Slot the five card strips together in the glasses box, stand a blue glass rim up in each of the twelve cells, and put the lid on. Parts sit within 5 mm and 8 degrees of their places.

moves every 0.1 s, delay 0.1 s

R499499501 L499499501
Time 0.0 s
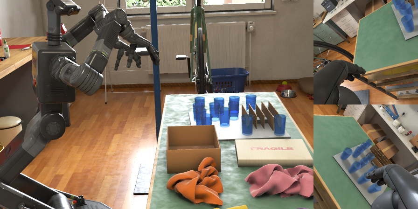C517 R478599731500600500594500535096t515488623i521606624m504606625r487607622l472604602e429598666 L456619810500600500406500465096t515512623i521394624m504394625r487393622l472396602e417562879

hold
Li501500500r500511501l500502501
Li502500500m501500500r500542494l502524507
Lm502500500r502564467l506554496
Li502500500r503552448l507561468
Lr502524456l504538454
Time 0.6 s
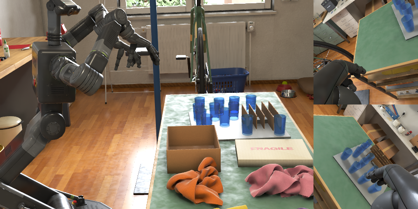C517 R478599731500600500594500535096t515488623i521606624m504606625r487607622l472604602e429598666 L456619810500600500406500465096t515512623i522395624m504394625r487422620l473410608e417562879

Ll502512463
Lr500500495l500500483
Lr500499495l501500494
Lr500499496 B501498497
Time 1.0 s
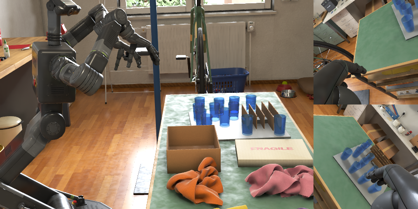C517 R478599731500600500594500535096t515488623i521606624m504606625r487607622l472604602e429598666 L456619810500600500406500465096t515512623i524395624m506394625r490461570l479461562e417562879

B504492490
B508483480
B512474469
B515466459
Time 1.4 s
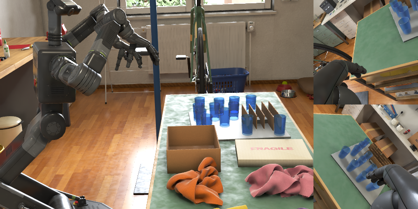C517 R478598727500600500595500532096t515488623i521606624m504606625r487607622l472604602e428598662 L458619806500600500405500468096t515512623i524395624m506394625r490460567l479461559e422562876

B518458449
B520451442
B522446436
B524441430
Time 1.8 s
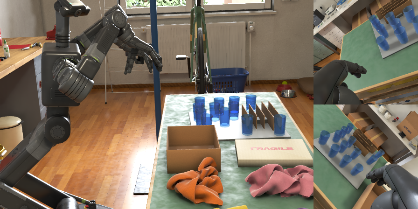C517 R481599703500600500598500521096t515488623i521606624m504606625r487607622l472604602e422598642 L470619784500600500402500479096t515512623i524395624m506394625r490460567l479461559e445562854

B525439426
B525436424
B526434422
B525436425
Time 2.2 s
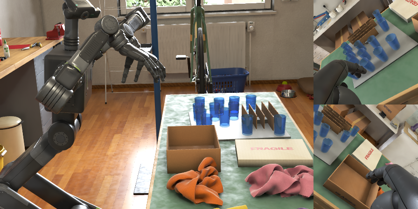C517 R477599656500600500600500498096t515488623i521606624m504606625r487607622l472604602e408598613 L486619738500600500400500502096t515512623i524395624m506394625r490460567l479461559e474562816

B525438426
B524440428
B522446434
B520452442
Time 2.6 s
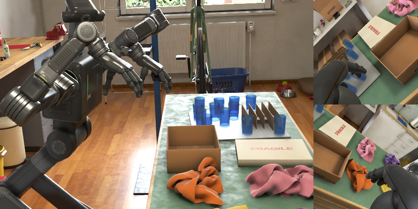C517 R464599614500600500597500477096t515488623i521606624m504606625r487607622l472604602e387598587 L490619692500600500403500523096t515512623i524395624m506394625r490460567l479461559e495562771

B518458449
B516464457
B512473467
B508481478
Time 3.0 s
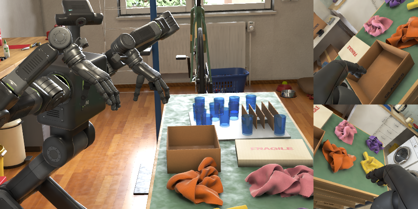C517 R450599587500600500593500463096t515488623i521606624m504606625r487607622l472604602e370598571 L486619660500600500407500537096t515512623i524395624m506394625r490460567l479461559e504562738

B504490488
hold
hold
hold
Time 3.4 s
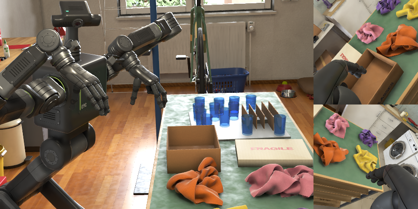C517 R444599579500600500591500459096t515488623i521606624m504606625r487607622l472604602e364598567 L484619651500600500409500541096t515512623i524395624m506394625r490460567l479461559e506562728

hold
hold
hold
hold
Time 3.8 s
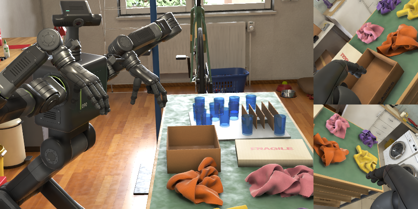C517 R445599579500600500591500459096t515488623i521606624m504606625r487607622l472604602e364598568 L485619651500600500409500541096t515512623i524395624m506394625r490460567l479461559e505562728

hold
R500498502
Re501503500 L500498501e499501498
Re504506499 Le500504499
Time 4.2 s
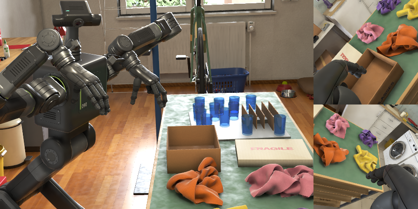C517 R445599580500600500591500459096t515488623i521606624m504606625r487607622l472604602e364598567 L485619652500600500409500541096t515512623i524395624m506394625r490460567l479461559e505562728

R500498501e508509498 Le500508499
R500498501e510510497 Le501511499
Re511510497 Le501512498
R500499501e510510498 L500498501e501511498
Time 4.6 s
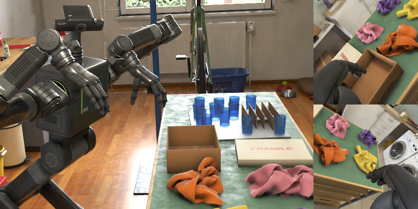C517 R444599579500600500591500459096t515488623i521606624m504606625r487607622l472604602e367601567 L485619651500600500409500541096t515512623i524395624m506394625r490460567l479461559e506565728

Re508508498 L500500501e501509498
R500500501 Le501506498
R500499502
hold
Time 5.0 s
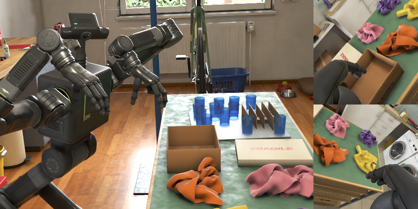C517 R445599579500600500591500459096t515488623i521606624m504606625r487607622l472604602e370604566 L485619651500600500409500541096t515512623i524395624m506394625r490460567l479461559e506569728

hold
hold
hold
B500504500
B499517500
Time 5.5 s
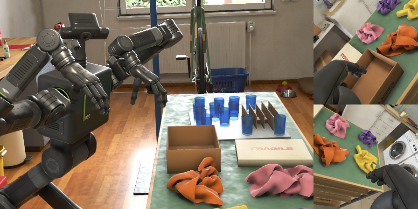C517 R445599579500600500591500459096t515488623i521606624m504606625r487607622l472604602e370604566 L485619651500600500409500541096t515512623i524395624m506394625r490460567l479461559e506569728

L500499503 B498533500
B497545500
B497546500
B497537500
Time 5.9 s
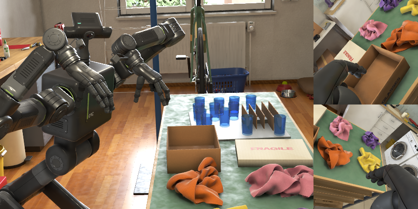C517 R448599589500600501591500459096t515488623i521606624m504606625r487607622l472604602e375603576 L488619661500600500409500541096t515512623i524395624m506394625r490460567l479461559e511569739

B499520500
hold
hold
R499501496
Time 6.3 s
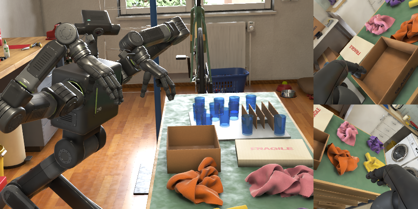C517 R452599601500600500591500459096t515488623i521606624m504606625r487607622l472604602e378604586 L492619672500600500409500541096t515512623i524395624m506394625r490460567l479461559e514569747

hold
hold
hold
hold
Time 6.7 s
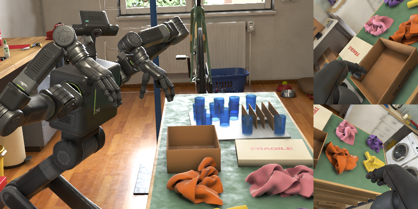C517 R452599599500600500591500459096t515488623i521606624m504606625r487607622l472604602e378603585 L492619671500600500409500541096t515512623i524395624m506394625r490460567l479461559e514569747

hold
hold
hold
hold
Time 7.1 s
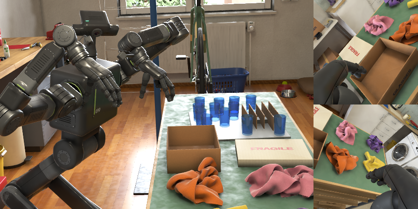C517 R452599599500600500591500459096t515488623i521606624m504606625r487607622l472604602e378604585 L492619671500600500409500541096t515512623i524395624m506394625r490460567l479461559e514569747

L499500501499500501500
L498502500499499504500
L496505499498499508500e502503502
L494507498497498512500e503503504
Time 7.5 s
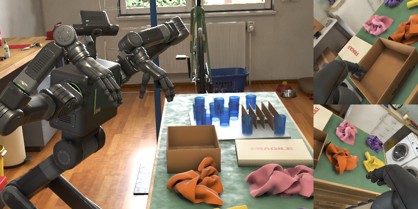C517 R452599599500600500591500459096t515488623i521606624m504606625r487607622l472604602e378604585 L492619671498600500409498541096t515512623i524395624m506394625r490460567l479461559e514569747

L492509497495497515500e504505505
L489509495494495518500e507508506
L487510494493494522500e508511507
L486507492492492526500e508511509
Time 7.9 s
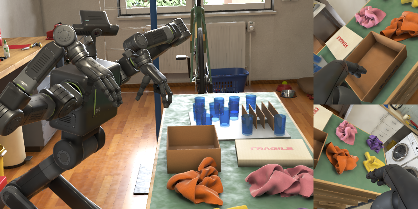C517 R452599599500600500591500459096t515488623i521606624m504606625r487607622l472604602e378604585 L488622669482598495409485538096t515512623i524395624m506394625r490460567l479461559e516571749

L485505490491490530500e509513510
L485500487490488533500e510514513
L486495485488486536500e510516514
L490489483487482539500e510517517
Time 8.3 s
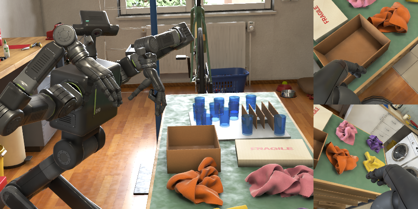C517 R452599599500600500591500459096t515488623i521606624m504606625r487607622l472604602e378604585 L480624664444580479418450529096t515512623i524395624m506394625r490460567l479461559e520576754

L497483481487479541500e510519517
L507477478487476544500e510521517
L519472477486473546500e509521520
L534469478486469549500e508522522
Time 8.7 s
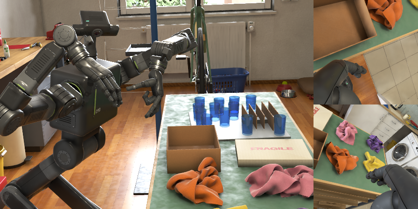C517 R452599599500600500591500459096t515488623i521606624m504606625r487607622l472604602e378604585 L477617655420534450450416521096t515512623i524395624m506394625r490460567l479461559e524584760

L551469481486465550500e508525524
L569473486487463551500e506524522
L585481494487460552500e505526522
L600491505487458551500e503525524
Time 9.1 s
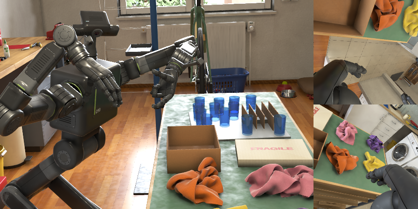C517 R452599599500600500591500459096t515488623i521606624m504606625r487607622l472604602e378604585 L493604645443481420498403524096t515512623i524395624m506394625r490460567l479461559e527593769

L611507519487456551500e502527524
L620522534488452551500
L622537551488450551500
L625538566485447549500
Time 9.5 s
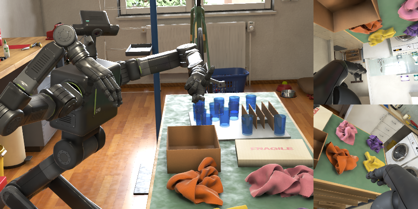C517 R452599599500600500591500459096t515488623i521606624m504606625r487607622l472604602e378604585 L537602646521453414541425551096t515512623i524395624m506394625r490460567l479461559e528602779

L626519573480447546500
L618496576474448541500
L600484576470452536500
L582487579468454534500
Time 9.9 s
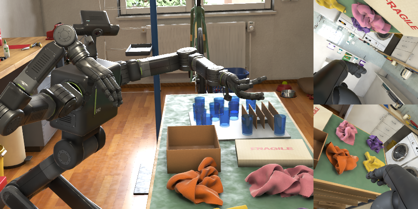C517 R452599599500600500591500459096t515488623i521606624m504606625r487607622l472604602e378604585 L591614672592481465528467590096t515512623i524395624m506394625r490460567l479461559e528607783

L565493581466456532500e502492489
L547500577466459530500e502491489
L533504572466461528500e501491490
L520508564467464526500e502492490
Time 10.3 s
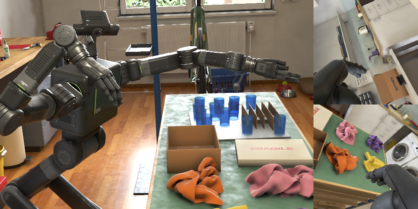C517 R452599599500600500591500459096t515488623i521606624m504606625r487607622l472604602e377604585 L626614708589534530465512593096t515512623i524395624m506394625r490460567l479461559e529604780

L510510554468466524500e501494490
L502512546469469523500e502495491
L496512538471472522500e502496491
L492511529474475520500e501495491
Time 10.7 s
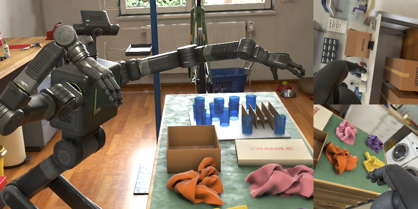C517 R452599599500600500591500459096t515488623i521606624m504606625r487607622l472604602e378604585 L631621732550577539420524555096t515512623i524395624m506394625r490460567l479461559e529602777

L489509522477477518500e499493492
L487508517479480516500
L487506513482483515500
L489505510484486513500
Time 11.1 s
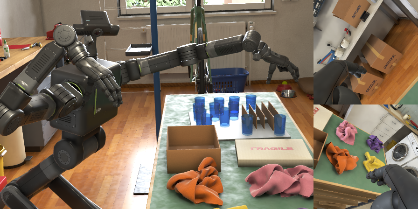C517 R452599599500600500591500459096t515488623i521606624m504606625r487607622l472604602e378604585 L626626741516596521403512520096t515512623i524395624m506394625r490460567l479461559e529600774

L491504506487489510500
L492502505490492508500
L493501503493494506500
L495499502496496503500
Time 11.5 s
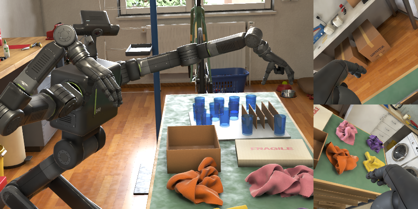C517 R452599599500600500591500459096t515488623i521606624m504606625r487607622l472604602e378604585 L623629743500600505400500504096t515512623i524395624m506394625r490460567l479461559e529600773

hold
L499499502500500500500
hold
hold
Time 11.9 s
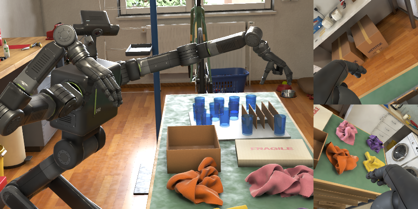C517 R452599599500600500591500459096t515488623i521606624m504606625r487607622l472604602e378604585 L621629743495600500400495500096t515512623i524395624m506394625r490460567l479461559e529600773

hold
hold
hold
L499498501
L498498502
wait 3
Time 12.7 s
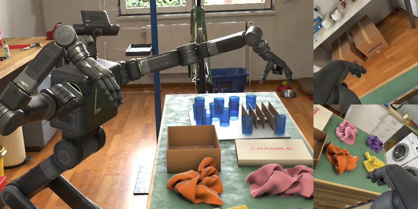C517 R452599599500600500591500459096t515488623i521606624m504606625r487607622l472604602e378604585 L621629743495600500400495500096t515512623i524395624m506394625r490460567l479461559e529600773

L499500500t500498501i500505501m500502500
L499502500t500493501i500511501m500508500
L500504501t500489501i500514501m500512500
L500505501t500488501i500512500m500512500
L499506501t500488500i500511500m500512500
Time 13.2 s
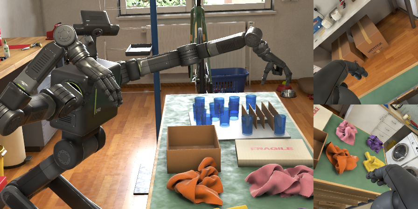C517 R452599599500600500591500459096t515488623i521606624m504606625r487607622l472604602e378604585 L621630743495600500400495500087t515505624i524406626m506401625r490460567l479461559e529600774

L499507500t500488500i500511500m500512500
L499508501t500488500i500511500m500512500
L499509500t500488500i500511500m500512500e500502503
L499510501t500489500i500512500m500512500
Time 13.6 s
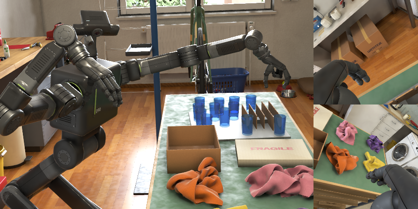C517 R452599599500600500591500459096t515488623i521606624m504606625r487607622l472604602e378604585 L621633743495600500400495500058t515491624i524420626m506416625r490460567l479461559e529602775

L499510501t500490500i500513500m500512500
L499512501t500490500i500513500m500512500
L499512500t500490500i500506500m500512500
L499512501499500500500t500489500i500505500m500505500
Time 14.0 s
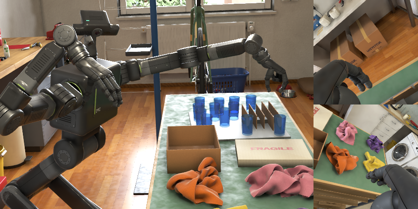C517 R452599599500600500591500459096t515488623i521606624m504606625r487607622l472604602e377604585 L621637743495600500400495500030t515478625i524435626m506431625r490460567l479461559e529604777

L499512501t500496500m500504500
L499512501t500496500
L499511500t500497499i499502499m500503499r500500499
L499511500t500492498i499504499m500505499r500500497l500499498
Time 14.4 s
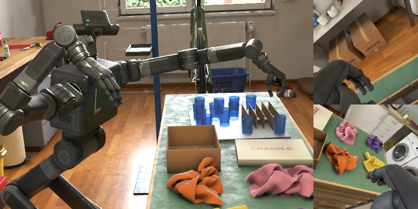C517 R452599599500600500591500459096t515488623i521606624m504606625r487607622l472604602e377604585 L621643743495600500400495500016t515470625i524440626m506438626r490460567l479461559e529607778

L500510501t500499500i500499500m501500500r500500499l500499500
L500509501l500500501
L499508501r500500501
L499507501t500501500m500499500r500500501
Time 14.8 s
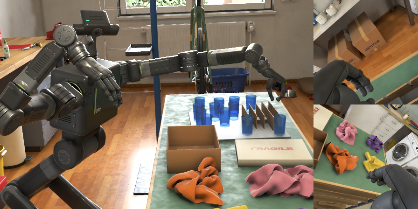C517 R452599599500600500591500459096t515488623i521606624m504606625r487607622l472604602e377604585 L621647743495600500400495500009t515465624i523441625m506441625r490460565l479460558e529609779

L499506501
L499504501
L499503500
L499503500
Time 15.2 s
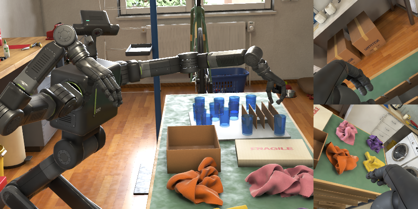C517 R452599599500600500591500459096t515488623i521606624m504606625r487607622l472604602e377604585 L621650743495600500400495500013t515467624i524439626m507439625r490460566l479461560e529610780

hold
L499501501
hold
hold
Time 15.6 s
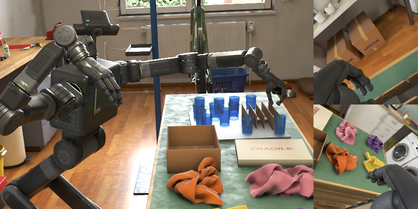C517 R452599599500600500591500459096t515488623i521606624m504606625r487607622l472604602e377604585 L621651743495600500400495500013t515467624i524439626m507439625r490460566l479461560e529611780

hold
L498507502
L497514504501500501500
L498518504
L499514501500500500500
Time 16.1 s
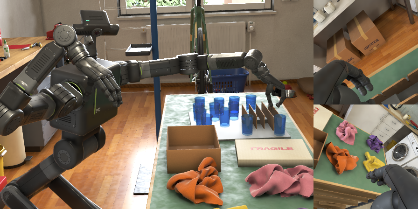C517 R452599599500600500591500459096t515488623i521606624m504606625r487607622l472604602e377604585 L620655744495600500400495500013t515467624i524439626m507439625r490460566l479461560e529613781

L499510500
hold
hold
hold
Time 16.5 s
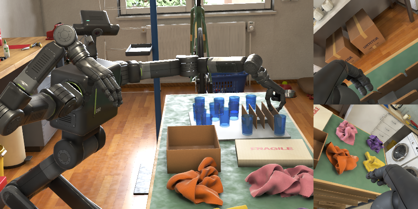C517 R452599599500600500591500459096t515488623i521606624m504606625r487607622l472604602e377604585 L620659744494600500400494500013t515467624i524439626m507439625r490460566l479461560e529615781

Lt500496500i500506500m500505500
hold
Lt500496500i500506500m500505500
Lt500496500i500507499m500505500
Lt500496500m500505500
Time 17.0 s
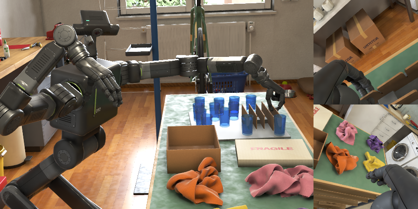C517 R452599599500600500591500459096t515488623i521606624m504606625r487607622l472604602e377604585 L620659744494600500400494500004t515463624i524445626m507444625r490460566l479461560e529615781

Lt500498500i500503500m500505500
Lt500495498i499502499m499501499r500500499l500500499
Lt501489496i498504498m499503497r500500497l501500497
Lt501485494i498506497m499504496
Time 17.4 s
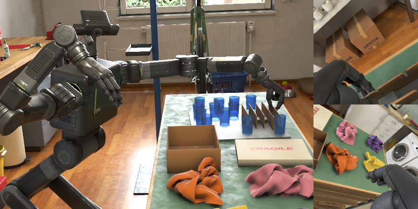C517 R452599599500600500591500459096t515488623i521606624m504606625r487607622l472604602e377604585 L620659744495600500400495500000t515463625i524448626m507447626r490460566l479461560e529615781

Lt501487495m500505497r500500497
L499498501t501487495i498508497m500506497r500500497l501500497
hold
L499492501r500500497e501493499
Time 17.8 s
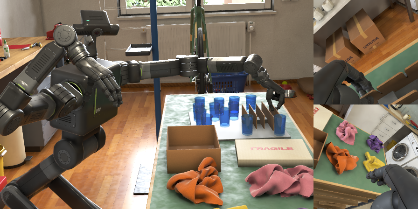C517 R452599599500600500591500459096t515488623i521606624m504606625r487607622l472604602e377604585 L620659744494600500400494500000t515461624i524447625m506447625r490460563l479461557e529615781

L499482501r500500497l500500498
L499468501
L499457500
L497449497r500499498l500499498
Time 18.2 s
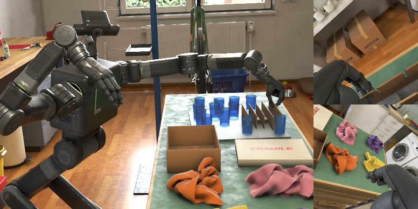C517 R452599599500600500591500459096t515488623i521606624m504606625r487607622l472604602e378604585 L620655744494600500400494500000t515461624i524448625m507447625r490460559l479461554e529611781

L493446493500501500500
L484457484500502499500
L472478471500502499500r500499499l500499499e495490512
L463494462499502499500e495497517
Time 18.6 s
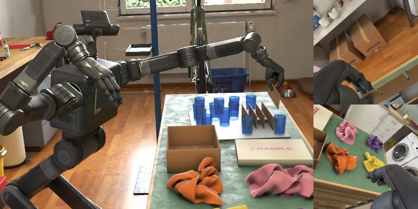C517 R452599599500600500591500459096t515488623i521606624m504606625r487607622l472604602e378604585 L618633741495600500400495501000t515461624i524448625m507447625r490459557l479460552e528603779

L460501459499503499500e496500514
L460501458499503499500r499498499l500499500e498499506
L460503458500503500500
L459502458499503500500
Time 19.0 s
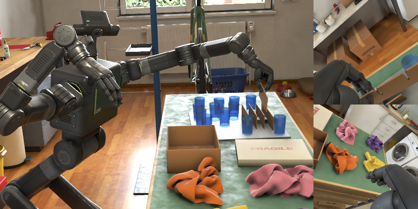C517 R452599599500600500591500459096t515488623i521606624m504606625r487607622l472604602e378604585 L602633726497600500400497505000t515461624i524448625m507447625r490458556l478459551e527602784

L459503458499503500500
L460501458499502499500
L460501458499503499500e504495483
L460501459499503499500e503493483
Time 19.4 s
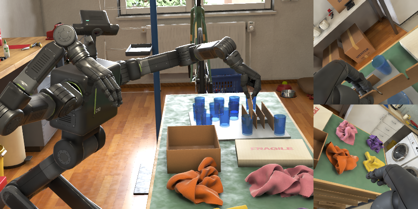C517 R452599599500600500591500459096t515488623i521606624m504606625r487607622l472604602e377604585 L586634709499600499400499508000t515461624i524448625m507447625r490457556l478458551e528602782

L460500459499503500500
L460501459500503500500
L461501459499503499500
L460502459499503499500
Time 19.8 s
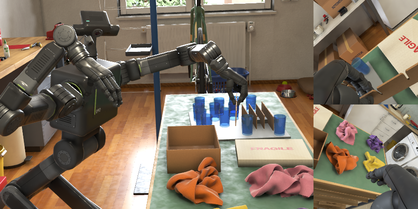C517 R452599599500600500591500459096t515488623i521606624m504606625r487607622l472604602e378604585 L569634692500600498401500512000t515461624i524448625m507447625r490457556l478458551e529600773

L460501458499502499500e501494466
L460501458500502499500e499492463
L460501459500503499500
L460501459499503499500
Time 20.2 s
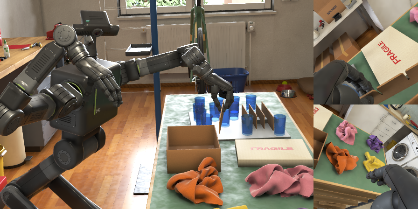C517 R452599599500600500591500459096t515488623i521606624m504606625r487607622l472604602e378604585 L553635676502600497401502515000t515461624i524448625m507447625r490457556l478458551e529598760

L461501460499503499500
L465501464
L473501473499502500500e493496471
L483500484
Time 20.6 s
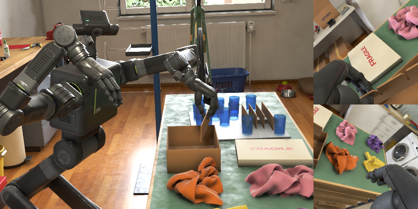C517 R452599599500600500591500459096t515488623i521606624m504606625r487607622l472604602e378604585 L537636660503600497402503519000t515461624i524448625m507447625r490457556l478458551e526597744

L492499494
hold
hold
hold
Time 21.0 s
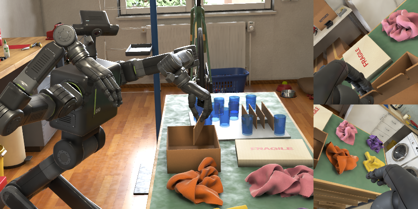C517 R452599599500600500591500459096t515488623i521606624m504606625r487607622l472604602e378604585 L532636655503600496402503520000t515461624i524448625m507447625r490457556l478458551e525596740

hold
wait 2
L501498502t502487496m499505498
hold
hold
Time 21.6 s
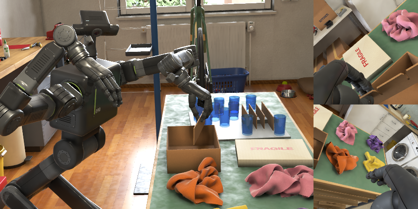C517 R452599599500600500591500459096t515488623i521606624m504606625r487607622l472604602e378604585 L533636655503600496402503520000t515461624i524448625m506447625r490457556l478458551e525596740

hold
L498505501502497498500
L498512501503494496500
L497521501502492496500
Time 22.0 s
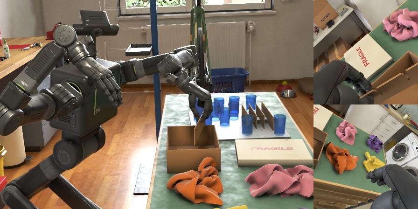C517 R452599599500600500591500459096t515488623i521606624m504606625r487607622l472604602e378604585 L533638656504600498402505517000t515460624i524448625m506446625r490457556l478458551e525596739

L497528501501491498500
L497535502500488500500
L498537502500487500500e498518485
L498533502500491500500
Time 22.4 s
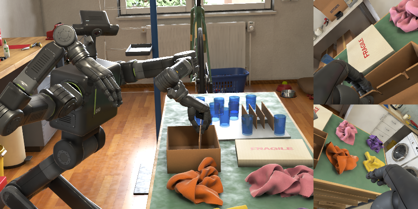C517 R452599599500600500591500459096t515488623i521606624m504606625r487607622l472604602e378604585 L532650656507600500400507503000t515460624i524448625m506446625r490457556l478458551e524601735

L498527501
L499515501
hold
L500499501
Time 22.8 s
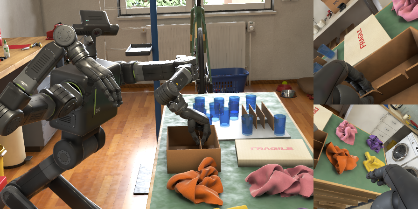C517 R452599599500600500591500459096t515488623i521606624m504606625r487607622l472604602e378604585 L531659656507600500400507498000t515460624i524448625m506446625r490457556l478458551e524607732

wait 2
L500500502
L500501502
L500503502
L499503501
hold
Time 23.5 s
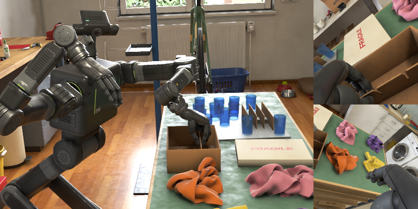C517 R452599599500600500591500459096t515488623i521606624m504606625r487607622l472604602e378604585 L532660656507600500400507498000t515460624i524448625m506446625r490457556l478458551e524608732

hold
hold
Lt501494498i499504499m500503499
Lt500501500i500501500m500501500
Li500499500m500499500
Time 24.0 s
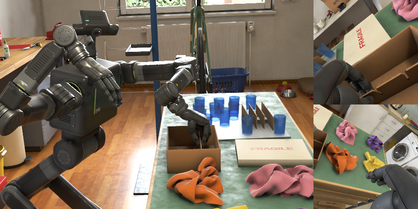C517 R452599599500600500591500459096t515488623i521606624m504606625r487607622l472604602e378604585 L532660656507600500400507498000t515460624i524448626m506446625r490457556l478458551e524608732

Lt500501500i500498500m500498500
Lt500501500i500497500m500497500
Lt500502500i500497500m500497500
hold
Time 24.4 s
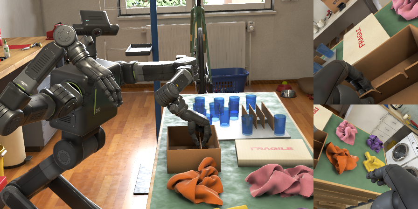C517 R452599599500600500591500459096t515488623i521606624m504606625r487607622l472604602e378604585 L532661656507600500400507498003t515463624i524445626m506444625r490457556l478458551e524608732

Li500497500r500501502l500500502
Lm500499500r500502506l501502505
Lr500501504l500501503
Ll501502505
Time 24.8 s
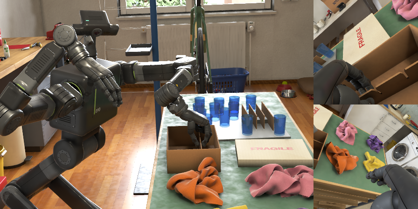C517 R452599599500600500591500459096t515488623i521606624m504606625r487607622l472604602e378604585 L532661656507600500400507498007t515464624i524442626m506442625r490459560l478459554e524608732

Lr500502504l501501504
hold
Ll500500502
Lr500500502l500500501
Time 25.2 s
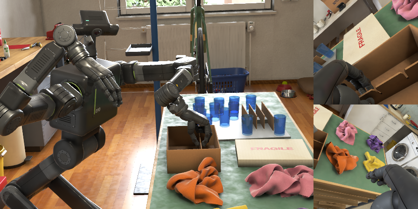C517 R452599599500600500591500459096t515488623i521606624m504606625r487607622l472604602e378604585 L532661656507600500400507498007t515464624i524442626m506442625r490461564l478461559e524608732

Lt500503500i500498500m500497500
Lt500506500i500495500m500495500r500499501
Lr500499501
hold
hold
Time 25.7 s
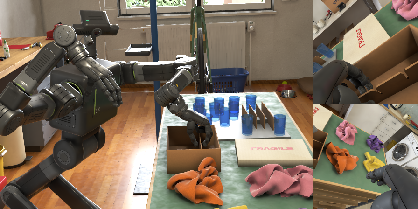C517 R452599599500600500591500459096t515488623i521606624m504606625r487607622l472604602e378604585 L532661656507600500400507498017t515469624i524437626m506437625r490460566l478461559e524608732

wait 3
L500489501
L500478501
L500464502
L502459505e498476505
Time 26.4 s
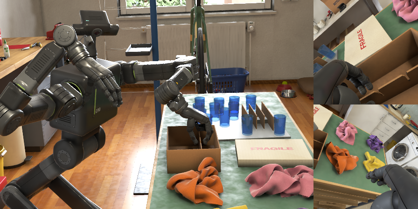C517 R452599599500600500591500459096t515488623i521606624m504606625r487607622l472604602e378604585 L532659656507600500400507498018t515470624i524437626m506437625r490460566l478461559e524606732

L513464518500500501500
L525474531
L535486543499500502500
L538495546e510501549
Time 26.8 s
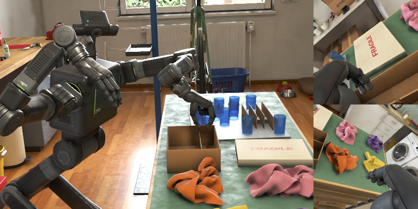C517 R452599599500600500591500459096t515488623i521606624m504606625r487607622l472604602e378604585 L537644661506600500400506498018t515470624i524437626m506437625r490460566l478461559e525599739

L538500547500500502500e507502547
L537500546e504503544
L538500547500500502500e502506544
L538500547e499505543
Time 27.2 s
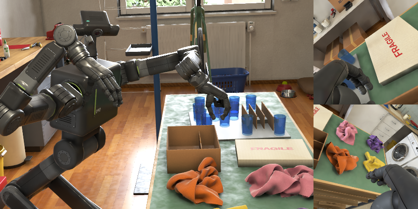C517 R452599599500600500591500459096t515488623i521606624m504606625r487607622l472604602e378604585 L551643677504600500400504498018t515470624i524437626m506437625r490460566l478461559e529600759

L538499547500500501500
L538500547500500501500
L538501547500500502500
L539500547
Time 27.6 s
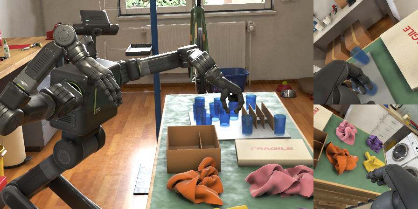C517 R452599599500600500591500459096t515488623i521606624m504606625r487607622l472604602e377604585 L569643697501600500400501499018t515470624i524437626m506437625r490460566l478461559e529602775

L538500547500500501500e493503528
L538499547500500501500e493501524
L538499547500500501500
L538500547500500501500
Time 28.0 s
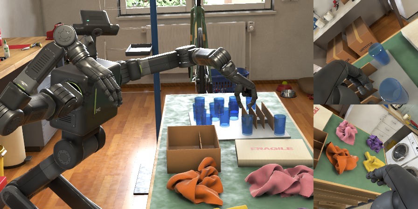C517 R452599599500600500591500459096t515488623i521606624m504606625r487607622l472604602e377604585 L585644715499600500400499499018t515470624i524437626m506437625r490460566l478461559e527604786

L537500546499500501500
L538500547499500501500
L537503545500500501500e499502503
L535507542500500501500
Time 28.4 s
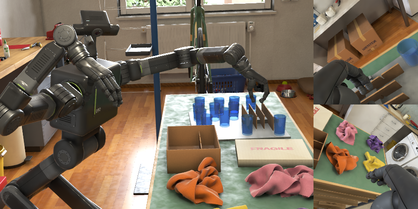C517 R452599599500600500591500459096t515488623i521606624m504606625r487607622l472604602e378604585 L601644733496600499400496499018t515470624i524437626m506437625r490460566l478461559e526607791

L524514529
L511519514
L502515504
hold
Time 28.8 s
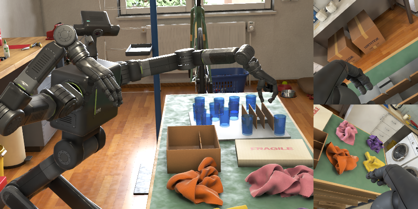C517 R452599599500600500591500459096t515488623i521606624m504606625r487607622l472604602e378604585 L612648744495600499400495499018t515470624i524437626m506437625r490460566l478461559e526609791

hold
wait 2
L499499500
hold
hold
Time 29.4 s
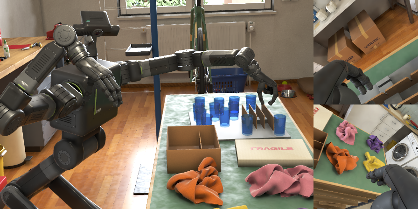C517 R452599599500600500591500459096t515488623i521606624m504606625r487607622l472604602e378604585 L612651745495600500400495499018t515470624i524437626m506437625r490460566l478461559e526610791

L499499500
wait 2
L500506499500501500500t500499500i500502500m500501500
L501513498501501501500t501495499i499504499m500503499r500500499
L500518499t500498500i500502500m500502500r501500500
L500517500t500497499i500502499m500502499r500500499
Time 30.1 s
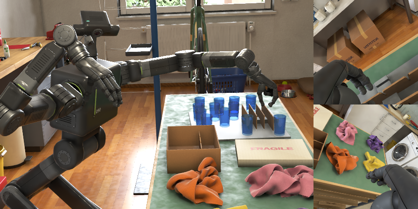C517 R452599599500600500591500459096t515488623i521606624m504606625r487607622l472604602e378604585 L612653744495600500400495500017t515470624i524438626m506437625r490460566l478461559e526611791

L499511501t501494499i500504499m500503499r500500498l500500498
Lt500501500i500501500m500501500r499500500l501500500
Lt500497500i500502500m500502500r500500499
Lt500503501i500497501m500499501r500500502l500500501
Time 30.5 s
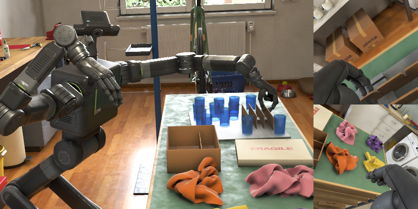C517 R452599599500600500591500459096t515488623i521606624m504606625r487607622l472604602e378604585 L612659744494600501400494500008t515464623i523442625m506441624r490460565l479461558e526613791

Lt500502501i500498500r500500501
Lt500498501i500504501m500504501
Li500505500
Lt500495500i500506500m500505500
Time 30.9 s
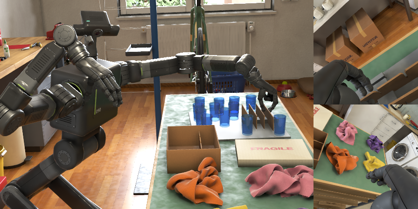C517 R452599599500600500591500459096t515488623i521606624m504606625r487607622l472604602e378604585 L612659744494600501400494500010t515466624i524440626m506441625r490460566l478461559e526613791

Lt500495499i500506499m500506499
Lt500495500
Lt500498499i500502499m500501499
L500492501t501492497i499503498m500502498r500500499l501500499
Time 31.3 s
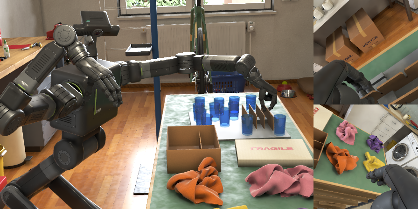C517 R452599599500600500591500459096t515488623i521606624m504606625r487607622l472604602e378604585 L612659744494600501400494500000t515462625i524447626m506447626r490460566l478461559e526613791

L500482501t501487495i498505498m500505497r500500497l501500497
L499467500t501486495i498506498m499506497
L499455500i498507497r500500497e500479494
L496447497500501499500m499506497r500500497l501500498e498475495
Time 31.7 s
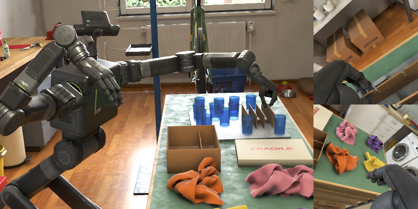C517 R452599599500600500591500459096t515488623i521606624m504606625r487607622l472604602e378604585 L612653744494600501400494500000t515460624i524447626m506447625r490460563l479461557e527611790

L491448492l501499498
L480461482500502499500r500500497l500499498
L468480470499502499500r500500497l500500498
L460496463499502499500
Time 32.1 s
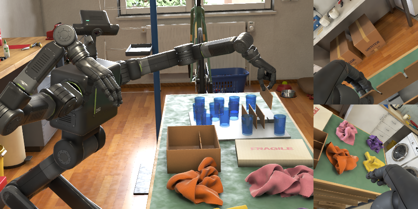C517 R452599599500600500591500459096t515488623i521606624m504606625r487607622l472604602e377604585 L609633740496600500400496501000t515460624i523447625m506447625r490460561l479460555e526602789

L457501459499503500500r500499498l500499498e498498504
L457501459500503500500e500495498
L457501459500503500500e501496495
L456502458499503499500r500499499l500499499e503497491
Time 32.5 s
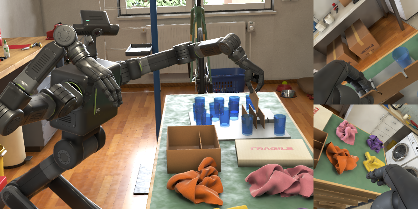C517 R452599599500600500591500459096t515488623i521606624m504606625r487607622l472604602e378604585 L592633725497600500400497505000t515460624i523447625m506447625r490459558l479459552e525601791

L457502459
L457502459499503499500
L457501459r499499499l500500499
L457501459500503500500e505493477
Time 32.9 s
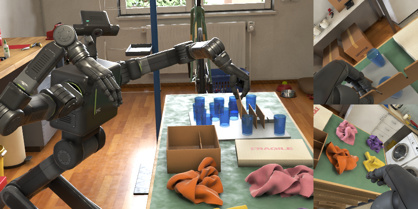C517 R452599599500600500591500459096t515488623i521606624m504606625r487607622l472604602e378604585 L574634709499600499400499508000t515460624i523447625m506447625r490459557l478458551e526600786

L457501459499503500500
L457501460499503499500
L457502460499503499500
L457502459499503499500e503493461
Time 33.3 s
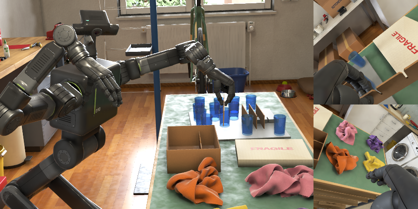C517 R452599599500600500591500459096t515488623i521606624m504606625r487607622l472604602e377604585 L557635693500600498401500512000t515460624i523447625m506447625r490458556l478458551e528598776

L457501459e501491459
L456501459500503499500e499492456
L457501459499503499500e497494455
L457501460499503499500e494494454
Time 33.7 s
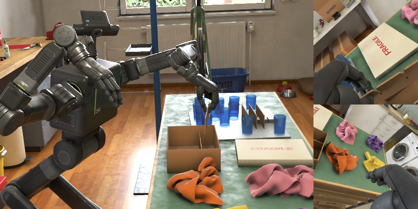C517 R452599599500600500591500459096t515488623i521606624m504606625r487607622l472604602e378604585 L539636676502600498401502516000t515460624i523447625m506447625r490458556l478458551e528595759

L458501461499502499500
L463500465499502499500
L470501473499502500500
L482501484500502500500
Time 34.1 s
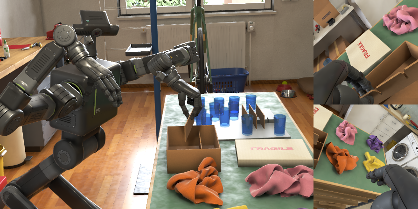C517 R452599599500600500591500459096t515488623i521606624m504606625r487607622l472604602e378604585 L524636662503600497402504519000t515460624i523447625m506447625r490458556l478458551e524593741

L492500494
L498499500
hold
hold
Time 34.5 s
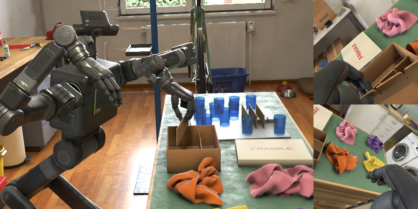C517 R452599599500600500591500459096t515488623i521606624m504606625r487607622l472604602e378604585 L517637656503600497402504521000t515460624i523447625m506447625r490458556l478458551e523593736

L500506500501499499500
L501515500502497498500
L500525500502493498500e498508488
L498529501500490499500e496505486
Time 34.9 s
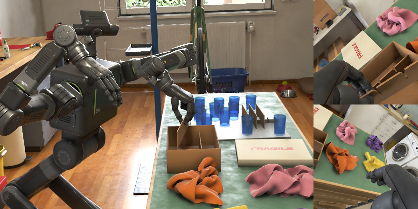C517 R452599599500600500591500459096t515488623i521606624m504606625r487607622l472604602e378604585 L517638656504600497402504520000t515460624i523447625m506447625r490458556l478458551e522594735

L497532501500488500500e494500485
L497532502500488500500
L498529502
L499525502500497500500
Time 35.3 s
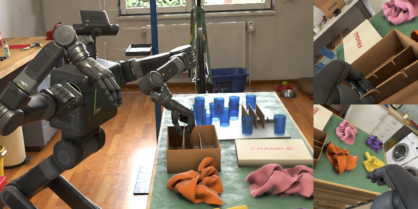C517 R452599599500600500591500459096t515488623i521606624m504606625r487607622l472604602e378603585 L517652656505600499400505504000t515460624i523447625m506447625r490458556l478458551e521596729

L500513501
hold
hold
hold
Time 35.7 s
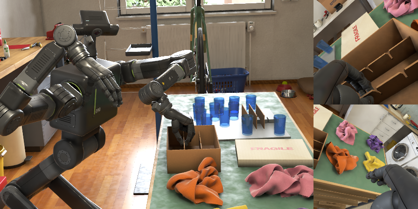C517 R452599599500600500591500459096t515488623i521606624m504606625r487607622l472604602e378604585 L517659656505600500400505501000t515460624i523447625m506447625r490458556l478458551e521600728

hold
hold
L500499502
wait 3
L500500501
L500502501500500499500
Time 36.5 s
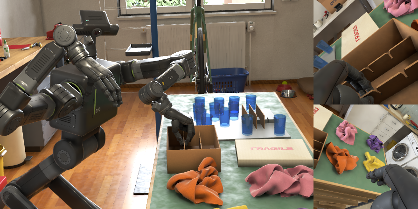C517 R452599599500600500591500459096t515488623i521606624m504606625r487607622l472604602e378604585 L517659656505600500400505501000t515460624i523447625m506447625r490458556l478458551e521600728

L500503501
L499504501
hold
hold
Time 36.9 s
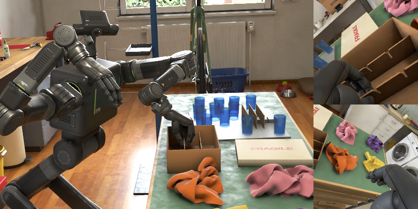C517 R452599599500600500591500459096t515488623i521606624m504606625r487607622l472604602e378604585 L517660656506600500400506501000t515460624i523447625m506447625r490458556l478458551e521601728

hold
L500499501
hold
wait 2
Lt502489496i499506498m500505498r500499500
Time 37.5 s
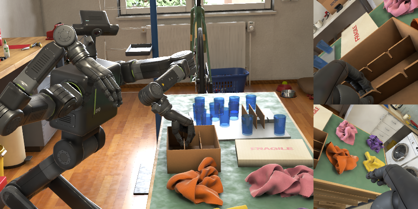C517 R452599599500600500591500459096t515488623i521606624m504606625r487607622l472604602e378604585 L517660656506600500400506501000t515460624i524447625m506447625r490458556l478458551e521601728

Lt501495498i500502499m500502499
Lt500501500i500499500m500499500r500501500
Lt500501500r500501500
Lt500502500i500498500m500498500
Lt500502500i500498500m500498500
hold
Li500498500m500498500r500500502l500501501
Li500498500r500500504l500501503
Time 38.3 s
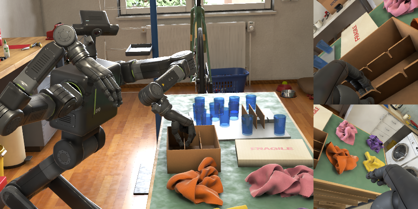C517 R452599599500600500591500459096t515488623i521606624m504606625r487607622l472604602e378604585 L517660656506600500400506501004t515463624i524444625m506444625r490458556l478458551e521601728

Lt500501500r500501503l501502506
Lm500499500r500501506
Ll501500502
Lr500500504l500500502
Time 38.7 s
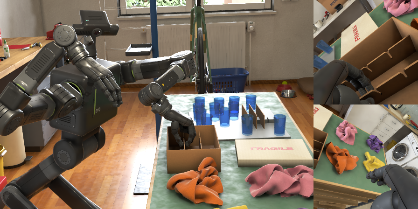C517 R452599599500600500591500459096t515488623i521606624m504606625r487607622l472604602e378604585 L517660656506600500400506501007t515464624i524442625m506442625r490459561l478461556e521601728

Lr500500502l501501502
Lr500500502l501501503
Lt500505500i500495500m500495500l500500502
Lr500500501
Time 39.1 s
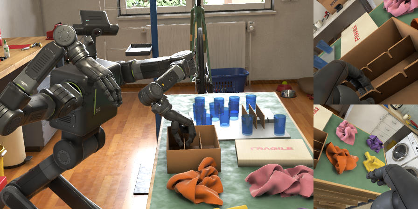C517 R452599599500600500591500459096t515488623i521606624m504606625r487607622l472604602e378604585 L517660656506600500400506501007t515464624i524442625m506442625r490460565l479461558e521601728

hold
Li500498500
hold
hold
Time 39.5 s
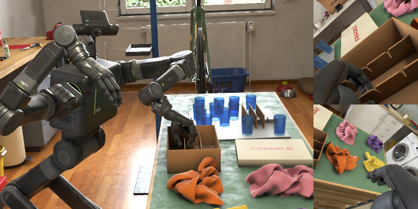C517 R452599599500600500591500459096t515488623i521606624m504606625r487607622l472604602e378604585 L517660656506600500400506501017t515469624i524437625m506437625r490460566l478461559e521601728

hold
L499490501
L499480501
L500466502
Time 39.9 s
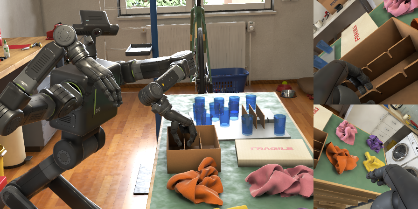C517 R452599599500600500591500459096t515488623i521606624m504606625r487607622l472604602e378604585 L517660656506600500400506501017t515469624i524437625m506437625r490460566l478461560e521600728

L504459506e495471507
L516465518500500501500e499467522
L528476530500500502500e506477537
L538489541e513495548
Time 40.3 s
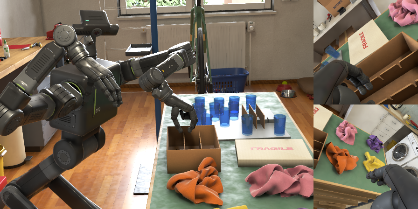C517 R452599599500600500591500459096t515488623i521606624m504606625r487607622l472604602e378603585 L519646658506600500400506501017t515469624i524437625m506437625r490460566l478461560e520591732

L541495544500500502500e513503549
L541500544500499502500e510505549
L542500543e507506547
L541499543500500501500e504506548
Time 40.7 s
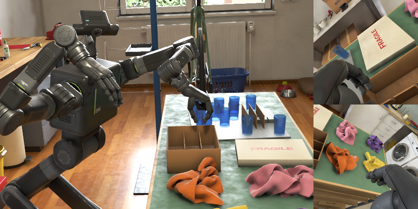C517 R452599599500600500591500459096t515488623i521606624m504606625r487607622l472604602e378604585 L536644674503600500400503501017t515469624i524437625m506437625r490460566l478461560e526590752

L541501544500500501500
L542499544500500501500
L542500544500499501500
L541500544500499502500
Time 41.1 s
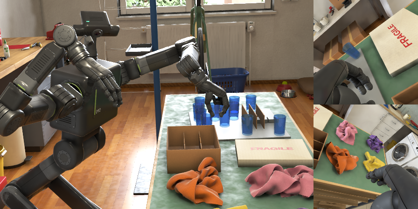C517 R452599599500600500591500459096t515488623i521606624m504606625r487607622l472604602e378604585 L553644690501600500400501501017t515469624i524437625m506437625r490460566l478461560e527593771

L541500543
L541500543500500501500
L541500543500500501500
L541499543e493505523
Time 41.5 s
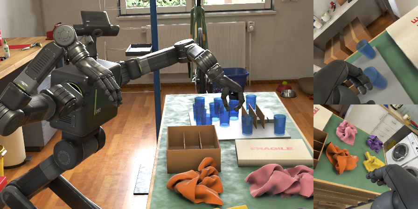C517 R452599599500600500591500459096t515488623i521606624m504606625r487607622l472604602e378604585 L571644707499600500400499500017t515469624i524437625m506437625r490460566l478461560e526598784

L541499544499500501500e494503518
L541500544500499501500
L541501544500499501500
L541504543500500501500
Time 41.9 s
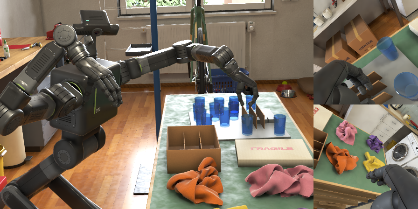C517 R452599599500600500591500459096t515488623i521606624m504606625r487607622l472604602e377604585 L586644721497600500400497500017t515469624i524437625m506437625r490460566l478461560e524600792

L538506540
L525515528
L512519514
L502515504500500500500
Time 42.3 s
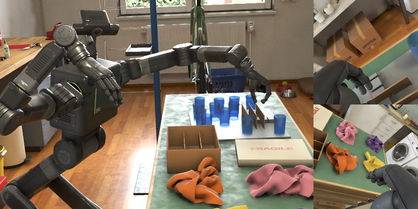C517 R452599599500600500591500459096t515488623i521606624m504606625r487607622l472604602e377604585 L602647737495600500400495500017t515469624i524437625m506437625r490460566l478461560e524604794

hold
hold
hold
hold
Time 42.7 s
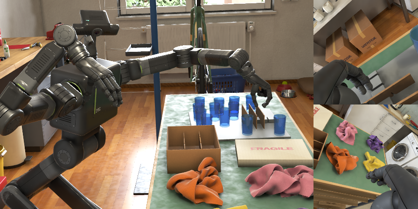C517 R452599599500600500591500459096t515488623i521606624m504606625r487607622l472604602e377604585 L604652739494600500400494500017t515469624i524437625m506437625r490460566l478461560e524606794

L500499500
L500500500t500498500i500502500m500502500
L500506499500499499500i500501500m500501500e501498498
L501512499t501493499i499503500m500503499r500500498l501500499
L500516499t500501500i500499500m501500500r500501500l501500500
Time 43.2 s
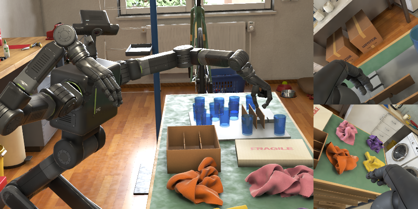C517 R452599599500600500591500459096t515488623i521606624m504606625r487607622l472604602e377604585 L604653739495600500400495499014t515468624i524438625m506438625r490460566l478461560e525606794

L500517500t501496499i500502499m500503499r500500499l501500499
L499510500t500502501i500501500m500500501r500500501l500500501
Lt500497500i500502500m500501500l500501500
Lt501493498i499504499m500503499r500499498l500500498
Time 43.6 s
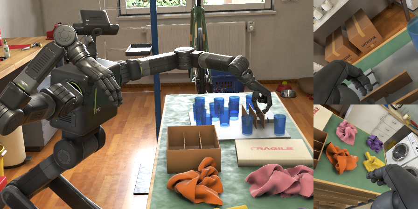C517 R452599599500600500591500459096t515488623i521606624m504606625r487607622l472604602e377604585 L604659738495600500400495499011t515466624i523440625m506440625r490460565l479461559e525608793

Lt500501500i500500501m500499500r500500501l501500500
L500499501m500499501r500500501l500500501
L500499501i501498501m500498501
Lt500498501i500505500m500504500
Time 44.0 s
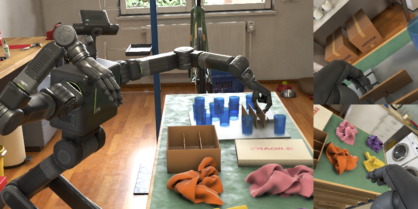C517 R452599599500600500591500459096t515488623i521606624m504606625r487607622l472604602e377604585 L604659738495600500400495499010t515465624i523440626m506439625r490460566l479461559e525608794

Li500506500m500505500
Lt500496500i500506500m500505500
Lt500495500i500506499m500505500
Lm500505500
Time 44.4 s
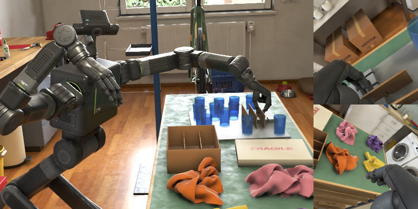C517 R452599599500600500591500459096t515488623i521606624m504606625r487607622l472604602e377604585 L604659738495600500400495499002t515463624i524446626m506444625r490460566l478461560e525608794

Lt500499500i500502500m500501500
Lt500494497i499503498m500502498r500500499l501499499
Lt501488495i498506498m499504497r500500497l501500497
Lt501486494i498507497m499506497
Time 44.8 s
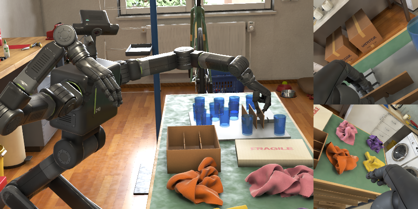C517 R452599599500600500591500459096t515488623i521606624m504606625r487607622l472604602e377604585 L604659738495600500400495499000t515462624i524447625m507446625r490460566l479461559e525608794

Lr500500497l501500497
Lr500500497l501500497
L499498501r500500497
L499492501r500500497l500500498
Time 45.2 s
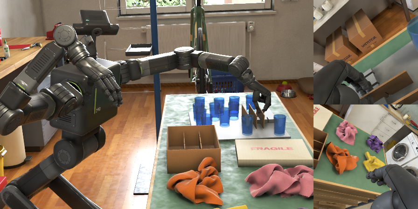C517 R452599599500600500591500459096t515488623i521606624m504606625r487607622l472604602e377604585 L605659738495600500400495499000t515461624i524448625m506447625r490460562l479461555e525608794

L499481501r500500497l500500498
L499467500
L499454500r500499497l500499498
L496447496500503500500
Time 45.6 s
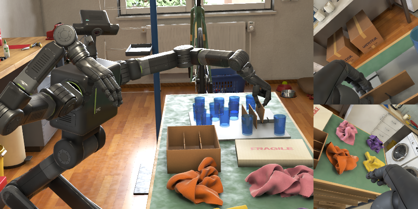C517 R452599599500600500591500459096t515488623i521606624m504606625r487607622l472604602e377604585 L604650738495600500400495499000t515461623i524448625m506447625r490460559l479461553e525606793

L490448490500508500500e497479497
L481461479500513499500e496482500
L470481467500517499500t502487496r499499499l500499499
L462495458499519499500
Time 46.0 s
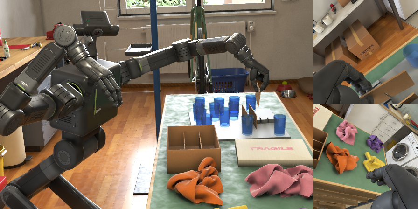C517 R452599599500600500591500459096t515488623i521606624m504606625r487607622l472604602e378604585 L599633733496600500401496511000t515461623i524448625m506447625r490459557l479460552e524598792

L460502456499519500500
L461502455499519499500i498507497r500498499l500499500
L461502454499520499500e502500495
L460502455498520499500e503498492
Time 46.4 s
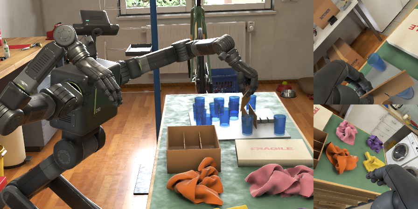C517 R452599599500600500591500459096t515488623i521606624m504606625r487607622l472604602e377604585 L585633717498600500406498534000t515460624i523448625m506447625r490458556l478459551e524598793

L460501455498520500500e504498489
L460501455499520499500e505499486
L461502455499519499500e506498482
L461502456499519499500
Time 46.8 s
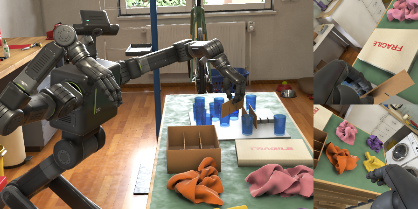C517 R452599599500600500591500459096t515488623i521606624m504606625r487607622l472604602e377604585 L567634697499600499421500562000t515460624i523448625m506447625r490457556l478458551e525598788

L461502456499519500500
L460501455499520500500
L460502455499520499500
L460502455498520499500e505499471
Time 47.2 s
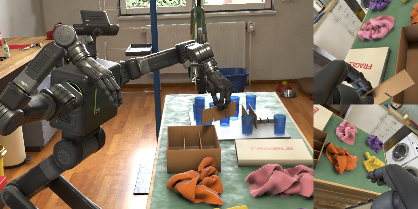C517 R452599599500600500591500459096t515488623i521606624m504606625r487607622l472604602e378604585 L551635679500600499441501581000t515460624i523448625m506447625r490457556l478458551e527598779

L460501456498520499500
L460501455499520499500
L461502456499519499500
L466502461499517499500
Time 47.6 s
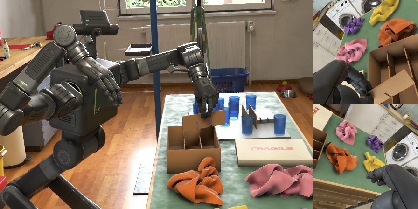C517 R452599599500600500591500459096t515488623i521606624m504606625r487607622l472604602e377604585 L536636663501600497462503593000t515460624i523448625m506447625r490457556l478458551e529598765

L473501470498513499500e499500473
L483500482499508500500e499500482
L492499493499504500500e499499492
Le500501497
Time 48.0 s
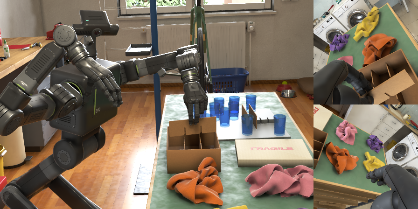C517 R452599599500600500591500459096t515488623i521606624m504606625r487607622l472604602e378604585 L524637650501600497481504598000t515460624i523448625m506447625r490457556l478458551e528598754

hold
hold
L498503503497498499500
L497507504495498499500
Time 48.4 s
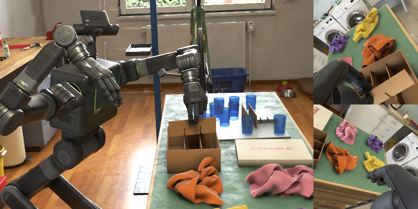C517 R452599599500600500591500459096t515488623i521606624m504606625r487607622l472604602e378604585 L524637650501600496481505598000t515460624i523448625m506447625r490457556l478458551e528599754

L497510505496501500500
L499509503498506500500
L500510501500512500500
L500511501500515500500
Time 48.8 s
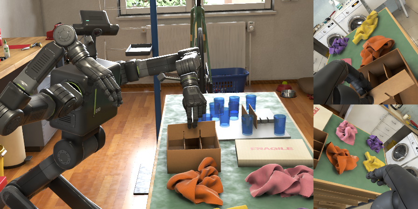C517 R452599599500600500591500459096t515488623i521606624m504606625r487607622l472604602e378604585 L523641650501600491485509598000t515460624i523448625m506447625r490457556l478458551e529602757

L500514501500512500500
L500517502500507500500
L499519502
L499519501
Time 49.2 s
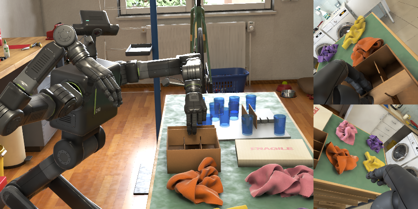C517 R452599599500600500591500459096t515488623i521606624m504606625r487607622l472604602e378604585 L524648650500600491500509600000t515460624i523448625m506447625r490457556l478458551e530608757

L499517501
L500515501e500505500
L500515501
L500516501
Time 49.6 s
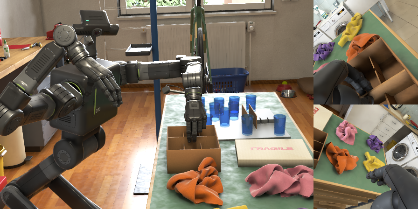C517 R452599599500600500591500459096t515488623i521606624m504606625r487607622l472604602e377604585 L523655650500600491500509600000t515460624i523448625m506447625r490457556l478458551e530612757

L499515502
L499511502
L500506501
hold
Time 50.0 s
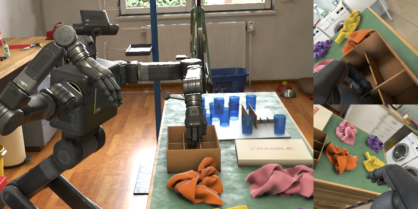C517 R452599599500600500591500459096t515488623i521606624m504606625r487607622l472604602e377604585 L523660650500600491500509600000t515460624i523448625m506447625r490457556l478458551e531614757

hold
hold
L499500502t501491497i499505498m500505498
Lt500497499i500502499m500502499
Lt500501500i500499500m500499500
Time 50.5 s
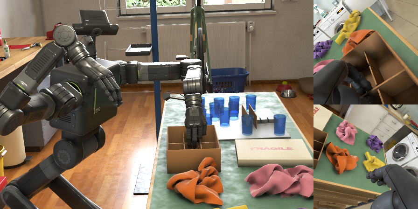C517 R452599599500600500591500459096t515488623i521606624m504606625r487607622l472604602e377604585 L523660650500600491500509600000t515460624i523447625m506447625r490457556l478458551e531615757

L500500501t500501500i500499500
L500499501t500502500i500498500m500498500
L499496501t500502500i500498500m500497500
L499484501t500505500i500494500m500495500r500501501l500501501
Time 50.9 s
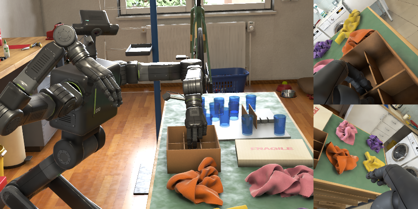C517 R452599599500600500591500459096t515488623i521606624m504606625r487607622l472604602e377604585 L524661651500600492500508600003t515463624i523445625m506445625r490457556l478458551e531615757

L500471502500499500500t500504500r500501502l500500503
L503460505500495500500m500497500r500502506l501502505e499476503
L507458511500490501500r500501504l500501503
L516468523501485501500r500503504l501502505
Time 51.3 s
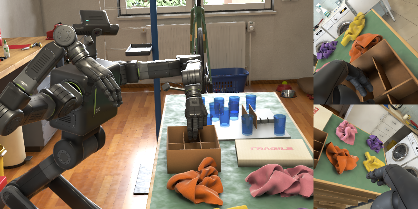C517 R452599599500600500591500459096t515488623i521606624m504606625r487607622l472604602e377604585 L524649651500600491495509600012t515467624i523440625m506440625r490459560l478460555e530610757

L524483534501482501500r500501505
L530496540501481501500l501501503
L530499541501481502500r500499503l500500502e496495533
L530500541502481502500e495494531
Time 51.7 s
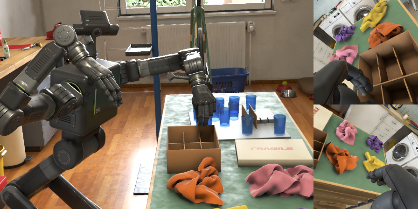C517 R452599599500600500591500459096t515488623i521606624m504606625r487607622l472604602e378604585 L533643662501600492474507596012t515467624i523440625m506440625r490460565l479461559e530604768

L530500541502480501500e494495529
L529501540502481501500e494498527
L531499541501481501500
L530500541501481502500
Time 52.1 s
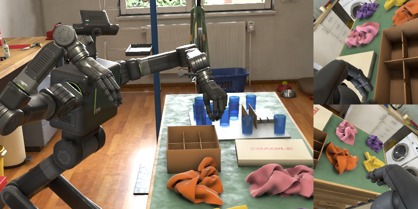C517 R452599599500600500591500459096t515488623i521606624m504606625r487607622l472604602e377604585 L546643678500600495449505586012t515467624i523440625m506440625r490460566l478461560e528602780

L530499541502480501500
L530500541502480501500
L531500541502481501500e493499518
L531500541501481501500e493498516
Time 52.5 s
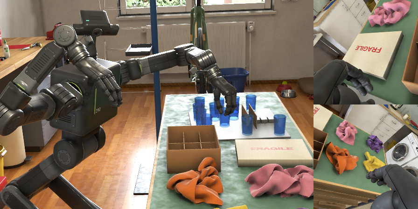C517 R452599599500600500591500459096t515488623i521606624m504606625r487607622l472604602e377604585 L559644693499600497428502569012t515467624i523440625m506440625r490460566l478461560e526603790

L530499541501481501500e493497515
L530500541502481502500
L530500541502481502500
L530499541502480501500
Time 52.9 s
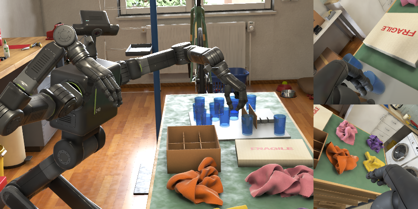C517 R452599599500600500591500459096t515488623i521606624m504606625r487607622l472604602e378604585 L573644711497600498411498545012t515467624i523440625m506440625r490460566l478461560e523603796

L530500541501480501500
L530500541501481501500
L530501540502481501500e498499503
L529503539502481501500e500497499
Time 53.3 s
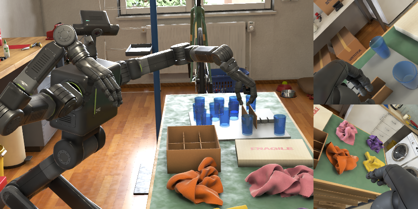C517 R452599599500600500591500459096t515488623i521606624m504606625r487607622l472604602e378604585 L586645727496600499402496520012t515467624i523440625m506440625r490460566l478461560e522604799

L527507536502483501500
L517514525501489500500
L507520512
L501514503
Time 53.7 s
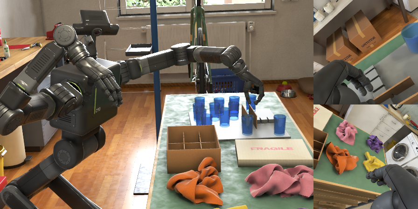C517 R452599599500600500591500459096t515488623i521606624m504606625r487607622l472604602e377604585 L596648738494600500400494500012t515467624i523440625m506440625r490460566l478461560e522604799

L500505501
hold
hold
hold
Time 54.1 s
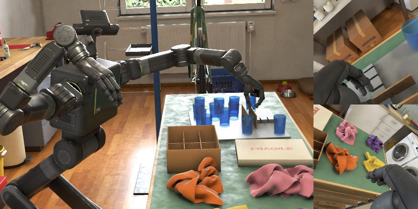C517 R452599599500600500591500459096t515488623i521606624m504606625r487607622l472604602e377604585 L596652739495600500400495499012t515467624i523440625m506440625r490460566l478461560e522606799

hold
L499499500
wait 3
L499507500
L499515499
L499519500
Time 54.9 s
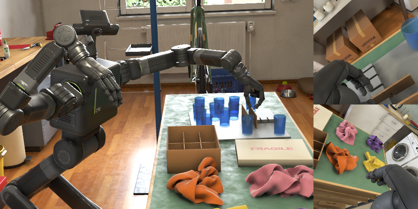C517 R452599599500600500591500459096t515488623i521606624m504606625r487607622l472604602e377604585 L596652739495600500400495500012t515467624i523440625m506440625r490460566l478461560e522606799

L499515500
L499509501
hold
hold
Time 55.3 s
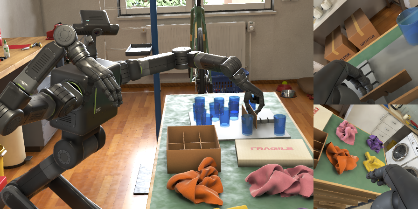C517 R452599599500600500591500459096t515488623i521606624m504606625r487607622l472604602e377604585 L596659738495600500400495500012t515467624i523440625m506440625r490460566l478461560e522609799

hold
Lt500496500i500505500m500505500
hold
Lt500496500i500505500m500505500
Lt500496500i500506500m500505500
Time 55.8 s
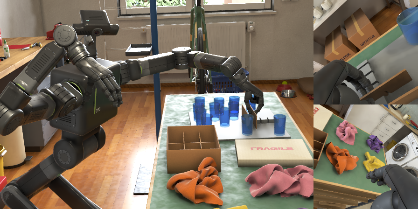C517 R452599599500600500591500459096t515488623i521606624m504606625r487607622l472604602e377604585 L596659738495600500400495500005t515464624i523444626m506444625r490460566l478461560e522609799

Li500505500m500505500
hold
Lt501495498i499502498m500501498l501500499
Lt501489496i499504498m500503497r500500497l501500497
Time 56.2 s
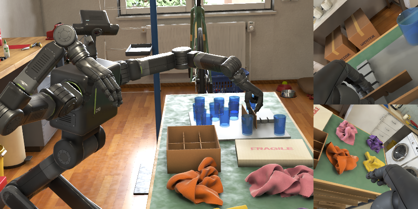C517 R452599599500600500591500459096t515488623i521606624m504606625r487607622l472604602e377604585 L596659738495600500400495500001t515463625i524448626m506448626r490460566l478461560e522609799

Lt502485494i498505497m500505496
Lt502487495i499506497r500500497
Li498507497r500500497l501500497
L499498501t501488496
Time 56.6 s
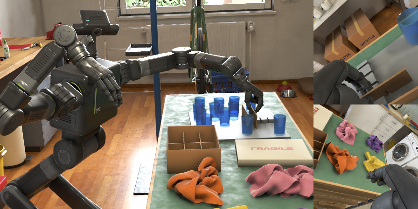C517 R452599599500600500591500459096t515488623i521606624m504606625r487607622l472604602e377604585 L596659738495600500400495500000t515460623i524447625m507447624r490460563l479461557e522609799

L499492501r500500497
L499481501r500500497l500500498
L499468500e499487499
L499456500e499482497
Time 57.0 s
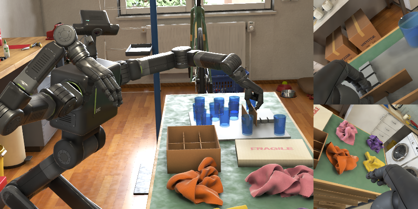C517 R452599599500600500591500459096t515488623i521606624m504606625r487607622l472604602e377604585 L596655739495600500400495500000t515461624i523447625m507447624r490460559l479461554e522608799

L497449497500503500500r500499498l500499498e499479495
L494447492500507500500
L486458481500511499500
L476479466499515499500r499499499l500499499
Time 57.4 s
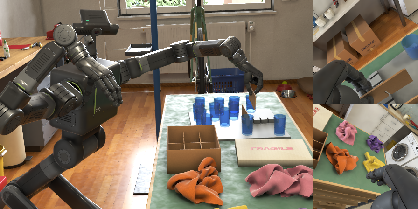C517 R452599599500600500591500459096t515488623i521606624m504606625r487607622l472604602e377603585 L594635736495600500400495506000t515461624i523447625m507447624r491459557l479460552e522600798

L470495455499517499500
L468501452499518500500e504498491
L467500452499518499500r500498499l500499500e504495489
L467501452499518499500
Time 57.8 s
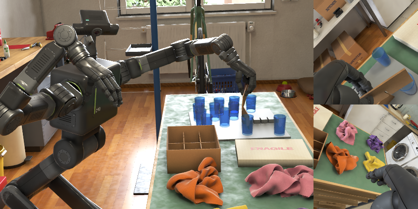C517 R452599599500600500591500459096t515488623i521606624m504606625r487607622l472604602e377604585 L582633719496600500404497529000t515461624i523447625m507447624r490459556l478459551e523599795

L467501452499518499500
L467502453499518499500
L467501452499518499500
L467501452498518499500e507496476
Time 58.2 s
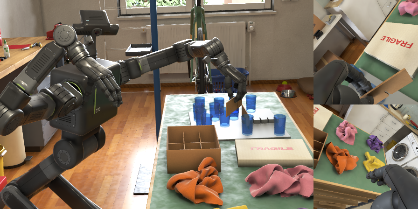C517 R452599599500600500591500459096t515488623i521606624m504606625r487607622l472604602e377604585 L571634702498600500413498549000t515461624i523447625m507447624r490457556l478458551e525598789

L467502452498518500500
L468501453499518499500
L467501453499518499500
L467501453499518499500
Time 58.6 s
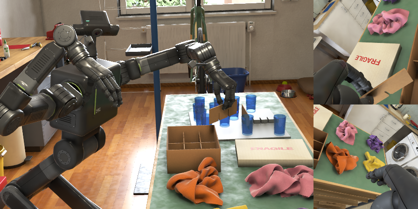C517 R452599599500600500591500459096t515488623i521606624m504606625r487607622l472604602e378604585 L555635681499600499430500571000t515461624i523447625m507447624r490457556l478458551e527597778

L467501452498518499500e504499466
L468501452498518499500
L468501453499518499500
L468502454499518499500
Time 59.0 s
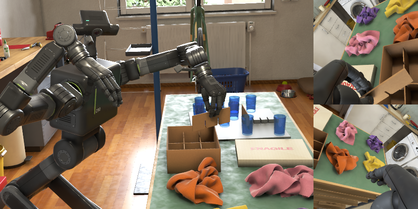C517 R452599599500600500591500459096t515488623i521606624m504606625r487607622l472604602e377604585 L541636661500600498450502587000t515461624i523447625m507447624r490457556l478458551e529597764

L468501453499518499500
L467501453498517499500e495502458
L471500458498515499500
L477500468499512499500
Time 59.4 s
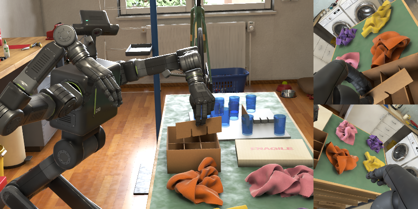C517 R452599599500600500591500459096t515488623i521606624m504606625r487607622l472604602e377604585 L530636645500600497470503595000t515461624i523447625m507447624r490457556l478458551e528599748

L486501481499508500500
L494499492499504500500
hold
L499498502
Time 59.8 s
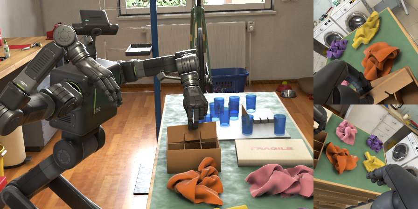C517 R452599599500600500591500459096t515488623i521606624m504606625r487607622l472604602e377603585 L523637635501600496482504598000t515461624i523447625m507447624r490457556l478458551e525600739

L499499502
L499500502i499506498
L500506502501500500500
L501513502502501501500
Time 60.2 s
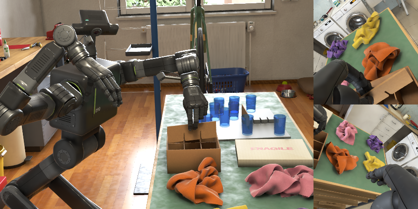C517 R452599599500600500591500459096t515488623i521606624m504606625r487607622l472604602e377603585 L523637635501600496482504598000t515460624i523447625m507447624r490457556l478458551e525600739

L501513501501505501500
L500510501500510500500
L499508501500513500500
L499509502500514500500
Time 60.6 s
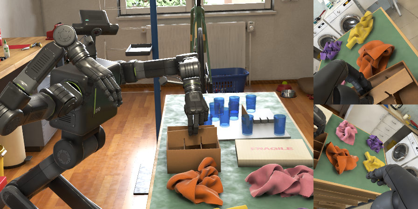C517 R452599599500600500591500459096t515488623i521606624m504606625r487607622l472604602e377603585 L523642635500600497489503599000t515460624i523447625m507447624r490457556l478458551e526604739

L499513501500510500500
L500518501e501510500
L499520501e501508500
L499518502e501508501
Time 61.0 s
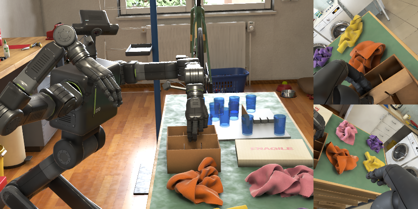C517 R452599599500600500591500459096t515488623i521606624m504606625r487607622l472604602e377603585 L523649635500600498502502600000t515460624i523447625m507447624r490457556l478458551e526609738

L499515502e501508500
L500514502
L500515501
L500515501
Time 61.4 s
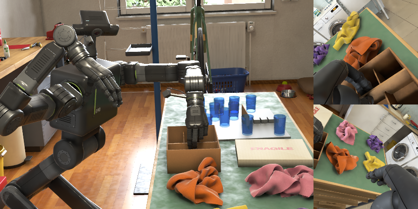C517 R452599599500600500591500459096t515488623i521606624m504606625r487607622l472604602e378604585 L523655636500600498502502600000t515460624i523447625m507447625r490457556l478458551e527612739

L499515501
L500510501
L500505501
hold
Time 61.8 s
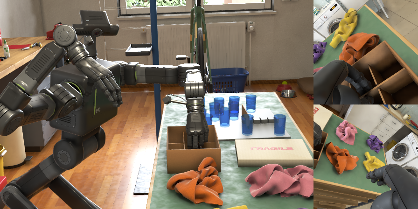C517 R452599599500600500591500459096t515488623i521606624m504606625r487607622l472604602e378604585 L523661635499600498502502600000t515460624i523447625m507447624r490457556l478458551e527616739

hold
hold
L499500502t501494498i500503499m499503499
L499499502t499500500i500501500m500501500
Lt500501500i500499500m500499500
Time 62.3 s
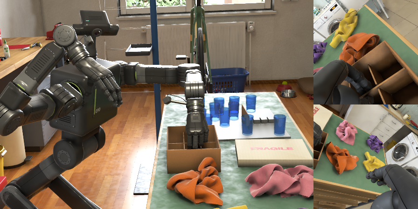C517 R452599599500600500591500459096t515488623i521606624m504606625r487607622l472604602e378604585 L523661635500600498502502600000t515461624i524447625m506447625r490457556l478458551e527616739

Lt500501500i499498500m500498500
L500499501t500502500i500497500m500497500
L500496501t500503500i500497500m500497500
L499484501t500504500i500496500m500496500
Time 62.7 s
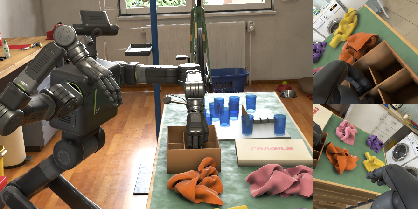C517 R452599599500600500591500459096t515488623i521606624m504606625r487607622l472604602e378604585 L523661635500600498502502600004t515463624i524444626m507444625r490457556l478458551e527616739

L499471502t500502500i500496500m500496500r500501502l500500503
L502459506500495500500t500502500r500502506l501502505e499475503
L507455513500490500500i500498500r500502505l501503505e500470510
L515467527500485500500r500503504l501502504e503475524
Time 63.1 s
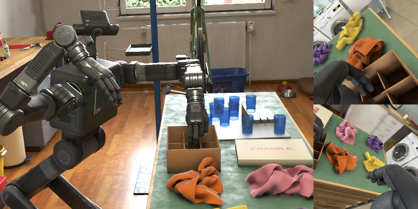C517 R452599599500600500591500459096t515488623i521606624m504606625r487607622l472604602e378604585 L524649637500600498498502600011t515466624i524440626m507440625r490459560l478459555e527611739

L521485540500482501500r500502503l500500503
L527497547500480501500r500501503l500500502
L527499548500480500500l500500502
L526499547501481500500r500500502
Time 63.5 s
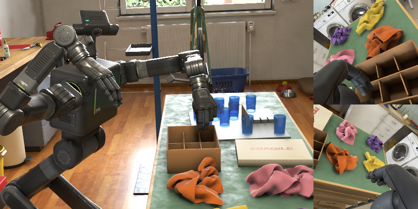C517 R452599599500600500591500459096t515488623i521606624m504606625r487607622l472604602e378603585 L534643652499600497473502596012t515467624i523440626m507440625r490461564l478461558e529604753

L525499547501481500500r500499502e499495537
L526500547501480500500e497494537
L526500547501480500500e496496534
L526500547501481501500e494497535
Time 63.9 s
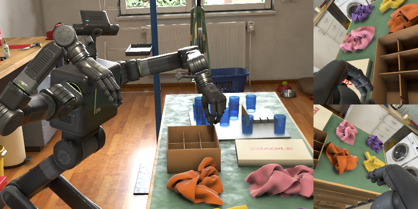C517 R452599599500600500591500459096t515488623i521606624m504606625r487607622l472604602e377604585 L545644670500600498448502585012t515467624i523440626m507440625r490460566l478461559e530602769

L526500547500481501500
L526499547500481500500
L527500547501480500500
L527500547501480500500
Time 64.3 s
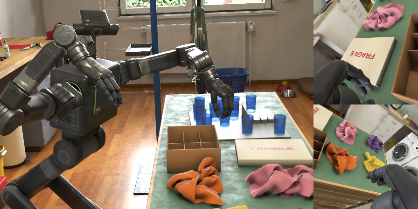C517 R452599599500600500591500459096t515488623i521606624m504606625r487607622l472604602e377604585 L556644688500600498427501568012t515467624i523440626m507440625r490460566l478461559e528602783

L527500547501480500500e491500525
L526500548501481500500e490499525
L525500547501481500500e491500521
L526500547500480500500e491502520
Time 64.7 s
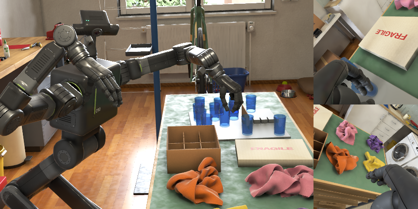C517 R452599599500600500591500459096t515488623i521606624m504606625r487607622l472604602e377604585 L566644704500600499413500549012t515467624i523440626m507440625r490460566l478461559e524603793

L526499546500480500500e492501516
L526499547501481500500
L526500547501481500500
L526504545501481500500
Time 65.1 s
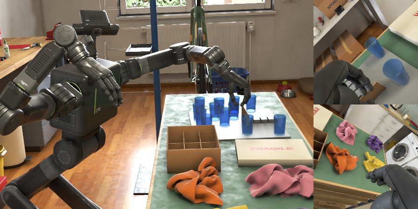C517 R452599599500600500591500459096t515488623i521606624m504606625r487607622l472604602e377604585 L579644725500600500402500520012t515467624i523440626m507440625r490460566l478461559e521603801

L524507542500482500500
L515515528500489500500
L507519515e499505503
L501514504
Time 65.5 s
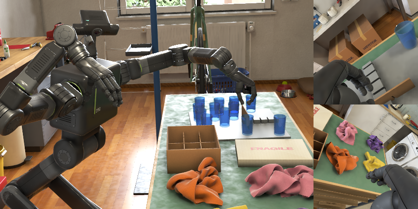C517 R452599599500600500591500459096t515488623i521606624m504606625r487607622l472604602e377604585 L588649738499600500400499500012t515467624i523440626m507440625r490460566l478461559e519606805

L500505501
hold
hold
hold
L498506500
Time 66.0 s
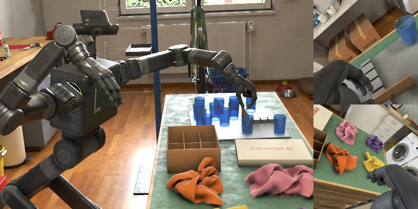C517 R452599599500600500591500459096t515488623i521606624m504606625r487607622l472604602e377604585 L588652739500600500400500500012t515467624i523440626m507440625r490460566l478461559e519607805

L498514500500499500500
L498518500
L499515500
L499509500
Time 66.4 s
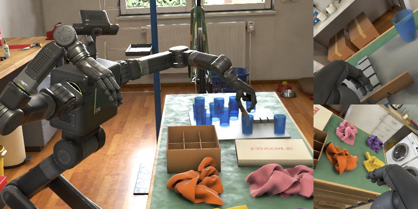C517 R452599599500600500591500459096t515488623i521606624m504606625r487607622l472604602e377604585 L588657738500600500400500499012t515467624i523440626m507440625r490460566l478461559e519608805

hold
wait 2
L499499501t500497501i500506500m500504501
hold
Lt500496500i500506500m500505500
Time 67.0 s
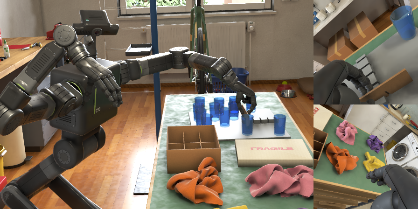C517 R452599599500600500591500459096t515488623i521606624m504606625r487607622l472604602e377604585 L588659738500600500400500499011t515466624i524440626m507440625r490460566l478461559e519609805

Lt500494500i500506500m500506500
Lt500494500m500506500
Lt500497500i500503499
Lt501494498i499504498m499502498
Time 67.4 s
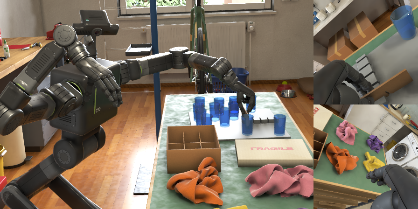C517 R452599599500600500591500459096t515488623i521606624m504606625r487607622l472604602e377604585 L588659738500600500400500499000t515462625i524447627m507447626r490460566l478461559e519609805

Lt502488495i498506497m499504496r500500497l501500498
Lt502484494i498508497m499506496
Lr500500497l501500497
Li498509497m499507497r500500497
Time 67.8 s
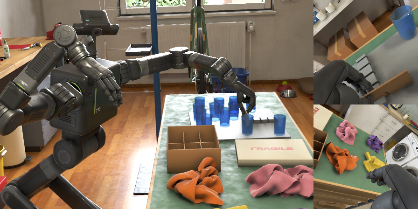C517 R452599599500600500591500459096t515488623i521606624m504606625r487607622l472604602e377604585 L588659739500600500400500499000t515461625i524448626m506447625r490460564l479461558e519609805

L499498500r500500497l500500498
L499492500r500500497l500500498
L499482500
L499469501r500499497l500499498
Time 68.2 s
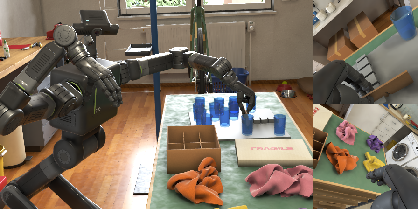C517 R452599599500600500591500459096t515488623i521606624m504606625r487607622l472604602e377604585 L588658738500600500400500499000t515461624i524448626m506447625r490460560l479461555e519609805

L499457501e499483498
L498450499500503499500l500499498
L495447495500507499500r499499498l500499498
L488460487500512500500
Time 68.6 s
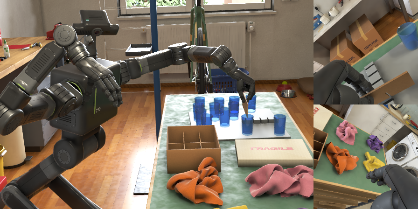C517 R452599599500600500591500459096t515488623i521606624m504606625r487607622l472604602e377604585 L588643738500600500400500501000t515461624i524449626m506447625r490459558l479459553e519604805

L479477475500516500500
L471494466500519499500r500498499l500499499
L468500462500520499500e502497496
L468501461499520499500e502498496
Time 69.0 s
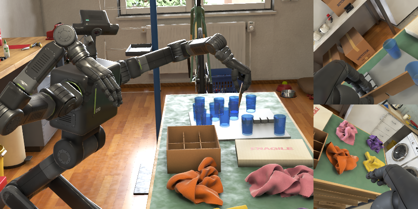C517 R452599599500600500591500459096t515488623i521606624m504606625r487607622l472604602e377604585 L580633729501600500402501521000t515461624i524449626m506447625r490458556l478458551e519601804

L468501462499519500500e504499493
L468502463499519500500e505499491
L468502463499520500500
L468502462499520500500
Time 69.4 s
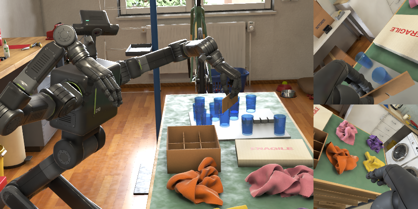C517 R452599599500600500591500459096t515488623i521606624m504606625r487607622l472604602e377604585 L567634714502600499411502546000t515461624i524449626m506447625r490457556l478458551e520600801

L469502463499520500500
L469502462499520499500
L468502462499520499500e508499482
L468502463499520500500e508497479
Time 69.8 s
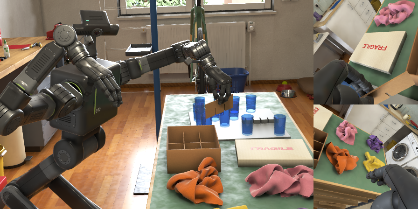C517 R452599599500600500591500459096t515488623i521606624m504606625r487607622l472604602e378604585 L554635699502600498428503569000t515461624i524449626m506447625r490457556l478458551e523600795

L468501463499520500500e508497477
L469502463499519500500
L468501462499520499500
L468502463499520499500
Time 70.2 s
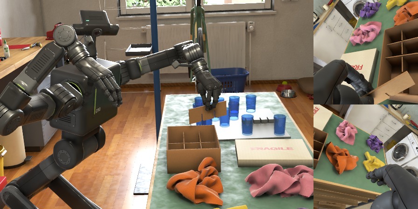C517 R452599599500600500591500459096t515488623i521606624m504606625r487607622l472604602e377604585 L542636686502600497447504585000t515461624i524449626m506447625r490457556l478458551e526599785

L469501463499520499500
L473501468499517500500e505500472
L478501475499513500500
L486500485499508500500
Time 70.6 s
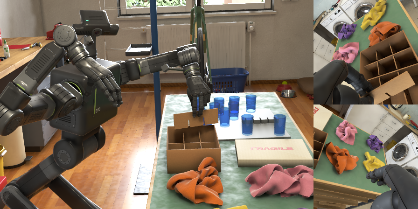C517 R452599599500600500591500459096t515488623i521606624m504606625r487607622l472604602e377604585 L528637669501600496474505597000t515461624i524449626m506447625r490457556l478458551e529600773

L493500494499504500500
hold
hold
hold
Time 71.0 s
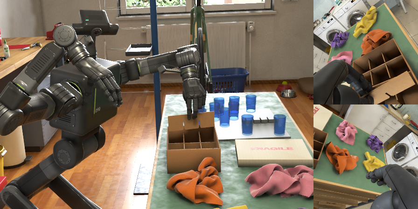C517 R452599599500600500591500459096t515488623i521606624m504606625r487607622l472604602e377603585 L524637665501600495482505598000t515461624i524449626m506447625r490457556l478458551e529601769

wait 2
L500502502500497501500
L500506502501495502500
L500509502501498502500
L499511501500504501500
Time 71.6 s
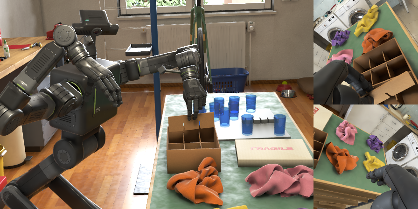C517 R452599599500600500591500459096t515488623i521606624m504606625r487607622l472604602e377603585 L524638665500600495478505598000t515461624i524449626m506447625r490457556l478458551e529601769

L499511501500511501500
L499511501500514500500
L500513501500512500500
L499516501500508500500
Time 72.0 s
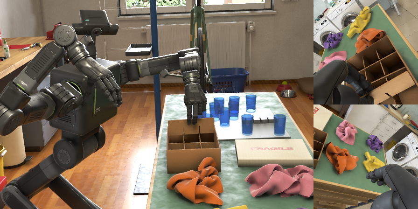C517 R452599599500600500591500459096t515488623i521606624m504606625r487607622l472604602e377603585 L524643665498600496490504599000t515461624i524449626m506447625r490457556l478458551e530605769

L500519501t501485494i497509496
L500520501
L500519502e501506501
L499515502
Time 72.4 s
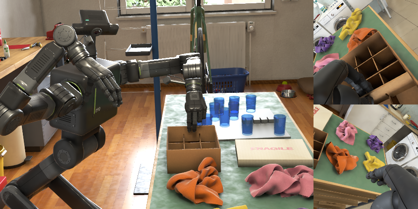C517 R452599599500600500591500459096t515488623i521606624m504606625r487607622l472604602e377603585 L524651665498600496497504600000t514461624i523449625m506447625r490457556l478458551e530610769

L499515501
L499516501
L499516501
L500512502
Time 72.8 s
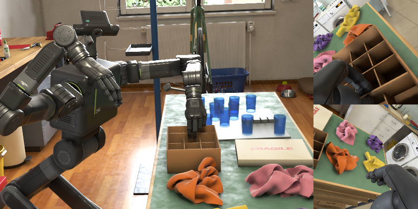C517 R452599599500600500591500459096t515488623i521606624m504606625r487607622l472604602e378604585 L524657665498600496497504600000t514461624i523449625m505447625r490457556l478458551e531613769

hold
hold
hold
Lt502488496i499506498m500505498
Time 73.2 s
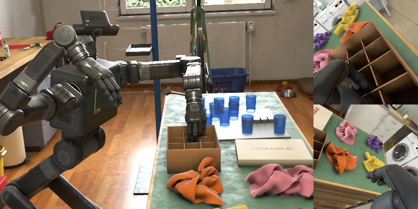C517 R452599599500600500591500459096t515488623i521606624m504606625r487607622l472604602e378604585 L524661665498600496497504600000t514461624i523449625m506447625r490457556l478458551e531614769

L500499501t501496499i500502499m500502499
Lt500501500i500499500m500499500
Lt500501500m500499500
Lt500502500i500498500m500498500
L499496501t500502500i500498500m500498500
L499484501t500506500i500493500m500494500r500501501l500501501
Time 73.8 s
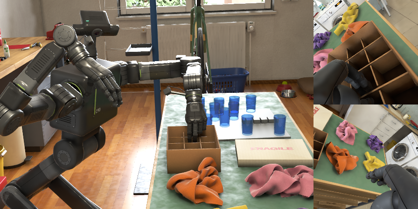C517 R452599599500600500591500459096t515488623i521606624m504606625r487607622l472604602e378604585 L524661665498600496497504600003t514464624i524447626m506445626r490457556l478458551e531614769

L500470502t501506500i500491500m500493500r500501502l501503503
L503459509500498499500t501504500r500502506l501503504
L507457519501496500500t501501500r500501504l501501505e496477515
L514472534501494500500r500503504l500500504e494486528
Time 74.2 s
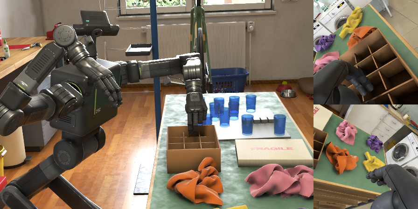C517 R452599599500600500591500459096t515488623i521606624m504606625r487607622l472604602e378604585 L525649667499600496495504600016t514469624i524438625m506438626r490459560l479461554e531610770

L520491546501494500500r500502503l500500502e491496541
L523504554502493500500m501500500r500501503l500500502
L524505555502493499500r500500502
L523505554502493499500r500500502l500500502
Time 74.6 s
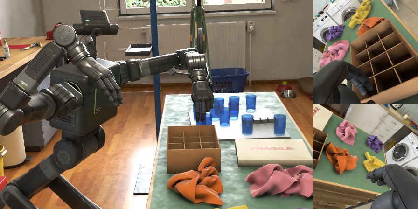C517 R452599599500600500591500459096t515488623i521606624m504606625r487607622l472604602e377604585 L534645685499600498486502599016t515469624i524438626m506438626r490461564l478461558e528607785

L522505551501494500500r500499502
L518504543501495500500l501500501
L513503532501496500500
L507501517
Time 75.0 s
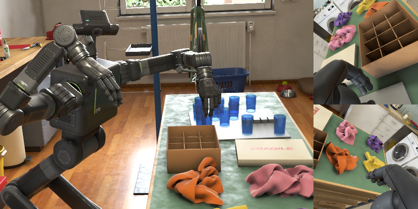C517 R452599599500600500591500459096t515488623i521606624m504606625r487607622l472604602e377604585 L543647703500600499478501598016t515469624i524438626m507438626r490460566l479461559e522610801

hold
hold
hold
hold
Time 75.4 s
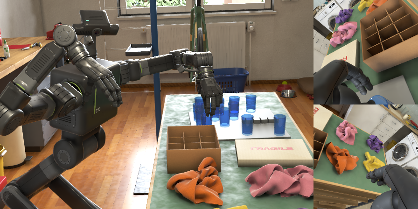C517 R452599599500600500591500459096t515488623i521606624m504606625r487607622l472604602e377604585 L544648706500600500477500597016t515469624i524438626m507438626r490460566l479461559e520611804

L499503501t500495500i500506500m500506500e500496499
L499507501501499500500e500498500
L499511501t500495500i500506500m500506500
L499513501t500495500i500506500m500506500
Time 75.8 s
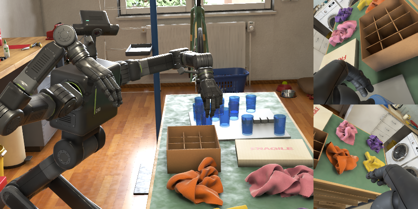C517 R452599599500600500591500459096t515488623i521606624m504606625r487607622l472604602e378604585 L544649706500600500476500597009t515466625i524442626m507442626r490460566l479461559e520610804

L500510501t500495500i500506500m500506500
L500505501t500495500
Lt500499499m499502499
Lt501491497i499505498m499504497r500500499l500500499
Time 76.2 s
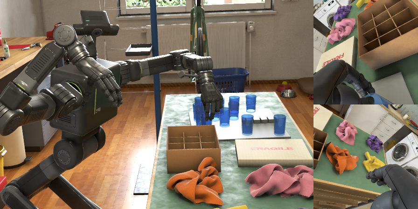C517 R452599599500600500591500459096t515488623i521606624m504606625r487607622l472604602e378604585 L544653706500600501476499597000t515462625i524448626m507448626r490460566l479461559e520612804

Lt502483493i498508496m499508495r500500497l500500497
Lt503478490i497510495m499510494
L499498501t503479491m499509495r500500497
L499494501i497510496m499510495r500500497l501499498
L499485501500498499500i497511496l501499498
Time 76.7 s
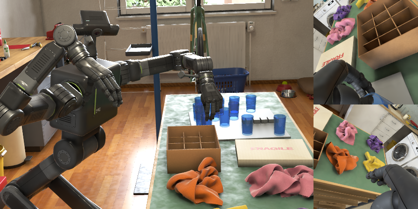C517 R452599599500600500591500459096t515488623i521606624m504606625r487607622l472604602e378604585 L544653706500600501476499597000t515459624i524448625m506449625r490460563l479460556e520612804

L500478500500495499500t502480492r500500497l500499498
L499472499500489500500
L498471498500484501500m500509495r500499497l500500498
L496470497500482501500
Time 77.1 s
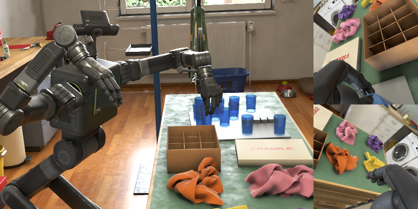C517 R452599599500600500591500459096t515488623i521606624m504606625r487607622l472604602e378604585 L544646706500600501469499595000t515460624i523449626m506449625r490460560l479459554e520609804

L494472494500481500500l500499498
L490475490501481500500r499499498l500499498e504478486
L488479486501481500500
L485483482501481501500
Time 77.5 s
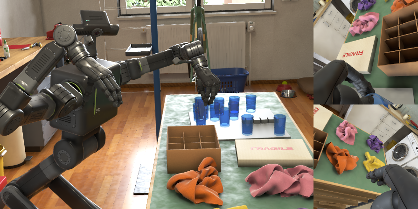C517 R452599599500600500591500459096t515488623i521606624m504606625r487607622l472604602e377604585 L542635703499600501445499584000t515460624i523449626m508449625r490459557l478459552e521602800

L483488480500481501500r500498499
L482493479500480501500
L482497479501480500500
L481499479501481500500
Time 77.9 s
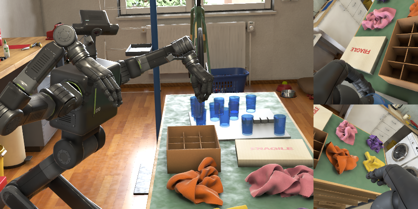C517 R452599599500600500591500459096t515488623i521606624m504606625r487607622l472604602e377604585 L535630695498600501425498566000t515460624i523449626m508449625r490457556l478458551e524595790

L481500479500481500500e504482463
L481500479500481501500e502482460
L482500479501481501500e501484458
L481500479501481501500e499485457
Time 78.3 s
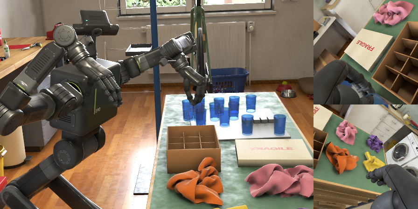C517 R452599599500600500591500459096t515488623i521606624m504606625r487607622l472604602e377604585 L527631687497600501410497544000t515460624i523449626m508449625r490457556l478458551e525588775

L481500479500481501500e497487458
L481500480500481500500e494487457
L483500481500482500500
L486501484500485501500e492490467
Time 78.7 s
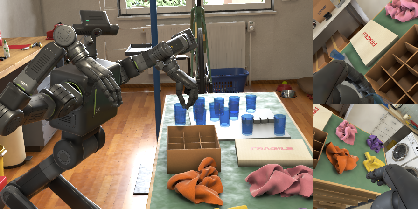C517 R452599599500600500591500459096t515488623i521606624m504606625r487607622l472604602e378604585 L520631678496600501402496519000t515460624i523449626m508449625r490457556l478458551e524582758

L490500489500489501500e491489476
L494499495500494500500e493491486
Le498499493
hold
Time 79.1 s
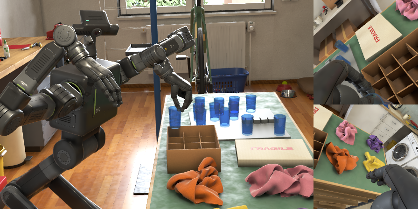C517 R452599599500600500591500459096t515488623i521606624m504606625r487607622l472604602e378604585 L515632673495600501400495502000t515460624i523449626m508449625r490457556l478458551e520579748

hold
hold
hold
L499509503500500499500
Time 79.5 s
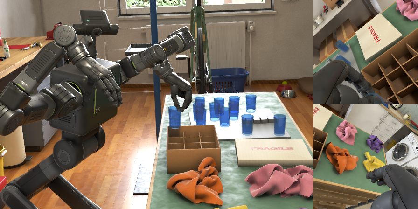C517 R452599599500600500591500459096t515488623i521606624m504606625r487607622l472604602e378604585 L515632673496600501400496502000t515460624i523449626m508449625r490457556l478458551e520579747

L499521504499500497500
L499534504
L499539502e506516494
L499539501e505516492
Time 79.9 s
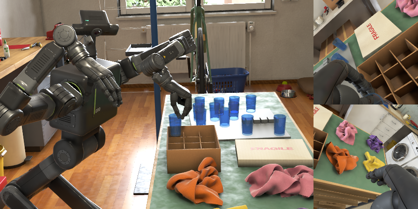C517 R452599599500600500591500459096t515488623i521606624m504606625r487607622l472604602e378604585 L515641674498600500400498502000t515460624i523449626m508449625r490457556l478458551e522582747

L499533501
L499522501
L499513502
L499505502
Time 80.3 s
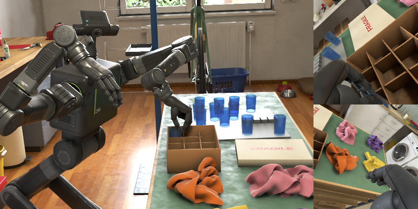C517 R452599599500600500591500459096t515488623i521606624m504606625r487607622l472604602e378604585 L515653673498600500400498502000t515460624i523449626m508449625r490457556l478458551e524589745

hold
L500501501
Lt503479491i498509496
hold
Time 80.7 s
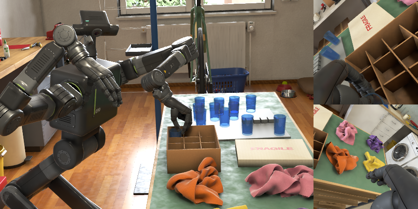C517 R452599599500600500591500459096t515488623i521606624m504606625r487607622l472604602e378604585 L515654673498600500400498502000t515460624i523449626m508449625r490457556l478458551e524589744

Lt501489496i499505498m499505498
L499499501t499500500i499500500m500501500
Lt500501500i499499500m500499500
Lt500501500i500498500m500498500
L500499501t500501500i500498500m500497500
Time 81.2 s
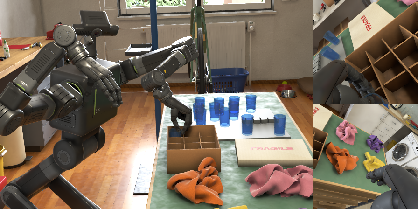C517 R452599599500600500591500459096t515488623i521606624m504606625r487607622l472604602e378604585 L515654673498600500400498502000t515462624i524448626m508449625r490457556l478458551e524589744

L500498501t500502500i500497500m500497500
L500491501t500509500i500491500m500490500r500502504l500501503
L500479502t500508500m499492500
L509472505t500505500r500502507l501502506
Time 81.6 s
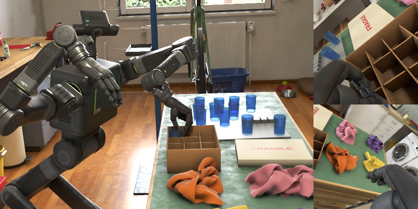C517 R452599599500600500591500459096t515488623i521606624m504606625r487607622l472604602e378604585 L515654673498600500400498503003t515464624i524445626m508445625r490457556l478458551e524589744

L523473512t500500499
L537482518t500499500r500500504l500500503e502494530
L546492523t500499500m499500500r500500502l500500502
L549499524500500499500r500500502l500500502
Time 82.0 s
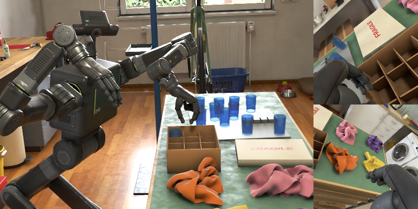C517 R452599599500600500591500459096t515488623i521606624m504606625r487607622l472604602e378604585 L521645676498600500400498503016t515469624i524438626m507438625r490459563l479461557e524585752

L550503524r500500502
L549502522
L549502523
L550502524e501508522
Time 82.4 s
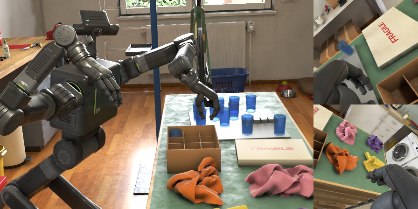C517 R452599599500600500591500459096t515488623i521606624m504606625r487607622l472604602e378604585 L544645685498600500400498503016t515469624i524438626m506438625r490459565l479461559e526589765

L549502524500500499500e500507518
L550502524e500506514
L550502524
L549502523
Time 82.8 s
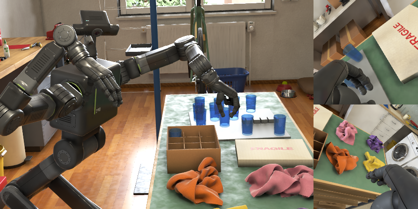C517 R452599599500600500591500459096t515488623i521606624m504606625r487607622l472604602e377604585 L562646692499600500400499503016t515469624i524438626m506438625r490459566l479461559e527592773

L548503523
L542502520
L533501516
L520499510500500498500
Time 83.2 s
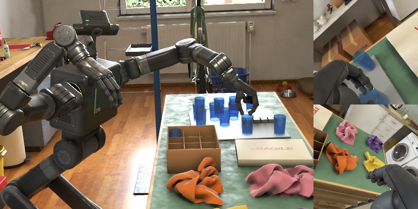C517 R452599599500600500591500459096t515488623i521606624m504606625r487607622l472604602e377604585 L584647701498600500400498503016t515469624i524438626m506438625r490459566l479461559e528596775

L508499505
L501499502
hold
hold
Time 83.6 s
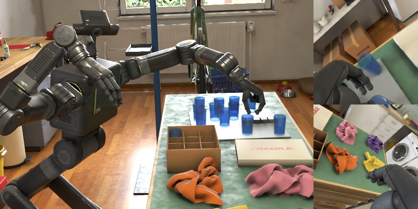C517 R452599599500600500591500459096t515488623i521606624m504606625r487607622l472604602e377604585 L589647703500600501400500503016t515469624i524438626m506438625r490459566l479461559e528598775

L499504500t500497500i500504500m500503500
L499508500499500500500t500495500i500506500m500505500
L499512500i500506500m500505500
L500512501t500496500i500506500m500505500
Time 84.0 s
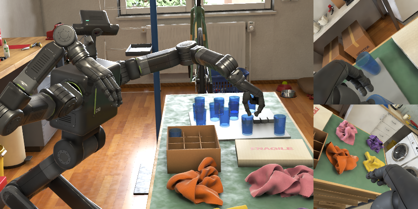C517 R452599599500600500591500459096t515488623i521606624m504606625r487607622l472604602e377604585 L589650703500600500400500503009t515466624i524442626m506441625r490459566l479461559e528598775

L499509501t500496500i500506500m500505500e501501498
L499504501t500496500i500506500m500505500
Lt500496500m500505500
Lt500495500
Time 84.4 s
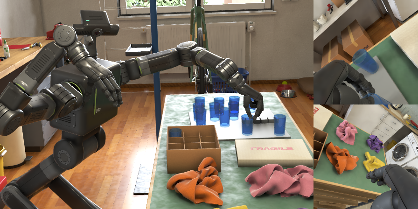C517 R452599599500600500591500459096t515488623i521606624m504606625r487607622l472604602e377604585 L589653703500600500400500503000t515462625i524448626m506447626r490459566l479461559e528599775

Lt501493497i498505498m500503498
Lt502485494i497509497m499506496r500500497l500500498
L500498501t502479490i496512495m499510494l501500497
L500494501m499509495r500500497
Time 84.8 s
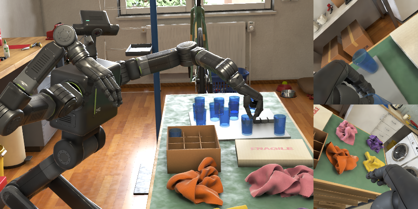C517 R452599599500600500591500459096t515488623i521606624m504606625r487607622l472604602e377604585 L589653703500600500400500503000t515460624i524449626m506448625r490459564l478460558e528599775

L500482501i497512495m500509495r500500497l501499498
L498470501t503480492l500500498
L494456498r500500497l500500498
L487452493500500501500e495477494
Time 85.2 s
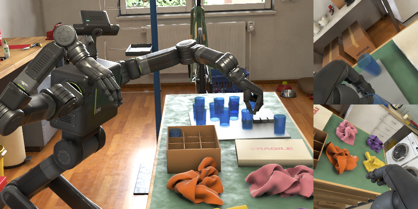C517 R452599599500600500591500459096t515488623i521606624m504606625r487607622l472604602e377604585 L589645703500600500400500503000t515460624i523449626m507449625r490459561l479460555e528597775

L475456484r500499497l500499498
L464468477500500501500
L456483473
L454493471500500502500r499499498l500499498
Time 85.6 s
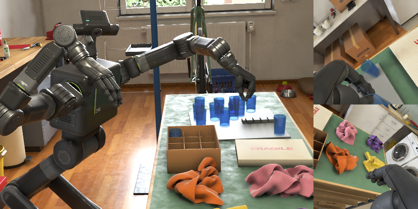C517 R452599599500600500591500459096t515488623i521606624m504606625r487607622l472604602e377604585 L578630696499600499400499503000t515460624i523449626m507449625r490459558l479459553e526589772

L453500470e498490481
L453500469e497488478
L451500469500500501500e497490476
L452499470e497492473
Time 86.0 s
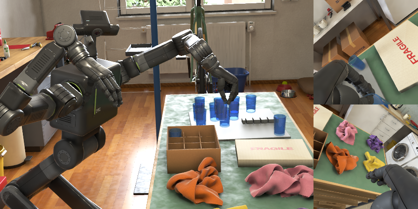C517 R452599599500600500591500459096t515488623i521606624m504606625r487607622l472604602e378604585 L559630684498600500400498502000t515460624i523449626m507449625r490458556l478458551e525585765

L452501470e496492470
L452500470500500501500e494491468
L452500470500500502500e493493466
L453501471e492495465
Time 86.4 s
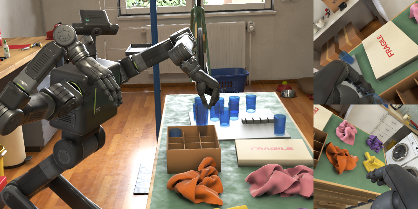C517 R452599599500600500591500459096t515488623i521606624m504606625r487607622l472604602e377603585 L539631672497600500400497502000t515460624i523449626m507449625r490458556l478458551e523581754

L453499470e489493463
L455500472500500501500e487493464
L462499477
L473500484
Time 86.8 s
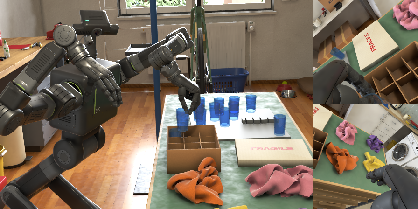C517 R452599599500600500591500459096t515488623i521606624m504606625r487607622l472604602e378603585 L520631661496600500400496502000t515460624i523449626m507449625r490458556l478458551e518578740

L486499492
hold
hold
hold
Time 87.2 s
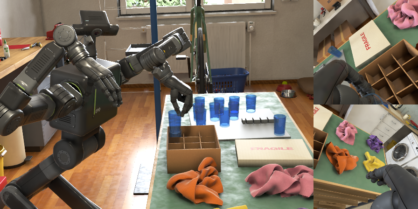C517 R452599599500600500591500459096t515488623i521606624m504606625r487607622l472604602e378603585 L515631658495600500400495502000t515460624i523449626m507449625r490458556l478458551e515578734

hold
L499509502498500499500
L498521504497500498500
L499534504
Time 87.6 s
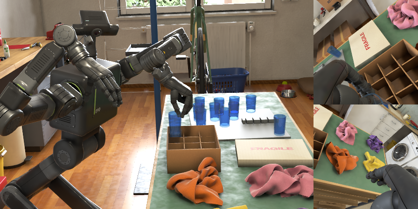C517 R452599599500600500591500459096t515488623i521606624m504606625r487607622l472604602e378604585 L515634658496600499400496502000t515460624i523449626m507449625r490458556l478458551e516578735

L500540503499500499500
L500540501e505517493
L499534501
L499523501t503479491i498511496m498509495r500499499
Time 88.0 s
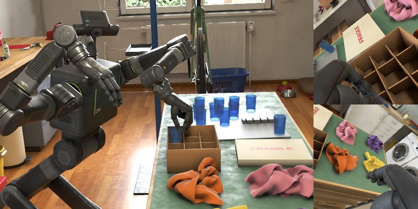C517 R452599599500600500591500459096t515488623i521606624m504606625r487607622l472604602e378604585 L515648658497600497400497502000t515460624i523449626m507449625r490458556l478458551e519585734

L499513501
L499506502
Li496509496
hold
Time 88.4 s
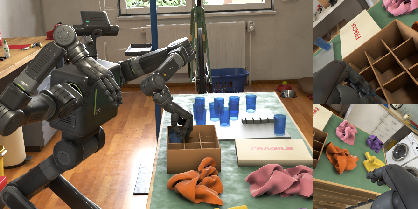C517 R452599599500600500591500459096t515488623i521606624m504606625r487607622l472604602e378604585 L515655658498600497400498502000t515460624i525450626m506449625r490457556l478458551e520589732

L499500501
hold
Lt502490496i499505498m500504498
L499499501t500501500i501500500m500501500
Li500499500m500499500
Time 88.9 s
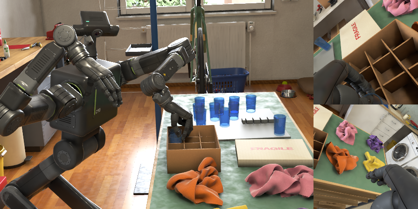C517 R452599599500600500591500459096t515488623i521606624m504606625r487607622l472604602e378604585 L515655658497600497400498502000t515460624i524449626m505449625r490457556l478458551e520589732

Lt500501500i500498500m500498500
L500498501t500501500i500498500m500498500
Lt500502500i500497500m500497500
L500491502t500509500i499489500m500492500r500501504l501502502
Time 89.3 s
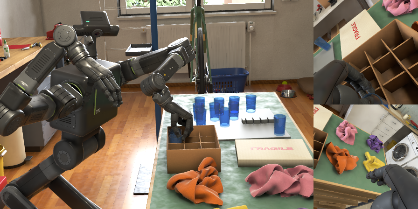C517 R452599599500600500591500459096t515488623i521606624m504606625r487607622l472604602e378604585 L515655658497600497400497502000t515462624i524447626m506447625r490457556l478458551e520589732

L499480502i499491500l501503503
L502472510t500505500m501494500r500502507l500502505
L508472525
L514480539t500499500r500500504l501500503e506487539
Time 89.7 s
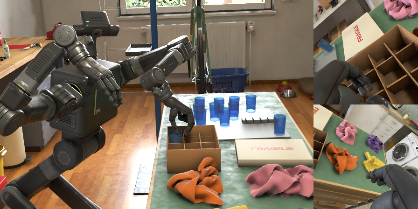C517 R452599599500600500591500459096t515488623i521606624m504606625r487607622l472604602e378604585 L515648659497600497400497502016t515470624i523438626m506439625r490459560l479461554e519586734

L517491548501500499500r500500502l501500502
L517500551r500500502
L517503552l500500502
L518502553501500500500r500500502
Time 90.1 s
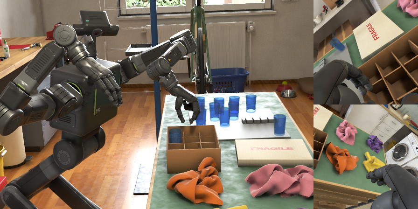C517 R452599599500600500591500459096t515488623i521606624m504606625r487607622l472604602e378604585 L522644676498600498400498502016t515469624i523437626m507438625r490459564l479461558e523583752

L518502553e499504553
L518502553e495505553
L518502552501500499500e492506555
L518503552
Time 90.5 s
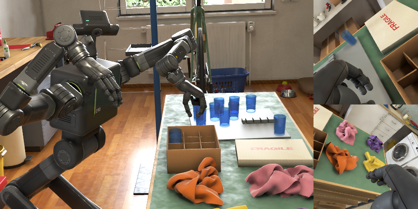C517 R452599599500600500591500459096t515488623i521606624m504606625r487607622l472604602e378604585 L530645696499600498400499502016t515469624i523437626m507438625r490459566l478461559e524585774

L518502551
L517503552501500500500
L517502551
L515502546501500499500e478514543
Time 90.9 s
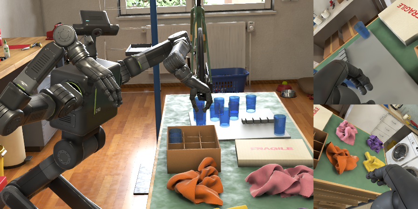C517 R452599599500600500591500459096t515488623i521606624m504606625r487607622l472604602e377604585 L538646716499600499400499503016t515469624i523437626m507438625r490459566l478461559e520591797

L511501534
L507500521
L503500510
hold
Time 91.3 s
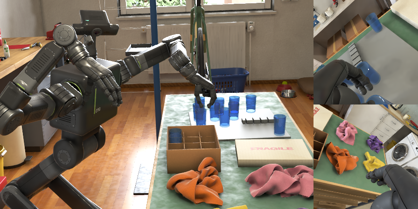C517 R452599599500600500591500459096t515488623i521606624m504606625r487607622l472604602e377604585 L543647731500600500400500503016t515469624i523437626m507438625r490459566l478461559e513596811

L500500500
hold
hold
hold
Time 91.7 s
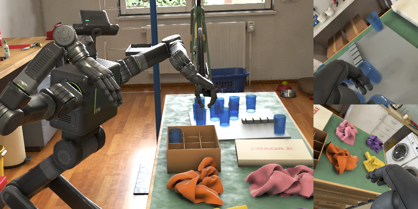C517 R452599599500600500591500459096t515488623i521606624m504606625r487607622l472604602e377604585 L544647731500600500400500503016t515469624i523437626m507438625r490459566l478461559e513596812

L500503500t500496500i500506499m500504500
L500508499
L500513499t500496500i500506499m500505500
L500513500t500496500i500504500m500505500
L500509501t500496500i500504500m500505500
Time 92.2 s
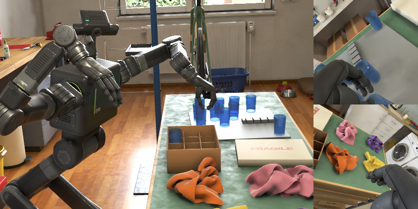C517 R452599599500600500591500459096t515488623i521606624m504606625r487607622l472604602e377604585 L544650731500600500400500503008t515465624i523443625m507442625r490459566l478461559e513597811

L500504501500499500500t500496500i500504500m500505500
Lt500496500i500504500m500505500
Lt501498499i500501499m500501499
Lt501490496i499504498m499504497r500500498l500500499
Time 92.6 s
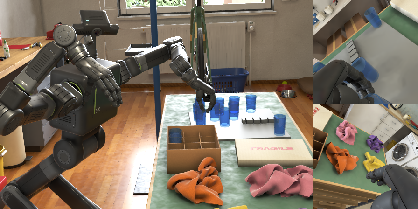C517 R452599599500600500591500459096t515488623i521606624m504606625r487607622l472604602e377604585 L544653731500600500400500502000t515462625i524447625m507447626r490459566l478461559e514598811

Lt502482492i498507496m499508495r500500497l501500497
L500498501t502480491i498509496m499509495
L500493501t502481492r500500497l501499497
L500481500t502482493m499509495r500500497l501499497
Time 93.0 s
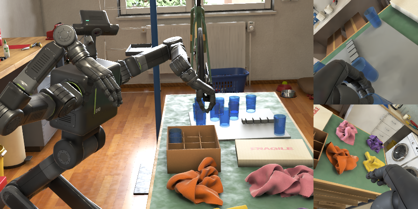C517 R452599599500600500591500459096t515488623i521606624m504606625r487607622l472604602e377604585 L544653731500600500400500502000t515460623i523447625m506447625r490459564l479461557e514599811

L499469499
L497456492r500500497l500500498e499479492
L495450483500500501500e503472483
L491458468r500499497l500500498e510470470
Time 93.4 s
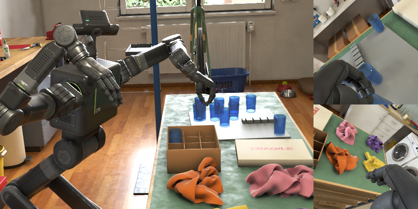C517 R452599599500600500591500459096t515488623i521606624m504606625r487607622l472604602e378604585 L544642730500600500400500502000t515460623i524448624m506447625r490459560l479460554e513594810

L487471455e515471457
L484487447501500501500e517474448
L484495445r500499498l500499499e515478443
L483500444500500501500e513483441
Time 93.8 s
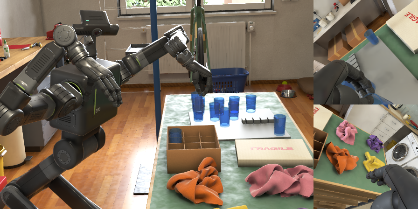C517 R452599599500600500591500459096t515488623i521606624m504606625r487607622l472604602e378604585 L538630714499600501400499502000t515460623i524448624m506447625r490459558l479460552e518583794

L483501443499500501500e510487440
L483501444e506490442
L483500443499501501500e502493440
L483500444e498496441
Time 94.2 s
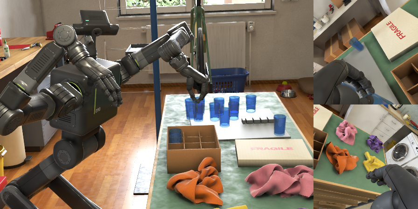C517 R452599599500600500591500459096t515488623i521606624m504606625r487607622l472604602e377604585 L531630691497600501400497502000t515460623i524448624m506447625r490458556l478459551e521577769

L483500444499500501500e494497441
L483501445
L483500444499500501500
L482501445
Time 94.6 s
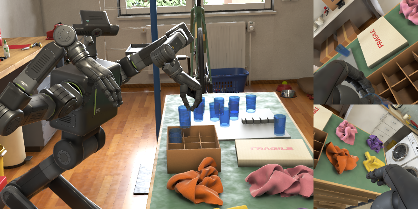C517 R452599599500600500591500459096t515488623i521606624m504606625r487607622l472604602e378604585 L523631668496600501400496502000t515460623i524448624m506447625r490458556l478459551e518575746

L484500447
L486500456e486514456
L490499469499500500500e489513467
L495499486
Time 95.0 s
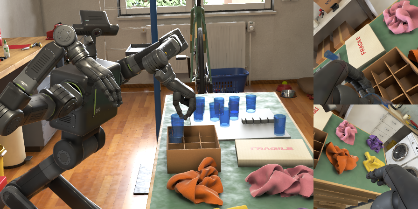C517 R452599599500600500591500459096t515488623i521606624m504606625r487607622l472604602e378604585 L516632647495600501400495502000t515460623i524448624m506447625r490458556l478459551e511579725

L498498496
L500498501
hold
hold
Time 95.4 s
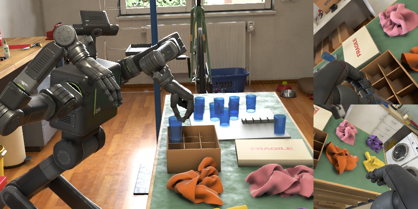C517 R452599599500600500591500459096t515488623i521606624m504606625r487607622l472604602e378603585 L515632643495600500400495502000t515460623i524448624m506447625r490458556l478459551e510581721

L499509502
L498521503500500499500
L498534503e510524496
L499539502e511532495
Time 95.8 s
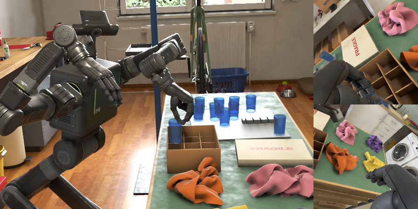C517 R452599599500600500591500459096t515488623i521606624m504606625r487607622l472604602e378603585 L514636643495600500400495502000t515460623i524448624m506447625r490458556l478459551e510583721

L499539502e512537496
L500533502e508530496
L499523502e504520496
L499513501
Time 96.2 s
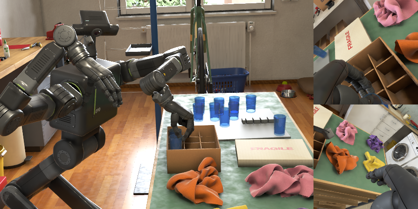C517 R452599599500600500591500459096t515488623i521606624m504606625r487607622l472604602e378604585 L514651643496600500400496502000t515460623i524448624m506447625r490458556l478459551e515596719

L499505501
hold
hold
hold
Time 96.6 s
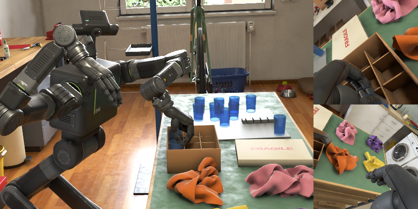C517 R452599599500600500591500459096t515488623i521606624m504606625r487607622l472604602e378603585 L514654643496600500400496502000t515460623i524448624m506447624r490458556l478459551e515598719

Lt501491497i499504498m500504498
Lt500501500i500501500m500501500
L499499501i500499500m500499500
Lt500501500i500498500m500498500
L499498501t500501500i500497500m500497500
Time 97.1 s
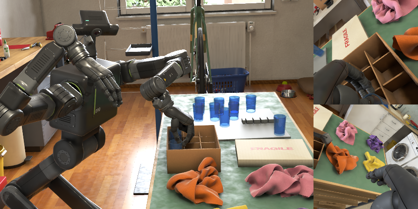C517 R452599599500600500591500459096t515488623i521606624m504606625r487607622l472604602e378603585 L514654643496600500400496502000t515462624i524447625m507446625r490458556l478459551e515598719

L500495502t500502500i500497500m500497500
L500485502t500506500i500494500m500494500r500500503l500501503
L501475505i500494500m500494500r500501504
L508471517i500495501r500503505l501501506
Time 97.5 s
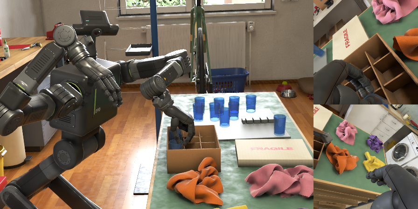C517 R452599599500600500591500459096t515488623i521606624m504606625r487607622l472604602e378603585 L514652643496600500400496502006t515464624i524443624m507442625r490458557l478460552e515597719

L517475531500500499500r500501505
L525486543r500501504e517490542
L527495548r500499503l500500502
L527501549r500500502l500500502
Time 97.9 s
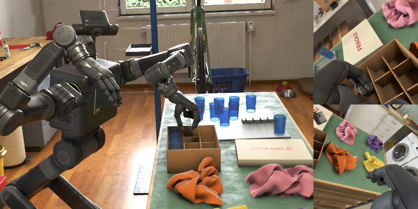C517 R452599599500600500591500459096t515488623i521606624m504606625r487607622l472604602e378603585 L521643653497600500400497502015t515468624i524438625m507438625r490460563l479461557e520592730

L526502548500500499500r500500502
L527502549
L527502549e507503549
L528501550e504503552
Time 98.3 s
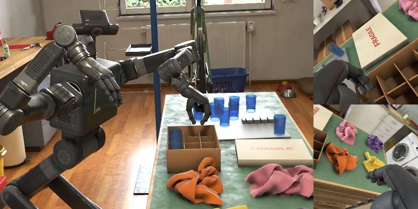C517 R452599599500600500591500459096t515488623i521606624m504606625r487607622l472604602e377603585 L532644672498600500400498502015t515468624i524438625m507438625r490460566l479461559e527594750

L527501549e500502549
L527501549500500499500
L527501548
L527502548
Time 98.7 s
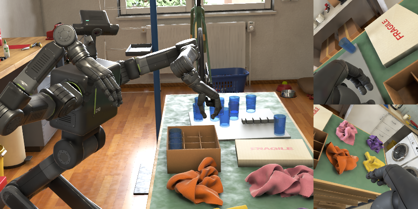C517 R452599599500600500591500459096t515488623i521606624m504606625r487607622l472604602e377604585 L545645691498600500400498502015t515468624i524438625m507438625r490460566l479461559e528595771

L528502549
L527502549500500499500e487507544
L527501550e485507541
L527500548e484507538
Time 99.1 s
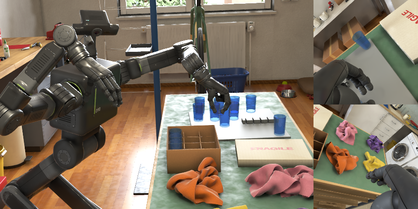C517 R452599599500600500591500459096t515488623i521606624m504606625r487607622l472604602e377604585 L556646710499600500400499502015t515468624i524438625m507438625r490460566l479461559e525599790

L526501546500500499500e484508534
L521502538
L515500528
L508499515
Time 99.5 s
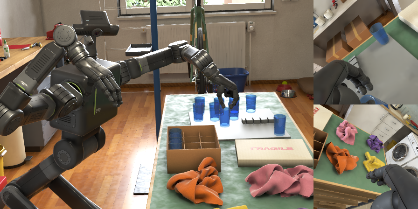C517 R452599599500600500591500459096t515488623i521606624m504606625r487607622l472604602e378604585 L567647727500600500400500503015t515468624i524438625m507438625r490460566l479461559e519602804

hold
hold
hold
L499503499t500497501i500505500m500504501
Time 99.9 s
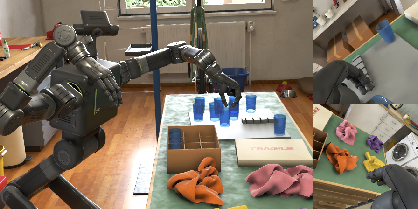C517 R452599599500600500591500459096t515488623i521606624m504606625r487607622l472604602e378604585 L570647731500600500400500503015t515468624i524438625m507438625r490460566l479461559e518603806

L499508499
L499512499t500496500i500506500m500505500
L499513500t500494500i500506500m500506500
L499509501t500494500i500506500m500506500
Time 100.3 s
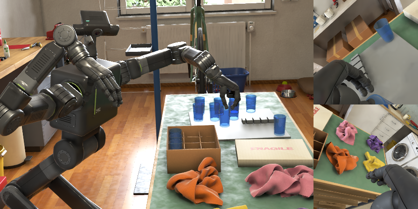C517 R452599599500600500591500459096t515488623i521606624m504606625r487607622l472604602e378604585 L569650730500600500400500503008t515466625i524443626m507442626r490460566l479461559e518604806

L499505501t500495500i499505500m500505500
Lt500496499i499502499m500502499
Lt501493497i499504498m499504498r500500499l500500499
Lt502486494i498507496m499507496r500500497l500500497
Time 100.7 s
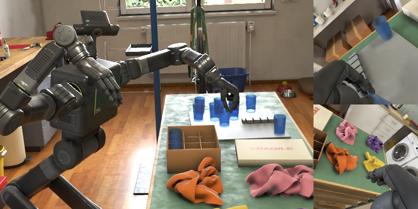C517 R452599599500600500591500459096t515488623i521606624m504606625r487607622l472604602e378604585 L569653730500600500400500502000t515461625i524447626m507446626r490460566l479461559e518605806

Lt502480492i497510496m499510495
L500497501t502480492i497510496r500500497
L500493501r500500497l501499498
L500481501l501499498
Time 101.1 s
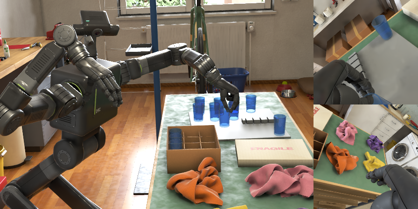C517 R452599599500600500591500459096t515488623i521606624m504606625r487607622l472604602e378604585 L569653730500600500400500503000t515459624i523448625m507447625r491460563l479461557e518605806

L499469499r500500497l501499498
L495456493500500500500r499500497l500500498e502481491
L491450484e503475484
L484456470r500499497l500500498
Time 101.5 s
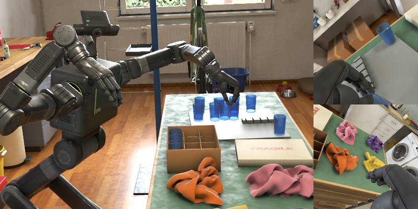C517 R452599599500600500591500459096t515488623i521606624m504606625r487607622l472604602e378604585 L569643729500600500400500502000t515459624i523448625m507447625r490460560l479460554e518602805

L479470458500500501500
L475486451
L475494449500500501500r499499499l500499499e513485457
L473500447e512487453
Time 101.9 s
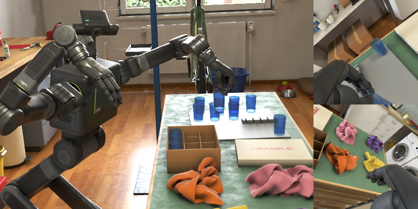C517 R452599599500600500591500459096t515488623i521606624m504606625r487607622l472604602e377604585 L561630714499600500400499502000t515459624i523448625m507447625r491459557l479460552e522593793

L473500447500500501500e510489451
L473500448r500498499e507490449
L472500448500500501500e504491447
L472500447e501492447
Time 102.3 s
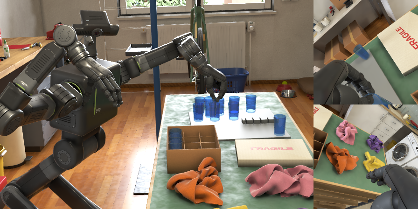C517 R452599599500600500591500459096t515488623i521606624m504606625r487607622l472604602e378604585 L550630693498600501400498502000t515459624i523448625m507447625r490458556l478459551e526588773

L473501448e498495445
L473499448499500501500e494494447
L473501450
L474499448
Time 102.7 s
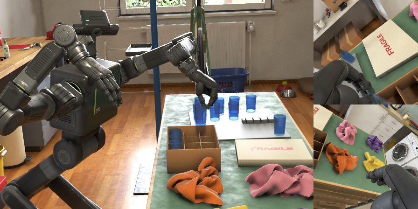C517 R452599599500600500591500459096t515488623i521606624m504606625r487607622l472604602e377604585 L538631672497600501400497502000t515459624i523448625m507447625r490457556l478458551e524586751

L474500448
L473501449499500501500e479499446
L472500448
L473499448
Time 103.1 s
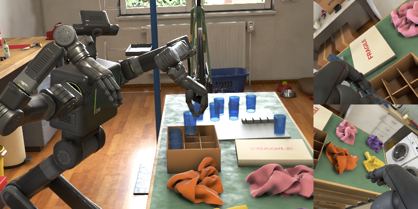C517 R452599599500600500591500459096t515488623i521606624m504606625r487607622l472604602e378604585 L528631654496600501400496502000t515459624i523448625m507447625r490457556l478458551e517586730

L475500451
L479500460
L484500472
L491499486
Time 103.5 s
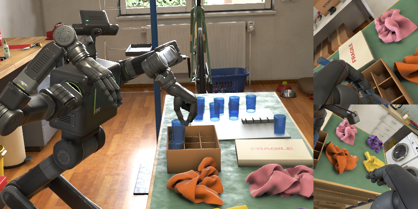C517 R452599599500600500591500459096t515488623i521606624m504606625r487607622l472604602e378603585 L516632631495600501400495502000t515459624i523448625m507447625r490457556l478458551e505588711

hold
hold
hold
L500498501500500501500
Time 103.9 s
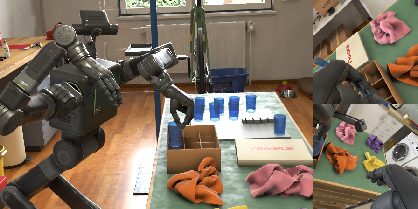C517 R452599599500600500591500459096t515488623i521606624m504606625r487607622l472604602e378603585 L514632627496600500400496502000t515459624i523448625m507447625r490457556l478458551e502588707

hold
hold
L499499502
L499504503500500499500
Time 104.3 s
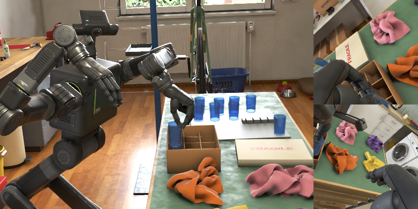C517 R452599599500600500591500459096t515488623i521606624m504606625r487607622l472604602e378603585 L514632627495600500400495502000t515459624i523448625m507447625r490457556l478458551e501588707

L499514504500500497500
L499526504500500496500e504508501
L499537503e506516500
L500540502e508527498
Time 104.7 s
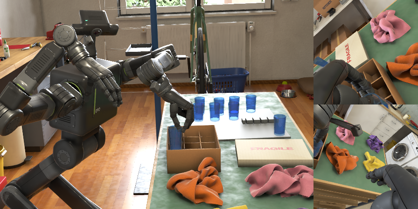C517 R452599599500600500591500459096t515488623i521606624m504606625r487607622l472604602e378603585 L514636628497600500400497502000t515459624i523448625m507447625r490457556l478458551e503590708

L500537501e507529497
L500527501
L499517502
L498509502
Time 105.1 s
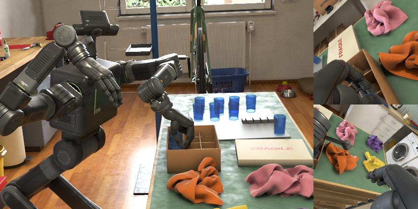C517 R452599599500600500591500459096t515488623i521606624m504606625r487607622l472604602e378603585 L514652628498600500400498502000t515459624i523448625m507447625r490457556l478458551e506600707

hold
hold
hold
Lt500490496i499505498m499505497
Lt501500500i500500501m500501500
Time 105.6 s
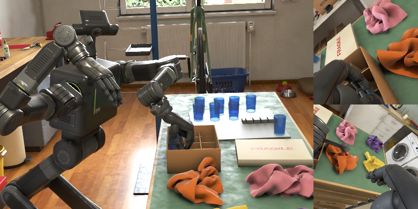C517 R452599599500600500591500459096t515488623i521606624m504606625r487607622l472604602e378603585 L514654628499600500400499502000t515459624i523448625m507447625r490457556l478458551e506601707

L499499501t500501500i500499500m500499500
Lt500501500i500498500m500498500
Lt500502500i500496500m500497500
L499496502t500502500i500496499m500497500
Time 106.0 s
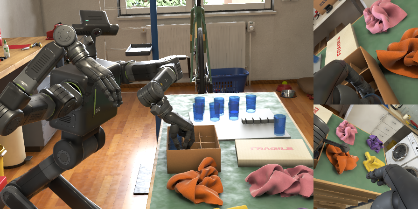C517 R452599599500600500591500459096t515488623i521606624m504606625r487607622l472604602e378603585 L514654628499600500400499502000t515462624i523448626m507446625r490457556l478458551e506601707

L500484502t500507500i501487500m500493500r500502504l500501502
L503472505499501500500i501488499m500494500r500501504l501503503
L516469514499502500500t500504500i500493499m500495500r500502507l500502505
L530477526500503500500
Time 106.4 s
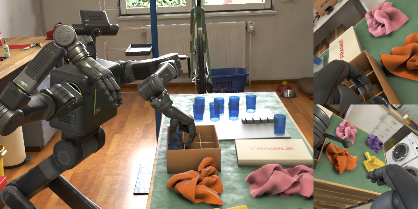C517 R452599599500600500591500459096t515488623i521606624m504606625r487607622l472604602e378603585 L515648629499600500400499503016t515468624i524437626m507439625r490458559l479461554e506598708

L541487534500504500500r500500504l500500502e524491535
L544495537500504500500i500501500r500500502l501500502
L545499538500504500500r500500502
L545500538500503500500
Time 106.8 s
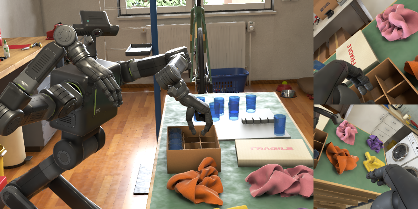C517 R452599599500600500591500459096t515488623i521606624m504606625r487607622l472604602e378604585 L532643641499600500400499508016t515469624i523437625m507438625r490459564l479461557e516595721

L545500538500503500500r500500502l500500502
L545500538500504500500e514501538
L545500538500504499500
L545499538500503499500
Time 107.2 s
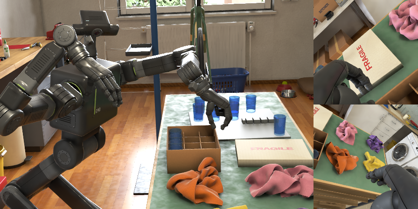C517 R452599599500600500591500459096t515488623i521606624m504606625r487607622l472604602e378604585 L551644655498600500401498513016t515469624i523438625m507438625r490459566l479461559e524597737

L544501538500503500500
L546500538499504500500
L545500538499504500500r500501500e505505530
L545500538500503499500e503504526
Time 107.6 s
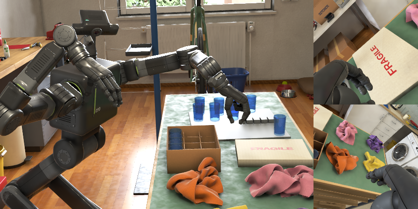C517 R452599599500600500591500459096t515488623i521606624m504606625r487607622l472604602e377603585 L569644670499600500402499518016t515469624i523438625m507438625r490459566l478461560e528599751

L545499538500503499500e502505522
L546500538500504499500e502508519
L545499538499504499500e502507515
L544501538500503500500e501508510
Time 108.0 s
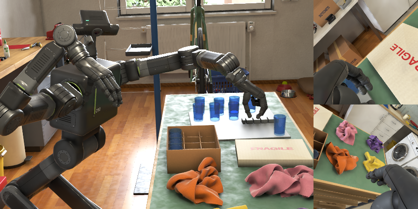C517 R452599599500600500591500459096t515488623i521606624m504606625r487607622l472604602e377604585 L588645684499600500403499523016t515469624i523438625m507438625r490460566l479461560e529601760

L544500538500503500500e501507505
L542502535500503499500
L533506527499503499500
L520510518
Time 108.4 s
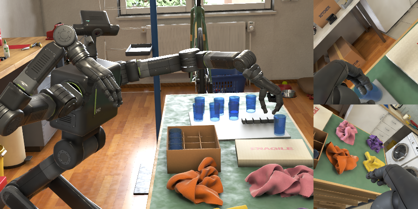C517 R452599599500600500591500459096t515488623i521606624m504606625r487607622l472604602e377604585 L607646697499600500404499528016t515469624i523438625m507438625r490460566l479461560e530604763

L509509509
hold
L500499501
hold
hold
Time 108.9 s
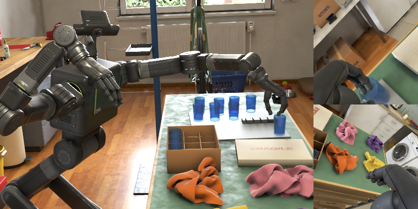C517 R452599599500600500591500459096t515488623i521606624m504606625r487607622l472604602e377604585 L610649700499600500404499529016t515469624i523438625m507438625r490460566l479461560e530607762

hold
L498502501500500499500t500497500i500502500m500503500
L497506502t500495500i500504500m500505500
L498510502
L499512501t500496500i500504500m500505500
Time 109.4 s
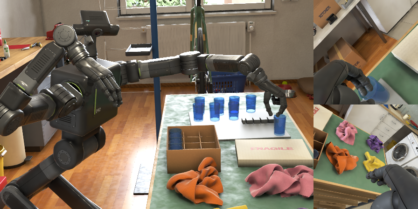C517 R452599599500600500591500459096t515488623i521606624m504606625r487607622l472604602e378604585 L610650700500600500404500529010t515465624i523440625m507441625r490460566l479461560e530607763

L500509501t500496500i500504500m500505500
L499505501t500496500i500504500m500505500
Lt501500500i500501500m500501500
Lt501492497i500502499m499503498r500500499l500500499
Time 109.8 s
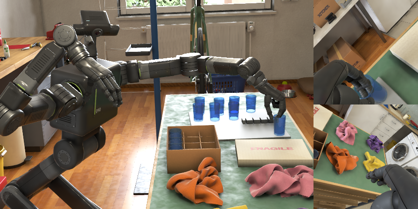C517 R452599599500600500591500459096t515488623i521606624m504606625r487607622l472604602e378604585 L610653700500600500404500529003t515463625i524444625m507445626r490460566l479461560e531609764

L500501502501499500500t502483493i499506497m499506496r500500497l501500497
L500500502t502478491i498509496m499509495
L499497501500500500500t502480492m499510495r500500497l501499497
L499494501r500500497l501499497
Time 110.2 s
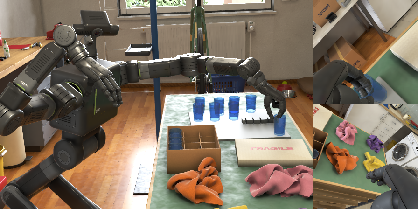C517 R452599599500600500591500459096t515488623i521606624m504606625r487607622l472604602e378604585 L610654700500600501404500528001t515461624i523444625m506445625r490460564l479461557e531609763

L499483501500499500500r500500497
L498471501500496499500r500500497l500500498
L494457498500491498500e496476495
L487451496500487498500r500499497l500500498e496472493
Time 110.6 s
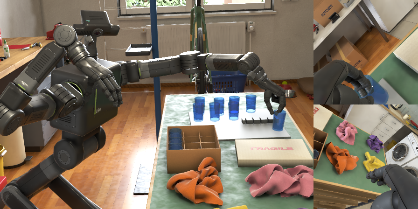C517 R452599599500600500591500459096t515488623i521606624m504606625r487607622l472604602e378604585 L610646701501600500403501525001t515460624i523444625m506445625r490460560l479460554e530607763

L475455491501485498500e495473495
L463467487501485498500e495478500
L454481483501485498500r499499498l500499499e495481501
L449492482501484498500e496486498
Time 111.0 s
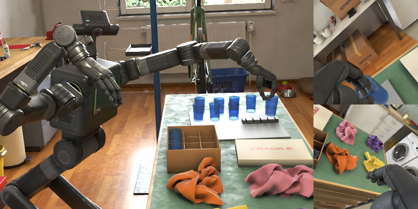C517 R452599599500600500591500459096t515488623i521606624m504606625r487607622l472604602e377604585 L599631696504600502400504504001t515460624i523444625m506445625r490459558l479460552e529596762

L448499482501484498500e497490493
L447501481501485498500r500498499l500499499e497490488
L447501480501485498500
L446501480501485499500
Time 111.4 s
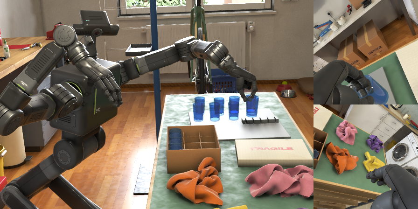C517 R452599599500600500591500459096t515488623i521606624m504606625r487607622l472604602e377604585 L578630689507600503402508483001t515460624i523444625m506445625r490458556l478459551e527591761

L447501480500485499500e496492472
L447501480500484499500e490483467
L447501480501484498500e483472464
L446501480501485498500e477467460
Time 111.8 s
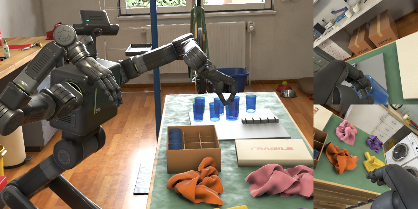C517 R452599599500600500591500459096t515488623i521606624m504606625r487607622l472604602e377604585 L557631682509599505408510462001t515460624i523444625m506445625r490457556l478458551e525587751

L446501480501485499500e473468459
L447501481501484499500e472475459
L448501481501484499500t501482493
L451501482501485499500
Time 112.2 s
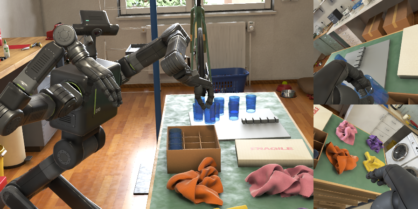C517 R452599599500600500591500459096t515488623i521606624m504606625r487607622l472604602e378604585 L536631674511599508419514444001t515460624i523444625m506445625r490457556l478458551e514575736

L460500486500488499500
L471500490500492499500e486499477
L484500496500496500500e490497487
L494499499
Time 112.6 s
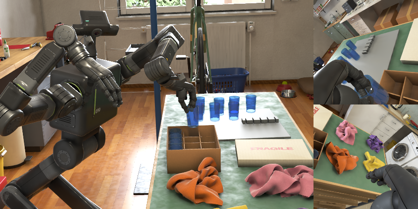C517 R452599599500600500591500459096t515488623i521606624m504606625r487607622l472604602e378604585 L521632669512599511428516432001t514460624i523444625m506445625r490457556l478458551e507574724

hold
hold
hold
L500508501499500502500e506509499
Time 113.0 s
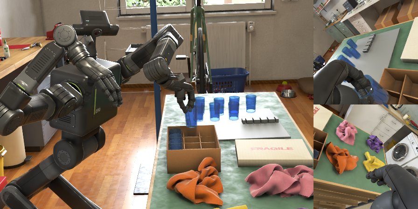C517 R452599599500600500591500459096t515488623i521606624m504606625r487607622l472604602e378603585 L520632669511599511428515432001t514460624i523444625m506445625r490457556l478458551e506574723

L500519501498500503500e512518500
L500533501498500503500e517529499
L500540501e516534495
L500539501e513532494
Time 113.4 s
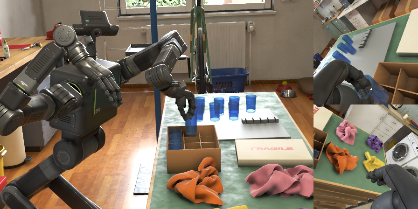C517 R452599599500600500591500459096t515488623i521606624m504606625r487607622l472604602e378604585 L520641669508599509428512432001t514460624i523444625m506445625r490457556l478458551e510580723

L499534501e509527496
L499524501e506521496
L499513501e504515498
L499506502e502508499
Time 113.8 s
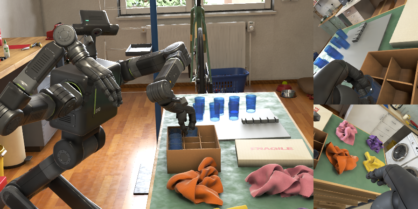C517 R452599599500600500591500459096t515488623i521606624m504606625r487607622l472604602e378603585 L521654669508599509428512432001t514460624i523444625m506445625r490457556l478458551e515591722

hold
hold
hold
Lt501486495i499507498m500508496
L500499501t500495499i500502500m500503499
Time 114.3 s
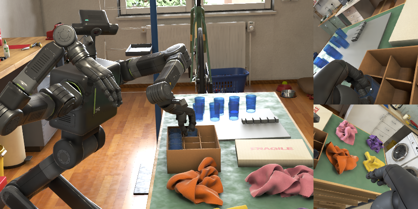C517 R452599599500600500591500459096t515488623i521606624m504606625r487607622l472604602e377603585 L520655669508599509428512432001t514461624i523444625m507445625r490457556l478458551e515593721

Lt500501500i500499500m500499500
Lt500501500
L499499501t500502500i500498500m500498500
L499496501t500502500i500497500m500498500
L499485502500501500500t500505500i500495500m500494500r500501501l500501501e497489501
L501475504500503500500i500495500r500501502e496480506
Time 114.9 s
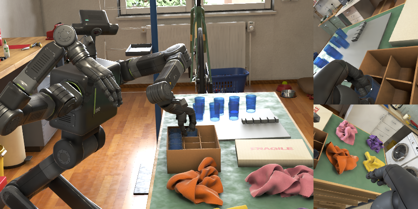C517 R452599599500600500591500459096t515488623i521606624m504606625r487607622l472604602e377603585 L520655669508599509428512432006t514463624i523442625m506443625r490457556l478458551e515593721

L507470511499509501500t501504500i500497500r500502506l501502505e499473518
L514472521499515501500m500499500r500501504l501501504e500465531
L520484531500519501500r500503504l501502504e502465542
L523494536500520502500i501500500r500502503l501502503e505474548
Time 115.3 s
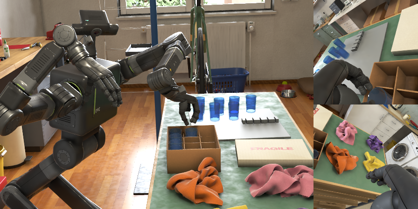C517 R452599599500600500591500459096t515488623i521606624m504606625r487607622l472604602e378603585 L524644674508599507419511443016t515468624i523437625m506438625r490459561l479460555e515582729

L525500537500520502500r500501503l500501503e509487552
L525502538500519502500l500500502e511497555
L525501538500519501500r500499502e509501557
L525500537499519501500l500499501
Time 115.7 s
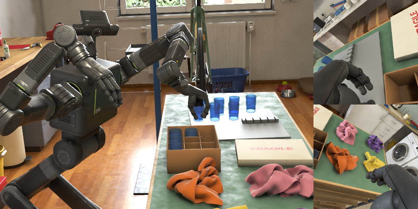C517 R452599599500600500591500459096t515488623i521606624m504606625r487607622l472604602e378604585 L535644688507600505406508467016t515468624i524437625m506438625r490461564l479462558e519576749

L525501538500519501500e506513561
L525501538500519502500r500500501e502516561
L525501537500519502500
L525501537499519501500
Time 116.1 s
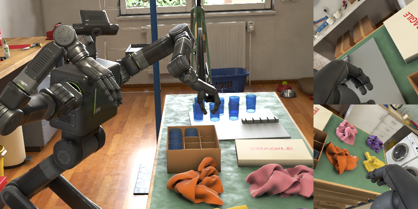C517 R452599599500600500591500459096t515488623i521606624m504606625r487607622l472604602e377604585 L544645700506600504401506490016t515468624i524437625m506438625r490460565l478461559e522580774

L525501537499519501500
L525501538500519501500
L525501538500519501500e482519549
L525501538500519501500e481519543
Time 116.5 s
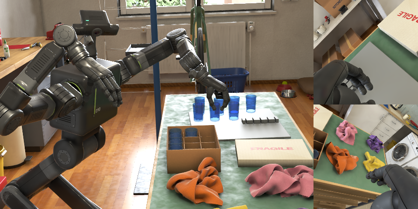C517 R452599599500600500591500459096t515488623i521606624m504606625r487607622l472604602e377604585 L556646716504600502402504520016t515468624i524437625m506438625r490460566l478461559e519588796

L526501538499520501500e480519539
L526502537500520501500
L526502537500520501500
L525501536500519502500
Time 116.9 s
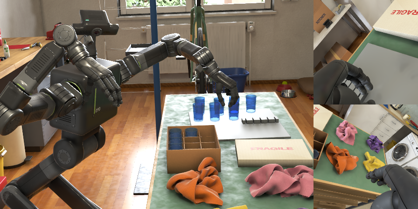C517 R452599599500600500591500459096t515488623i521606624m504606625r487607622l472604602e377604585 L567647730503600501411502546016t515468624i524437625m506438625r490460566l478461559e512595812

L525501537499519502500
L524501535500519501500
L520501529500516500500
L514500520500511500500
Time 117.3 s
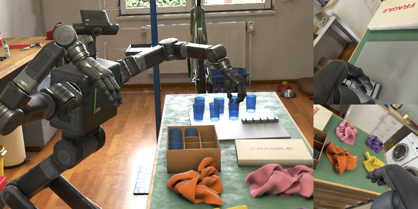C517 R452599599500600500591500459096t515488623i521606624m504606625r487607622l472604602e377604585 L577647743500600500424500565016t515468624i524437625m506438625r490460566l478461559e508601819

L507500511500506500500
hold
L499499501
hold
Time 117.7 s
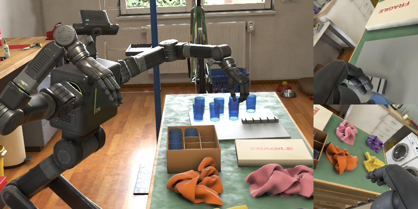C517 R452599599500600500591500459096t515488623i521606624m504606625r487607622l472604602e377604585 L581648748500600500431500572016t515468624i524437625m506438625r490460566l478461559e508603819

hold
L500503499t500496500i500504500m500505500
L500508499
L499512499501500500500t500496500i500504500m500505500
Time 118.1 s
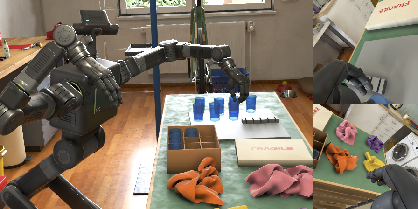C517 R452599599500600500591500459096t515488623i521606624m504606625r487607622l472604602e377604585 L581648748500600500431500572012t515467624i524439625m506440625r490460566l478461559e508603819

L499512500t500496500i500504500m500505500e499499499
L499509500i500504500m500505500
L500504500t500496500i500505500m500505500
Lt500496500i500505500m500504500
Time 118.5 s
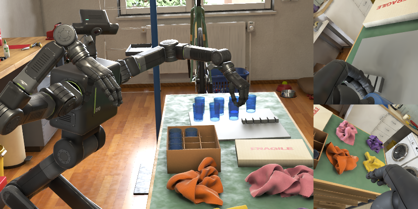C517 R452599599500600500591500459096t515488623i521606624m504606625r487607622l472604602e377603585 L581653748500600501431500572003t515463624i524444625m506445626r490460566l478461559e508603819

Lt500499500i500505500m500500499
Lt500495498i499501499m500503498
Lt501489496i498503498m499506497r500500497l501500498
L499497501t501485494i498504497m499508496
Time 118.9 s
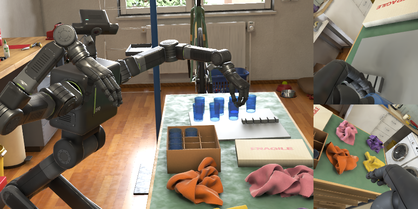C517 R452599599500600500591500459096t515488623i521606624m504606625r487607622l472604602e377603585 L581653748500600501431500572000t515461624i524447625m507447625r490460566l478461559e508603819

L499493501i498505498m499507497r500500497l501500497
L499481500500499500500i499507498m500507497r500500497
L499469498500497500500r500500497l501500498
L496456493500493500500t501486495i499508497r500500497l500500498
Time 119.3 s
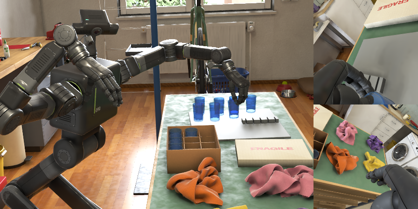C517 R452599599500600500591500459096t515488623i521606624m504606625r487607622l472604602e377603585 L581651748500600501431500572000t515460624i523447625m506448625r490460562l479461556e508603819

L492451485500490501500t501483494m499508496r500500497l500500498
L484458471500489501500t502481492i497508496m498509495l500500498e505477487
L478470458501489501500t502480492r500499498l500499498e507474482
L474485452501489501500t502481492r500499498l500499498e510477478
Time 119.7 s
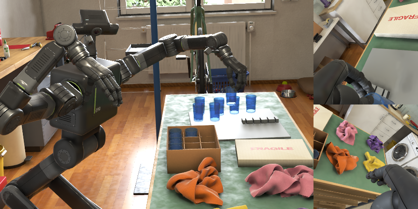C517 R452599599500600500591500459096t515488623i521606624m504606625r487607622l472604602e377604585 L577633742499600500422499563000t515460624i524448625m506449625r490460559l479461554e509596816

L473493449501489501500i498509496e512478474
L473499449500488501500e513478470
L472501448500488501500r499499499l500499499e513475464
L472501448500488501500
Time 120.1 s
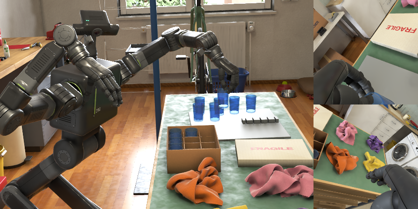C517 R452599599500600500591500459096t515488623i521606624m504606625r487607622l472604602e378604585 L565630719498600501412498548000t515459624i523447625m504449625r491460557l479460552e513587806

L472500448500489501500
L472500447500489501500t502482492r500498499l500499499
L473501448500489501500e508480448
L473500449500488500500e504479443
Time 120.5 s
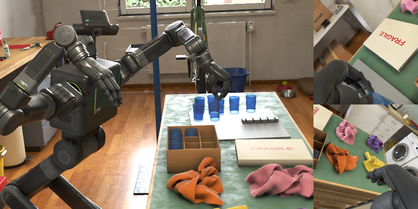C517 R452599599500600500591500459096t515488623i521606624m504606625r487607622l472604602e377604585 L554630701497600501407496536000t515459624i523447625m504449625r490458556l478459551e518578788

L473499449500488500500e500481441
L472499449500489501500e498486439
L472501449500489501500e495491438
L472500449500489501500e491494438
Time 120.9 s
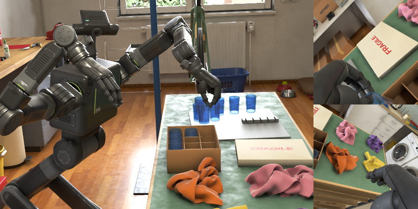C517 R452599599500600500591500459096t515488623i521606624m504606625r487607622l472604602e377604585 L541631678496600501402495519000t515459623i523447625m504449625r490457556l478458550e517571764

L474500452500489500500t501482492e488497441
L478499460499491500500e488499451
L484499472499493500500e490501465
L491500486e494502479
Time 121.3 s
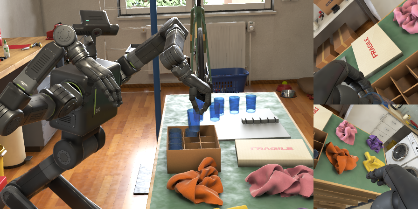C517 R452599599500600500591500459096t515488623i521606624m504606625r487607622l472604602e378604585 L531631660495600501400495505000t515459623i523447625m504449625r490457556l478458550e512569741

hold
hold
hold
hold
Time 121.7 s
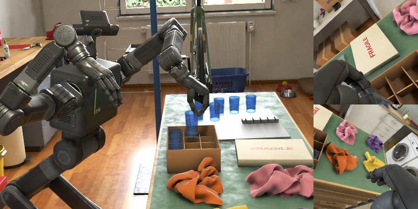C517 R452599599500600500591500459096t515488623i521606624m504606625r487607622l472604602e378604585 L530632657495600500400495502000t515459623i523447625m504449625r490457556l478458550e511569737

hold
L499509503
L499521505t500482493m501508496
L499534505
L499539503e507514493
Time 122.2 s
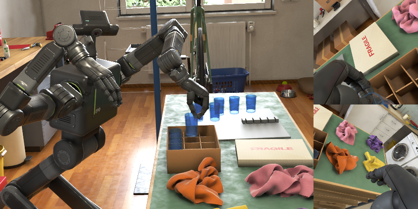C517 R452599599500600500591500459096t515488623i521606624m504606625r487607622l472604602e378604585 L530636658495600500400495503000t515459623i523447625m505449625r490457556l478458550e512571737

L499539501e506515491
L499532501e505513492
L499523501
L500513502
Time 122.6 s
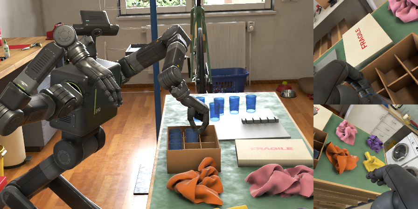C517 R452599599500600500591500459096t515488623i521606624m504606625r487607622l472604602e378604585 L530651658495600500400495503000t515459624i523447625m506449625r490457556l478458550e515577734

hold
L500501502
L499500501
hold
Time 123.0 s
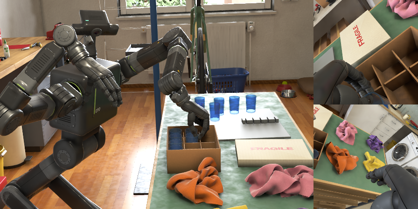C517 R452599599500600500591500459096t515488623i521606624m504606625r487607622l472604602e377603585 L530654658495600500400495503000t515459624i523447625m506449625r490457556l478458550e515578734

hold
Lt500491497i499504499m500504498
L499499502t500499500i500501500m500501500
Lt500501500i500499500m500499500
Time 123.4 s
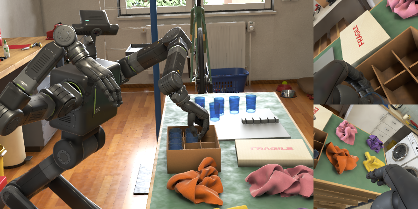C517 R452599599500600500591500459096t515488623i521606624m504606625r487607622l472604602e378603585 L530655658495600500400495503000t515460624i523447625m507448625r490457556l478458550e515578734

Lt500501500i500498500m500498500
L500498501t499502500i500498500m500497500
L500495501t499502500i500497500m500497500
L500484501t500507500i500493500m500491500r500501504l500502503
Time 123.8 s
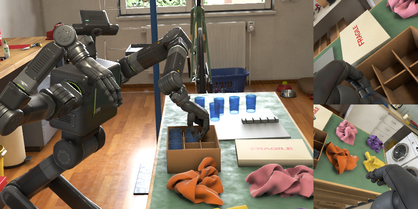C517 R452599599500600500591500459096t515488623i521606624m504606625r487607622l472604602e378603585 L530654658495600500400495503002t515462624i523445625m506446625r490457556l478458550e515578734

L501473505500502500500l500501503
L505470519500504500500r500502507l501502506
L509476536500507500500i501498500l501501503e503484543
L514488549499508499500r500500504l500500502e506489554
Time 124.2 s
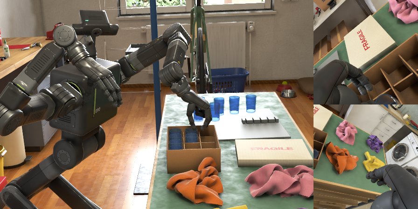C517 R452599599500600500591500459096t515488623i521606624m504606625r487607622l472604602e378603585 L530646660495600501400495505015t515468624i523438625m507438625r490459560l478460554e515575738

L515496554499509499500r500500502l500500502e506496558
L516501556500509499500r500500502e506503561
L515502556500509500500e502507561
L515502555500508500500r500500502l500500502e498509562
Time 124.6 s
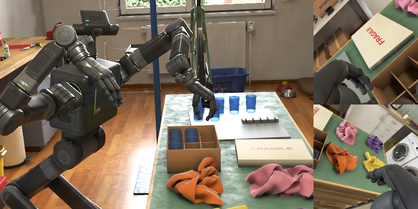C517 R452599599500600500591500459096t515488623i521606624m504606625r487607622l472604602e378604585 L538644683496600500402496519016t515469624i524438625m507438625r490459565l478460558e519573762

L515502556500508499500e494512562
L516501556500509499500e490516562
L516501556500509499500l501501501e486519562
L515503555500508499500e483523559
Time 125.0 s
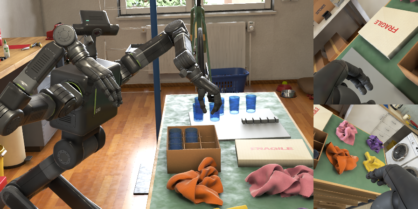C517 R452599599500600500591500459096t515488623i521606624m504606625r487607622l472604602e378604585 L545645702497600500404497529016t515469624i524438625m507438625r490459566l478460559e517577787

L516502555500508499500e479526556
L516503556500509500500e476534556
L516502555500509500500e475539550
L516501555500508499500e472537545
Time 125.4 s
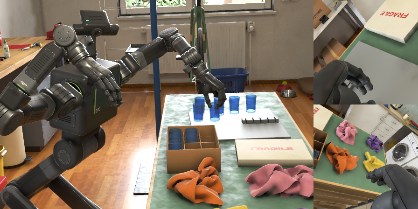C517 R452599599500600500591500459096t515488623i521606624m504606625r487607622l472604602e377604585 L553646727498600500409498542016t515469624i524438625m507438625r490459566l479461560e510588811

L515502553500508499500
L512501543500507499500
L509501531501505499500
L505500516
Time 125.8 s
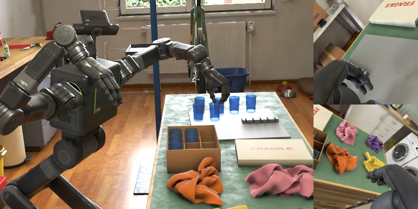C517 R452599599500600500591500459096t515488623i521606624m504606625r487607622l472604602e377604585 L559647746499600500414500551016t515469624i524438625m507438625r490459566l479461560e500602826

L502500506500501500500
hold
L499499499
hold
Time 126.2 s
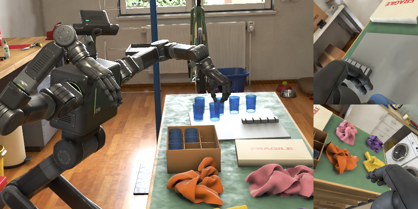C517 R452599599500600500591500459096t515488623i521606624m504606625r487607622l472604602e377604585 L560647749499600500415500552016t515469624i524438625m507438625r490459566l479461560e498604828

L500501499t500495500i500504500m500505500
L501506499
L501511498501500500500i500504500m500505500
L500513499t500496500i500504500m500505500
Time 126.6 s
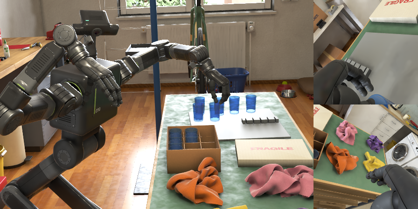C517 R452599599500600500591500459096t515488623i521606624m504606625r487607622l472604602e377604585 L560649748499600500415500552008t515465624i524441625m507442625r490459566l479461560e498604828

L500511500t500496500i500504500m500505500
L500507501t500496500i500505500m500505500
L500503500t500496500i500505500m500502500
Lt500499500
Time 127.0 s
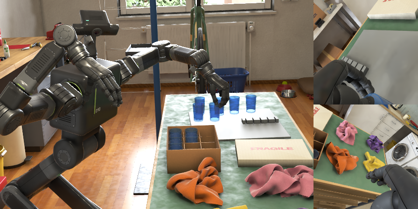C517 R452599599500600500591500459096t515488623i521606624m504606625r487607622l472604602e377604585 L560653748500600501415499552001t515462625i524446625m507446626r490459566l479461560e499605828

Lt501492497i499502499m499505498r500500499l500500499
Lt502484494i498505497m499508496r500500497l500500497
L500499500l501500497
L500496500i498506498m499508496r500500497
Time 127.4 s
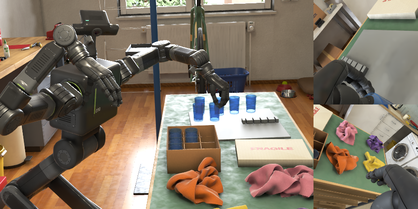C517 R452599599500600500591500459096t515488623i521606624m504606625r487607622l472604602e377604585 L560653748500600501415499552000t515460624i524447625m506447625r490459565l479461558e499605828

L500488500t501486495r500500497l501499497
L500477500500499499500i498507497
L499464497500497500500r500500497e501487497
L497453490500495500500t501485494i499507497r500500497l500500498e506479491
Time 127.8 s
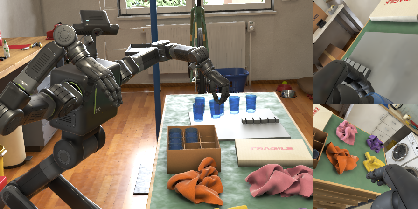C517 R452599599500600500591500459096t515488623i521606624m504606625r487607622l472604602e377604585 L560649748500600501414500552000t515460624i523447625m505448625r490459562l479460555e499604828

L494453478500494501500t502483493i499508497m500508496l500500498e511471484
L491462464500493501500t502481492i498509496m500509495r500499497l500500498e517466475
L488477454501493501500t502480492m500510495l500499498e521466468
L487489448501493501500e522465462
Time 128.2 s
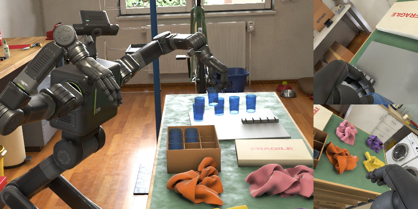C517 R452599599500600500591500459096t515488623i521606624m504606625r487607622l472604602e378604585 L558632740499600500411499545000t515459624i524447625m506448625r490459559l479460553e503594822

L486497446500493501500r499499498
L486500445500493501500
L485501445500493500500r499499499l500499499
L486501445500493500500e516475446
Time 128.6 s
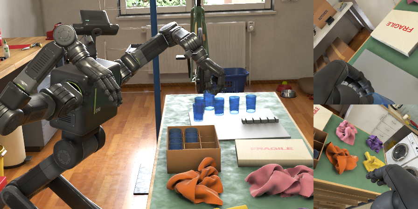C517 R452599599500600500591500459096t515488623i521606624m504606625r487607622l472604602e377604585 L552630719498600501407498536000t515459624i523447625m506448625r490458556l479459551e511581805

L486500446499493500500e512477444
L486500447499493501500e510482442
L485500446499493501500e507485441
L486500447500493501500
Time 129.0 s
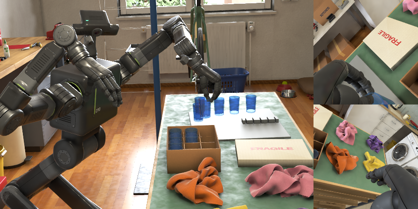C517 R452599599500600500591500459096t515488623i521606624m504606625r487607622l472604602e377604585 L545630696497600501404497526000t515459624i523447625m506448625r490458556l478458551e516572782

L486499447500493500500
L486500447500493500500
L485500447499494500500e494499439
L486500447499494501500e490501440
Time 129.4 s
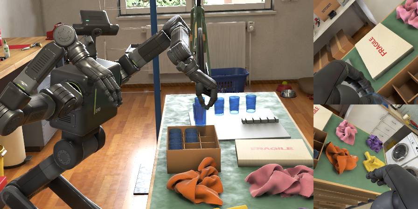C517 R452599599500600500591500459096t515488623i521606624m504606625r487607622l472604602e378604585 L538631672496600501401496515000t515459624i523447625m506448625r490458556l478458551e516569757

L486500447500493501500t501480491r500499500e486504439
L486500448500493500500e485510440
L487500454500494500500e489518448
L490499464499496500500e494521461
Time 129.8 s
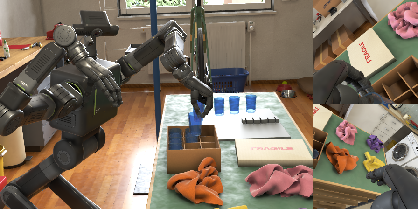C517 R452599599500600500591500459096t515488623i521606624m504606625r487607622l472604602e378604585 L532632650495600501400495506000t515459624i523447625m506448625r490457556l478458550e510571733

L494500479499497500500e497517476
hold
hold
hold
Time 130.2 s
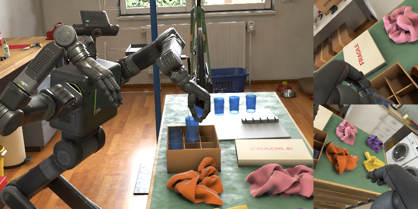C517 R452599599500600500591500459096t515488623i521606624m504606625r487607622l472604602e378604585 L529632642495600501400495502000t515459624i523447625m506448625r490457556l478458550e508577722

Lt500481492
hold
hold
hold
L500498502
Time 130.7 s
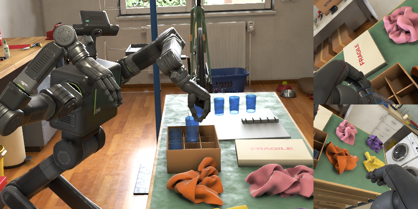C517 R452599599500600500591500459096t515488623i521606624m504606625r487607622l472604602e378604585 L529632642495600500400495502000t515459624i523447625m506448625r490457556l478458550e508577723

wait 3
L498509503501500500500e504508498
L498521505e511519499
L498534505501500501500e516530499
Re500501500 L500539503e517538497
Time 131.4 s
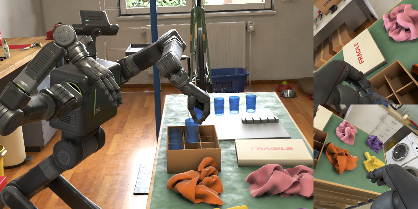C517 R452599599500600500591500459096t515488623i521606624m504606625r487607622l472604602e378603585 L529636643495600502400495502000t515459624i523447625m506448625r490457556l478458550e510580723

L500538501500500500500e515541496
L499533501e512538497
L499522501e507527498
L499514502e504518498
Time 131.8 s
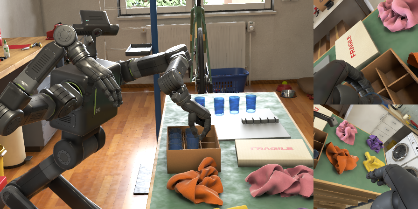C517 R452599599500600500591500459096t515488623i521606624m504606625r487607622l472604602e378604585 L529651643495600502400495502000t515459624i523447625m506448625r490457556l478458550e516595722

L499505502e501508497
Le500504498
hold
hold
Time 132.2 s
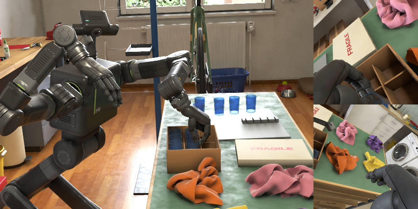C517 R452599599500600500591500459096t515488623i521606624m504606625r487607622l472604602e378604585 L529654643495600502400495502000t515459624i523447625m506448625r490457556l478458550e518599722

hold
L499500501t499490496i499504498m499506497
L499499501t501500500i500500501m500501500e500505497
Lt500501500i500499500m500499500e500505497
Lt500501500i500498500m500498500
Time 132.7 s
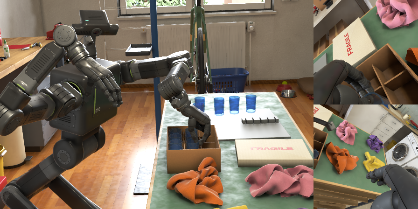C517 R452599599500600500591500459096t515488623i521606624m504606625r487607622l472604602e378603585 L529654643495600502400495502000t515460624i523447625m506448625r490457556l478458550e518600722

L499499501t500501499i500498499m500497499
L499496501t500502500i500497500m500497500
L500484502t500507500i500493500m500491500r500502503l501502502
L500472506i500494500m500493500r500503504l500502505
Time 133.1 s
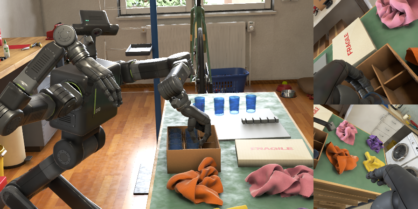C517 R452599599500600500591500459096t515488623i521606624m504606625r487607622l472604602e378603585 L529654643495600502400495502003t515462624i523444625m506445625r490457556l478458550e518601722

L501470522i500496500r500502506l500501504
L503477540500500499500r500500504l500501506
L505488554r500500503
L505496559r500500502l501501504e516495551
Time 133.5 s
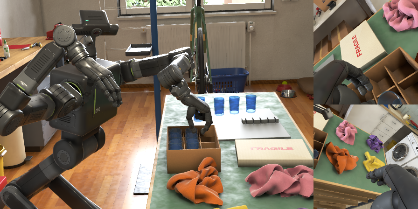C517 R452599599500600500591500459096t515488623i521606624m504606625r487607622l472604602e378603585 L530645650495600502400495502015t515468624i523438625m506438625r490460562l478460556e521596729

L505501559500500500500r500500502e513496554
L504501559r500500502
L504502560500500499500r500500502
L504501560
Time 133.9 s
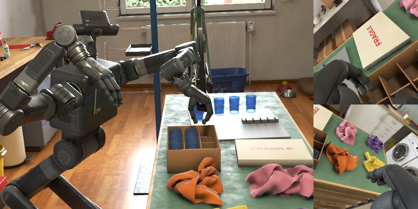C517 R452599599500600500591500459096t515488623i521606624m504606625r487607622l472604602e378604585 L533644673496600501400496502015t515469624i523438625m506438625r490459565l479461559e527595751

L505502559
L505502560e494505559
L505502560500500500500e489505561
L504501559500500499500e484506560
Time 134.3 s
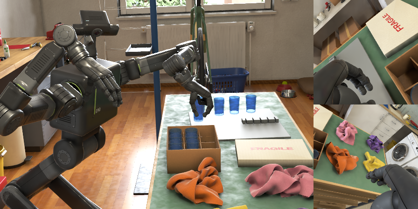C517 R452599599500600500591500459096t515488623i521606624m504606625r487607622l472604602e378604585 L535645694497600501400497502015t515469624i523438625m506438625r490460566l479461560e528597775

L504502559e480510559
L505501559e474509559
L505502559500500500500
L505500559500500499500
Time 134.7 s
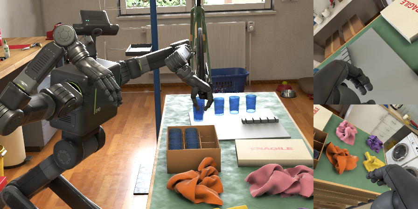C517 R452599599500600500591500459096t515488623i521606624m504606625r487607622l472604602e378604585 L539646720498600501400498503015t515469624i523438625m506438625r490460566l479461560e521600800

L504502559
L504502556
L504501546500500499500
L503500534
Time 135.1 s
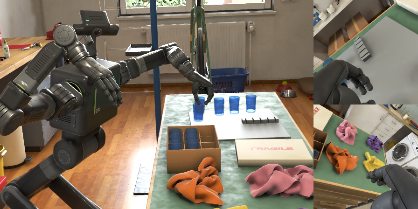C517 R452599599500600500591500459096t515488623i521606624m504606625r487607622l472604602e378604585 L541647743499600500400499503015t515469624i523438625m506438625r490460566l479461560e506607822

L501500518
hold
hold
hold
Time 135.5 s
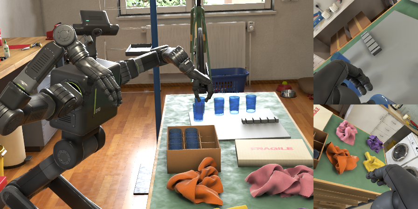C517 R452599599500600500591500459096t515488623i521606624m504606625r487607622l472604602e378604585 L542647753500600500400500503015t515469624i523438625m506438625r490460566l479461560e498611829

hold
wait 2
L501500499
hold
hold
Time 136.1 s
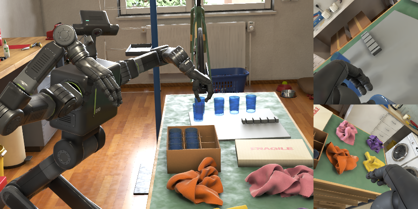C517 R452599599500600500591500459096t515488623i521606624m504606625r487607622l472604602e378604585 L542647752500600500400500503015t515469624i523438625m506438625r490460566l479461560e498611829

hold
L500504501t500498500i500501500m500502500
L500509501t500496500i500503500m500505500
L500513500
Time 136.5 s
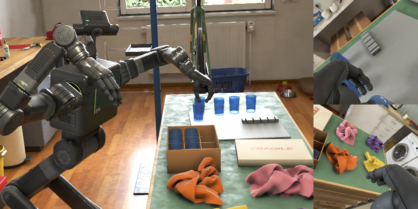C517 R452599599500600500591500459096t515488623i521606624m504606625r487607622l472604602e378604585 L543648752500600500400500503014t515468624i523439625m506439625r490460566l479461560e498611829

L499513500t500496500i500503500m500505500
L500509500t500496500i500503500m500505500
L500505500i500503500m500505500
L500501500500499500500t500496500i500504500m500505500
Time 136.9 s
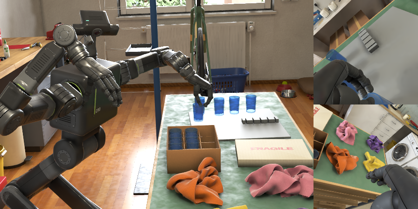C517 R452599599500600500591500459096t515488623i521606624m504606625r487607622l472604602e378604585 L543653752500600500400500503004t515463624i523442625m506445625r490460566l479461560e498612830

Lt500496500i500504500m501500500
Lt500501500i500504500
Li500504500m500499499
L500498500t500495498i500501499m499505498
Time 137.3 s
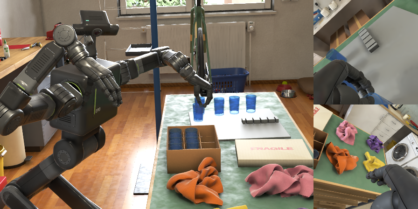C517 R452599599500600500591500459096t515488623i521606624m504606625r487607622l472604602e378604585 L543653752500600500400500502001t516462625i524446625m507446626r490460566l479461560e498612829

L500494500t501485495i499504498m499508497r500500498l500499498
L500483500t502477491i498506496m499511495r500500497l501500497
L500470499t502478491i498508496l501500497
L500456493i498509496r500500497l501499497
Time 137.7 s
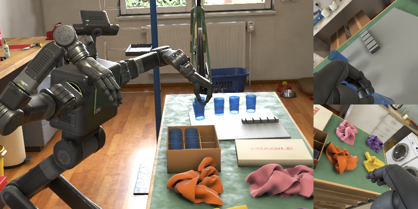C517 R452599599500600500591500459096t515488623i521606624m504606625r487607622l472604602e378604585 L543649752500600500400500502000t516460624i523446625m506448625r490460563l479461557e498611829

L499451484r500500497l501500497
L498458469500500501500t501480492l500500498e529476472
L497470455r500500497l500500498e535473463
L496484446500500501500e536472454
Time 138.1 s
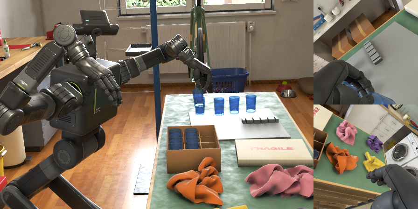C517 R452599599500600500591500459096t515488623i521606624m504606625r487607622l472604602e378604585 L542632744499600500400499502000t516459624i524447625m506448625r490460560l479461554e505605822

L496495443500500501500m499510495r500499497l500499498
L496499443
L496500442
L496500443r500499499l500499499
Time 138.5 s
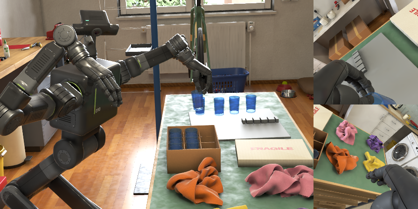C517 R452599599500600500591500459096t515488623i521606624m504606625r487607622l472604602e377604585 L539630721498600501400498502000t516459624i524446625m506448625r490459557l479460552e519595802

L495500442499501501500e518489442
L495501443e513489443
L495500443r499499499l500499499e509491444
L495499443500500500500e505492441
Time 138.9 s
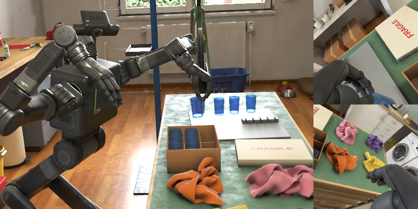C517 R452599599500600500591500459096t515488623i521606624m504606625r487607622l472604602e378604585 L537630697497600500400497502000t516459624i524446625m506448625r490458557l478459551e526591779

L495501444e502496442
L496499444e497495442
L496499444499500500500e493497444
L495500444499500501500e490499444
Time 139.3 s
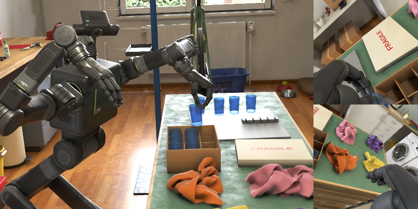C517 R452599599500600500591500459096t515488623i521606624m504606625r487607622l472604602e378604585 L535631674497600501400497502000t516459624i524446625m506448625r490458556l478458551e526588755

L495500443e486501444
L496500443
L496499444
L496500445499500500500
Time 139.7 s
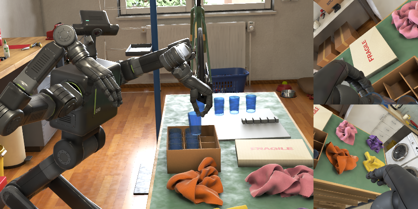C517 R452599599500600500591500459096t515488623i521606624m504606625r487607622l472604602e378604585 L532631650495600501400495502000t516459624i524446625m506448625r490458556l478458551e519588732

L496499447
L496499457
L497499468
L499499484
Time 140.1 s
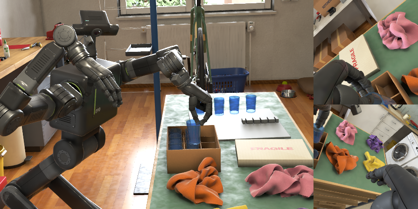C517 R452599599500600500591500459096t515488623i521606624m504606625r487607622l472604602e378603585 L529631630495600501400495502000t516459624i524446625m506448625r490458556l478458551e507591711

hold
L501498502499500500500
Lt501481492m499511494r500499500
hold
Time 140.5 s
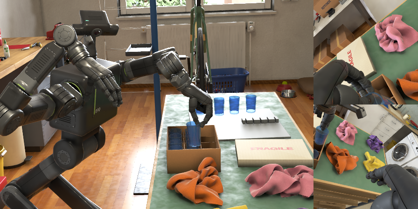C517 R452599599500600500591500459096t515488623i521606624m504606625r487607622l472604602e378603585 L530631627495600500400495502000t516459624i524446625m507448625r490458556l478458551e503592707

L498503502501500501500
L497512504502500503500
L498524505503500503500e502510498
L499536504502500502500e505515500
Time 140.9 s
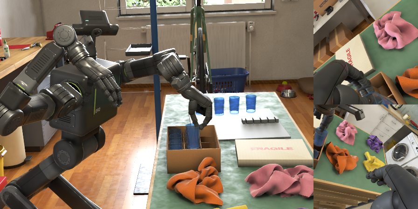C517 R452599599500600500591500459096t515488623i521606624m504606625r487607622l472604602e378603585 L529635628492600502400492502000t516460624i524447625m508448625r490457556l478458551e504594707

L499541502
L499539501
L500529501
L499519502
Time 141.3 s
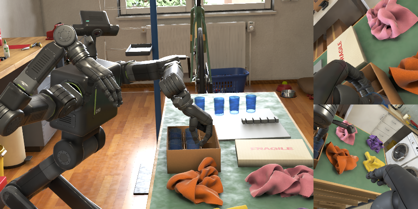C517 R452599599500600500591500459096t515488623i521606624m504606625r487607622l472604602e378604585 L529651628491600504400491502000t516460624i524447625m508448625r490457556l478458551e506600707

L499509502
hold
hold
hold
Lt500485495i498506498m498509496
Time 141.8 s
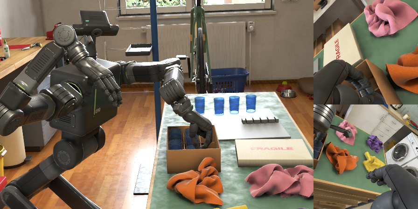C517 R452599599500600500591500459096t515488623i521606624m504606625r487607622l472604602e378604585 L529654628492600504400491502000t516460624i524447625m508448625r490457556l478458551e507603707

L499499501t500495498i499502499m499503498
Lt500501500i500499500m500499500
Lt500501500i501499500
L499498502t500501500i500498500m501498500
L499495502t500502500i500497500m500497500
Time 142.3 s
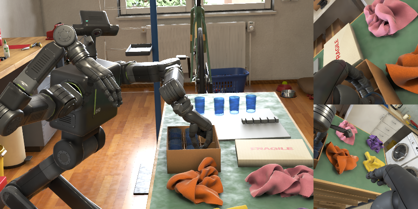C517 R452599599500600500591500459096t515488623i521606624m504606625r487607622l472604602e378604585 L529654628491600504400491502001t516462624i524445625m508447625r490457556l478458551e507604707

L500484502499501500500t500505500i500494500m500492500r500501501l500501501
L500473505499504500500t499506500i500494501m499492500r500500503
L501470521499509500500r500502506l501502505e516481526
L501476539499515500500m499498500r500501503l501501503e529480547
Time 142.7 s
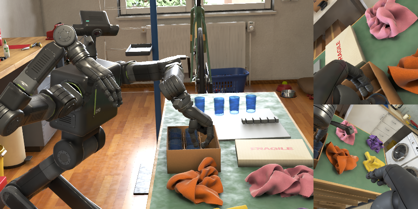C517 R452599599500600500591500459096t515488623i521606624m504606625r487607622l472604602e378604585 L529651628491600503400491503009t516465624i524441625m508441625r490457557l478459551e508601709

L503486553499517499500r500503504l501501506
L502495558499518500500r500501505
L502501560499518500500l500501504
L502502560499518500500r500500502l500500502e521502570
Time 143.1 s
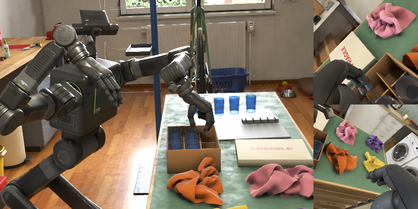C517 R452599599500600500591500459096t515488623i521606624m504606625r487607622l472604602e378603585 L530643644493600503403493522015t515468624i524438626m507438625r490460562l479460556e521595730

L502501559500518500500r500500501
L502501559500518500500
L502501559499518500500
L502502559499518500500
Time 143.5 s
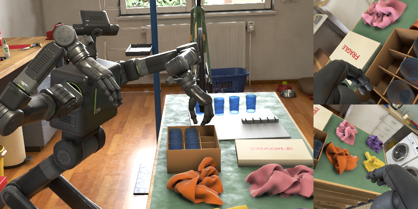C517 R452599599500600500591500459096t515488623i521606624m504606625r487607622l472604602e378604585 L532644670495600504413494549015t515468624i524438626m507438625r490460566l478461559e529597759

L502501559499518500500e489510570
L502501559499518500500
L502501559499517500500
L502502558500517500500
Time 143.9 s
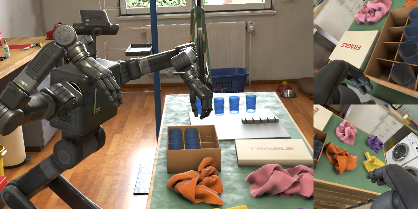C517 R452599599500600500591500459096t515488623i521606624m504606625r487607622l472604602e377603585 L534645693497600503428495569015t515468624i524438626m507438625r490460566l478461559e526602788

L502501558499518500500
L502501558499518500500
L503501559499518500500
L503501559500518500500
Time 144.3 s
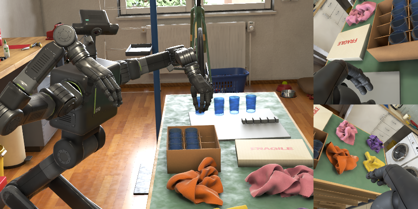C517 R452599599500600500591500459096t515488623i521606624m504606625r487607622l472604602e377604585 L536646713497600502444497583015t515468624i524438626m507438625r490460566l478461559e514609813

L503501558499518500500
L502501557499518500500
L503501558499518499500
L503502558500518499500
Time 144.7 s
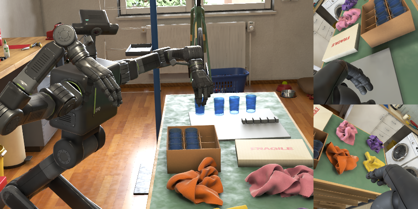C517 R452599599500600500591500459096t515488623i521606624m504606625r487607622l472604602e377604585 L538646737498600501466498594015t515468624i524438626m507438625r490460566l478461559e498613830

L503502558500518499500
L502501554500517500500
L502501545499514500500
L502501532500511500500
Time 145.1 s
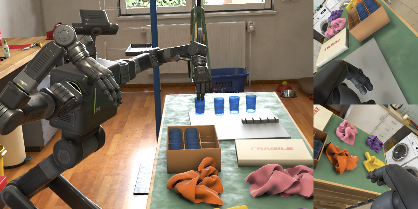C517 R452599599500600500591500459096t515488623i521606624m504606625r487607622l472604602e377604585 L540647762500600500492500600015t515468624i524438626m507438625r490460566l478461559e486614837

L501500517
hold
hold
hold
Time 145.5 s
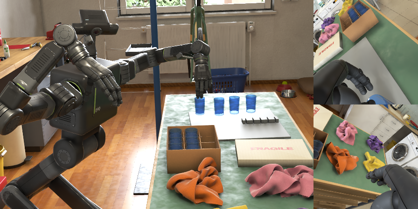C517 R452599599500600500591500459096t515488623i521606624m504606625r487607622l472604602e377604585 L540647771500600500502500600015t515468624i524438626m507438625r490460566l478461559e483614838

L501499500500501500500
L501500500t500497500i500504500m500502500
L501504499t500495500i500506500m500505500
L501509497t500495500i500506500
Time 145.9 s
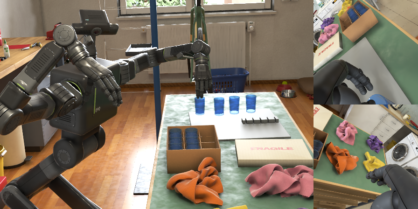C517 R452599599500600500591500459096t515488623i521606624m504606625r487607622l472604602e377604585 L541647771500600500503500600015t515468624i524439626m507438625r490460566l478461559e483614838

L500512498t500495500i500506500m500505500
L500513499t500495500i500506500m500505500
L500510500t500495500m500505500
L500505500t500495500i500503499m500505500
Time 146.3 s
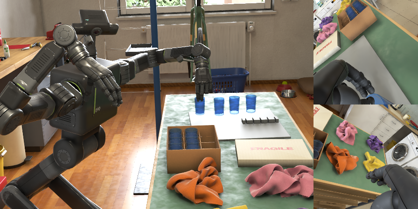C517 R452599599500600500591500459096t515488623i521606624m504606625r487607622l472604602e377604585 L541651771500600500503500600003t515462625i524445626m507443625r490460566l478461559e483614838

Lt500496498i499504498m499501499
Lt501489495i498507497m499503497r500500498l501500498
Lt502482492i497511496m499507496r500500497
Lt502480492i497511496m499508496l501500497
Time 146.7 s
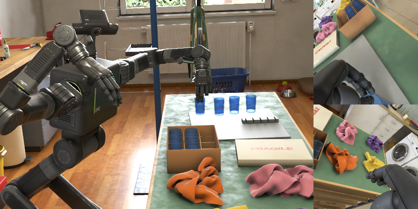C517 R452599599500600500591500459096t515488623i521606624m504606625r487607622l472604602e377604585 L541653771500600500503500600000t515460624i524448626m506446625r490460565l478461559e483615838

L500497500t502480492r500500497
L500494500m499508496r500500497l501500498
L500482499l501500498
L500470498i497511496r500500497l500500498
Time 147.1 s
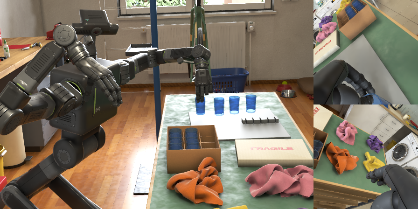C517 R452599599500600500591500459096t515488623i521606624m504606625r487607622l472604602e377604585 L541652771500600500503500600000t515459624i524449626m505447625r490460562l479461556e483614838

L500457491501500500500
L501451482i497511495r500499497l500500498
L501457466
Re500500501 L501471454501500500500e533491480
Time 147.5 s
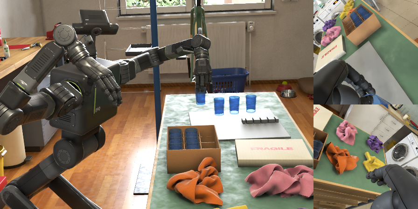C517 R452599599500600500591500459096t515488623i521606624m504606625r487607622l472604602e377604585 L541637767500600500503500600000t514459624i525450626m505447625r490460559l479461554e488614836

L500485444r500499498l500499499e535489478
L501494442501500500500e533489476
L501500441501500500500
L501500441t504480492r499498499l500499499
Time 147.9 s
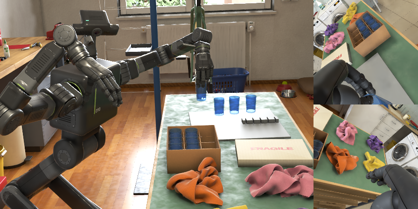C517 R452599599500600500591500459096t515488623i521606624m504606625r487607622l472604602e377604585 L540630747500600502503498600000t514459624i525450625m505447625r490459557l478460552e501610827

L500501441
L500501441500500500500
L500501442e529488460
L501500441
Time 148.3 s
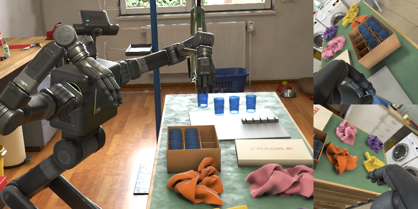C517 R452599599500600500591500459096t515488623i521606624m504606625r487607622l472604602e377604585 L540630726500600503503497600000t515459624i525450625m505447625r490457556l478459551e514607812

L501499442500500499500
L500500441
L500501442501500499500e519490450
L501501442e516490447
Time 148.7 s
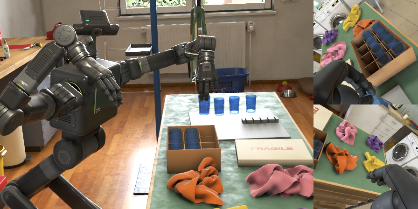C517 R452599599500600500591500459096t515488623i521606624m504606625r487607622l472604602e377604585 L539631699500600504503496600000t515459624i525450625m505447625r490457556l478459551e524602793

L501499443e512490447
L500499445e508492449
L500499455500500500500t504480491i495511495e505495455
L500499469
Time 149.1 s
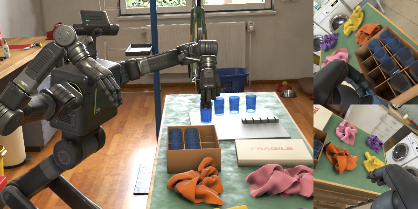C517 R452599599500600500591500459096t515488623i521606624m504606625r487607622l472604602e377604585 L539631675500600505503495600000t515459624i525450625m505447625r490457556l478459551e529599772

L500500485
L500498495
hold
hold
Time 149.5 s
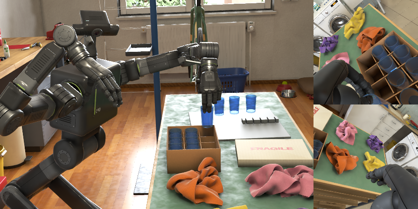C517 R452599599500600500591500459096t515488623i521606624m504606625r487607622l472604602e378604585 L539632666499600506503494600000t514459624i522449625m505447625r490457556l478459551e529598763

hold
hold
hold
L500498503
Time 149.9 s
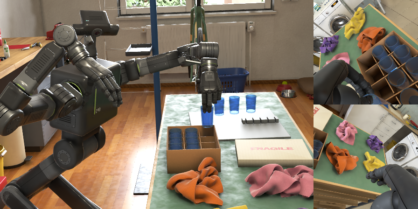C517 R452599599500600500591500459096t515488623i521606624m504606625r487607622l472604602e377604585 L539632666500600505503495600000t514459624i522449625m505447625r490457556l478459551e529598763

hold
L499498502
hold
hold
hold
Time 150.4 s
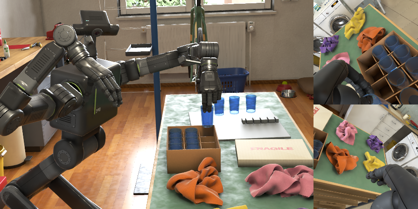C517 R452599599500600500591500459096t515488623i521606624m504606625r487607622l472604602e377604585 L539631667500600505503495600000t514459624i522449625m505447625r490457556l478459551e529598763

L499510502499500500500
L499521502
L499535502
L500540502e503519504
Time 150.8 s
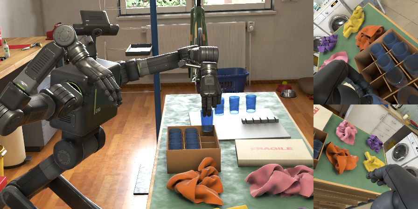C517 R452599599500600500591500459096t515488623i521606624m504606625r487607622l472604602e377604585 L539637667500600504503496600000t514459624i522449625m505447625r490457556l478459551e529601764

L500540502e502517505
L499533502499500500500e501513504
L499522501e501511502
L499514501
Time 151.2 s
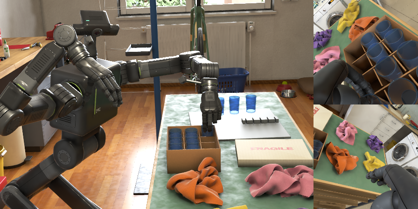C517 R452599599500600500591500459096t515488623i521606624m504606625r487607622l472604602e377604585 L539652667499600504503496600000t514459624i522449625m505447625r490457556l478459551e530607766

L500506501
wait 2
Lt503485494i499509497m500506497
L500500501t501495498i500503499m500502499
Lt500501500i500499500m500499500
L499499502t500501500
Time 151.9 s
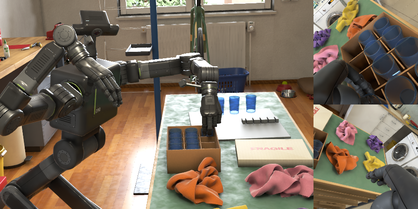C517 R452599599500600500591500459096t515488623i521606624m504606625r487607622l472604602e378604585 L539654667499600503503497600000t514460624i523449626m505447624r490457556l478459551e531609766

Lt500501500i500498500m500498500
L500495502t500502500i500498500m500497500
L500484502500499500500t501506500i500492500m500494500r500501501l500501501
L502472505500497500500t501507500i500490499m500493500r500501502l500501504
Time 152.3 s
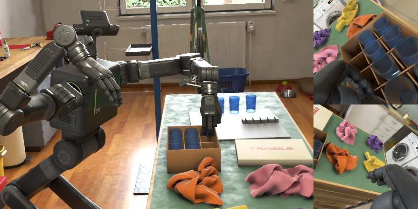C517 R452599599500600500591500459096t515488623i521606624m504606625r487607622l472604602e378604585 L539654667499600504503496600001t514462624i523446626m505444625r490457556l478459551e531609766

L510470519500494500500i500493499r500502506l500501503
L519476536500491500500i501497500m501498501r500501504l501501506e495488529
L526488548499490500500r501503504e493495540
L528496552499490500500r501502503l501501504
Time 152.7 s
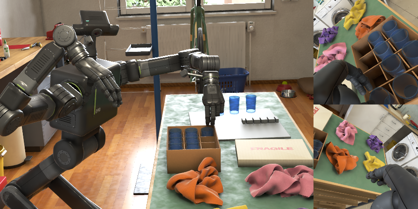C517 R452599599500600500591500459096t515488623i521606624m504606625r487607622l472604602e378604585 L541645671499600504497496600015t514468624i523438625m505438625r490459560l478460554e530605772

L529502553500489500500r500501503
L529501552500489500500
L530501552500489500500e488502534
L529501553500490499500r500499501
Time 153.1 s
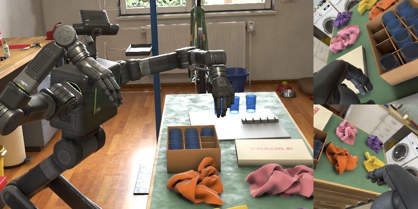C517 R452599599500600500591500459096t515488623i521606624m504606625r487607622l472604602e377604585 L555644694499600503481497598016t515469624i524438625m506438626r490461564l479461559e527606788

L529500553500490499500r500499501
L529501553500490500500r500499501
L529501553500489500500r500500501
L529501552500489499500r500500501e487503522
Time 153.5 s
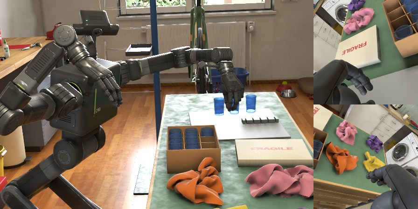C517 R452599599500600500591500459096t515488623i521606624m504606625r487607622l472604602e377604585 L568645714499600502467498594016t515469624i524438625m506438626r490460565l479461559e522608801

L529501552500489499500e488502519
L529501552500490500500e490502515
L529500552500490500500e491501512
L529501552500490499500
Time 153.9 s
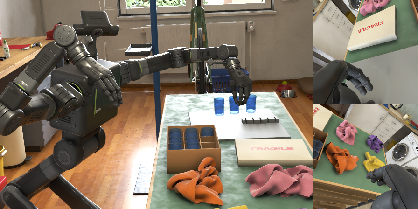C517 R452599599500600500591500459096t515488623i521606624m504606625r487607622l472604602e378604585 L581646734499600501453498588016t515469624i524438625m506438626r490460566l479461559e517610809

L528501552500489499500
L528502552500489499500
L529501552500489499500
L528501550500490499500
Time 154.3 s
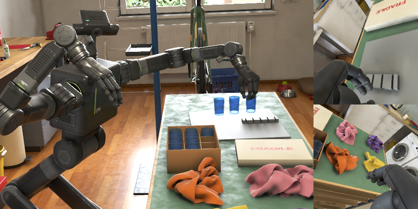C517 R452599599500600500591500459096t515488623i521606624m504606625r487607622l472604602e377604585 L593646755499600501441499581016t515469624i524438625m506438626r490460566l479461559e515611812

L523500542500492500500
L516500530500494500500e504498495
L508499515e502496497
hold
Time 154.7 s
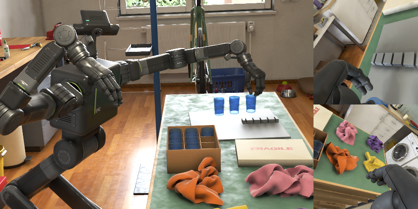C517 R452599599500600500591500459096t515488623i521606624m504606625r487607622l472604602e377604585 L603647770499600500433499574016t515469624i524438625m506438626r490460566l479461559e516611811

hold
hold
hold
hold
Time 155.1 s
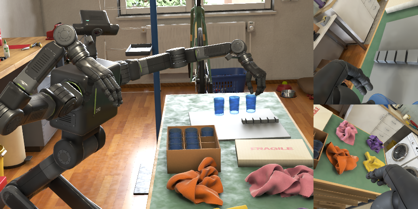C517 R452599599500600500591500459096t515488623i521606624m504606625r487607622l472604602e377604585 L604647773499600500431500573016t515469624i524438625m506438626r490460566l479461559e516610810

hold
L499499499
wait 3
L499503499t500498501i500503500m500503500
L500507498t500496501i500505500m500505500
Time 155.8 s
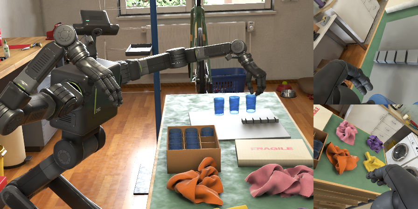C517 R452599599500600500591500459096t515488623i521606624m504606625r487607622l472604602e377604585 L604647772500600500431499573016t515469624i524438625m506438626r490460566l479461559e516610810

L500511499500499499500t500496500i500505500m500506500
L500512500t500494500i500506500m500506500
L499510501t500494500i500506500m500506500
L499504500i500506500m500505500
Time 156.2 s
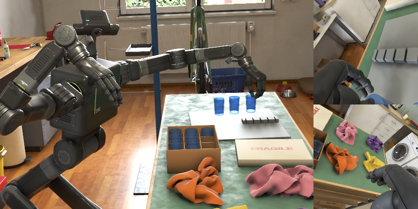C517 R452599599500600500591500459096t515488623i521606624m504606625r487607622l472604602e377604585 L605652772500600500431500572006t515464625i524443626m506444626r490460566l479461559e516612811

Lt500494500
Lt501494498i499503499m500503498
Lt502486494i498506497m499506496r500500497l500499498
Lt503479490i497510495m499510494l501500497
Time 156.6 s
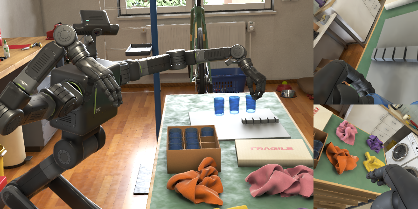C517 R452599599500600500591500459096t515488623i521606624m504606625r487607622l472604602e377604585 L605653772500600500431500572000t515461625i524448626m506448626r490460566l479461559e516613811

L499497500r500500497l501499497
L499493500t503480492i498510496m499510495r500500497l501499498
L499481500500501500500r500500497l501499498
L498469498500503500500r500500497l500500498
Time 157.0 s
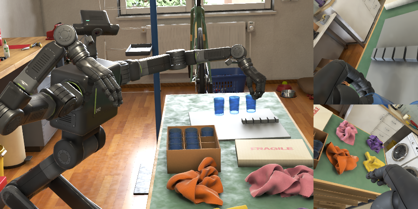C517 R452599599500600500591500459096t515488623i521606624m504606625r487607622l472604602e377604585 L604652772500600500431500572000t515459624i523448625m506448625r490460562l479460556e516613811

L496456492500506500500
L492451485501507500500r500499497l500500498
L485456472501508500500e504481492
L479468460501509501500e500485495
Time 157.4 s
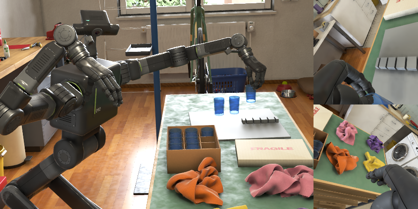C517 R452599599500600500591500459096t515488623i521606624m504606625r487607622l472604602e377604585 L603638769500600500436500577000t515459624i524448625m505449625r490460559l479460554e517608808

L475484452500509501500t502480491r500499498l500499498
L474493449500509501500
L473500449500509501500
L473500448500509500500i497510495r499499499l500499499
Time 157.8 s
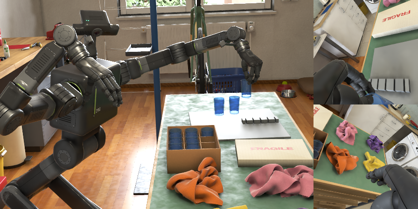C517 R452599599500600500591500459096t515488623i521606624m504606625r487607622l472604602e377604585 L594629752500600501445499584000t515459624i524448625m505449625r490459557l478459551e518604807

L473500448500509500500e505497491
L473499447500509500500e507494487
L473499448500509501500
L473500449501509501500
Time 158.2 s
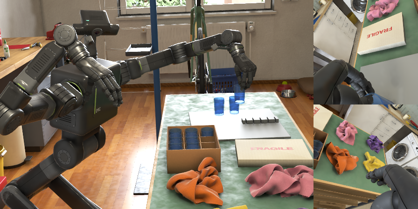C517 R452599599500600500591500459096t515488623i521606624m504606625r487607622l472604602e377604585 L582630731500600502456498590000t514459624i523448625m505449625r490458556l478458551e520603803

L473500449501508500500
L473499448500508500500e510496477
L473499449500509500500e510494474
L473499449500509500500e510493471
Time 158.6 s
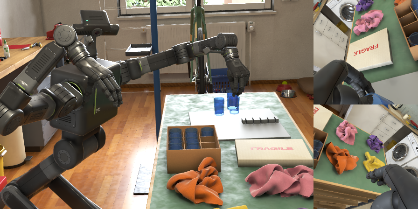C517 R452599599500600500591500459096t515488623i521606624m504606625r487607622l472604602e377604585 L573630713500600504466497594000t514459624i523448625m505449625r490458556l478458551e524602794

L474500449500509500500e510495468
L473500448500509501500e510495463
L474500449500509501500e508496463
L473499448500509500500e507495459
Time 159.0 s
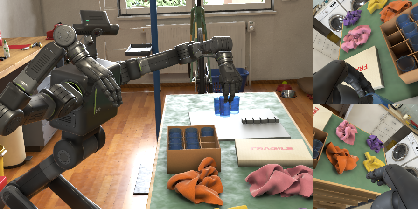C517 R452599599500600500591500459096t515488623i521606624m504606625r487607622l472604602e377604585 L560631690500600504480496598000t514459624i523448625m505449625r490458556l478458551e527600781

L474500449500508500500e505496458
L474500449500508500500e503497456
L473499449500509500500e501498453
L474500452500509500500e498497455
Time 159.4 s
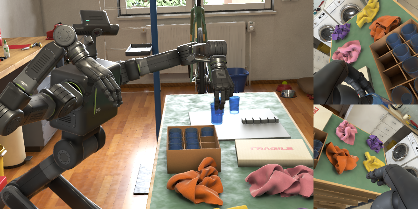C517 R452599599500600500591500459096t515488623i521606624m504606625r487607622l472604602e377604585 L549631669500600505491495600000t514459624i523448625m505449625r490458556l478458551e529598764

L479499461500507500500
L485498472500505500500
L492500486
L497499496
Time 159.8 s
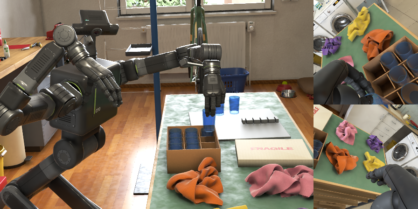C517 R452599599500600500591500459096t515488623i521606624m504606625r487607622l472604602e377603585 L540631654500600506501494600000t514459624i523448625m505449625r490458556l478458551e527597749

hold
hold
hold
hold
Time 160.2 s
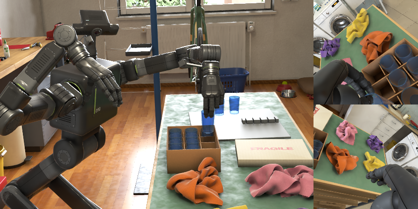C517 R452599599500600500591500459096t515488623i521606624m504606625r487607622l472604602e377603585 L539631651500600506502494600000t514459624i523448625m505449625r490458556l478458551e527597747

hold
L500499503
hold
hold
hold
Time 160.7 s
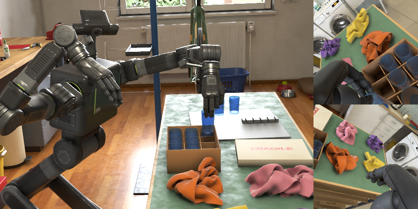C517 R452599599500600500591500459096t515488623i521606624m504606625r487607622l472604602e377603585 L539632652500600506502494600000t514459624i523448625m505449625r490458556l478458551e527597748

L499509501499500499500t501480492r500499500
L498521502498500498500
L499534503
L499539502
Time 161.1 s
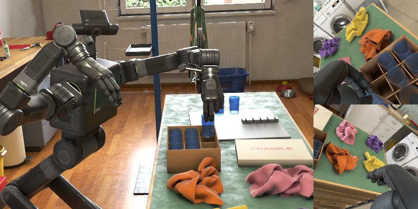C517 R452599599500600500591500459096t515488623i521606624m504606625r487607622l472604602e377603585 L539637652502600504502496600000t514459624i523448625m505449625r490457556l478458551e528599749

L500540501e503518503
L499534501
L499521501
L498513501
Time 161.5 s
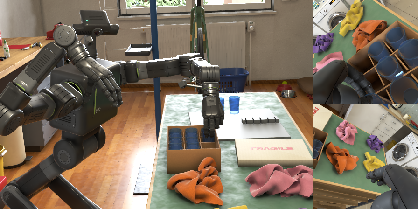C517 R452599599500600500591500459096t515488623i521606624m504606625r487607622l472604602e377604585 L539652652502600504502496600000t514459624i523448625m505449625r490457556l478458551e529606751

L499505501
hold
hold
hold
Lt501490496i499505498m500505497
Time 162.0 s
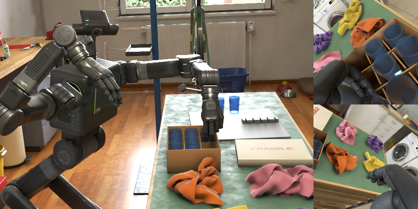C517 R452599599500600500591500459096t515488623i521606624m504606625r487607622l472604602e377604585 L539654652502600504502496600000t514459624i523449625m505449625r490457556l478458551e530609751

L500499502t500501500i500500501m500501500
Li500499500m500499500
Lt500501500i500498500m500498500
L500498501t500501500i500498499m500498500
L500495501t500502500i500497500m500497500
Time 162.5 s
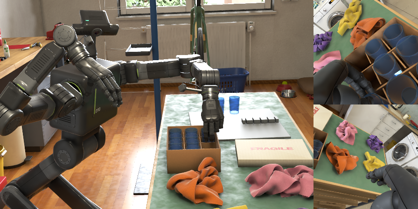C517 R452599599500600500591500459096t515488623i521606624m504606625r487607622l472604602e377604585 L539654652502600504502496600000t514461624i523447625m505447625r490457556l478458551e530609751

L499483502t500508500i500492500m500492500r500501504l500502503
L500472506499500500500t501507500m501492500
L505470521t501505500r500502507l501502506
L512477539l501500504e501491534
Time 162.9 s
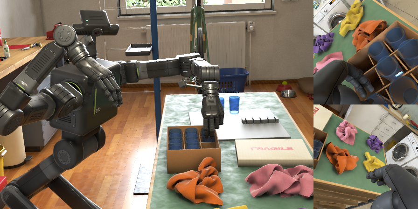C517 R452599599500600500591500459096t515488623i521606624m504606625r487607622l472604602e377604585 L539649652502600503502496600012t514467624i523440625m505440625r490458559l478460553e529606751

L516489552r500499503l501500502e500497546
L518496557r500500502l500500502e499504547
L517500558r500500502e496507548
L517502557499500501500e494506545
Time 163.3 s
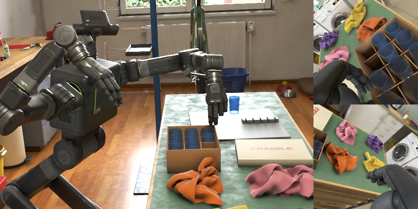C517 R452599599500600500591500459096t515488623i521606624m504606625r487607622l472604602e377603585 L546643670502600503502497600015t515469624i524438625m506438625r490459563l479460557e530605768

L517502557l500500501
L517502557r500501501
L518501558l501500501
L518501557
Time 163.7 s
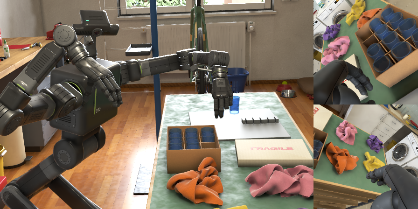C517 R452599599500600500591500459096t515488623i521606624m504606625r487607622l472604602e377604585 L553645693501600502502498600016t515469624i524438625m506438625r490459565l478460558e527608787

L518501558e485505534
L518502558e484504532
L517501557499500500500e484503529
L517502557e485504525
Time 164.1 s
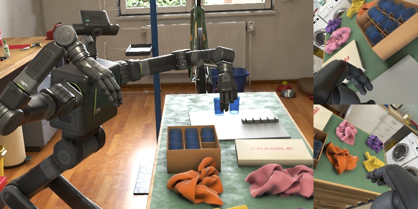C517 R452599599500600500591500459096t515488623i521606624m504606625r487607622l472604602e377604585 L562645715501600502502498600016t515469624i524438625m506438625r490460566l479460559e522611801

L518501558
L518501557500500501500
L517502556
L517502556
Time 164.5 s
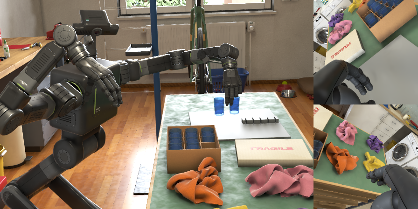C517 R452599599500600500591500459096t515488623i521606624m504606625r487607622l472604602e377604585 L569646735501600500502500600016t515469624i524438625m506438625r490460566l479460559e516613811

L517501556
L517501555500500500500e495497506
L514500544
L510500533
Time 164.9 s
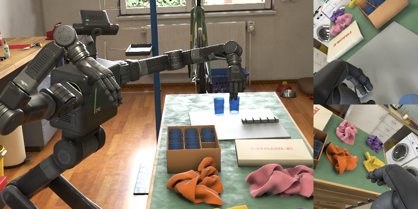C517 R452599599500600500591500459096t515488623i521606624m504606625r487607622l472604602e377604585 L578647760500600500502500600016t515469624i524438625m506438625r490460566l479460559e513614815

L504500517
hold
hold
hold
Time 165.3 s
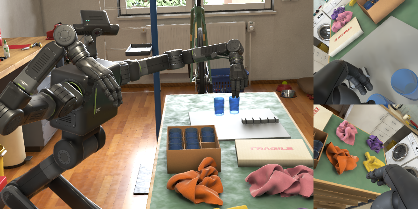C517 R452599599500600500591500459096t515488623i521606624m504606625r487607622l472604602e377604585 L581648769500600500502500600016t515469624i524438625m506438625r490460566l479460559e513613815

hold
hold
L500498499
hold
L500499499
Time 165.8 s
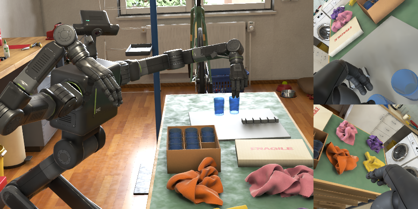C517 R452599599500600500591500459096t515488623i521606624m504606625r487607622l472604602e377604585 L581648768500600500502500600016t515469624i524438625m506438625r490460566l479460559e513613815

hold
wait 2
L498502500t500495500i500504500m500505500
L498506500500501500500
L498511500t500495500i500504500m500505500
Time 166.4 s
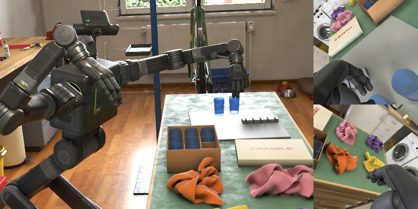C517 R452599599500600500591500459096t515488623i521606624m504606625r487607622l472604602e377604585 L581649768500600500502500600011t515467624i524440625m506440625r490460566l479460559e513613815

L499512500t500495500i500505500m500505500
L499509500t500496500m500505500
L499504500t500496500i500505500m500505500
Lt500495500i500505500m500504500
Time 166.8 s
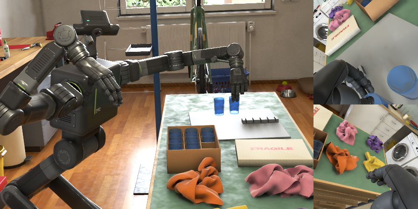C517 R452599599500600500591500459096t515488623i521606624m504606625r487607622l472604602e377604585 L581653768500600500503500600000t515461624i524445625m506446626r490460566l479460559e513615815

Lt501494498i499502499m500503498
Lt501488495i499504497m500505496r500500497l500500498
Lt502486494i498505497m499506496
L500497500r500500497l501500497
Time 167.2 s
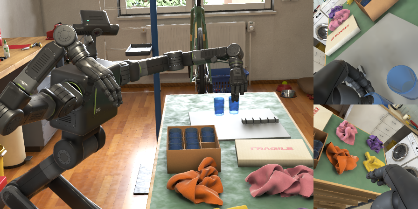C517 R452599599500600500591500459096t515488623i521606624m504606625r487607622l472604602e377604585 L580653768500600500503500600000t515459624i524447625m506447625r490460564l479460558e513615815

L499493500t501487495i498507498m499507497r500500497
L499481500r500500497l501500498
L499469499i499508497r500500497l500500498
L498455492
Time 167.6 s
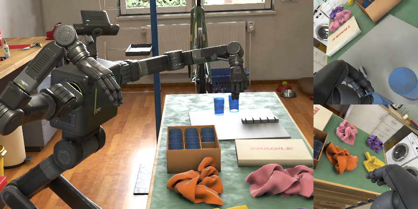C517 R452599599500600500591500459096t515488623i521606624m504606625r487607622l472604602e377604585 L580649768500600500503500600000t515459624i523447625m506448625r490460561l479460555e513614815

L495450484t501485494m500507497r500499497l500500498
L490457469501500500500t502482493i498508497m500508496l500499498e507483490
L486469457t502480492i497509496m500509495r500499498l500499498e507486490
L484484447r500499498e507491490
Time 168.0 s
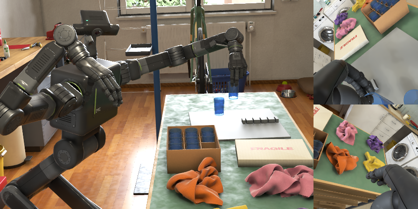C517 R452599599500600500591500459096t515488623i521606624m504606625r487607622l472604602e377604585 L579633762500600500503500600000t515459624i524447625m506448625r490460558l479460553e515609812

L484493445t502481492l500499499
L483499444r499499499l500499499
L483499443500500500500
L483500444
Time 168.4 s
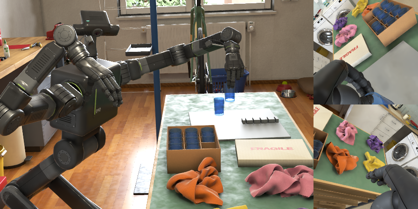C517 R452599599500600500591500459096t515488623i521606624m504606625r487607622l472604602e378604585 L571629738500600501503499600000t515458624i523447625m507448625r490459557l478458551e518606807

L483500445501500500500r500498499e511494479
L482500445e511493477
L483499445e512493473
L483500444e513495469
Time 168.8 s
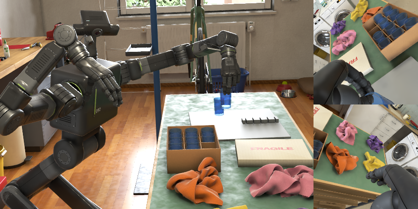C517 R452599599500600500591500459096t515488623i521606624m504606625r487607622l472604602e378604585 L563630715500600503503497600000t515458624i523447625m507448625r490457556l478458551e523605798

L483500444500500500500e513494465
L482499444e511492464
L483499445
L483498446
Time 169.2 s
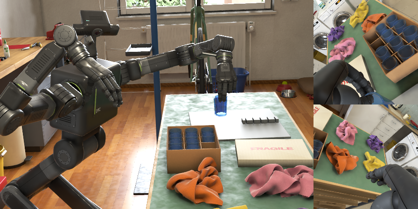C517 R452599599500600500591500459096t515488623i521606624m504606625r487607622l472604602e377604585 L556630692500600503503497600000t515458624i523447625m507448625r490457556l478458551e527602784

L483500445500500500500
L484499445
L483500445501500500500e501492451
L483499446e497490452
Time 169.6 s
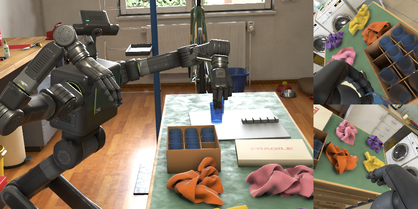C517 R452599599500600500591500459096t515488623i521606624m504606625r487607622l472604602e377604585 L550631673499600504503496600000t515458624i523447625m507448625r490457556l478458551e529600766

L483499445
L484499446
L484500448500500499500
L487499458
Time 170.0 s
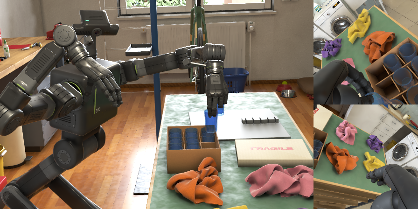C517 R452599599500600500591500459096t515488623i521606624m504606625r487607622l472604602e377604585 L541631648499600505503495600000t515458624i523447625m507448625r490457556l478458551e527597746

L490499470
L495499485
L498499496
hold
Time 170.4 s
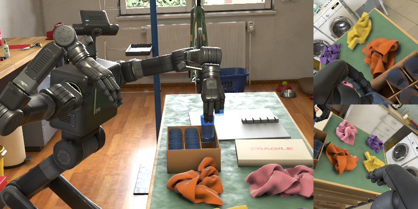C517 R452599599500600500591500459096t515488623i521606624m504606625r487607622l472604602e377603585 L538631637500600505503495600000t515458624i523447625m507448625r490457556l478458551e522597732

hold
hold
hold
hold
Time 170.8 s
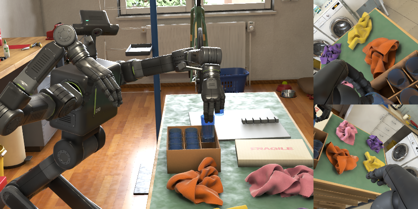C517 R452599599500600500591500459096t515488623i521606624m504606625r487607622l472604602e377603585 L538631637500600505503495600000t515458624i523447625m507448625r490457556l478458551e522597732

L499498503t501481492i499509497m498510495e499495501
Le499496501
hold
hold
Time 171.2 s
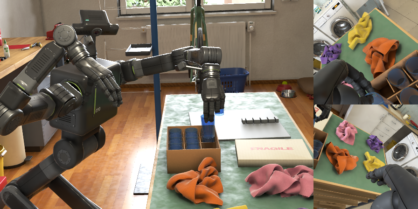C517 R452599599500600500591500459096t515488623i521606624m504606625r487607622l472604602e377603585 L538631637500600505503495600000t515458624i524447625m506449625r490457556l478458551e522596733

Li498508496m500508495
hold
L501504501500500501500
L503514501500500503500
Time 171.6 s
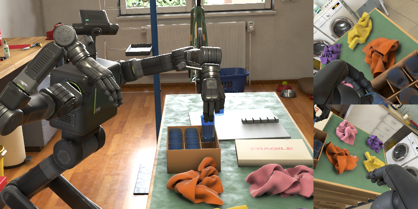C517 R452599599500600500591500459096t515488623i521606624m504606625r487607622l472604602e377603585 L538631637500600505503495600000t515458624i524447625m506448625r490457556l478458551e522596733

L504528501500500504500
L503538501
L501542501
L499538501e504517503
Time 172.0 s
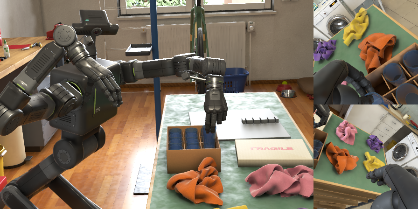C517 R452599599500600500591500459096t515488623i521606624m504606625r487607622l472604602e377603585 L539643637496600505503495600000t515458624i524447625m506448625r490457556l478458551e523603733

L498528502
L499518502
L499509501
hold
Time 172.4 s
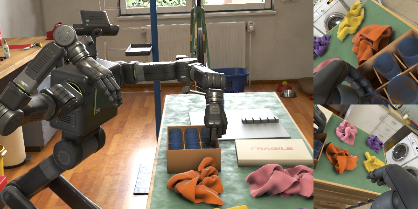C517 R452599599500600500591500459096t515488623i521606624m504606625r487607622l472604602e378604585 L539654637496600505503495600000t515458624i524447625m506448625r490457556l478458551e525609734

hold
L500500502
hold
Lt501485494i499506498m499507497
Lt500495498i500502499m500502499
L500499501t500501500i500499500m500499500
Lt500501500m500499500
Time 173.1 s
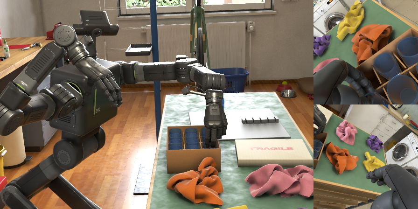C517 R452599599500600500591500459096t515488623i521606624m504606625r487607622l472604602e378604585 L539655637496600505503495600000t515459624i524447625m506448625r490457556l478458551e525609734

Lt500502500i499498500m500498500
L499498502t500502500i500498500m500498500
L499495502t500506500i500494500m500493500r500501501l500501501
L500483502t500507500i500494500m500492500r500501502l500500503
L500472505i500495500r500502506l500501503
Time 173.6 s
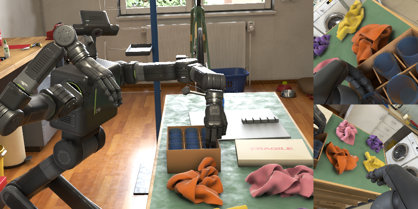C517 R452599599500600500591500459096t515488623i521606624m504606625r487607622l472604602e378604585 L539655637496600505503495600002t515462624i524444625m506445625r490457556l478458551e525609734

L502469520r500501504l501502506
L504475538i500498500r500501507
L507485552r500501505l500500503e510492550
L507494558499500500500r500501503l500500502e509496555
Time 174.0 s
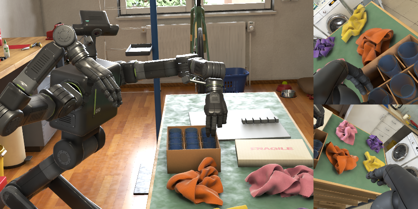C517 R452599598500600500591500459096t515488623i521606624m504606625r487607622l472604602e378604585 L540645641497600505503495600015t515468624i524439625m506438625r490459561l478460556e527605741

L507499560r500500502e506501556
L507500558500500500500r500500501e502505553
L507500558500500500500l501500501e498505552
L507501558e495505551
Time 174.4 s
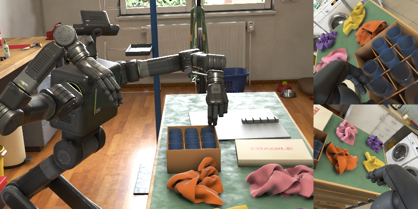C517 R452599599500600500591500459096t515488623i521606624m504606625r487607622l472604602e378604585 L544643664497600504503496600016t515468624i524437625m506438625r490460566l478461559e530604764

L507500559500500500500e492506550
L507500558e489506548
L507499558500500500500e486505546
L507499559499500500500
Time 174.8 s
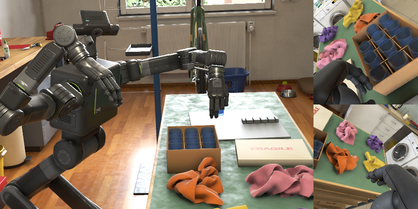C517 R452599599500600500591500459096t515488623i521606624m504606625r487607622l472604602e377604585 L547643686498600503503497600016t515468624i524437625m506438625r490460566l479461560e528607784

L507499558
L507501558500500500500
L508500558
L508500558500500500500e476503536
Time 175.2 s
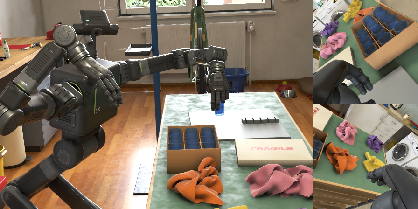C517 R452599599500600500591500459096t515488623i521606624m504606625r487607622l472604602e377604585 L551643710498600502503498600016t515468624i524437625m506438625r490460566l479461560e521610802

L507500558
L507499558
L507499558500500499500
L508500557
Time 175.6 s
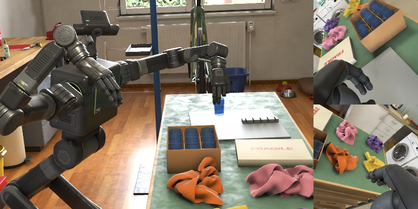C517 R452599599500600500591500459096t515488623i521606624m504606625r487607622l472604602e377604585 L555644733499600501503499600016t515468624i524437625m506438625r490460566l479461560e512612816

L507500558
L508500558500500500500
L507500557
L507501554500500500500
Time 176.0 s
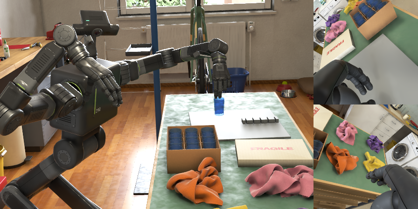C517 R452599599500600500591500459096t515488623i521606624m504606625r487607622l472604602e377604585 L560644759500600501502499600016t515468624i524437625m506438625r490460566l479461560e503614825

L505505541
L503510527500500500500
L501509511
hold
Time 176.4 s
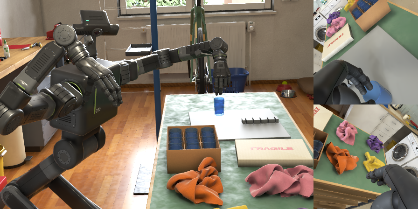C517 R452599599500600500591500459096t515488623i521606624m504606625r487607622l472604602e377604585 L563646776500600500503500600016t515468624i524437625m506438625r490460566l479461560e499615829

hold
L500499499
L500499500
L500502499t500496500i500504500m500504500
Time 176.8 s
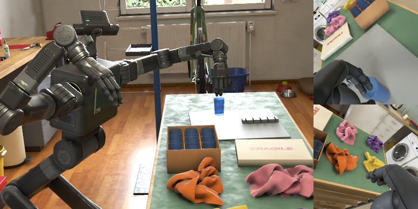C517 R452599599500600500591500459096t515488623i521606624m504606625r487607622l472604602e377604585 L563647777500600500503500600016t515468624i524437625m506438625r490460566l479461560e498615829

L500508498
L500513497m500504500
L500514499t499496500i500504500m500504500
L500511500i500504500m500504500
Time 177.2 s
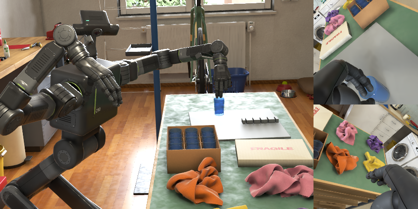C517 R452599599500600500591500459096t515488623i521606624m504606625r487607622l472604602e377604585 L563650776500600500502500600008t516465624i524441625m506442625r490460566l479461560e498615829

L499507500t500496500i500504500m500504500
Lt500501500m500499500
Lt501492497i499502499m500503498r500500499l500500499
L500500500t502484494i499505498m499506497r500500497l500500497
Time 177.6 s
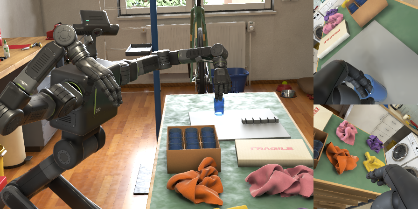C517 R452599599500600500591500459096t515488623i521606624m504606625r487607622l472604602e377604585 L563654776500600500503500600004t515463625i524445625m507444625r490460566l479461560e498616830

Lt502479491i498507496m499510495
L500498500t502481492r500500497
L500496500t501488496i499505498m499507497r500500497l501499498
L500488500l501499498
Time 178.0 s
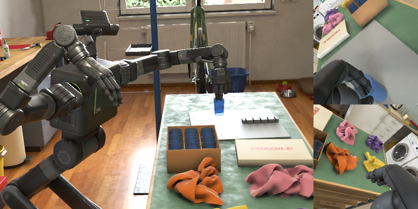C517 R452599599500600500591500459096t515488623i521606624m504606625r487607622l472604602e377604585 L563654776500600500503500600001t515460623i523445624m506444625r490460563l479461557e498616830

L500477500500499500500r500500497l501499498e502494499
L499463496499497499500r500500497l500500498e501491499
L498452490499494499500e503490498
L495452478499492499500t501486495i499507498m500509496r500499497l500500498
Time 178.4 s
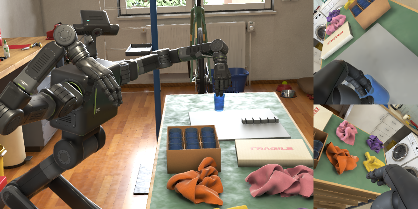C517 R452599599500600500591500459096t515488623i521606624m504606625r487607622l472604602e377604585 L563646776500600500501500600001t515460624i523445625m506444625r490460560l479460554e498614829

L493462464499492500500t501484494i499508497m500510495l500499498
L491475451498492500500t501482493i498509497m500511495
L491488445498492499500r499499499l500499499
L491496443498492499500l500499499
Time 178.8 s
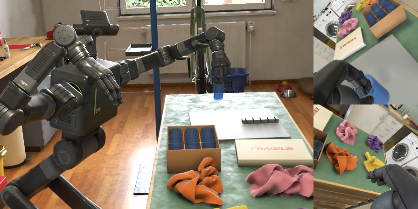C517 R452599599500600500591500459096t515488623i521606624m504606625r487607622l472604602e378604585 L560630763501600498490502599000t515460624i524445625m507444625r490459557l479459552e501611827

L490500442498492499500t501483493r500499499
L490500443498492499500e515494486
L490500443498492499500e517492483
L490500443498492499500e519492480
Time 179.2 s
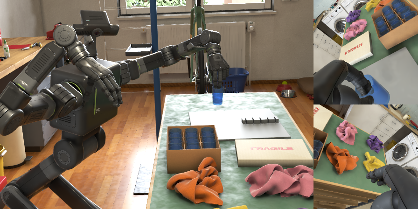C517 R452599599500600500591500459096t515488623i521606624m504606625r487607622l472604602e378604585 L556630740502600497479504598000t515460624i523445625m507444625r490458556l478458551e507610821

L490501443498492500500e522494475
L490499442498492499500e523492471
L491499444498491499500e522488468
L490500444498491499500
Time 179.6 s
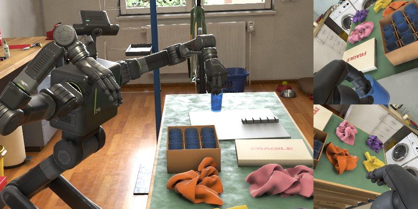C517 R452599599500600500591500459096t515488623i521606624m504606625r487607622l472604602e377604585 L552630717503600495468506595000t515460624i523445625m507445625r490458556l478458551e515606811

L490500443498492499500
L490500444498492499500
L490500444498492499500
L490500444498492499500e515487452
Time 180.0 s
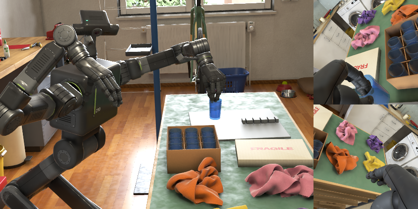C517 R452599599500600500591500459096t515488623i521606624m504606625r487607622l472604602e377604585 L547631694505600494457508590000t515460624i523445625m507444625r490458556l478458551e524602795

L490500444498492499500e512487450
L490499445497491499500i499508497m498511494r499499500e509489448
L490500445498491499500e506491446
L490499445498492499500e502491444
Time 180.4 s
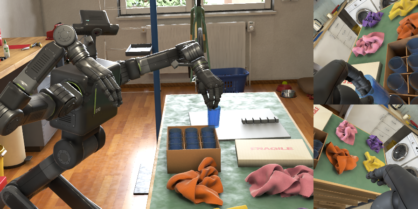C517 R452599599500600500591500459096t515488623i521606624m504606625r487607622l472604602e377604585 L543631673506599492449510585000t515460624i523445625m507444625r490458556l478458551e528597774

L490499444498492499500e498492441
L490499445498492499500
L490500445498492498500
L492500452498493498500
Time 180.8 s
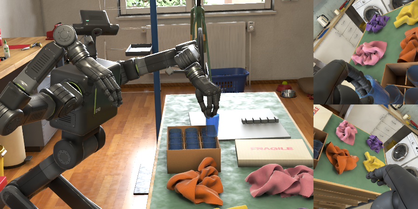C517 R452599599500600500591500459096t515488623i521606624m504606625r487607622l472604602e377604585 L538632648508599491438512578000t515460624i523445625m506444625r490457556l478458551e527594751

L494499463498494499500
L496499479
L498499492
hold
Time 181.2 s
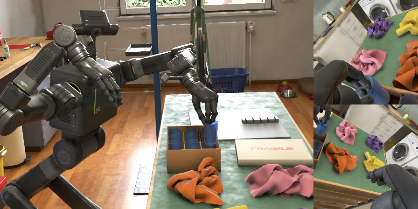C517 R452599599500600500591500459096t515488623i521606624m504606625r487607622l472604602e377603585 L535632631510599490432514572000t515460624i523445625m506444625r490457556l478458551e522594734

hold
hold
L498508503498500498500e501500501
L496519504497500497500
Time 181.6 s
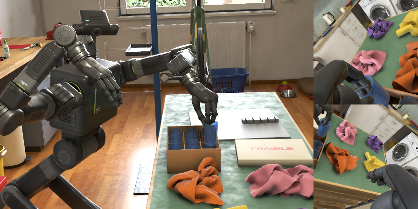C517 R452599599500600500591500459096t515488623i521606624m504606625r487607622l472604602e377603585 L535632631510599489432515572000t515460624i523445625m506444625r490457556l478458551e522594733

L497532504
L499539503
L500539502
L500533501t501484493m499512493e502516497
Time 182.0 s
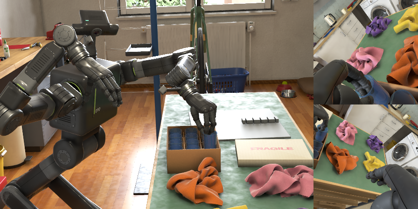C517 R452599599500600500591500459096t515488623i521606624m504606625r487607622l472604602e377603585 L534642632512598487433518572000t515460624i523445625m506444625r490457556l478458551e524600735

L499522501
L499513501
L499505502
hold
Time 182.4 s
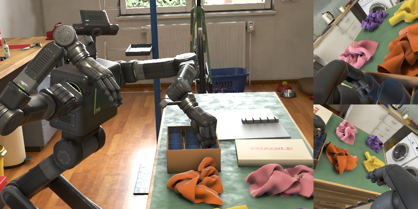C517 R452599599500600500591500459096t515488623i521606624m504606625r487607622l472604602e377603585 L534654632512598487433518572000t515461623i523446625m507445625r490457556l478458551e525605735

hold
hold
L500498501t500492497i499503498m499506497
L500497501t500500501i500501500m500501500
Lt500501500i500499500m500499500
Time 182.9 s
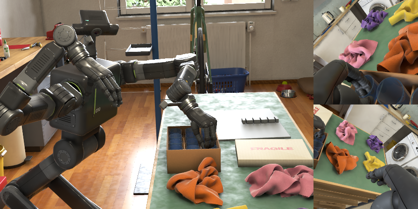C517 R452599599500600500591500459096t515488623i521606624m504606625r487607622l472604602e377603585 L534655632512598487433518572000t515461623i523446625m507445625r490457556l478458551e525605735

Lt500501500i500498500m500498500
L499498501t500501499i500497500m500498499
L499495501500499500500t500502499i500497500m500497499
L499483502500498500500t500505500i500495500m500496500r500501502l501502502
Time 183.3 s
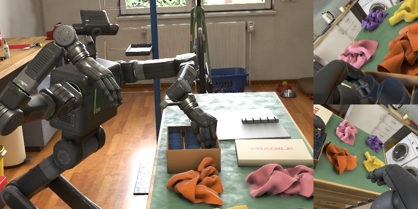C517 R452599599500600500591500459096t515488623i521606624m504606625r487607622l472604602e377603585 L534655632512598487433518572005t515463624i523444625m506443625r490457556l478458551e525605735

L501471505499496501500r500502506l500501503
L507468520499492504500m500497501r500501505l501502506e501481513
L514475538499487507500t500502501l500501504
L520484551498484508500r500500502
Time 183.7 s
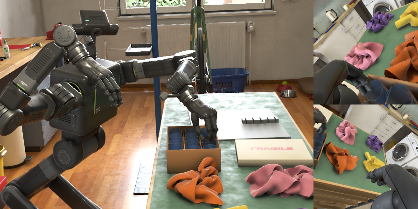C517 R452599599500600500591500459096t515488623i521606624m504606625r487607622l472604602e377603585 L535646634511599487428517568014t515468624i523439625m506439625r490459561l478459554e525600737

L522493557498483508500r500500502l500500502
L521499558498483508500i501499500e506500544
L521500558499483509500r500500502e503499545
L521499557499484509500r500500502l500500501e501501544
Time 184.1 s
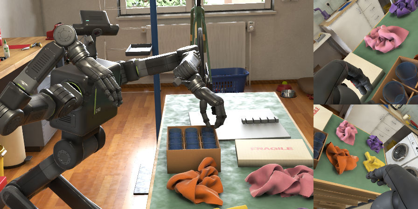C517 R452599599500600500591500459096t515488623i521606624m504606625r487607622l472604602e378604585 L543642652504599486415511551016t515469625i523438625m507438625r490459563l478460557e529599754

L521499556499484508500e499502543
L517500547499487506500l501500501
L512498533499490505500r500501501
L506499518l501501501
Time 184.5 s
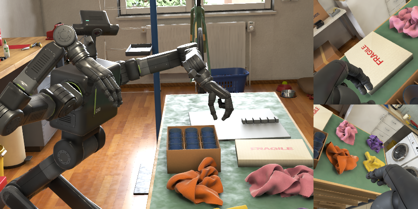C517 R452599599500600500591500459096t515488623i521606624m504606625r487607622l472604602e377604585 L552642674496599484405501531016t515469625i524438625m507438625r490459565l478460559e529599771

hold
hold
hold
hold
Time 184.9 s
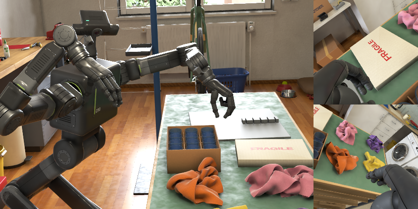C517 R452599599500600500591500459096t515488623i521606624m504606625r487607622l472604602e377604585 L554642680494598484403498525016t515469625i524438625m507438625r490460566l479461560e529600774

B501497504
B505487515
B510472532
B515459547
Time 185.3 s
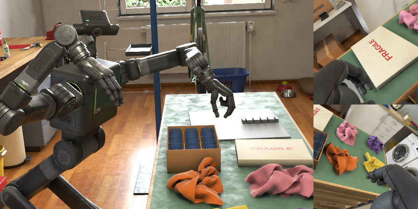C517 R453599599500600500591500460096t515488623i521606624m504606625r487607622l472604602e379604583 L555642681494598484403498524016t515469625i524438625m507438625r490460566l479461560e528600774

B519450557
B521447559
B520449557
B517456551
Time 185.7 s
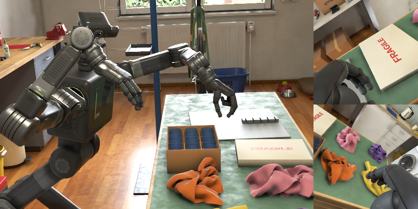C517 R470599584500600501597500474096t515488623i521606624m504606625r487607622l472604602e399604559 L558642681497599483400498509016t515469625i524438625m507438625r490460566l479461560e518600770

B513468538
B507483520
hold
hold
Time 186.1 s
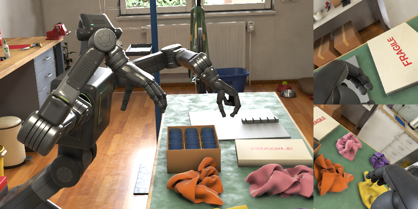C517 R485599576500600501599500485096t515488623i521606624m504606625r487607622l472604602e417603544 L561643683498599483400498498016t515469625i524438625m507438625r490460566l479461560e510600767

hold
hold
hold
hold
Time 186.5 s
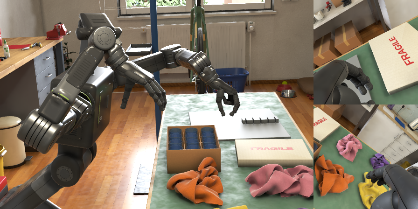C517 R484599578500600500599500485096t515488623i521606624m504606625r487607622l472604602e416604544 L561642684499598482400498498016t515469625i524438625m507438625r490460566l479461560e511600767

hold
hold
hold
R499499501r500498500
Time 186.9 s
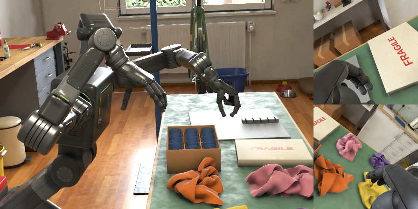C517 R485599577500600500599500485096t515488623i521606624m504606625r487607622l472604602e416604544 L561642683498598483400498498016t515469625i524438625m507438625r490460566l479461560e511600767

Ri501500500m501500500r500475500l501490505
Ri502500500m502500500r501445484l504460505
Rr502441459l507438484 L499499501
Ri502500500r502461446l506448457
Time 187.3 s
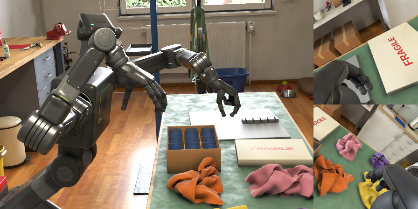C517 R485599577500600500599500485096t515488623i522605624m505606625r488579621l473590608e416604544 L561642683498598483400498498016t515469625i524438625m507438625r490460566l479461560e511600767

Rr502487462l503475456
Rl500497473
Rr500500496l500500493
R502500502t500503501i500494501m500497500r500500498l500501496 L501499501t500503500i500497501m500497500
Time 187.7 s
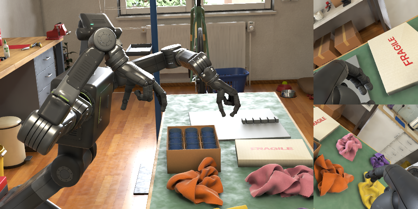C517 R485599577500600500599500485096t515488623i524605624m506606625r490540568l478538564e416604544 L561642683498598483400498498016t515469625i524438625m507438625r490460566l479461560e511600767

R512504507501500500500t500509501i500488501m500491500 L506499500t500509500i500491501m500491500
R524509512t500511501i500486501m500488500 L513499499t500514500i500486500m500486500
R538514518502501500500t500512500i500488500m500488500 L522499499t500516500i500484500m500484500
R546517521t500512500i500489500m500488500 L529500499
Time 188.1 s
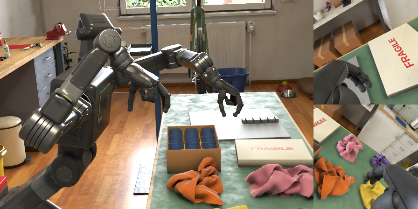C517 R489601579500600501599500485085t515496624i524594626m506598625r490540566l478539560e418602544 L564642683498598483400498498032t515477625i524429626m507429625r490460566l479461560e511600765

R549519523502501500500t500512500i500496500m500488500 L533499498
R549519523502501499500t500507500i500496500m500495500 L534499497
R549519523503501499500t500505500i500497500m501495500e530485509 L534498497e507500479
R549519523503501499500t500505500m500498500l501500499 L534499497
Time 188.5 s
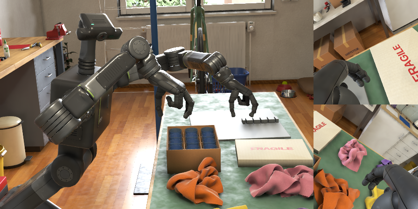C517 R509609587499600504599501484061t515509624i524585626m506585625r490540566l478539560e430597546 L577642681498598483400497498054t514487625i524418626m507419625r490460566l479461560e514602759

R549518523503501499500t501515499i499492499m500493499r500500498l501500498 L534499498
R549519524502501499500t500503500i500498500m500498500r500501500l501500500 L534503498
R550519523502501499500t500497500i500501500m501500500r500500501 L532509498
R550519523502501498500m500502500r500500501e539493520 L526517498
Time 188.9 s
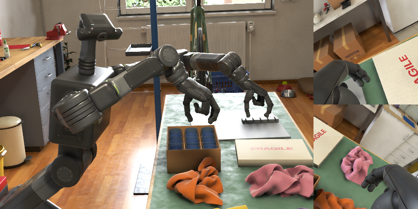C517 R530617595499600507598502483045t516519624i523578625m506580625r490540565l479539559e444591550 L591643679498598483400497498054t514488625i524418626m507418625r490460566l479461560e517603749

R550519523503501498500 L517526499
R549518523502501499500 L509530500
R549519523502502499500 L503531501
R550519524502502499500 L500527501
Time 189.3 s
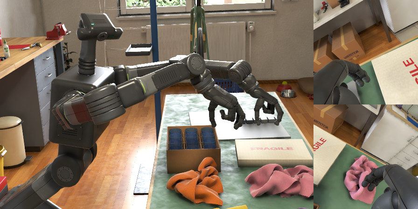C517 R548624602500599510598502482054t515512624i524581625m506582625r490540566l479539560e461590558 L598651678498598483400497498054t514488625i524418626m507418625r490460566l479461560e518609742

R549519523503501499500 L499520501e501508499
R549518523503501499500 L499513501
R550518522
R549519522502501498500 L498501501
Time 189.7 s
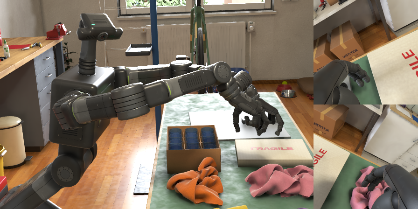C517 R571634611500599514598503480054t515512624i524581625m506582625r490540566l479539560e477593571 L599662678498598483400498498054t514488625i524418626m507418625r490460566l479461560e518613742

R546525521502501498500
R539532518502501499500
R527543513
R514548506
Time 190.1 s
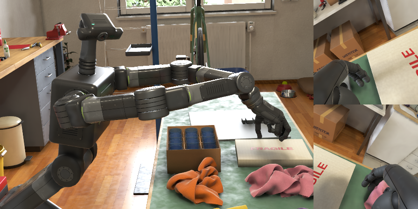C517 R590644619500599517598503480054t515512624i524581625m506582625r490540566l479539560e491600587 L599663678498598483400498498054t514488625i524418626m507418625r490460566l479461560e518613743

R504542501
R500530500
R499514501
hold
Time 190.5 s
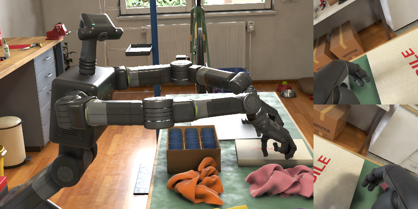C517 R594661620501599517598503479054t515512624i524581625m506582625r490540566l479539560e494609590 L599662678498598483400498498054t514488625i524418626m507418625r490460566l479461560e518613743

R499499500
L499499500
hold
hold
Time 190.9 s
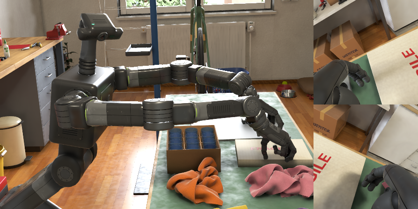C517 R594662621501599517598502479054t515512624i524581625m506582625r490540566l479539560e494609590 L599662678498598483400498498054t514488625i524418626m507418625r490460566l479461560e518613743

hold
R498497500 L498499500
hold
L499499500
R498499501
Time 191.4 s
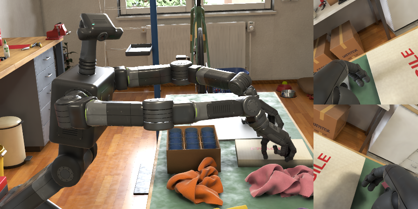C517 R594662620501599517598502479054t515512624i524582625m506582625r490540566l479539560e494609590 L599663678498598483400498498054t514488625i524418626m507418625r490460566l479461560e518613742

hold
hold
R498502500 L498501500
R498507500 L498505500
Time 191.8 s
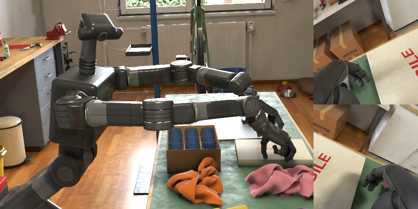C517 R593662621501599517598502479054t515512624i524582625m506582625r490540566l479539560e494609590 L599663678498598483400498498054t514488625i524418626m507418625r490460566l479461560e518613742

R499513500501501499500 L498512501
R499517501 L499517500
R499515502 L499515499
R499509503 L499509497
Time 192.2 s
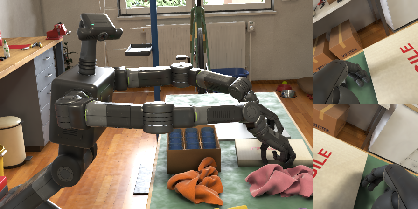C517 R593668621502598518598502478054t515512624i524581625m506582625r490540566l479539560e494612589 L599668678498598483400498498054t514488625i524418626m507418625r490460566l479461560e518615742

R499503505e504500507 L498503496
R499500506 L498500495
R499498506 L498498496
R499498505 L498499496t501501500
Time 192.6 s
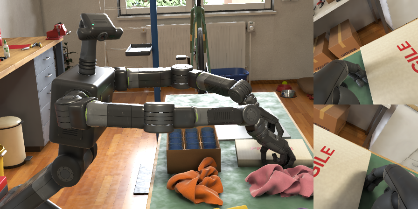C517 R594670622502598518598502478054t515512624i524582625m506582625r490540566l479539560e494612590 L599670676498598483400498498054t514488625i524418626m507418625r490460566l479461560e519617741

L498499496
R498498504
R498492504 L498492497t503501500
R498483504t503499500i501500500 L498482498
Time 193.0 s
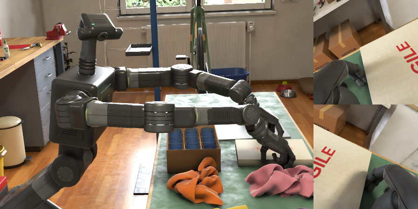C517 R594670622502598518598502478054t513512624i523582625m506582625r490540566l479539560e495612591 L599670676498599483400498497054t513488624i523418626m507418625r490460566l479461560e519617740

R499470504500499500500i502500500 L498469498
R498460504t504499501 L498461498i501500499
R498454503 L498454497t504501500e499477494
R497452503 L497453497
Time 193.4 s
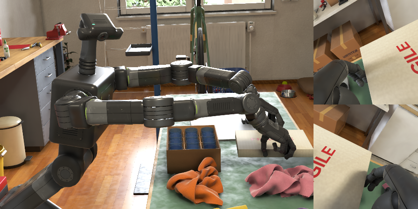C517 R594658622502598517598502478055t514512624i523582625m506582625r490540566l479539560e494607591 L599658676499599483400498497054t513488624i523419625m507418625r490460566l479461560e519613741

R492458504501501500500t504499500 L494457497500502500500t505501500
R483469504501504500500 L491468497500505500500
R475482504501507500500 L489480496500508500500
R471490504501509500500 L488489495500511500500i501500501
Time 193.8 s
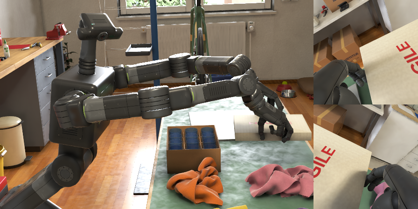C517 R590644622503598518597502475055t514512625i524582625m506582625r490540566l479539560e492599589 L597644676498599483400498501055t514488624i523418625m507418625r490460566l479461560e518605741

R469496505501511500500t505499500 L489494494500512500500t505501500
R468498505501511500500 L489496494500512500500i502500501
R469498506501511500500 L489497494501512500500t506501500
R469498506501511500500t505498500 L488497493501512500500i502499500
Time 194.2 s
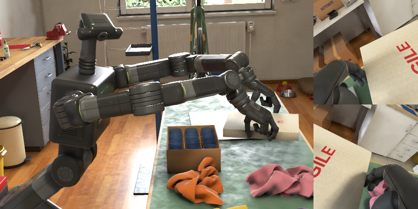C517 R578643623506598518592501460055t514512624i524582625m506582625r490540566l479539560e486594581 L594642675496599485401498516055t514488624i524419626m507418625r490460566l479461560e517604744

R469499506501511500500 L488497492500512500500
R469499506501511500500 L487498492500512500500i501499500
R470499507501511501500e493489497 L487498492500512500500
R470499508501511501500t505499500i502501500 L487498491500513501500
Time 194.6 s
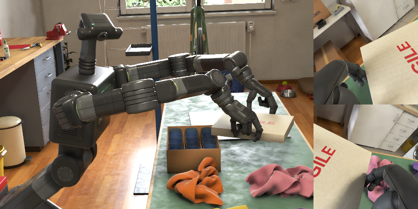C517 R567644625509598518584502446055t514512624i524581625m506582625r490540566l479539560e482591577 L590642673494599487405498531055t515488624i524418626m507418625r490460566l479461560e517605746

R470498508501511500500 L487498491500513501500e500500499
R470499508501511500500 L487498490500512500500t506502501
R471498508501511500500 L487497490500512500500
R472498508501511500500 L486498490500512500500
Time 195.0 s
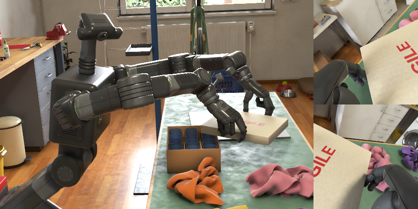C517 R555644627511598517575503434055t515512624i524582625m506582625r490540566l479539560e479587576 L586642671492599489411498546055t515488624i524418626m507418625r490460566l479461560e517606747

R472498509501511500500 L486498490500512500500
R472499509501511500500i501500500 L485498489500512500500t506501500i501499499
R472498509501512500500 L485498489500512500500
R473498509501512500500 L484498488501512500500
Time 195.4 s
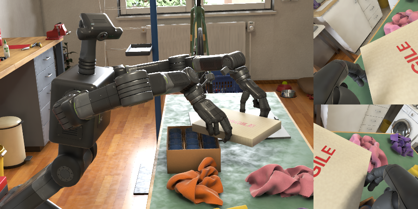C517 R546644629514598516565503424055t515512624i524582625m506582625r490540566l479539560e478585576 L582641669491599491419497558055t515489625i524419625m507418625r490460566l479461560e517607747

R474498510501511500500 L484498489501512500500
R474499510501511500500 L484498488500512501500
R474499510501511499500t506498500 L484499488500512501500i500499501
R474498510501512499500t506498500e503491511 L483498487500512500500
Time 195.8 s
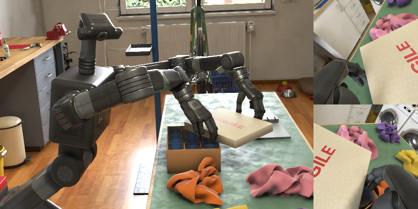C517 R535644632516598515552504415055t515512624i524582625m506582625r490540566l479539560e479583578 L577641666489599494429496570055t515488625i524418625m507418625r490460566l479461560e517608746

R475498510502511500500t506498501 L483498488500512500500
R475498511501512500500t505498501 L482498488500512500500
R476498511501511500500e504491515 L482498488501512501500
R476498511501512500500e501484518 L481498487501512500500i501499500e501498493
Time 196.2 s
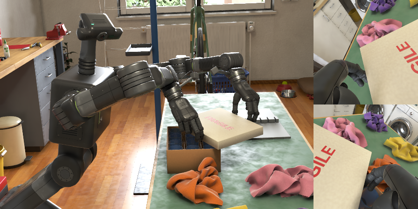C517 R523645637519597513536505407055t515512625i524582625m506582625r490540566l479539560e480580582 L571641662489599497443496582055t515488625i523418626m507418625r490460566l479461560e518609745

R477498510501512500500e500483517 L481498487500512500500t507501500
R477498511501512499500i500500501e500483518 L481498487500512500500
R477499511501512499500e499483520 L480499487500512501500
R478499511501511500500e499484520 L480499487501511501500
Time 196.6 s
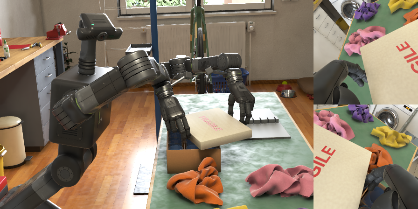C517 R514645641521597511521506402055t515512625i524582626m506582625r490540566l479539560e480574588 L565641658489599500457495590055t515488624i523418626m507418625r490460566l479461560e518608743

R478498511501512500500i501500500e501489519 L479498488501511501500
R479498511501512500500t503500499e502492517 L479498487501512500500
R479499511501512500500t501505499i500498499m500498500r500500499l500500499 L479499487500512500500
R480498511501512500500t501510499i500496499m500495500r500500497l500500497 L479499487500512500500
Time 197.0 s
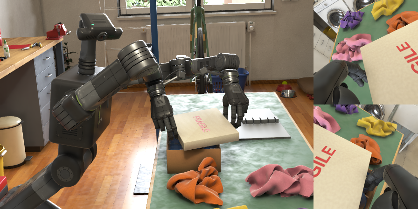C517 R505645645523597508506507400055t514512624i523582626m506582625r490540566l479539560e480568596 L558641654489599503471494596055t515488624i524418626m507418625r490460566l479461560e518609740

R481498511501511499500t501507500m500497500 L478499488501511501500i501500500
R482498510501510499500t502503500i501497500m500499500r500500497 L479499489501510501500
R486498508501508500500t503499500i501498500m500502500r500500497l500500498 L482498491500509500500
R490498506501507500500t503498500i501499500r500501498 L486499493500507500500
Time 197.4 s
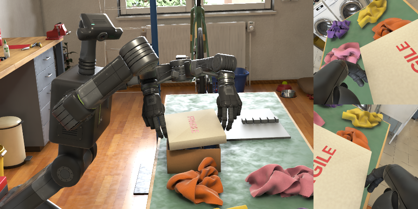C517 R499645648524597506492508401047t513518624i523581625m506578625r490540563l479539557e481566602 L552641650489599505484493598055t516489624i524418626m507418625r490460566l479461560e518609737

R495498504t503497500 L490499495t505500500
R498499502m500501500r500501500 L493499497500502501500
Ri501500500r500500501l500500501 Lt504500500
Rt503497501m500501500r500500502
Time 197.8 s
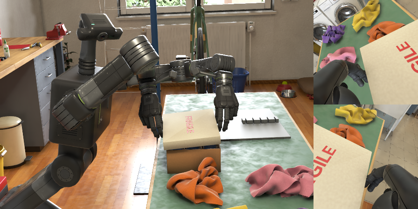C517 R496645650524597505486509401049t512516624i522581625m506580625r490541561l479540555e482566604 L549641648490599506490493599055t516489624i524419626m507418625r490460566l479461560e519610736

Rl500500502
R501499501 L497501499i501499499
R502503502499501500500r500500501 L498506499500501501500
R503508502 L499511499499501501500t504500500
R505509504499501500500r500500501 L501511502499501501500i501499500
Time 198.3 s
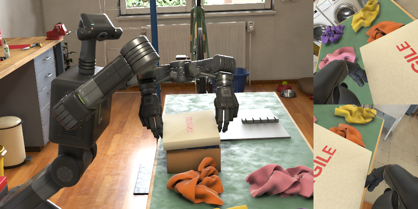C517 R496646650524597505485508401051t513515624i522581625m506581625r491541563l478539557e482566605 L549642648489599506491493599055t516489624i524418625m507418625r490460566l479461560e519610735

R506507505l500500501 L502509504
R506504505499500501500 L501506505499500501500i501499501
R504502504499500502500 L500506503498500502500
R503501503497500503500 L499507502497500504500t503500500
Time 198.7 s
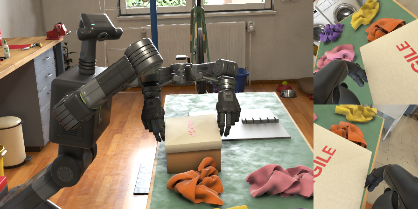C517 R497649652522597503484507401051t513515624i522581625m506581625r490541564l478539558e485568607 L551646650488599505491494599055t516488624i524418625m507418625r490460566l479461560e519613736

R503502502497500503500 L499511501496500505500
R502505501497500503500 L498513501497500504500
R502509501498500502500 L497513500498500503500
R501511500 L496514499e499508502
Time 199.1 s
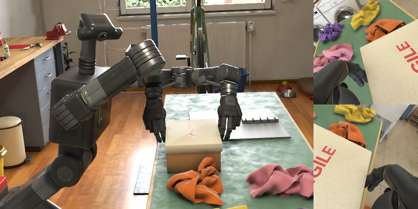C517 R498651652517598500484502401050t513515624i522581625m506581625r490541564l478539558e486570610 L551651650483599501492498600055t515488624i524418626m507418625r490460566l479461560e519618737

R500511499499499500500 L496513498499501501500i500499500e499506501
R500507499 L496508499i501500500
Li501500500
Li501500500
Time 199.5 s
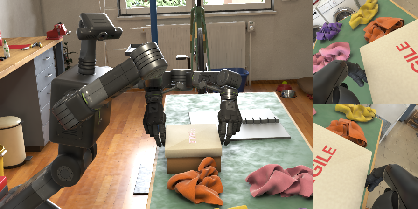C517 R497655652517599498485501401051t513515624i522581625m506581625r490541564l478539558e488572611 L551655650482598500492499600055t515488624i524418625m507418625r490460566l479461560e519620738

R501500500500500500500 Lt504500501
Rt502498500 Lt504501501m500499500
R497499500t502496500i501503500m500503500r500500501 L500500499t504507501i501494500m500494500
R490498500t502489501i501509501m500509501l501500501 L506500499t504515500i501486500m500488500
R486487500t502482501i501513501m500516501r500500502 L510491500t504522499i501479499m500484500
R486469500t501483500i501515500m500515500 L511477500t500517498i500487499
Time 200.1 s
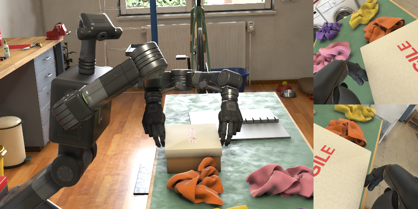C517 R496655652516599498484501401058t514511625i523584626m506584625r491541565l478539559e488572612 L552655649482598500493499600067t518494625i524412626m507413626r490460566l479461560e519620736

R488453497i500510499e479475487 L510462502t497505499i499496500
R489446491e468465483 L509454504t496498500
R489447483e461464477 L509452512
R489449475e462473468 L510455522i500501500
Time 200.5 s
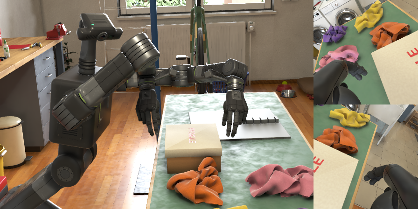C517 R491639651517599498485501401089t515494625i524599625m506599625r491541566l479539559e480563608 L557643650481598500492499600092t516508624i524399625m507401625r490460566l479461560e519613732

R491459473e471487467 L511461530t500499500
R494468478 L512463533
R496481487 L509470529
R498491495 L506477523
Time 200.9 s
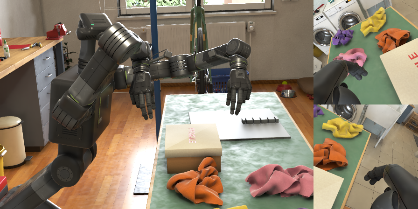C517 R487622641516599499485502401090t515494625i523599625m506599625r491541566l479539559e467555596 L562626660482598500492499600090t515506624i524401625m507401625r490460566l479461560e518604734

L503486514
hold
hold
hold
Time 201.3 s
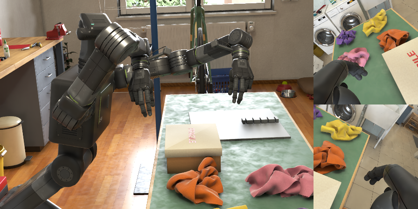C517 R487620640516599499485501401090t515494625i523599625m506599625r491541566l479539559e465555594 L564620666482598500492499600090t515506624i524401625m507401625r490460566l479461560e517600735

hold
hold
hold
hold
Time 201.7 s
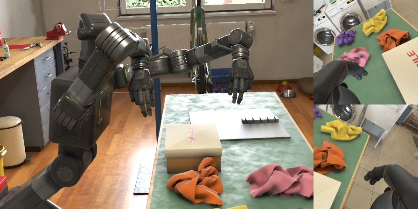C517 R487620640516599499485501401090t515494625i523599625m506599625r491541566l479539559e465555594 L564620666482598500492499600090t515506624i524401625m507401625r490460566l479461560e517600735

hold
hold
hold
hold
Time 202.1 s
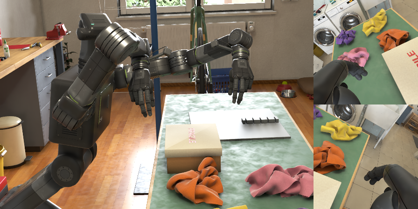C517 R487620640516599499485501401090t515494625i523599625m506599625r491541566l479539559e465555594 L564620666482598500492499600090t515506624i524401625m507401625r490460566l479461560e517600735

hold
hold
hold
hold
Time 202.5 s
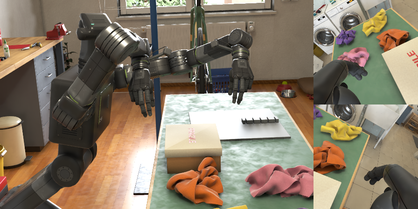C517 R487620640516599499485501401090t515494625i523599625m506599625r491541566l479539559e465555594 L564620666482598500492499600090t515506624i524401625m507401625r490460566l479461560e517600735

done
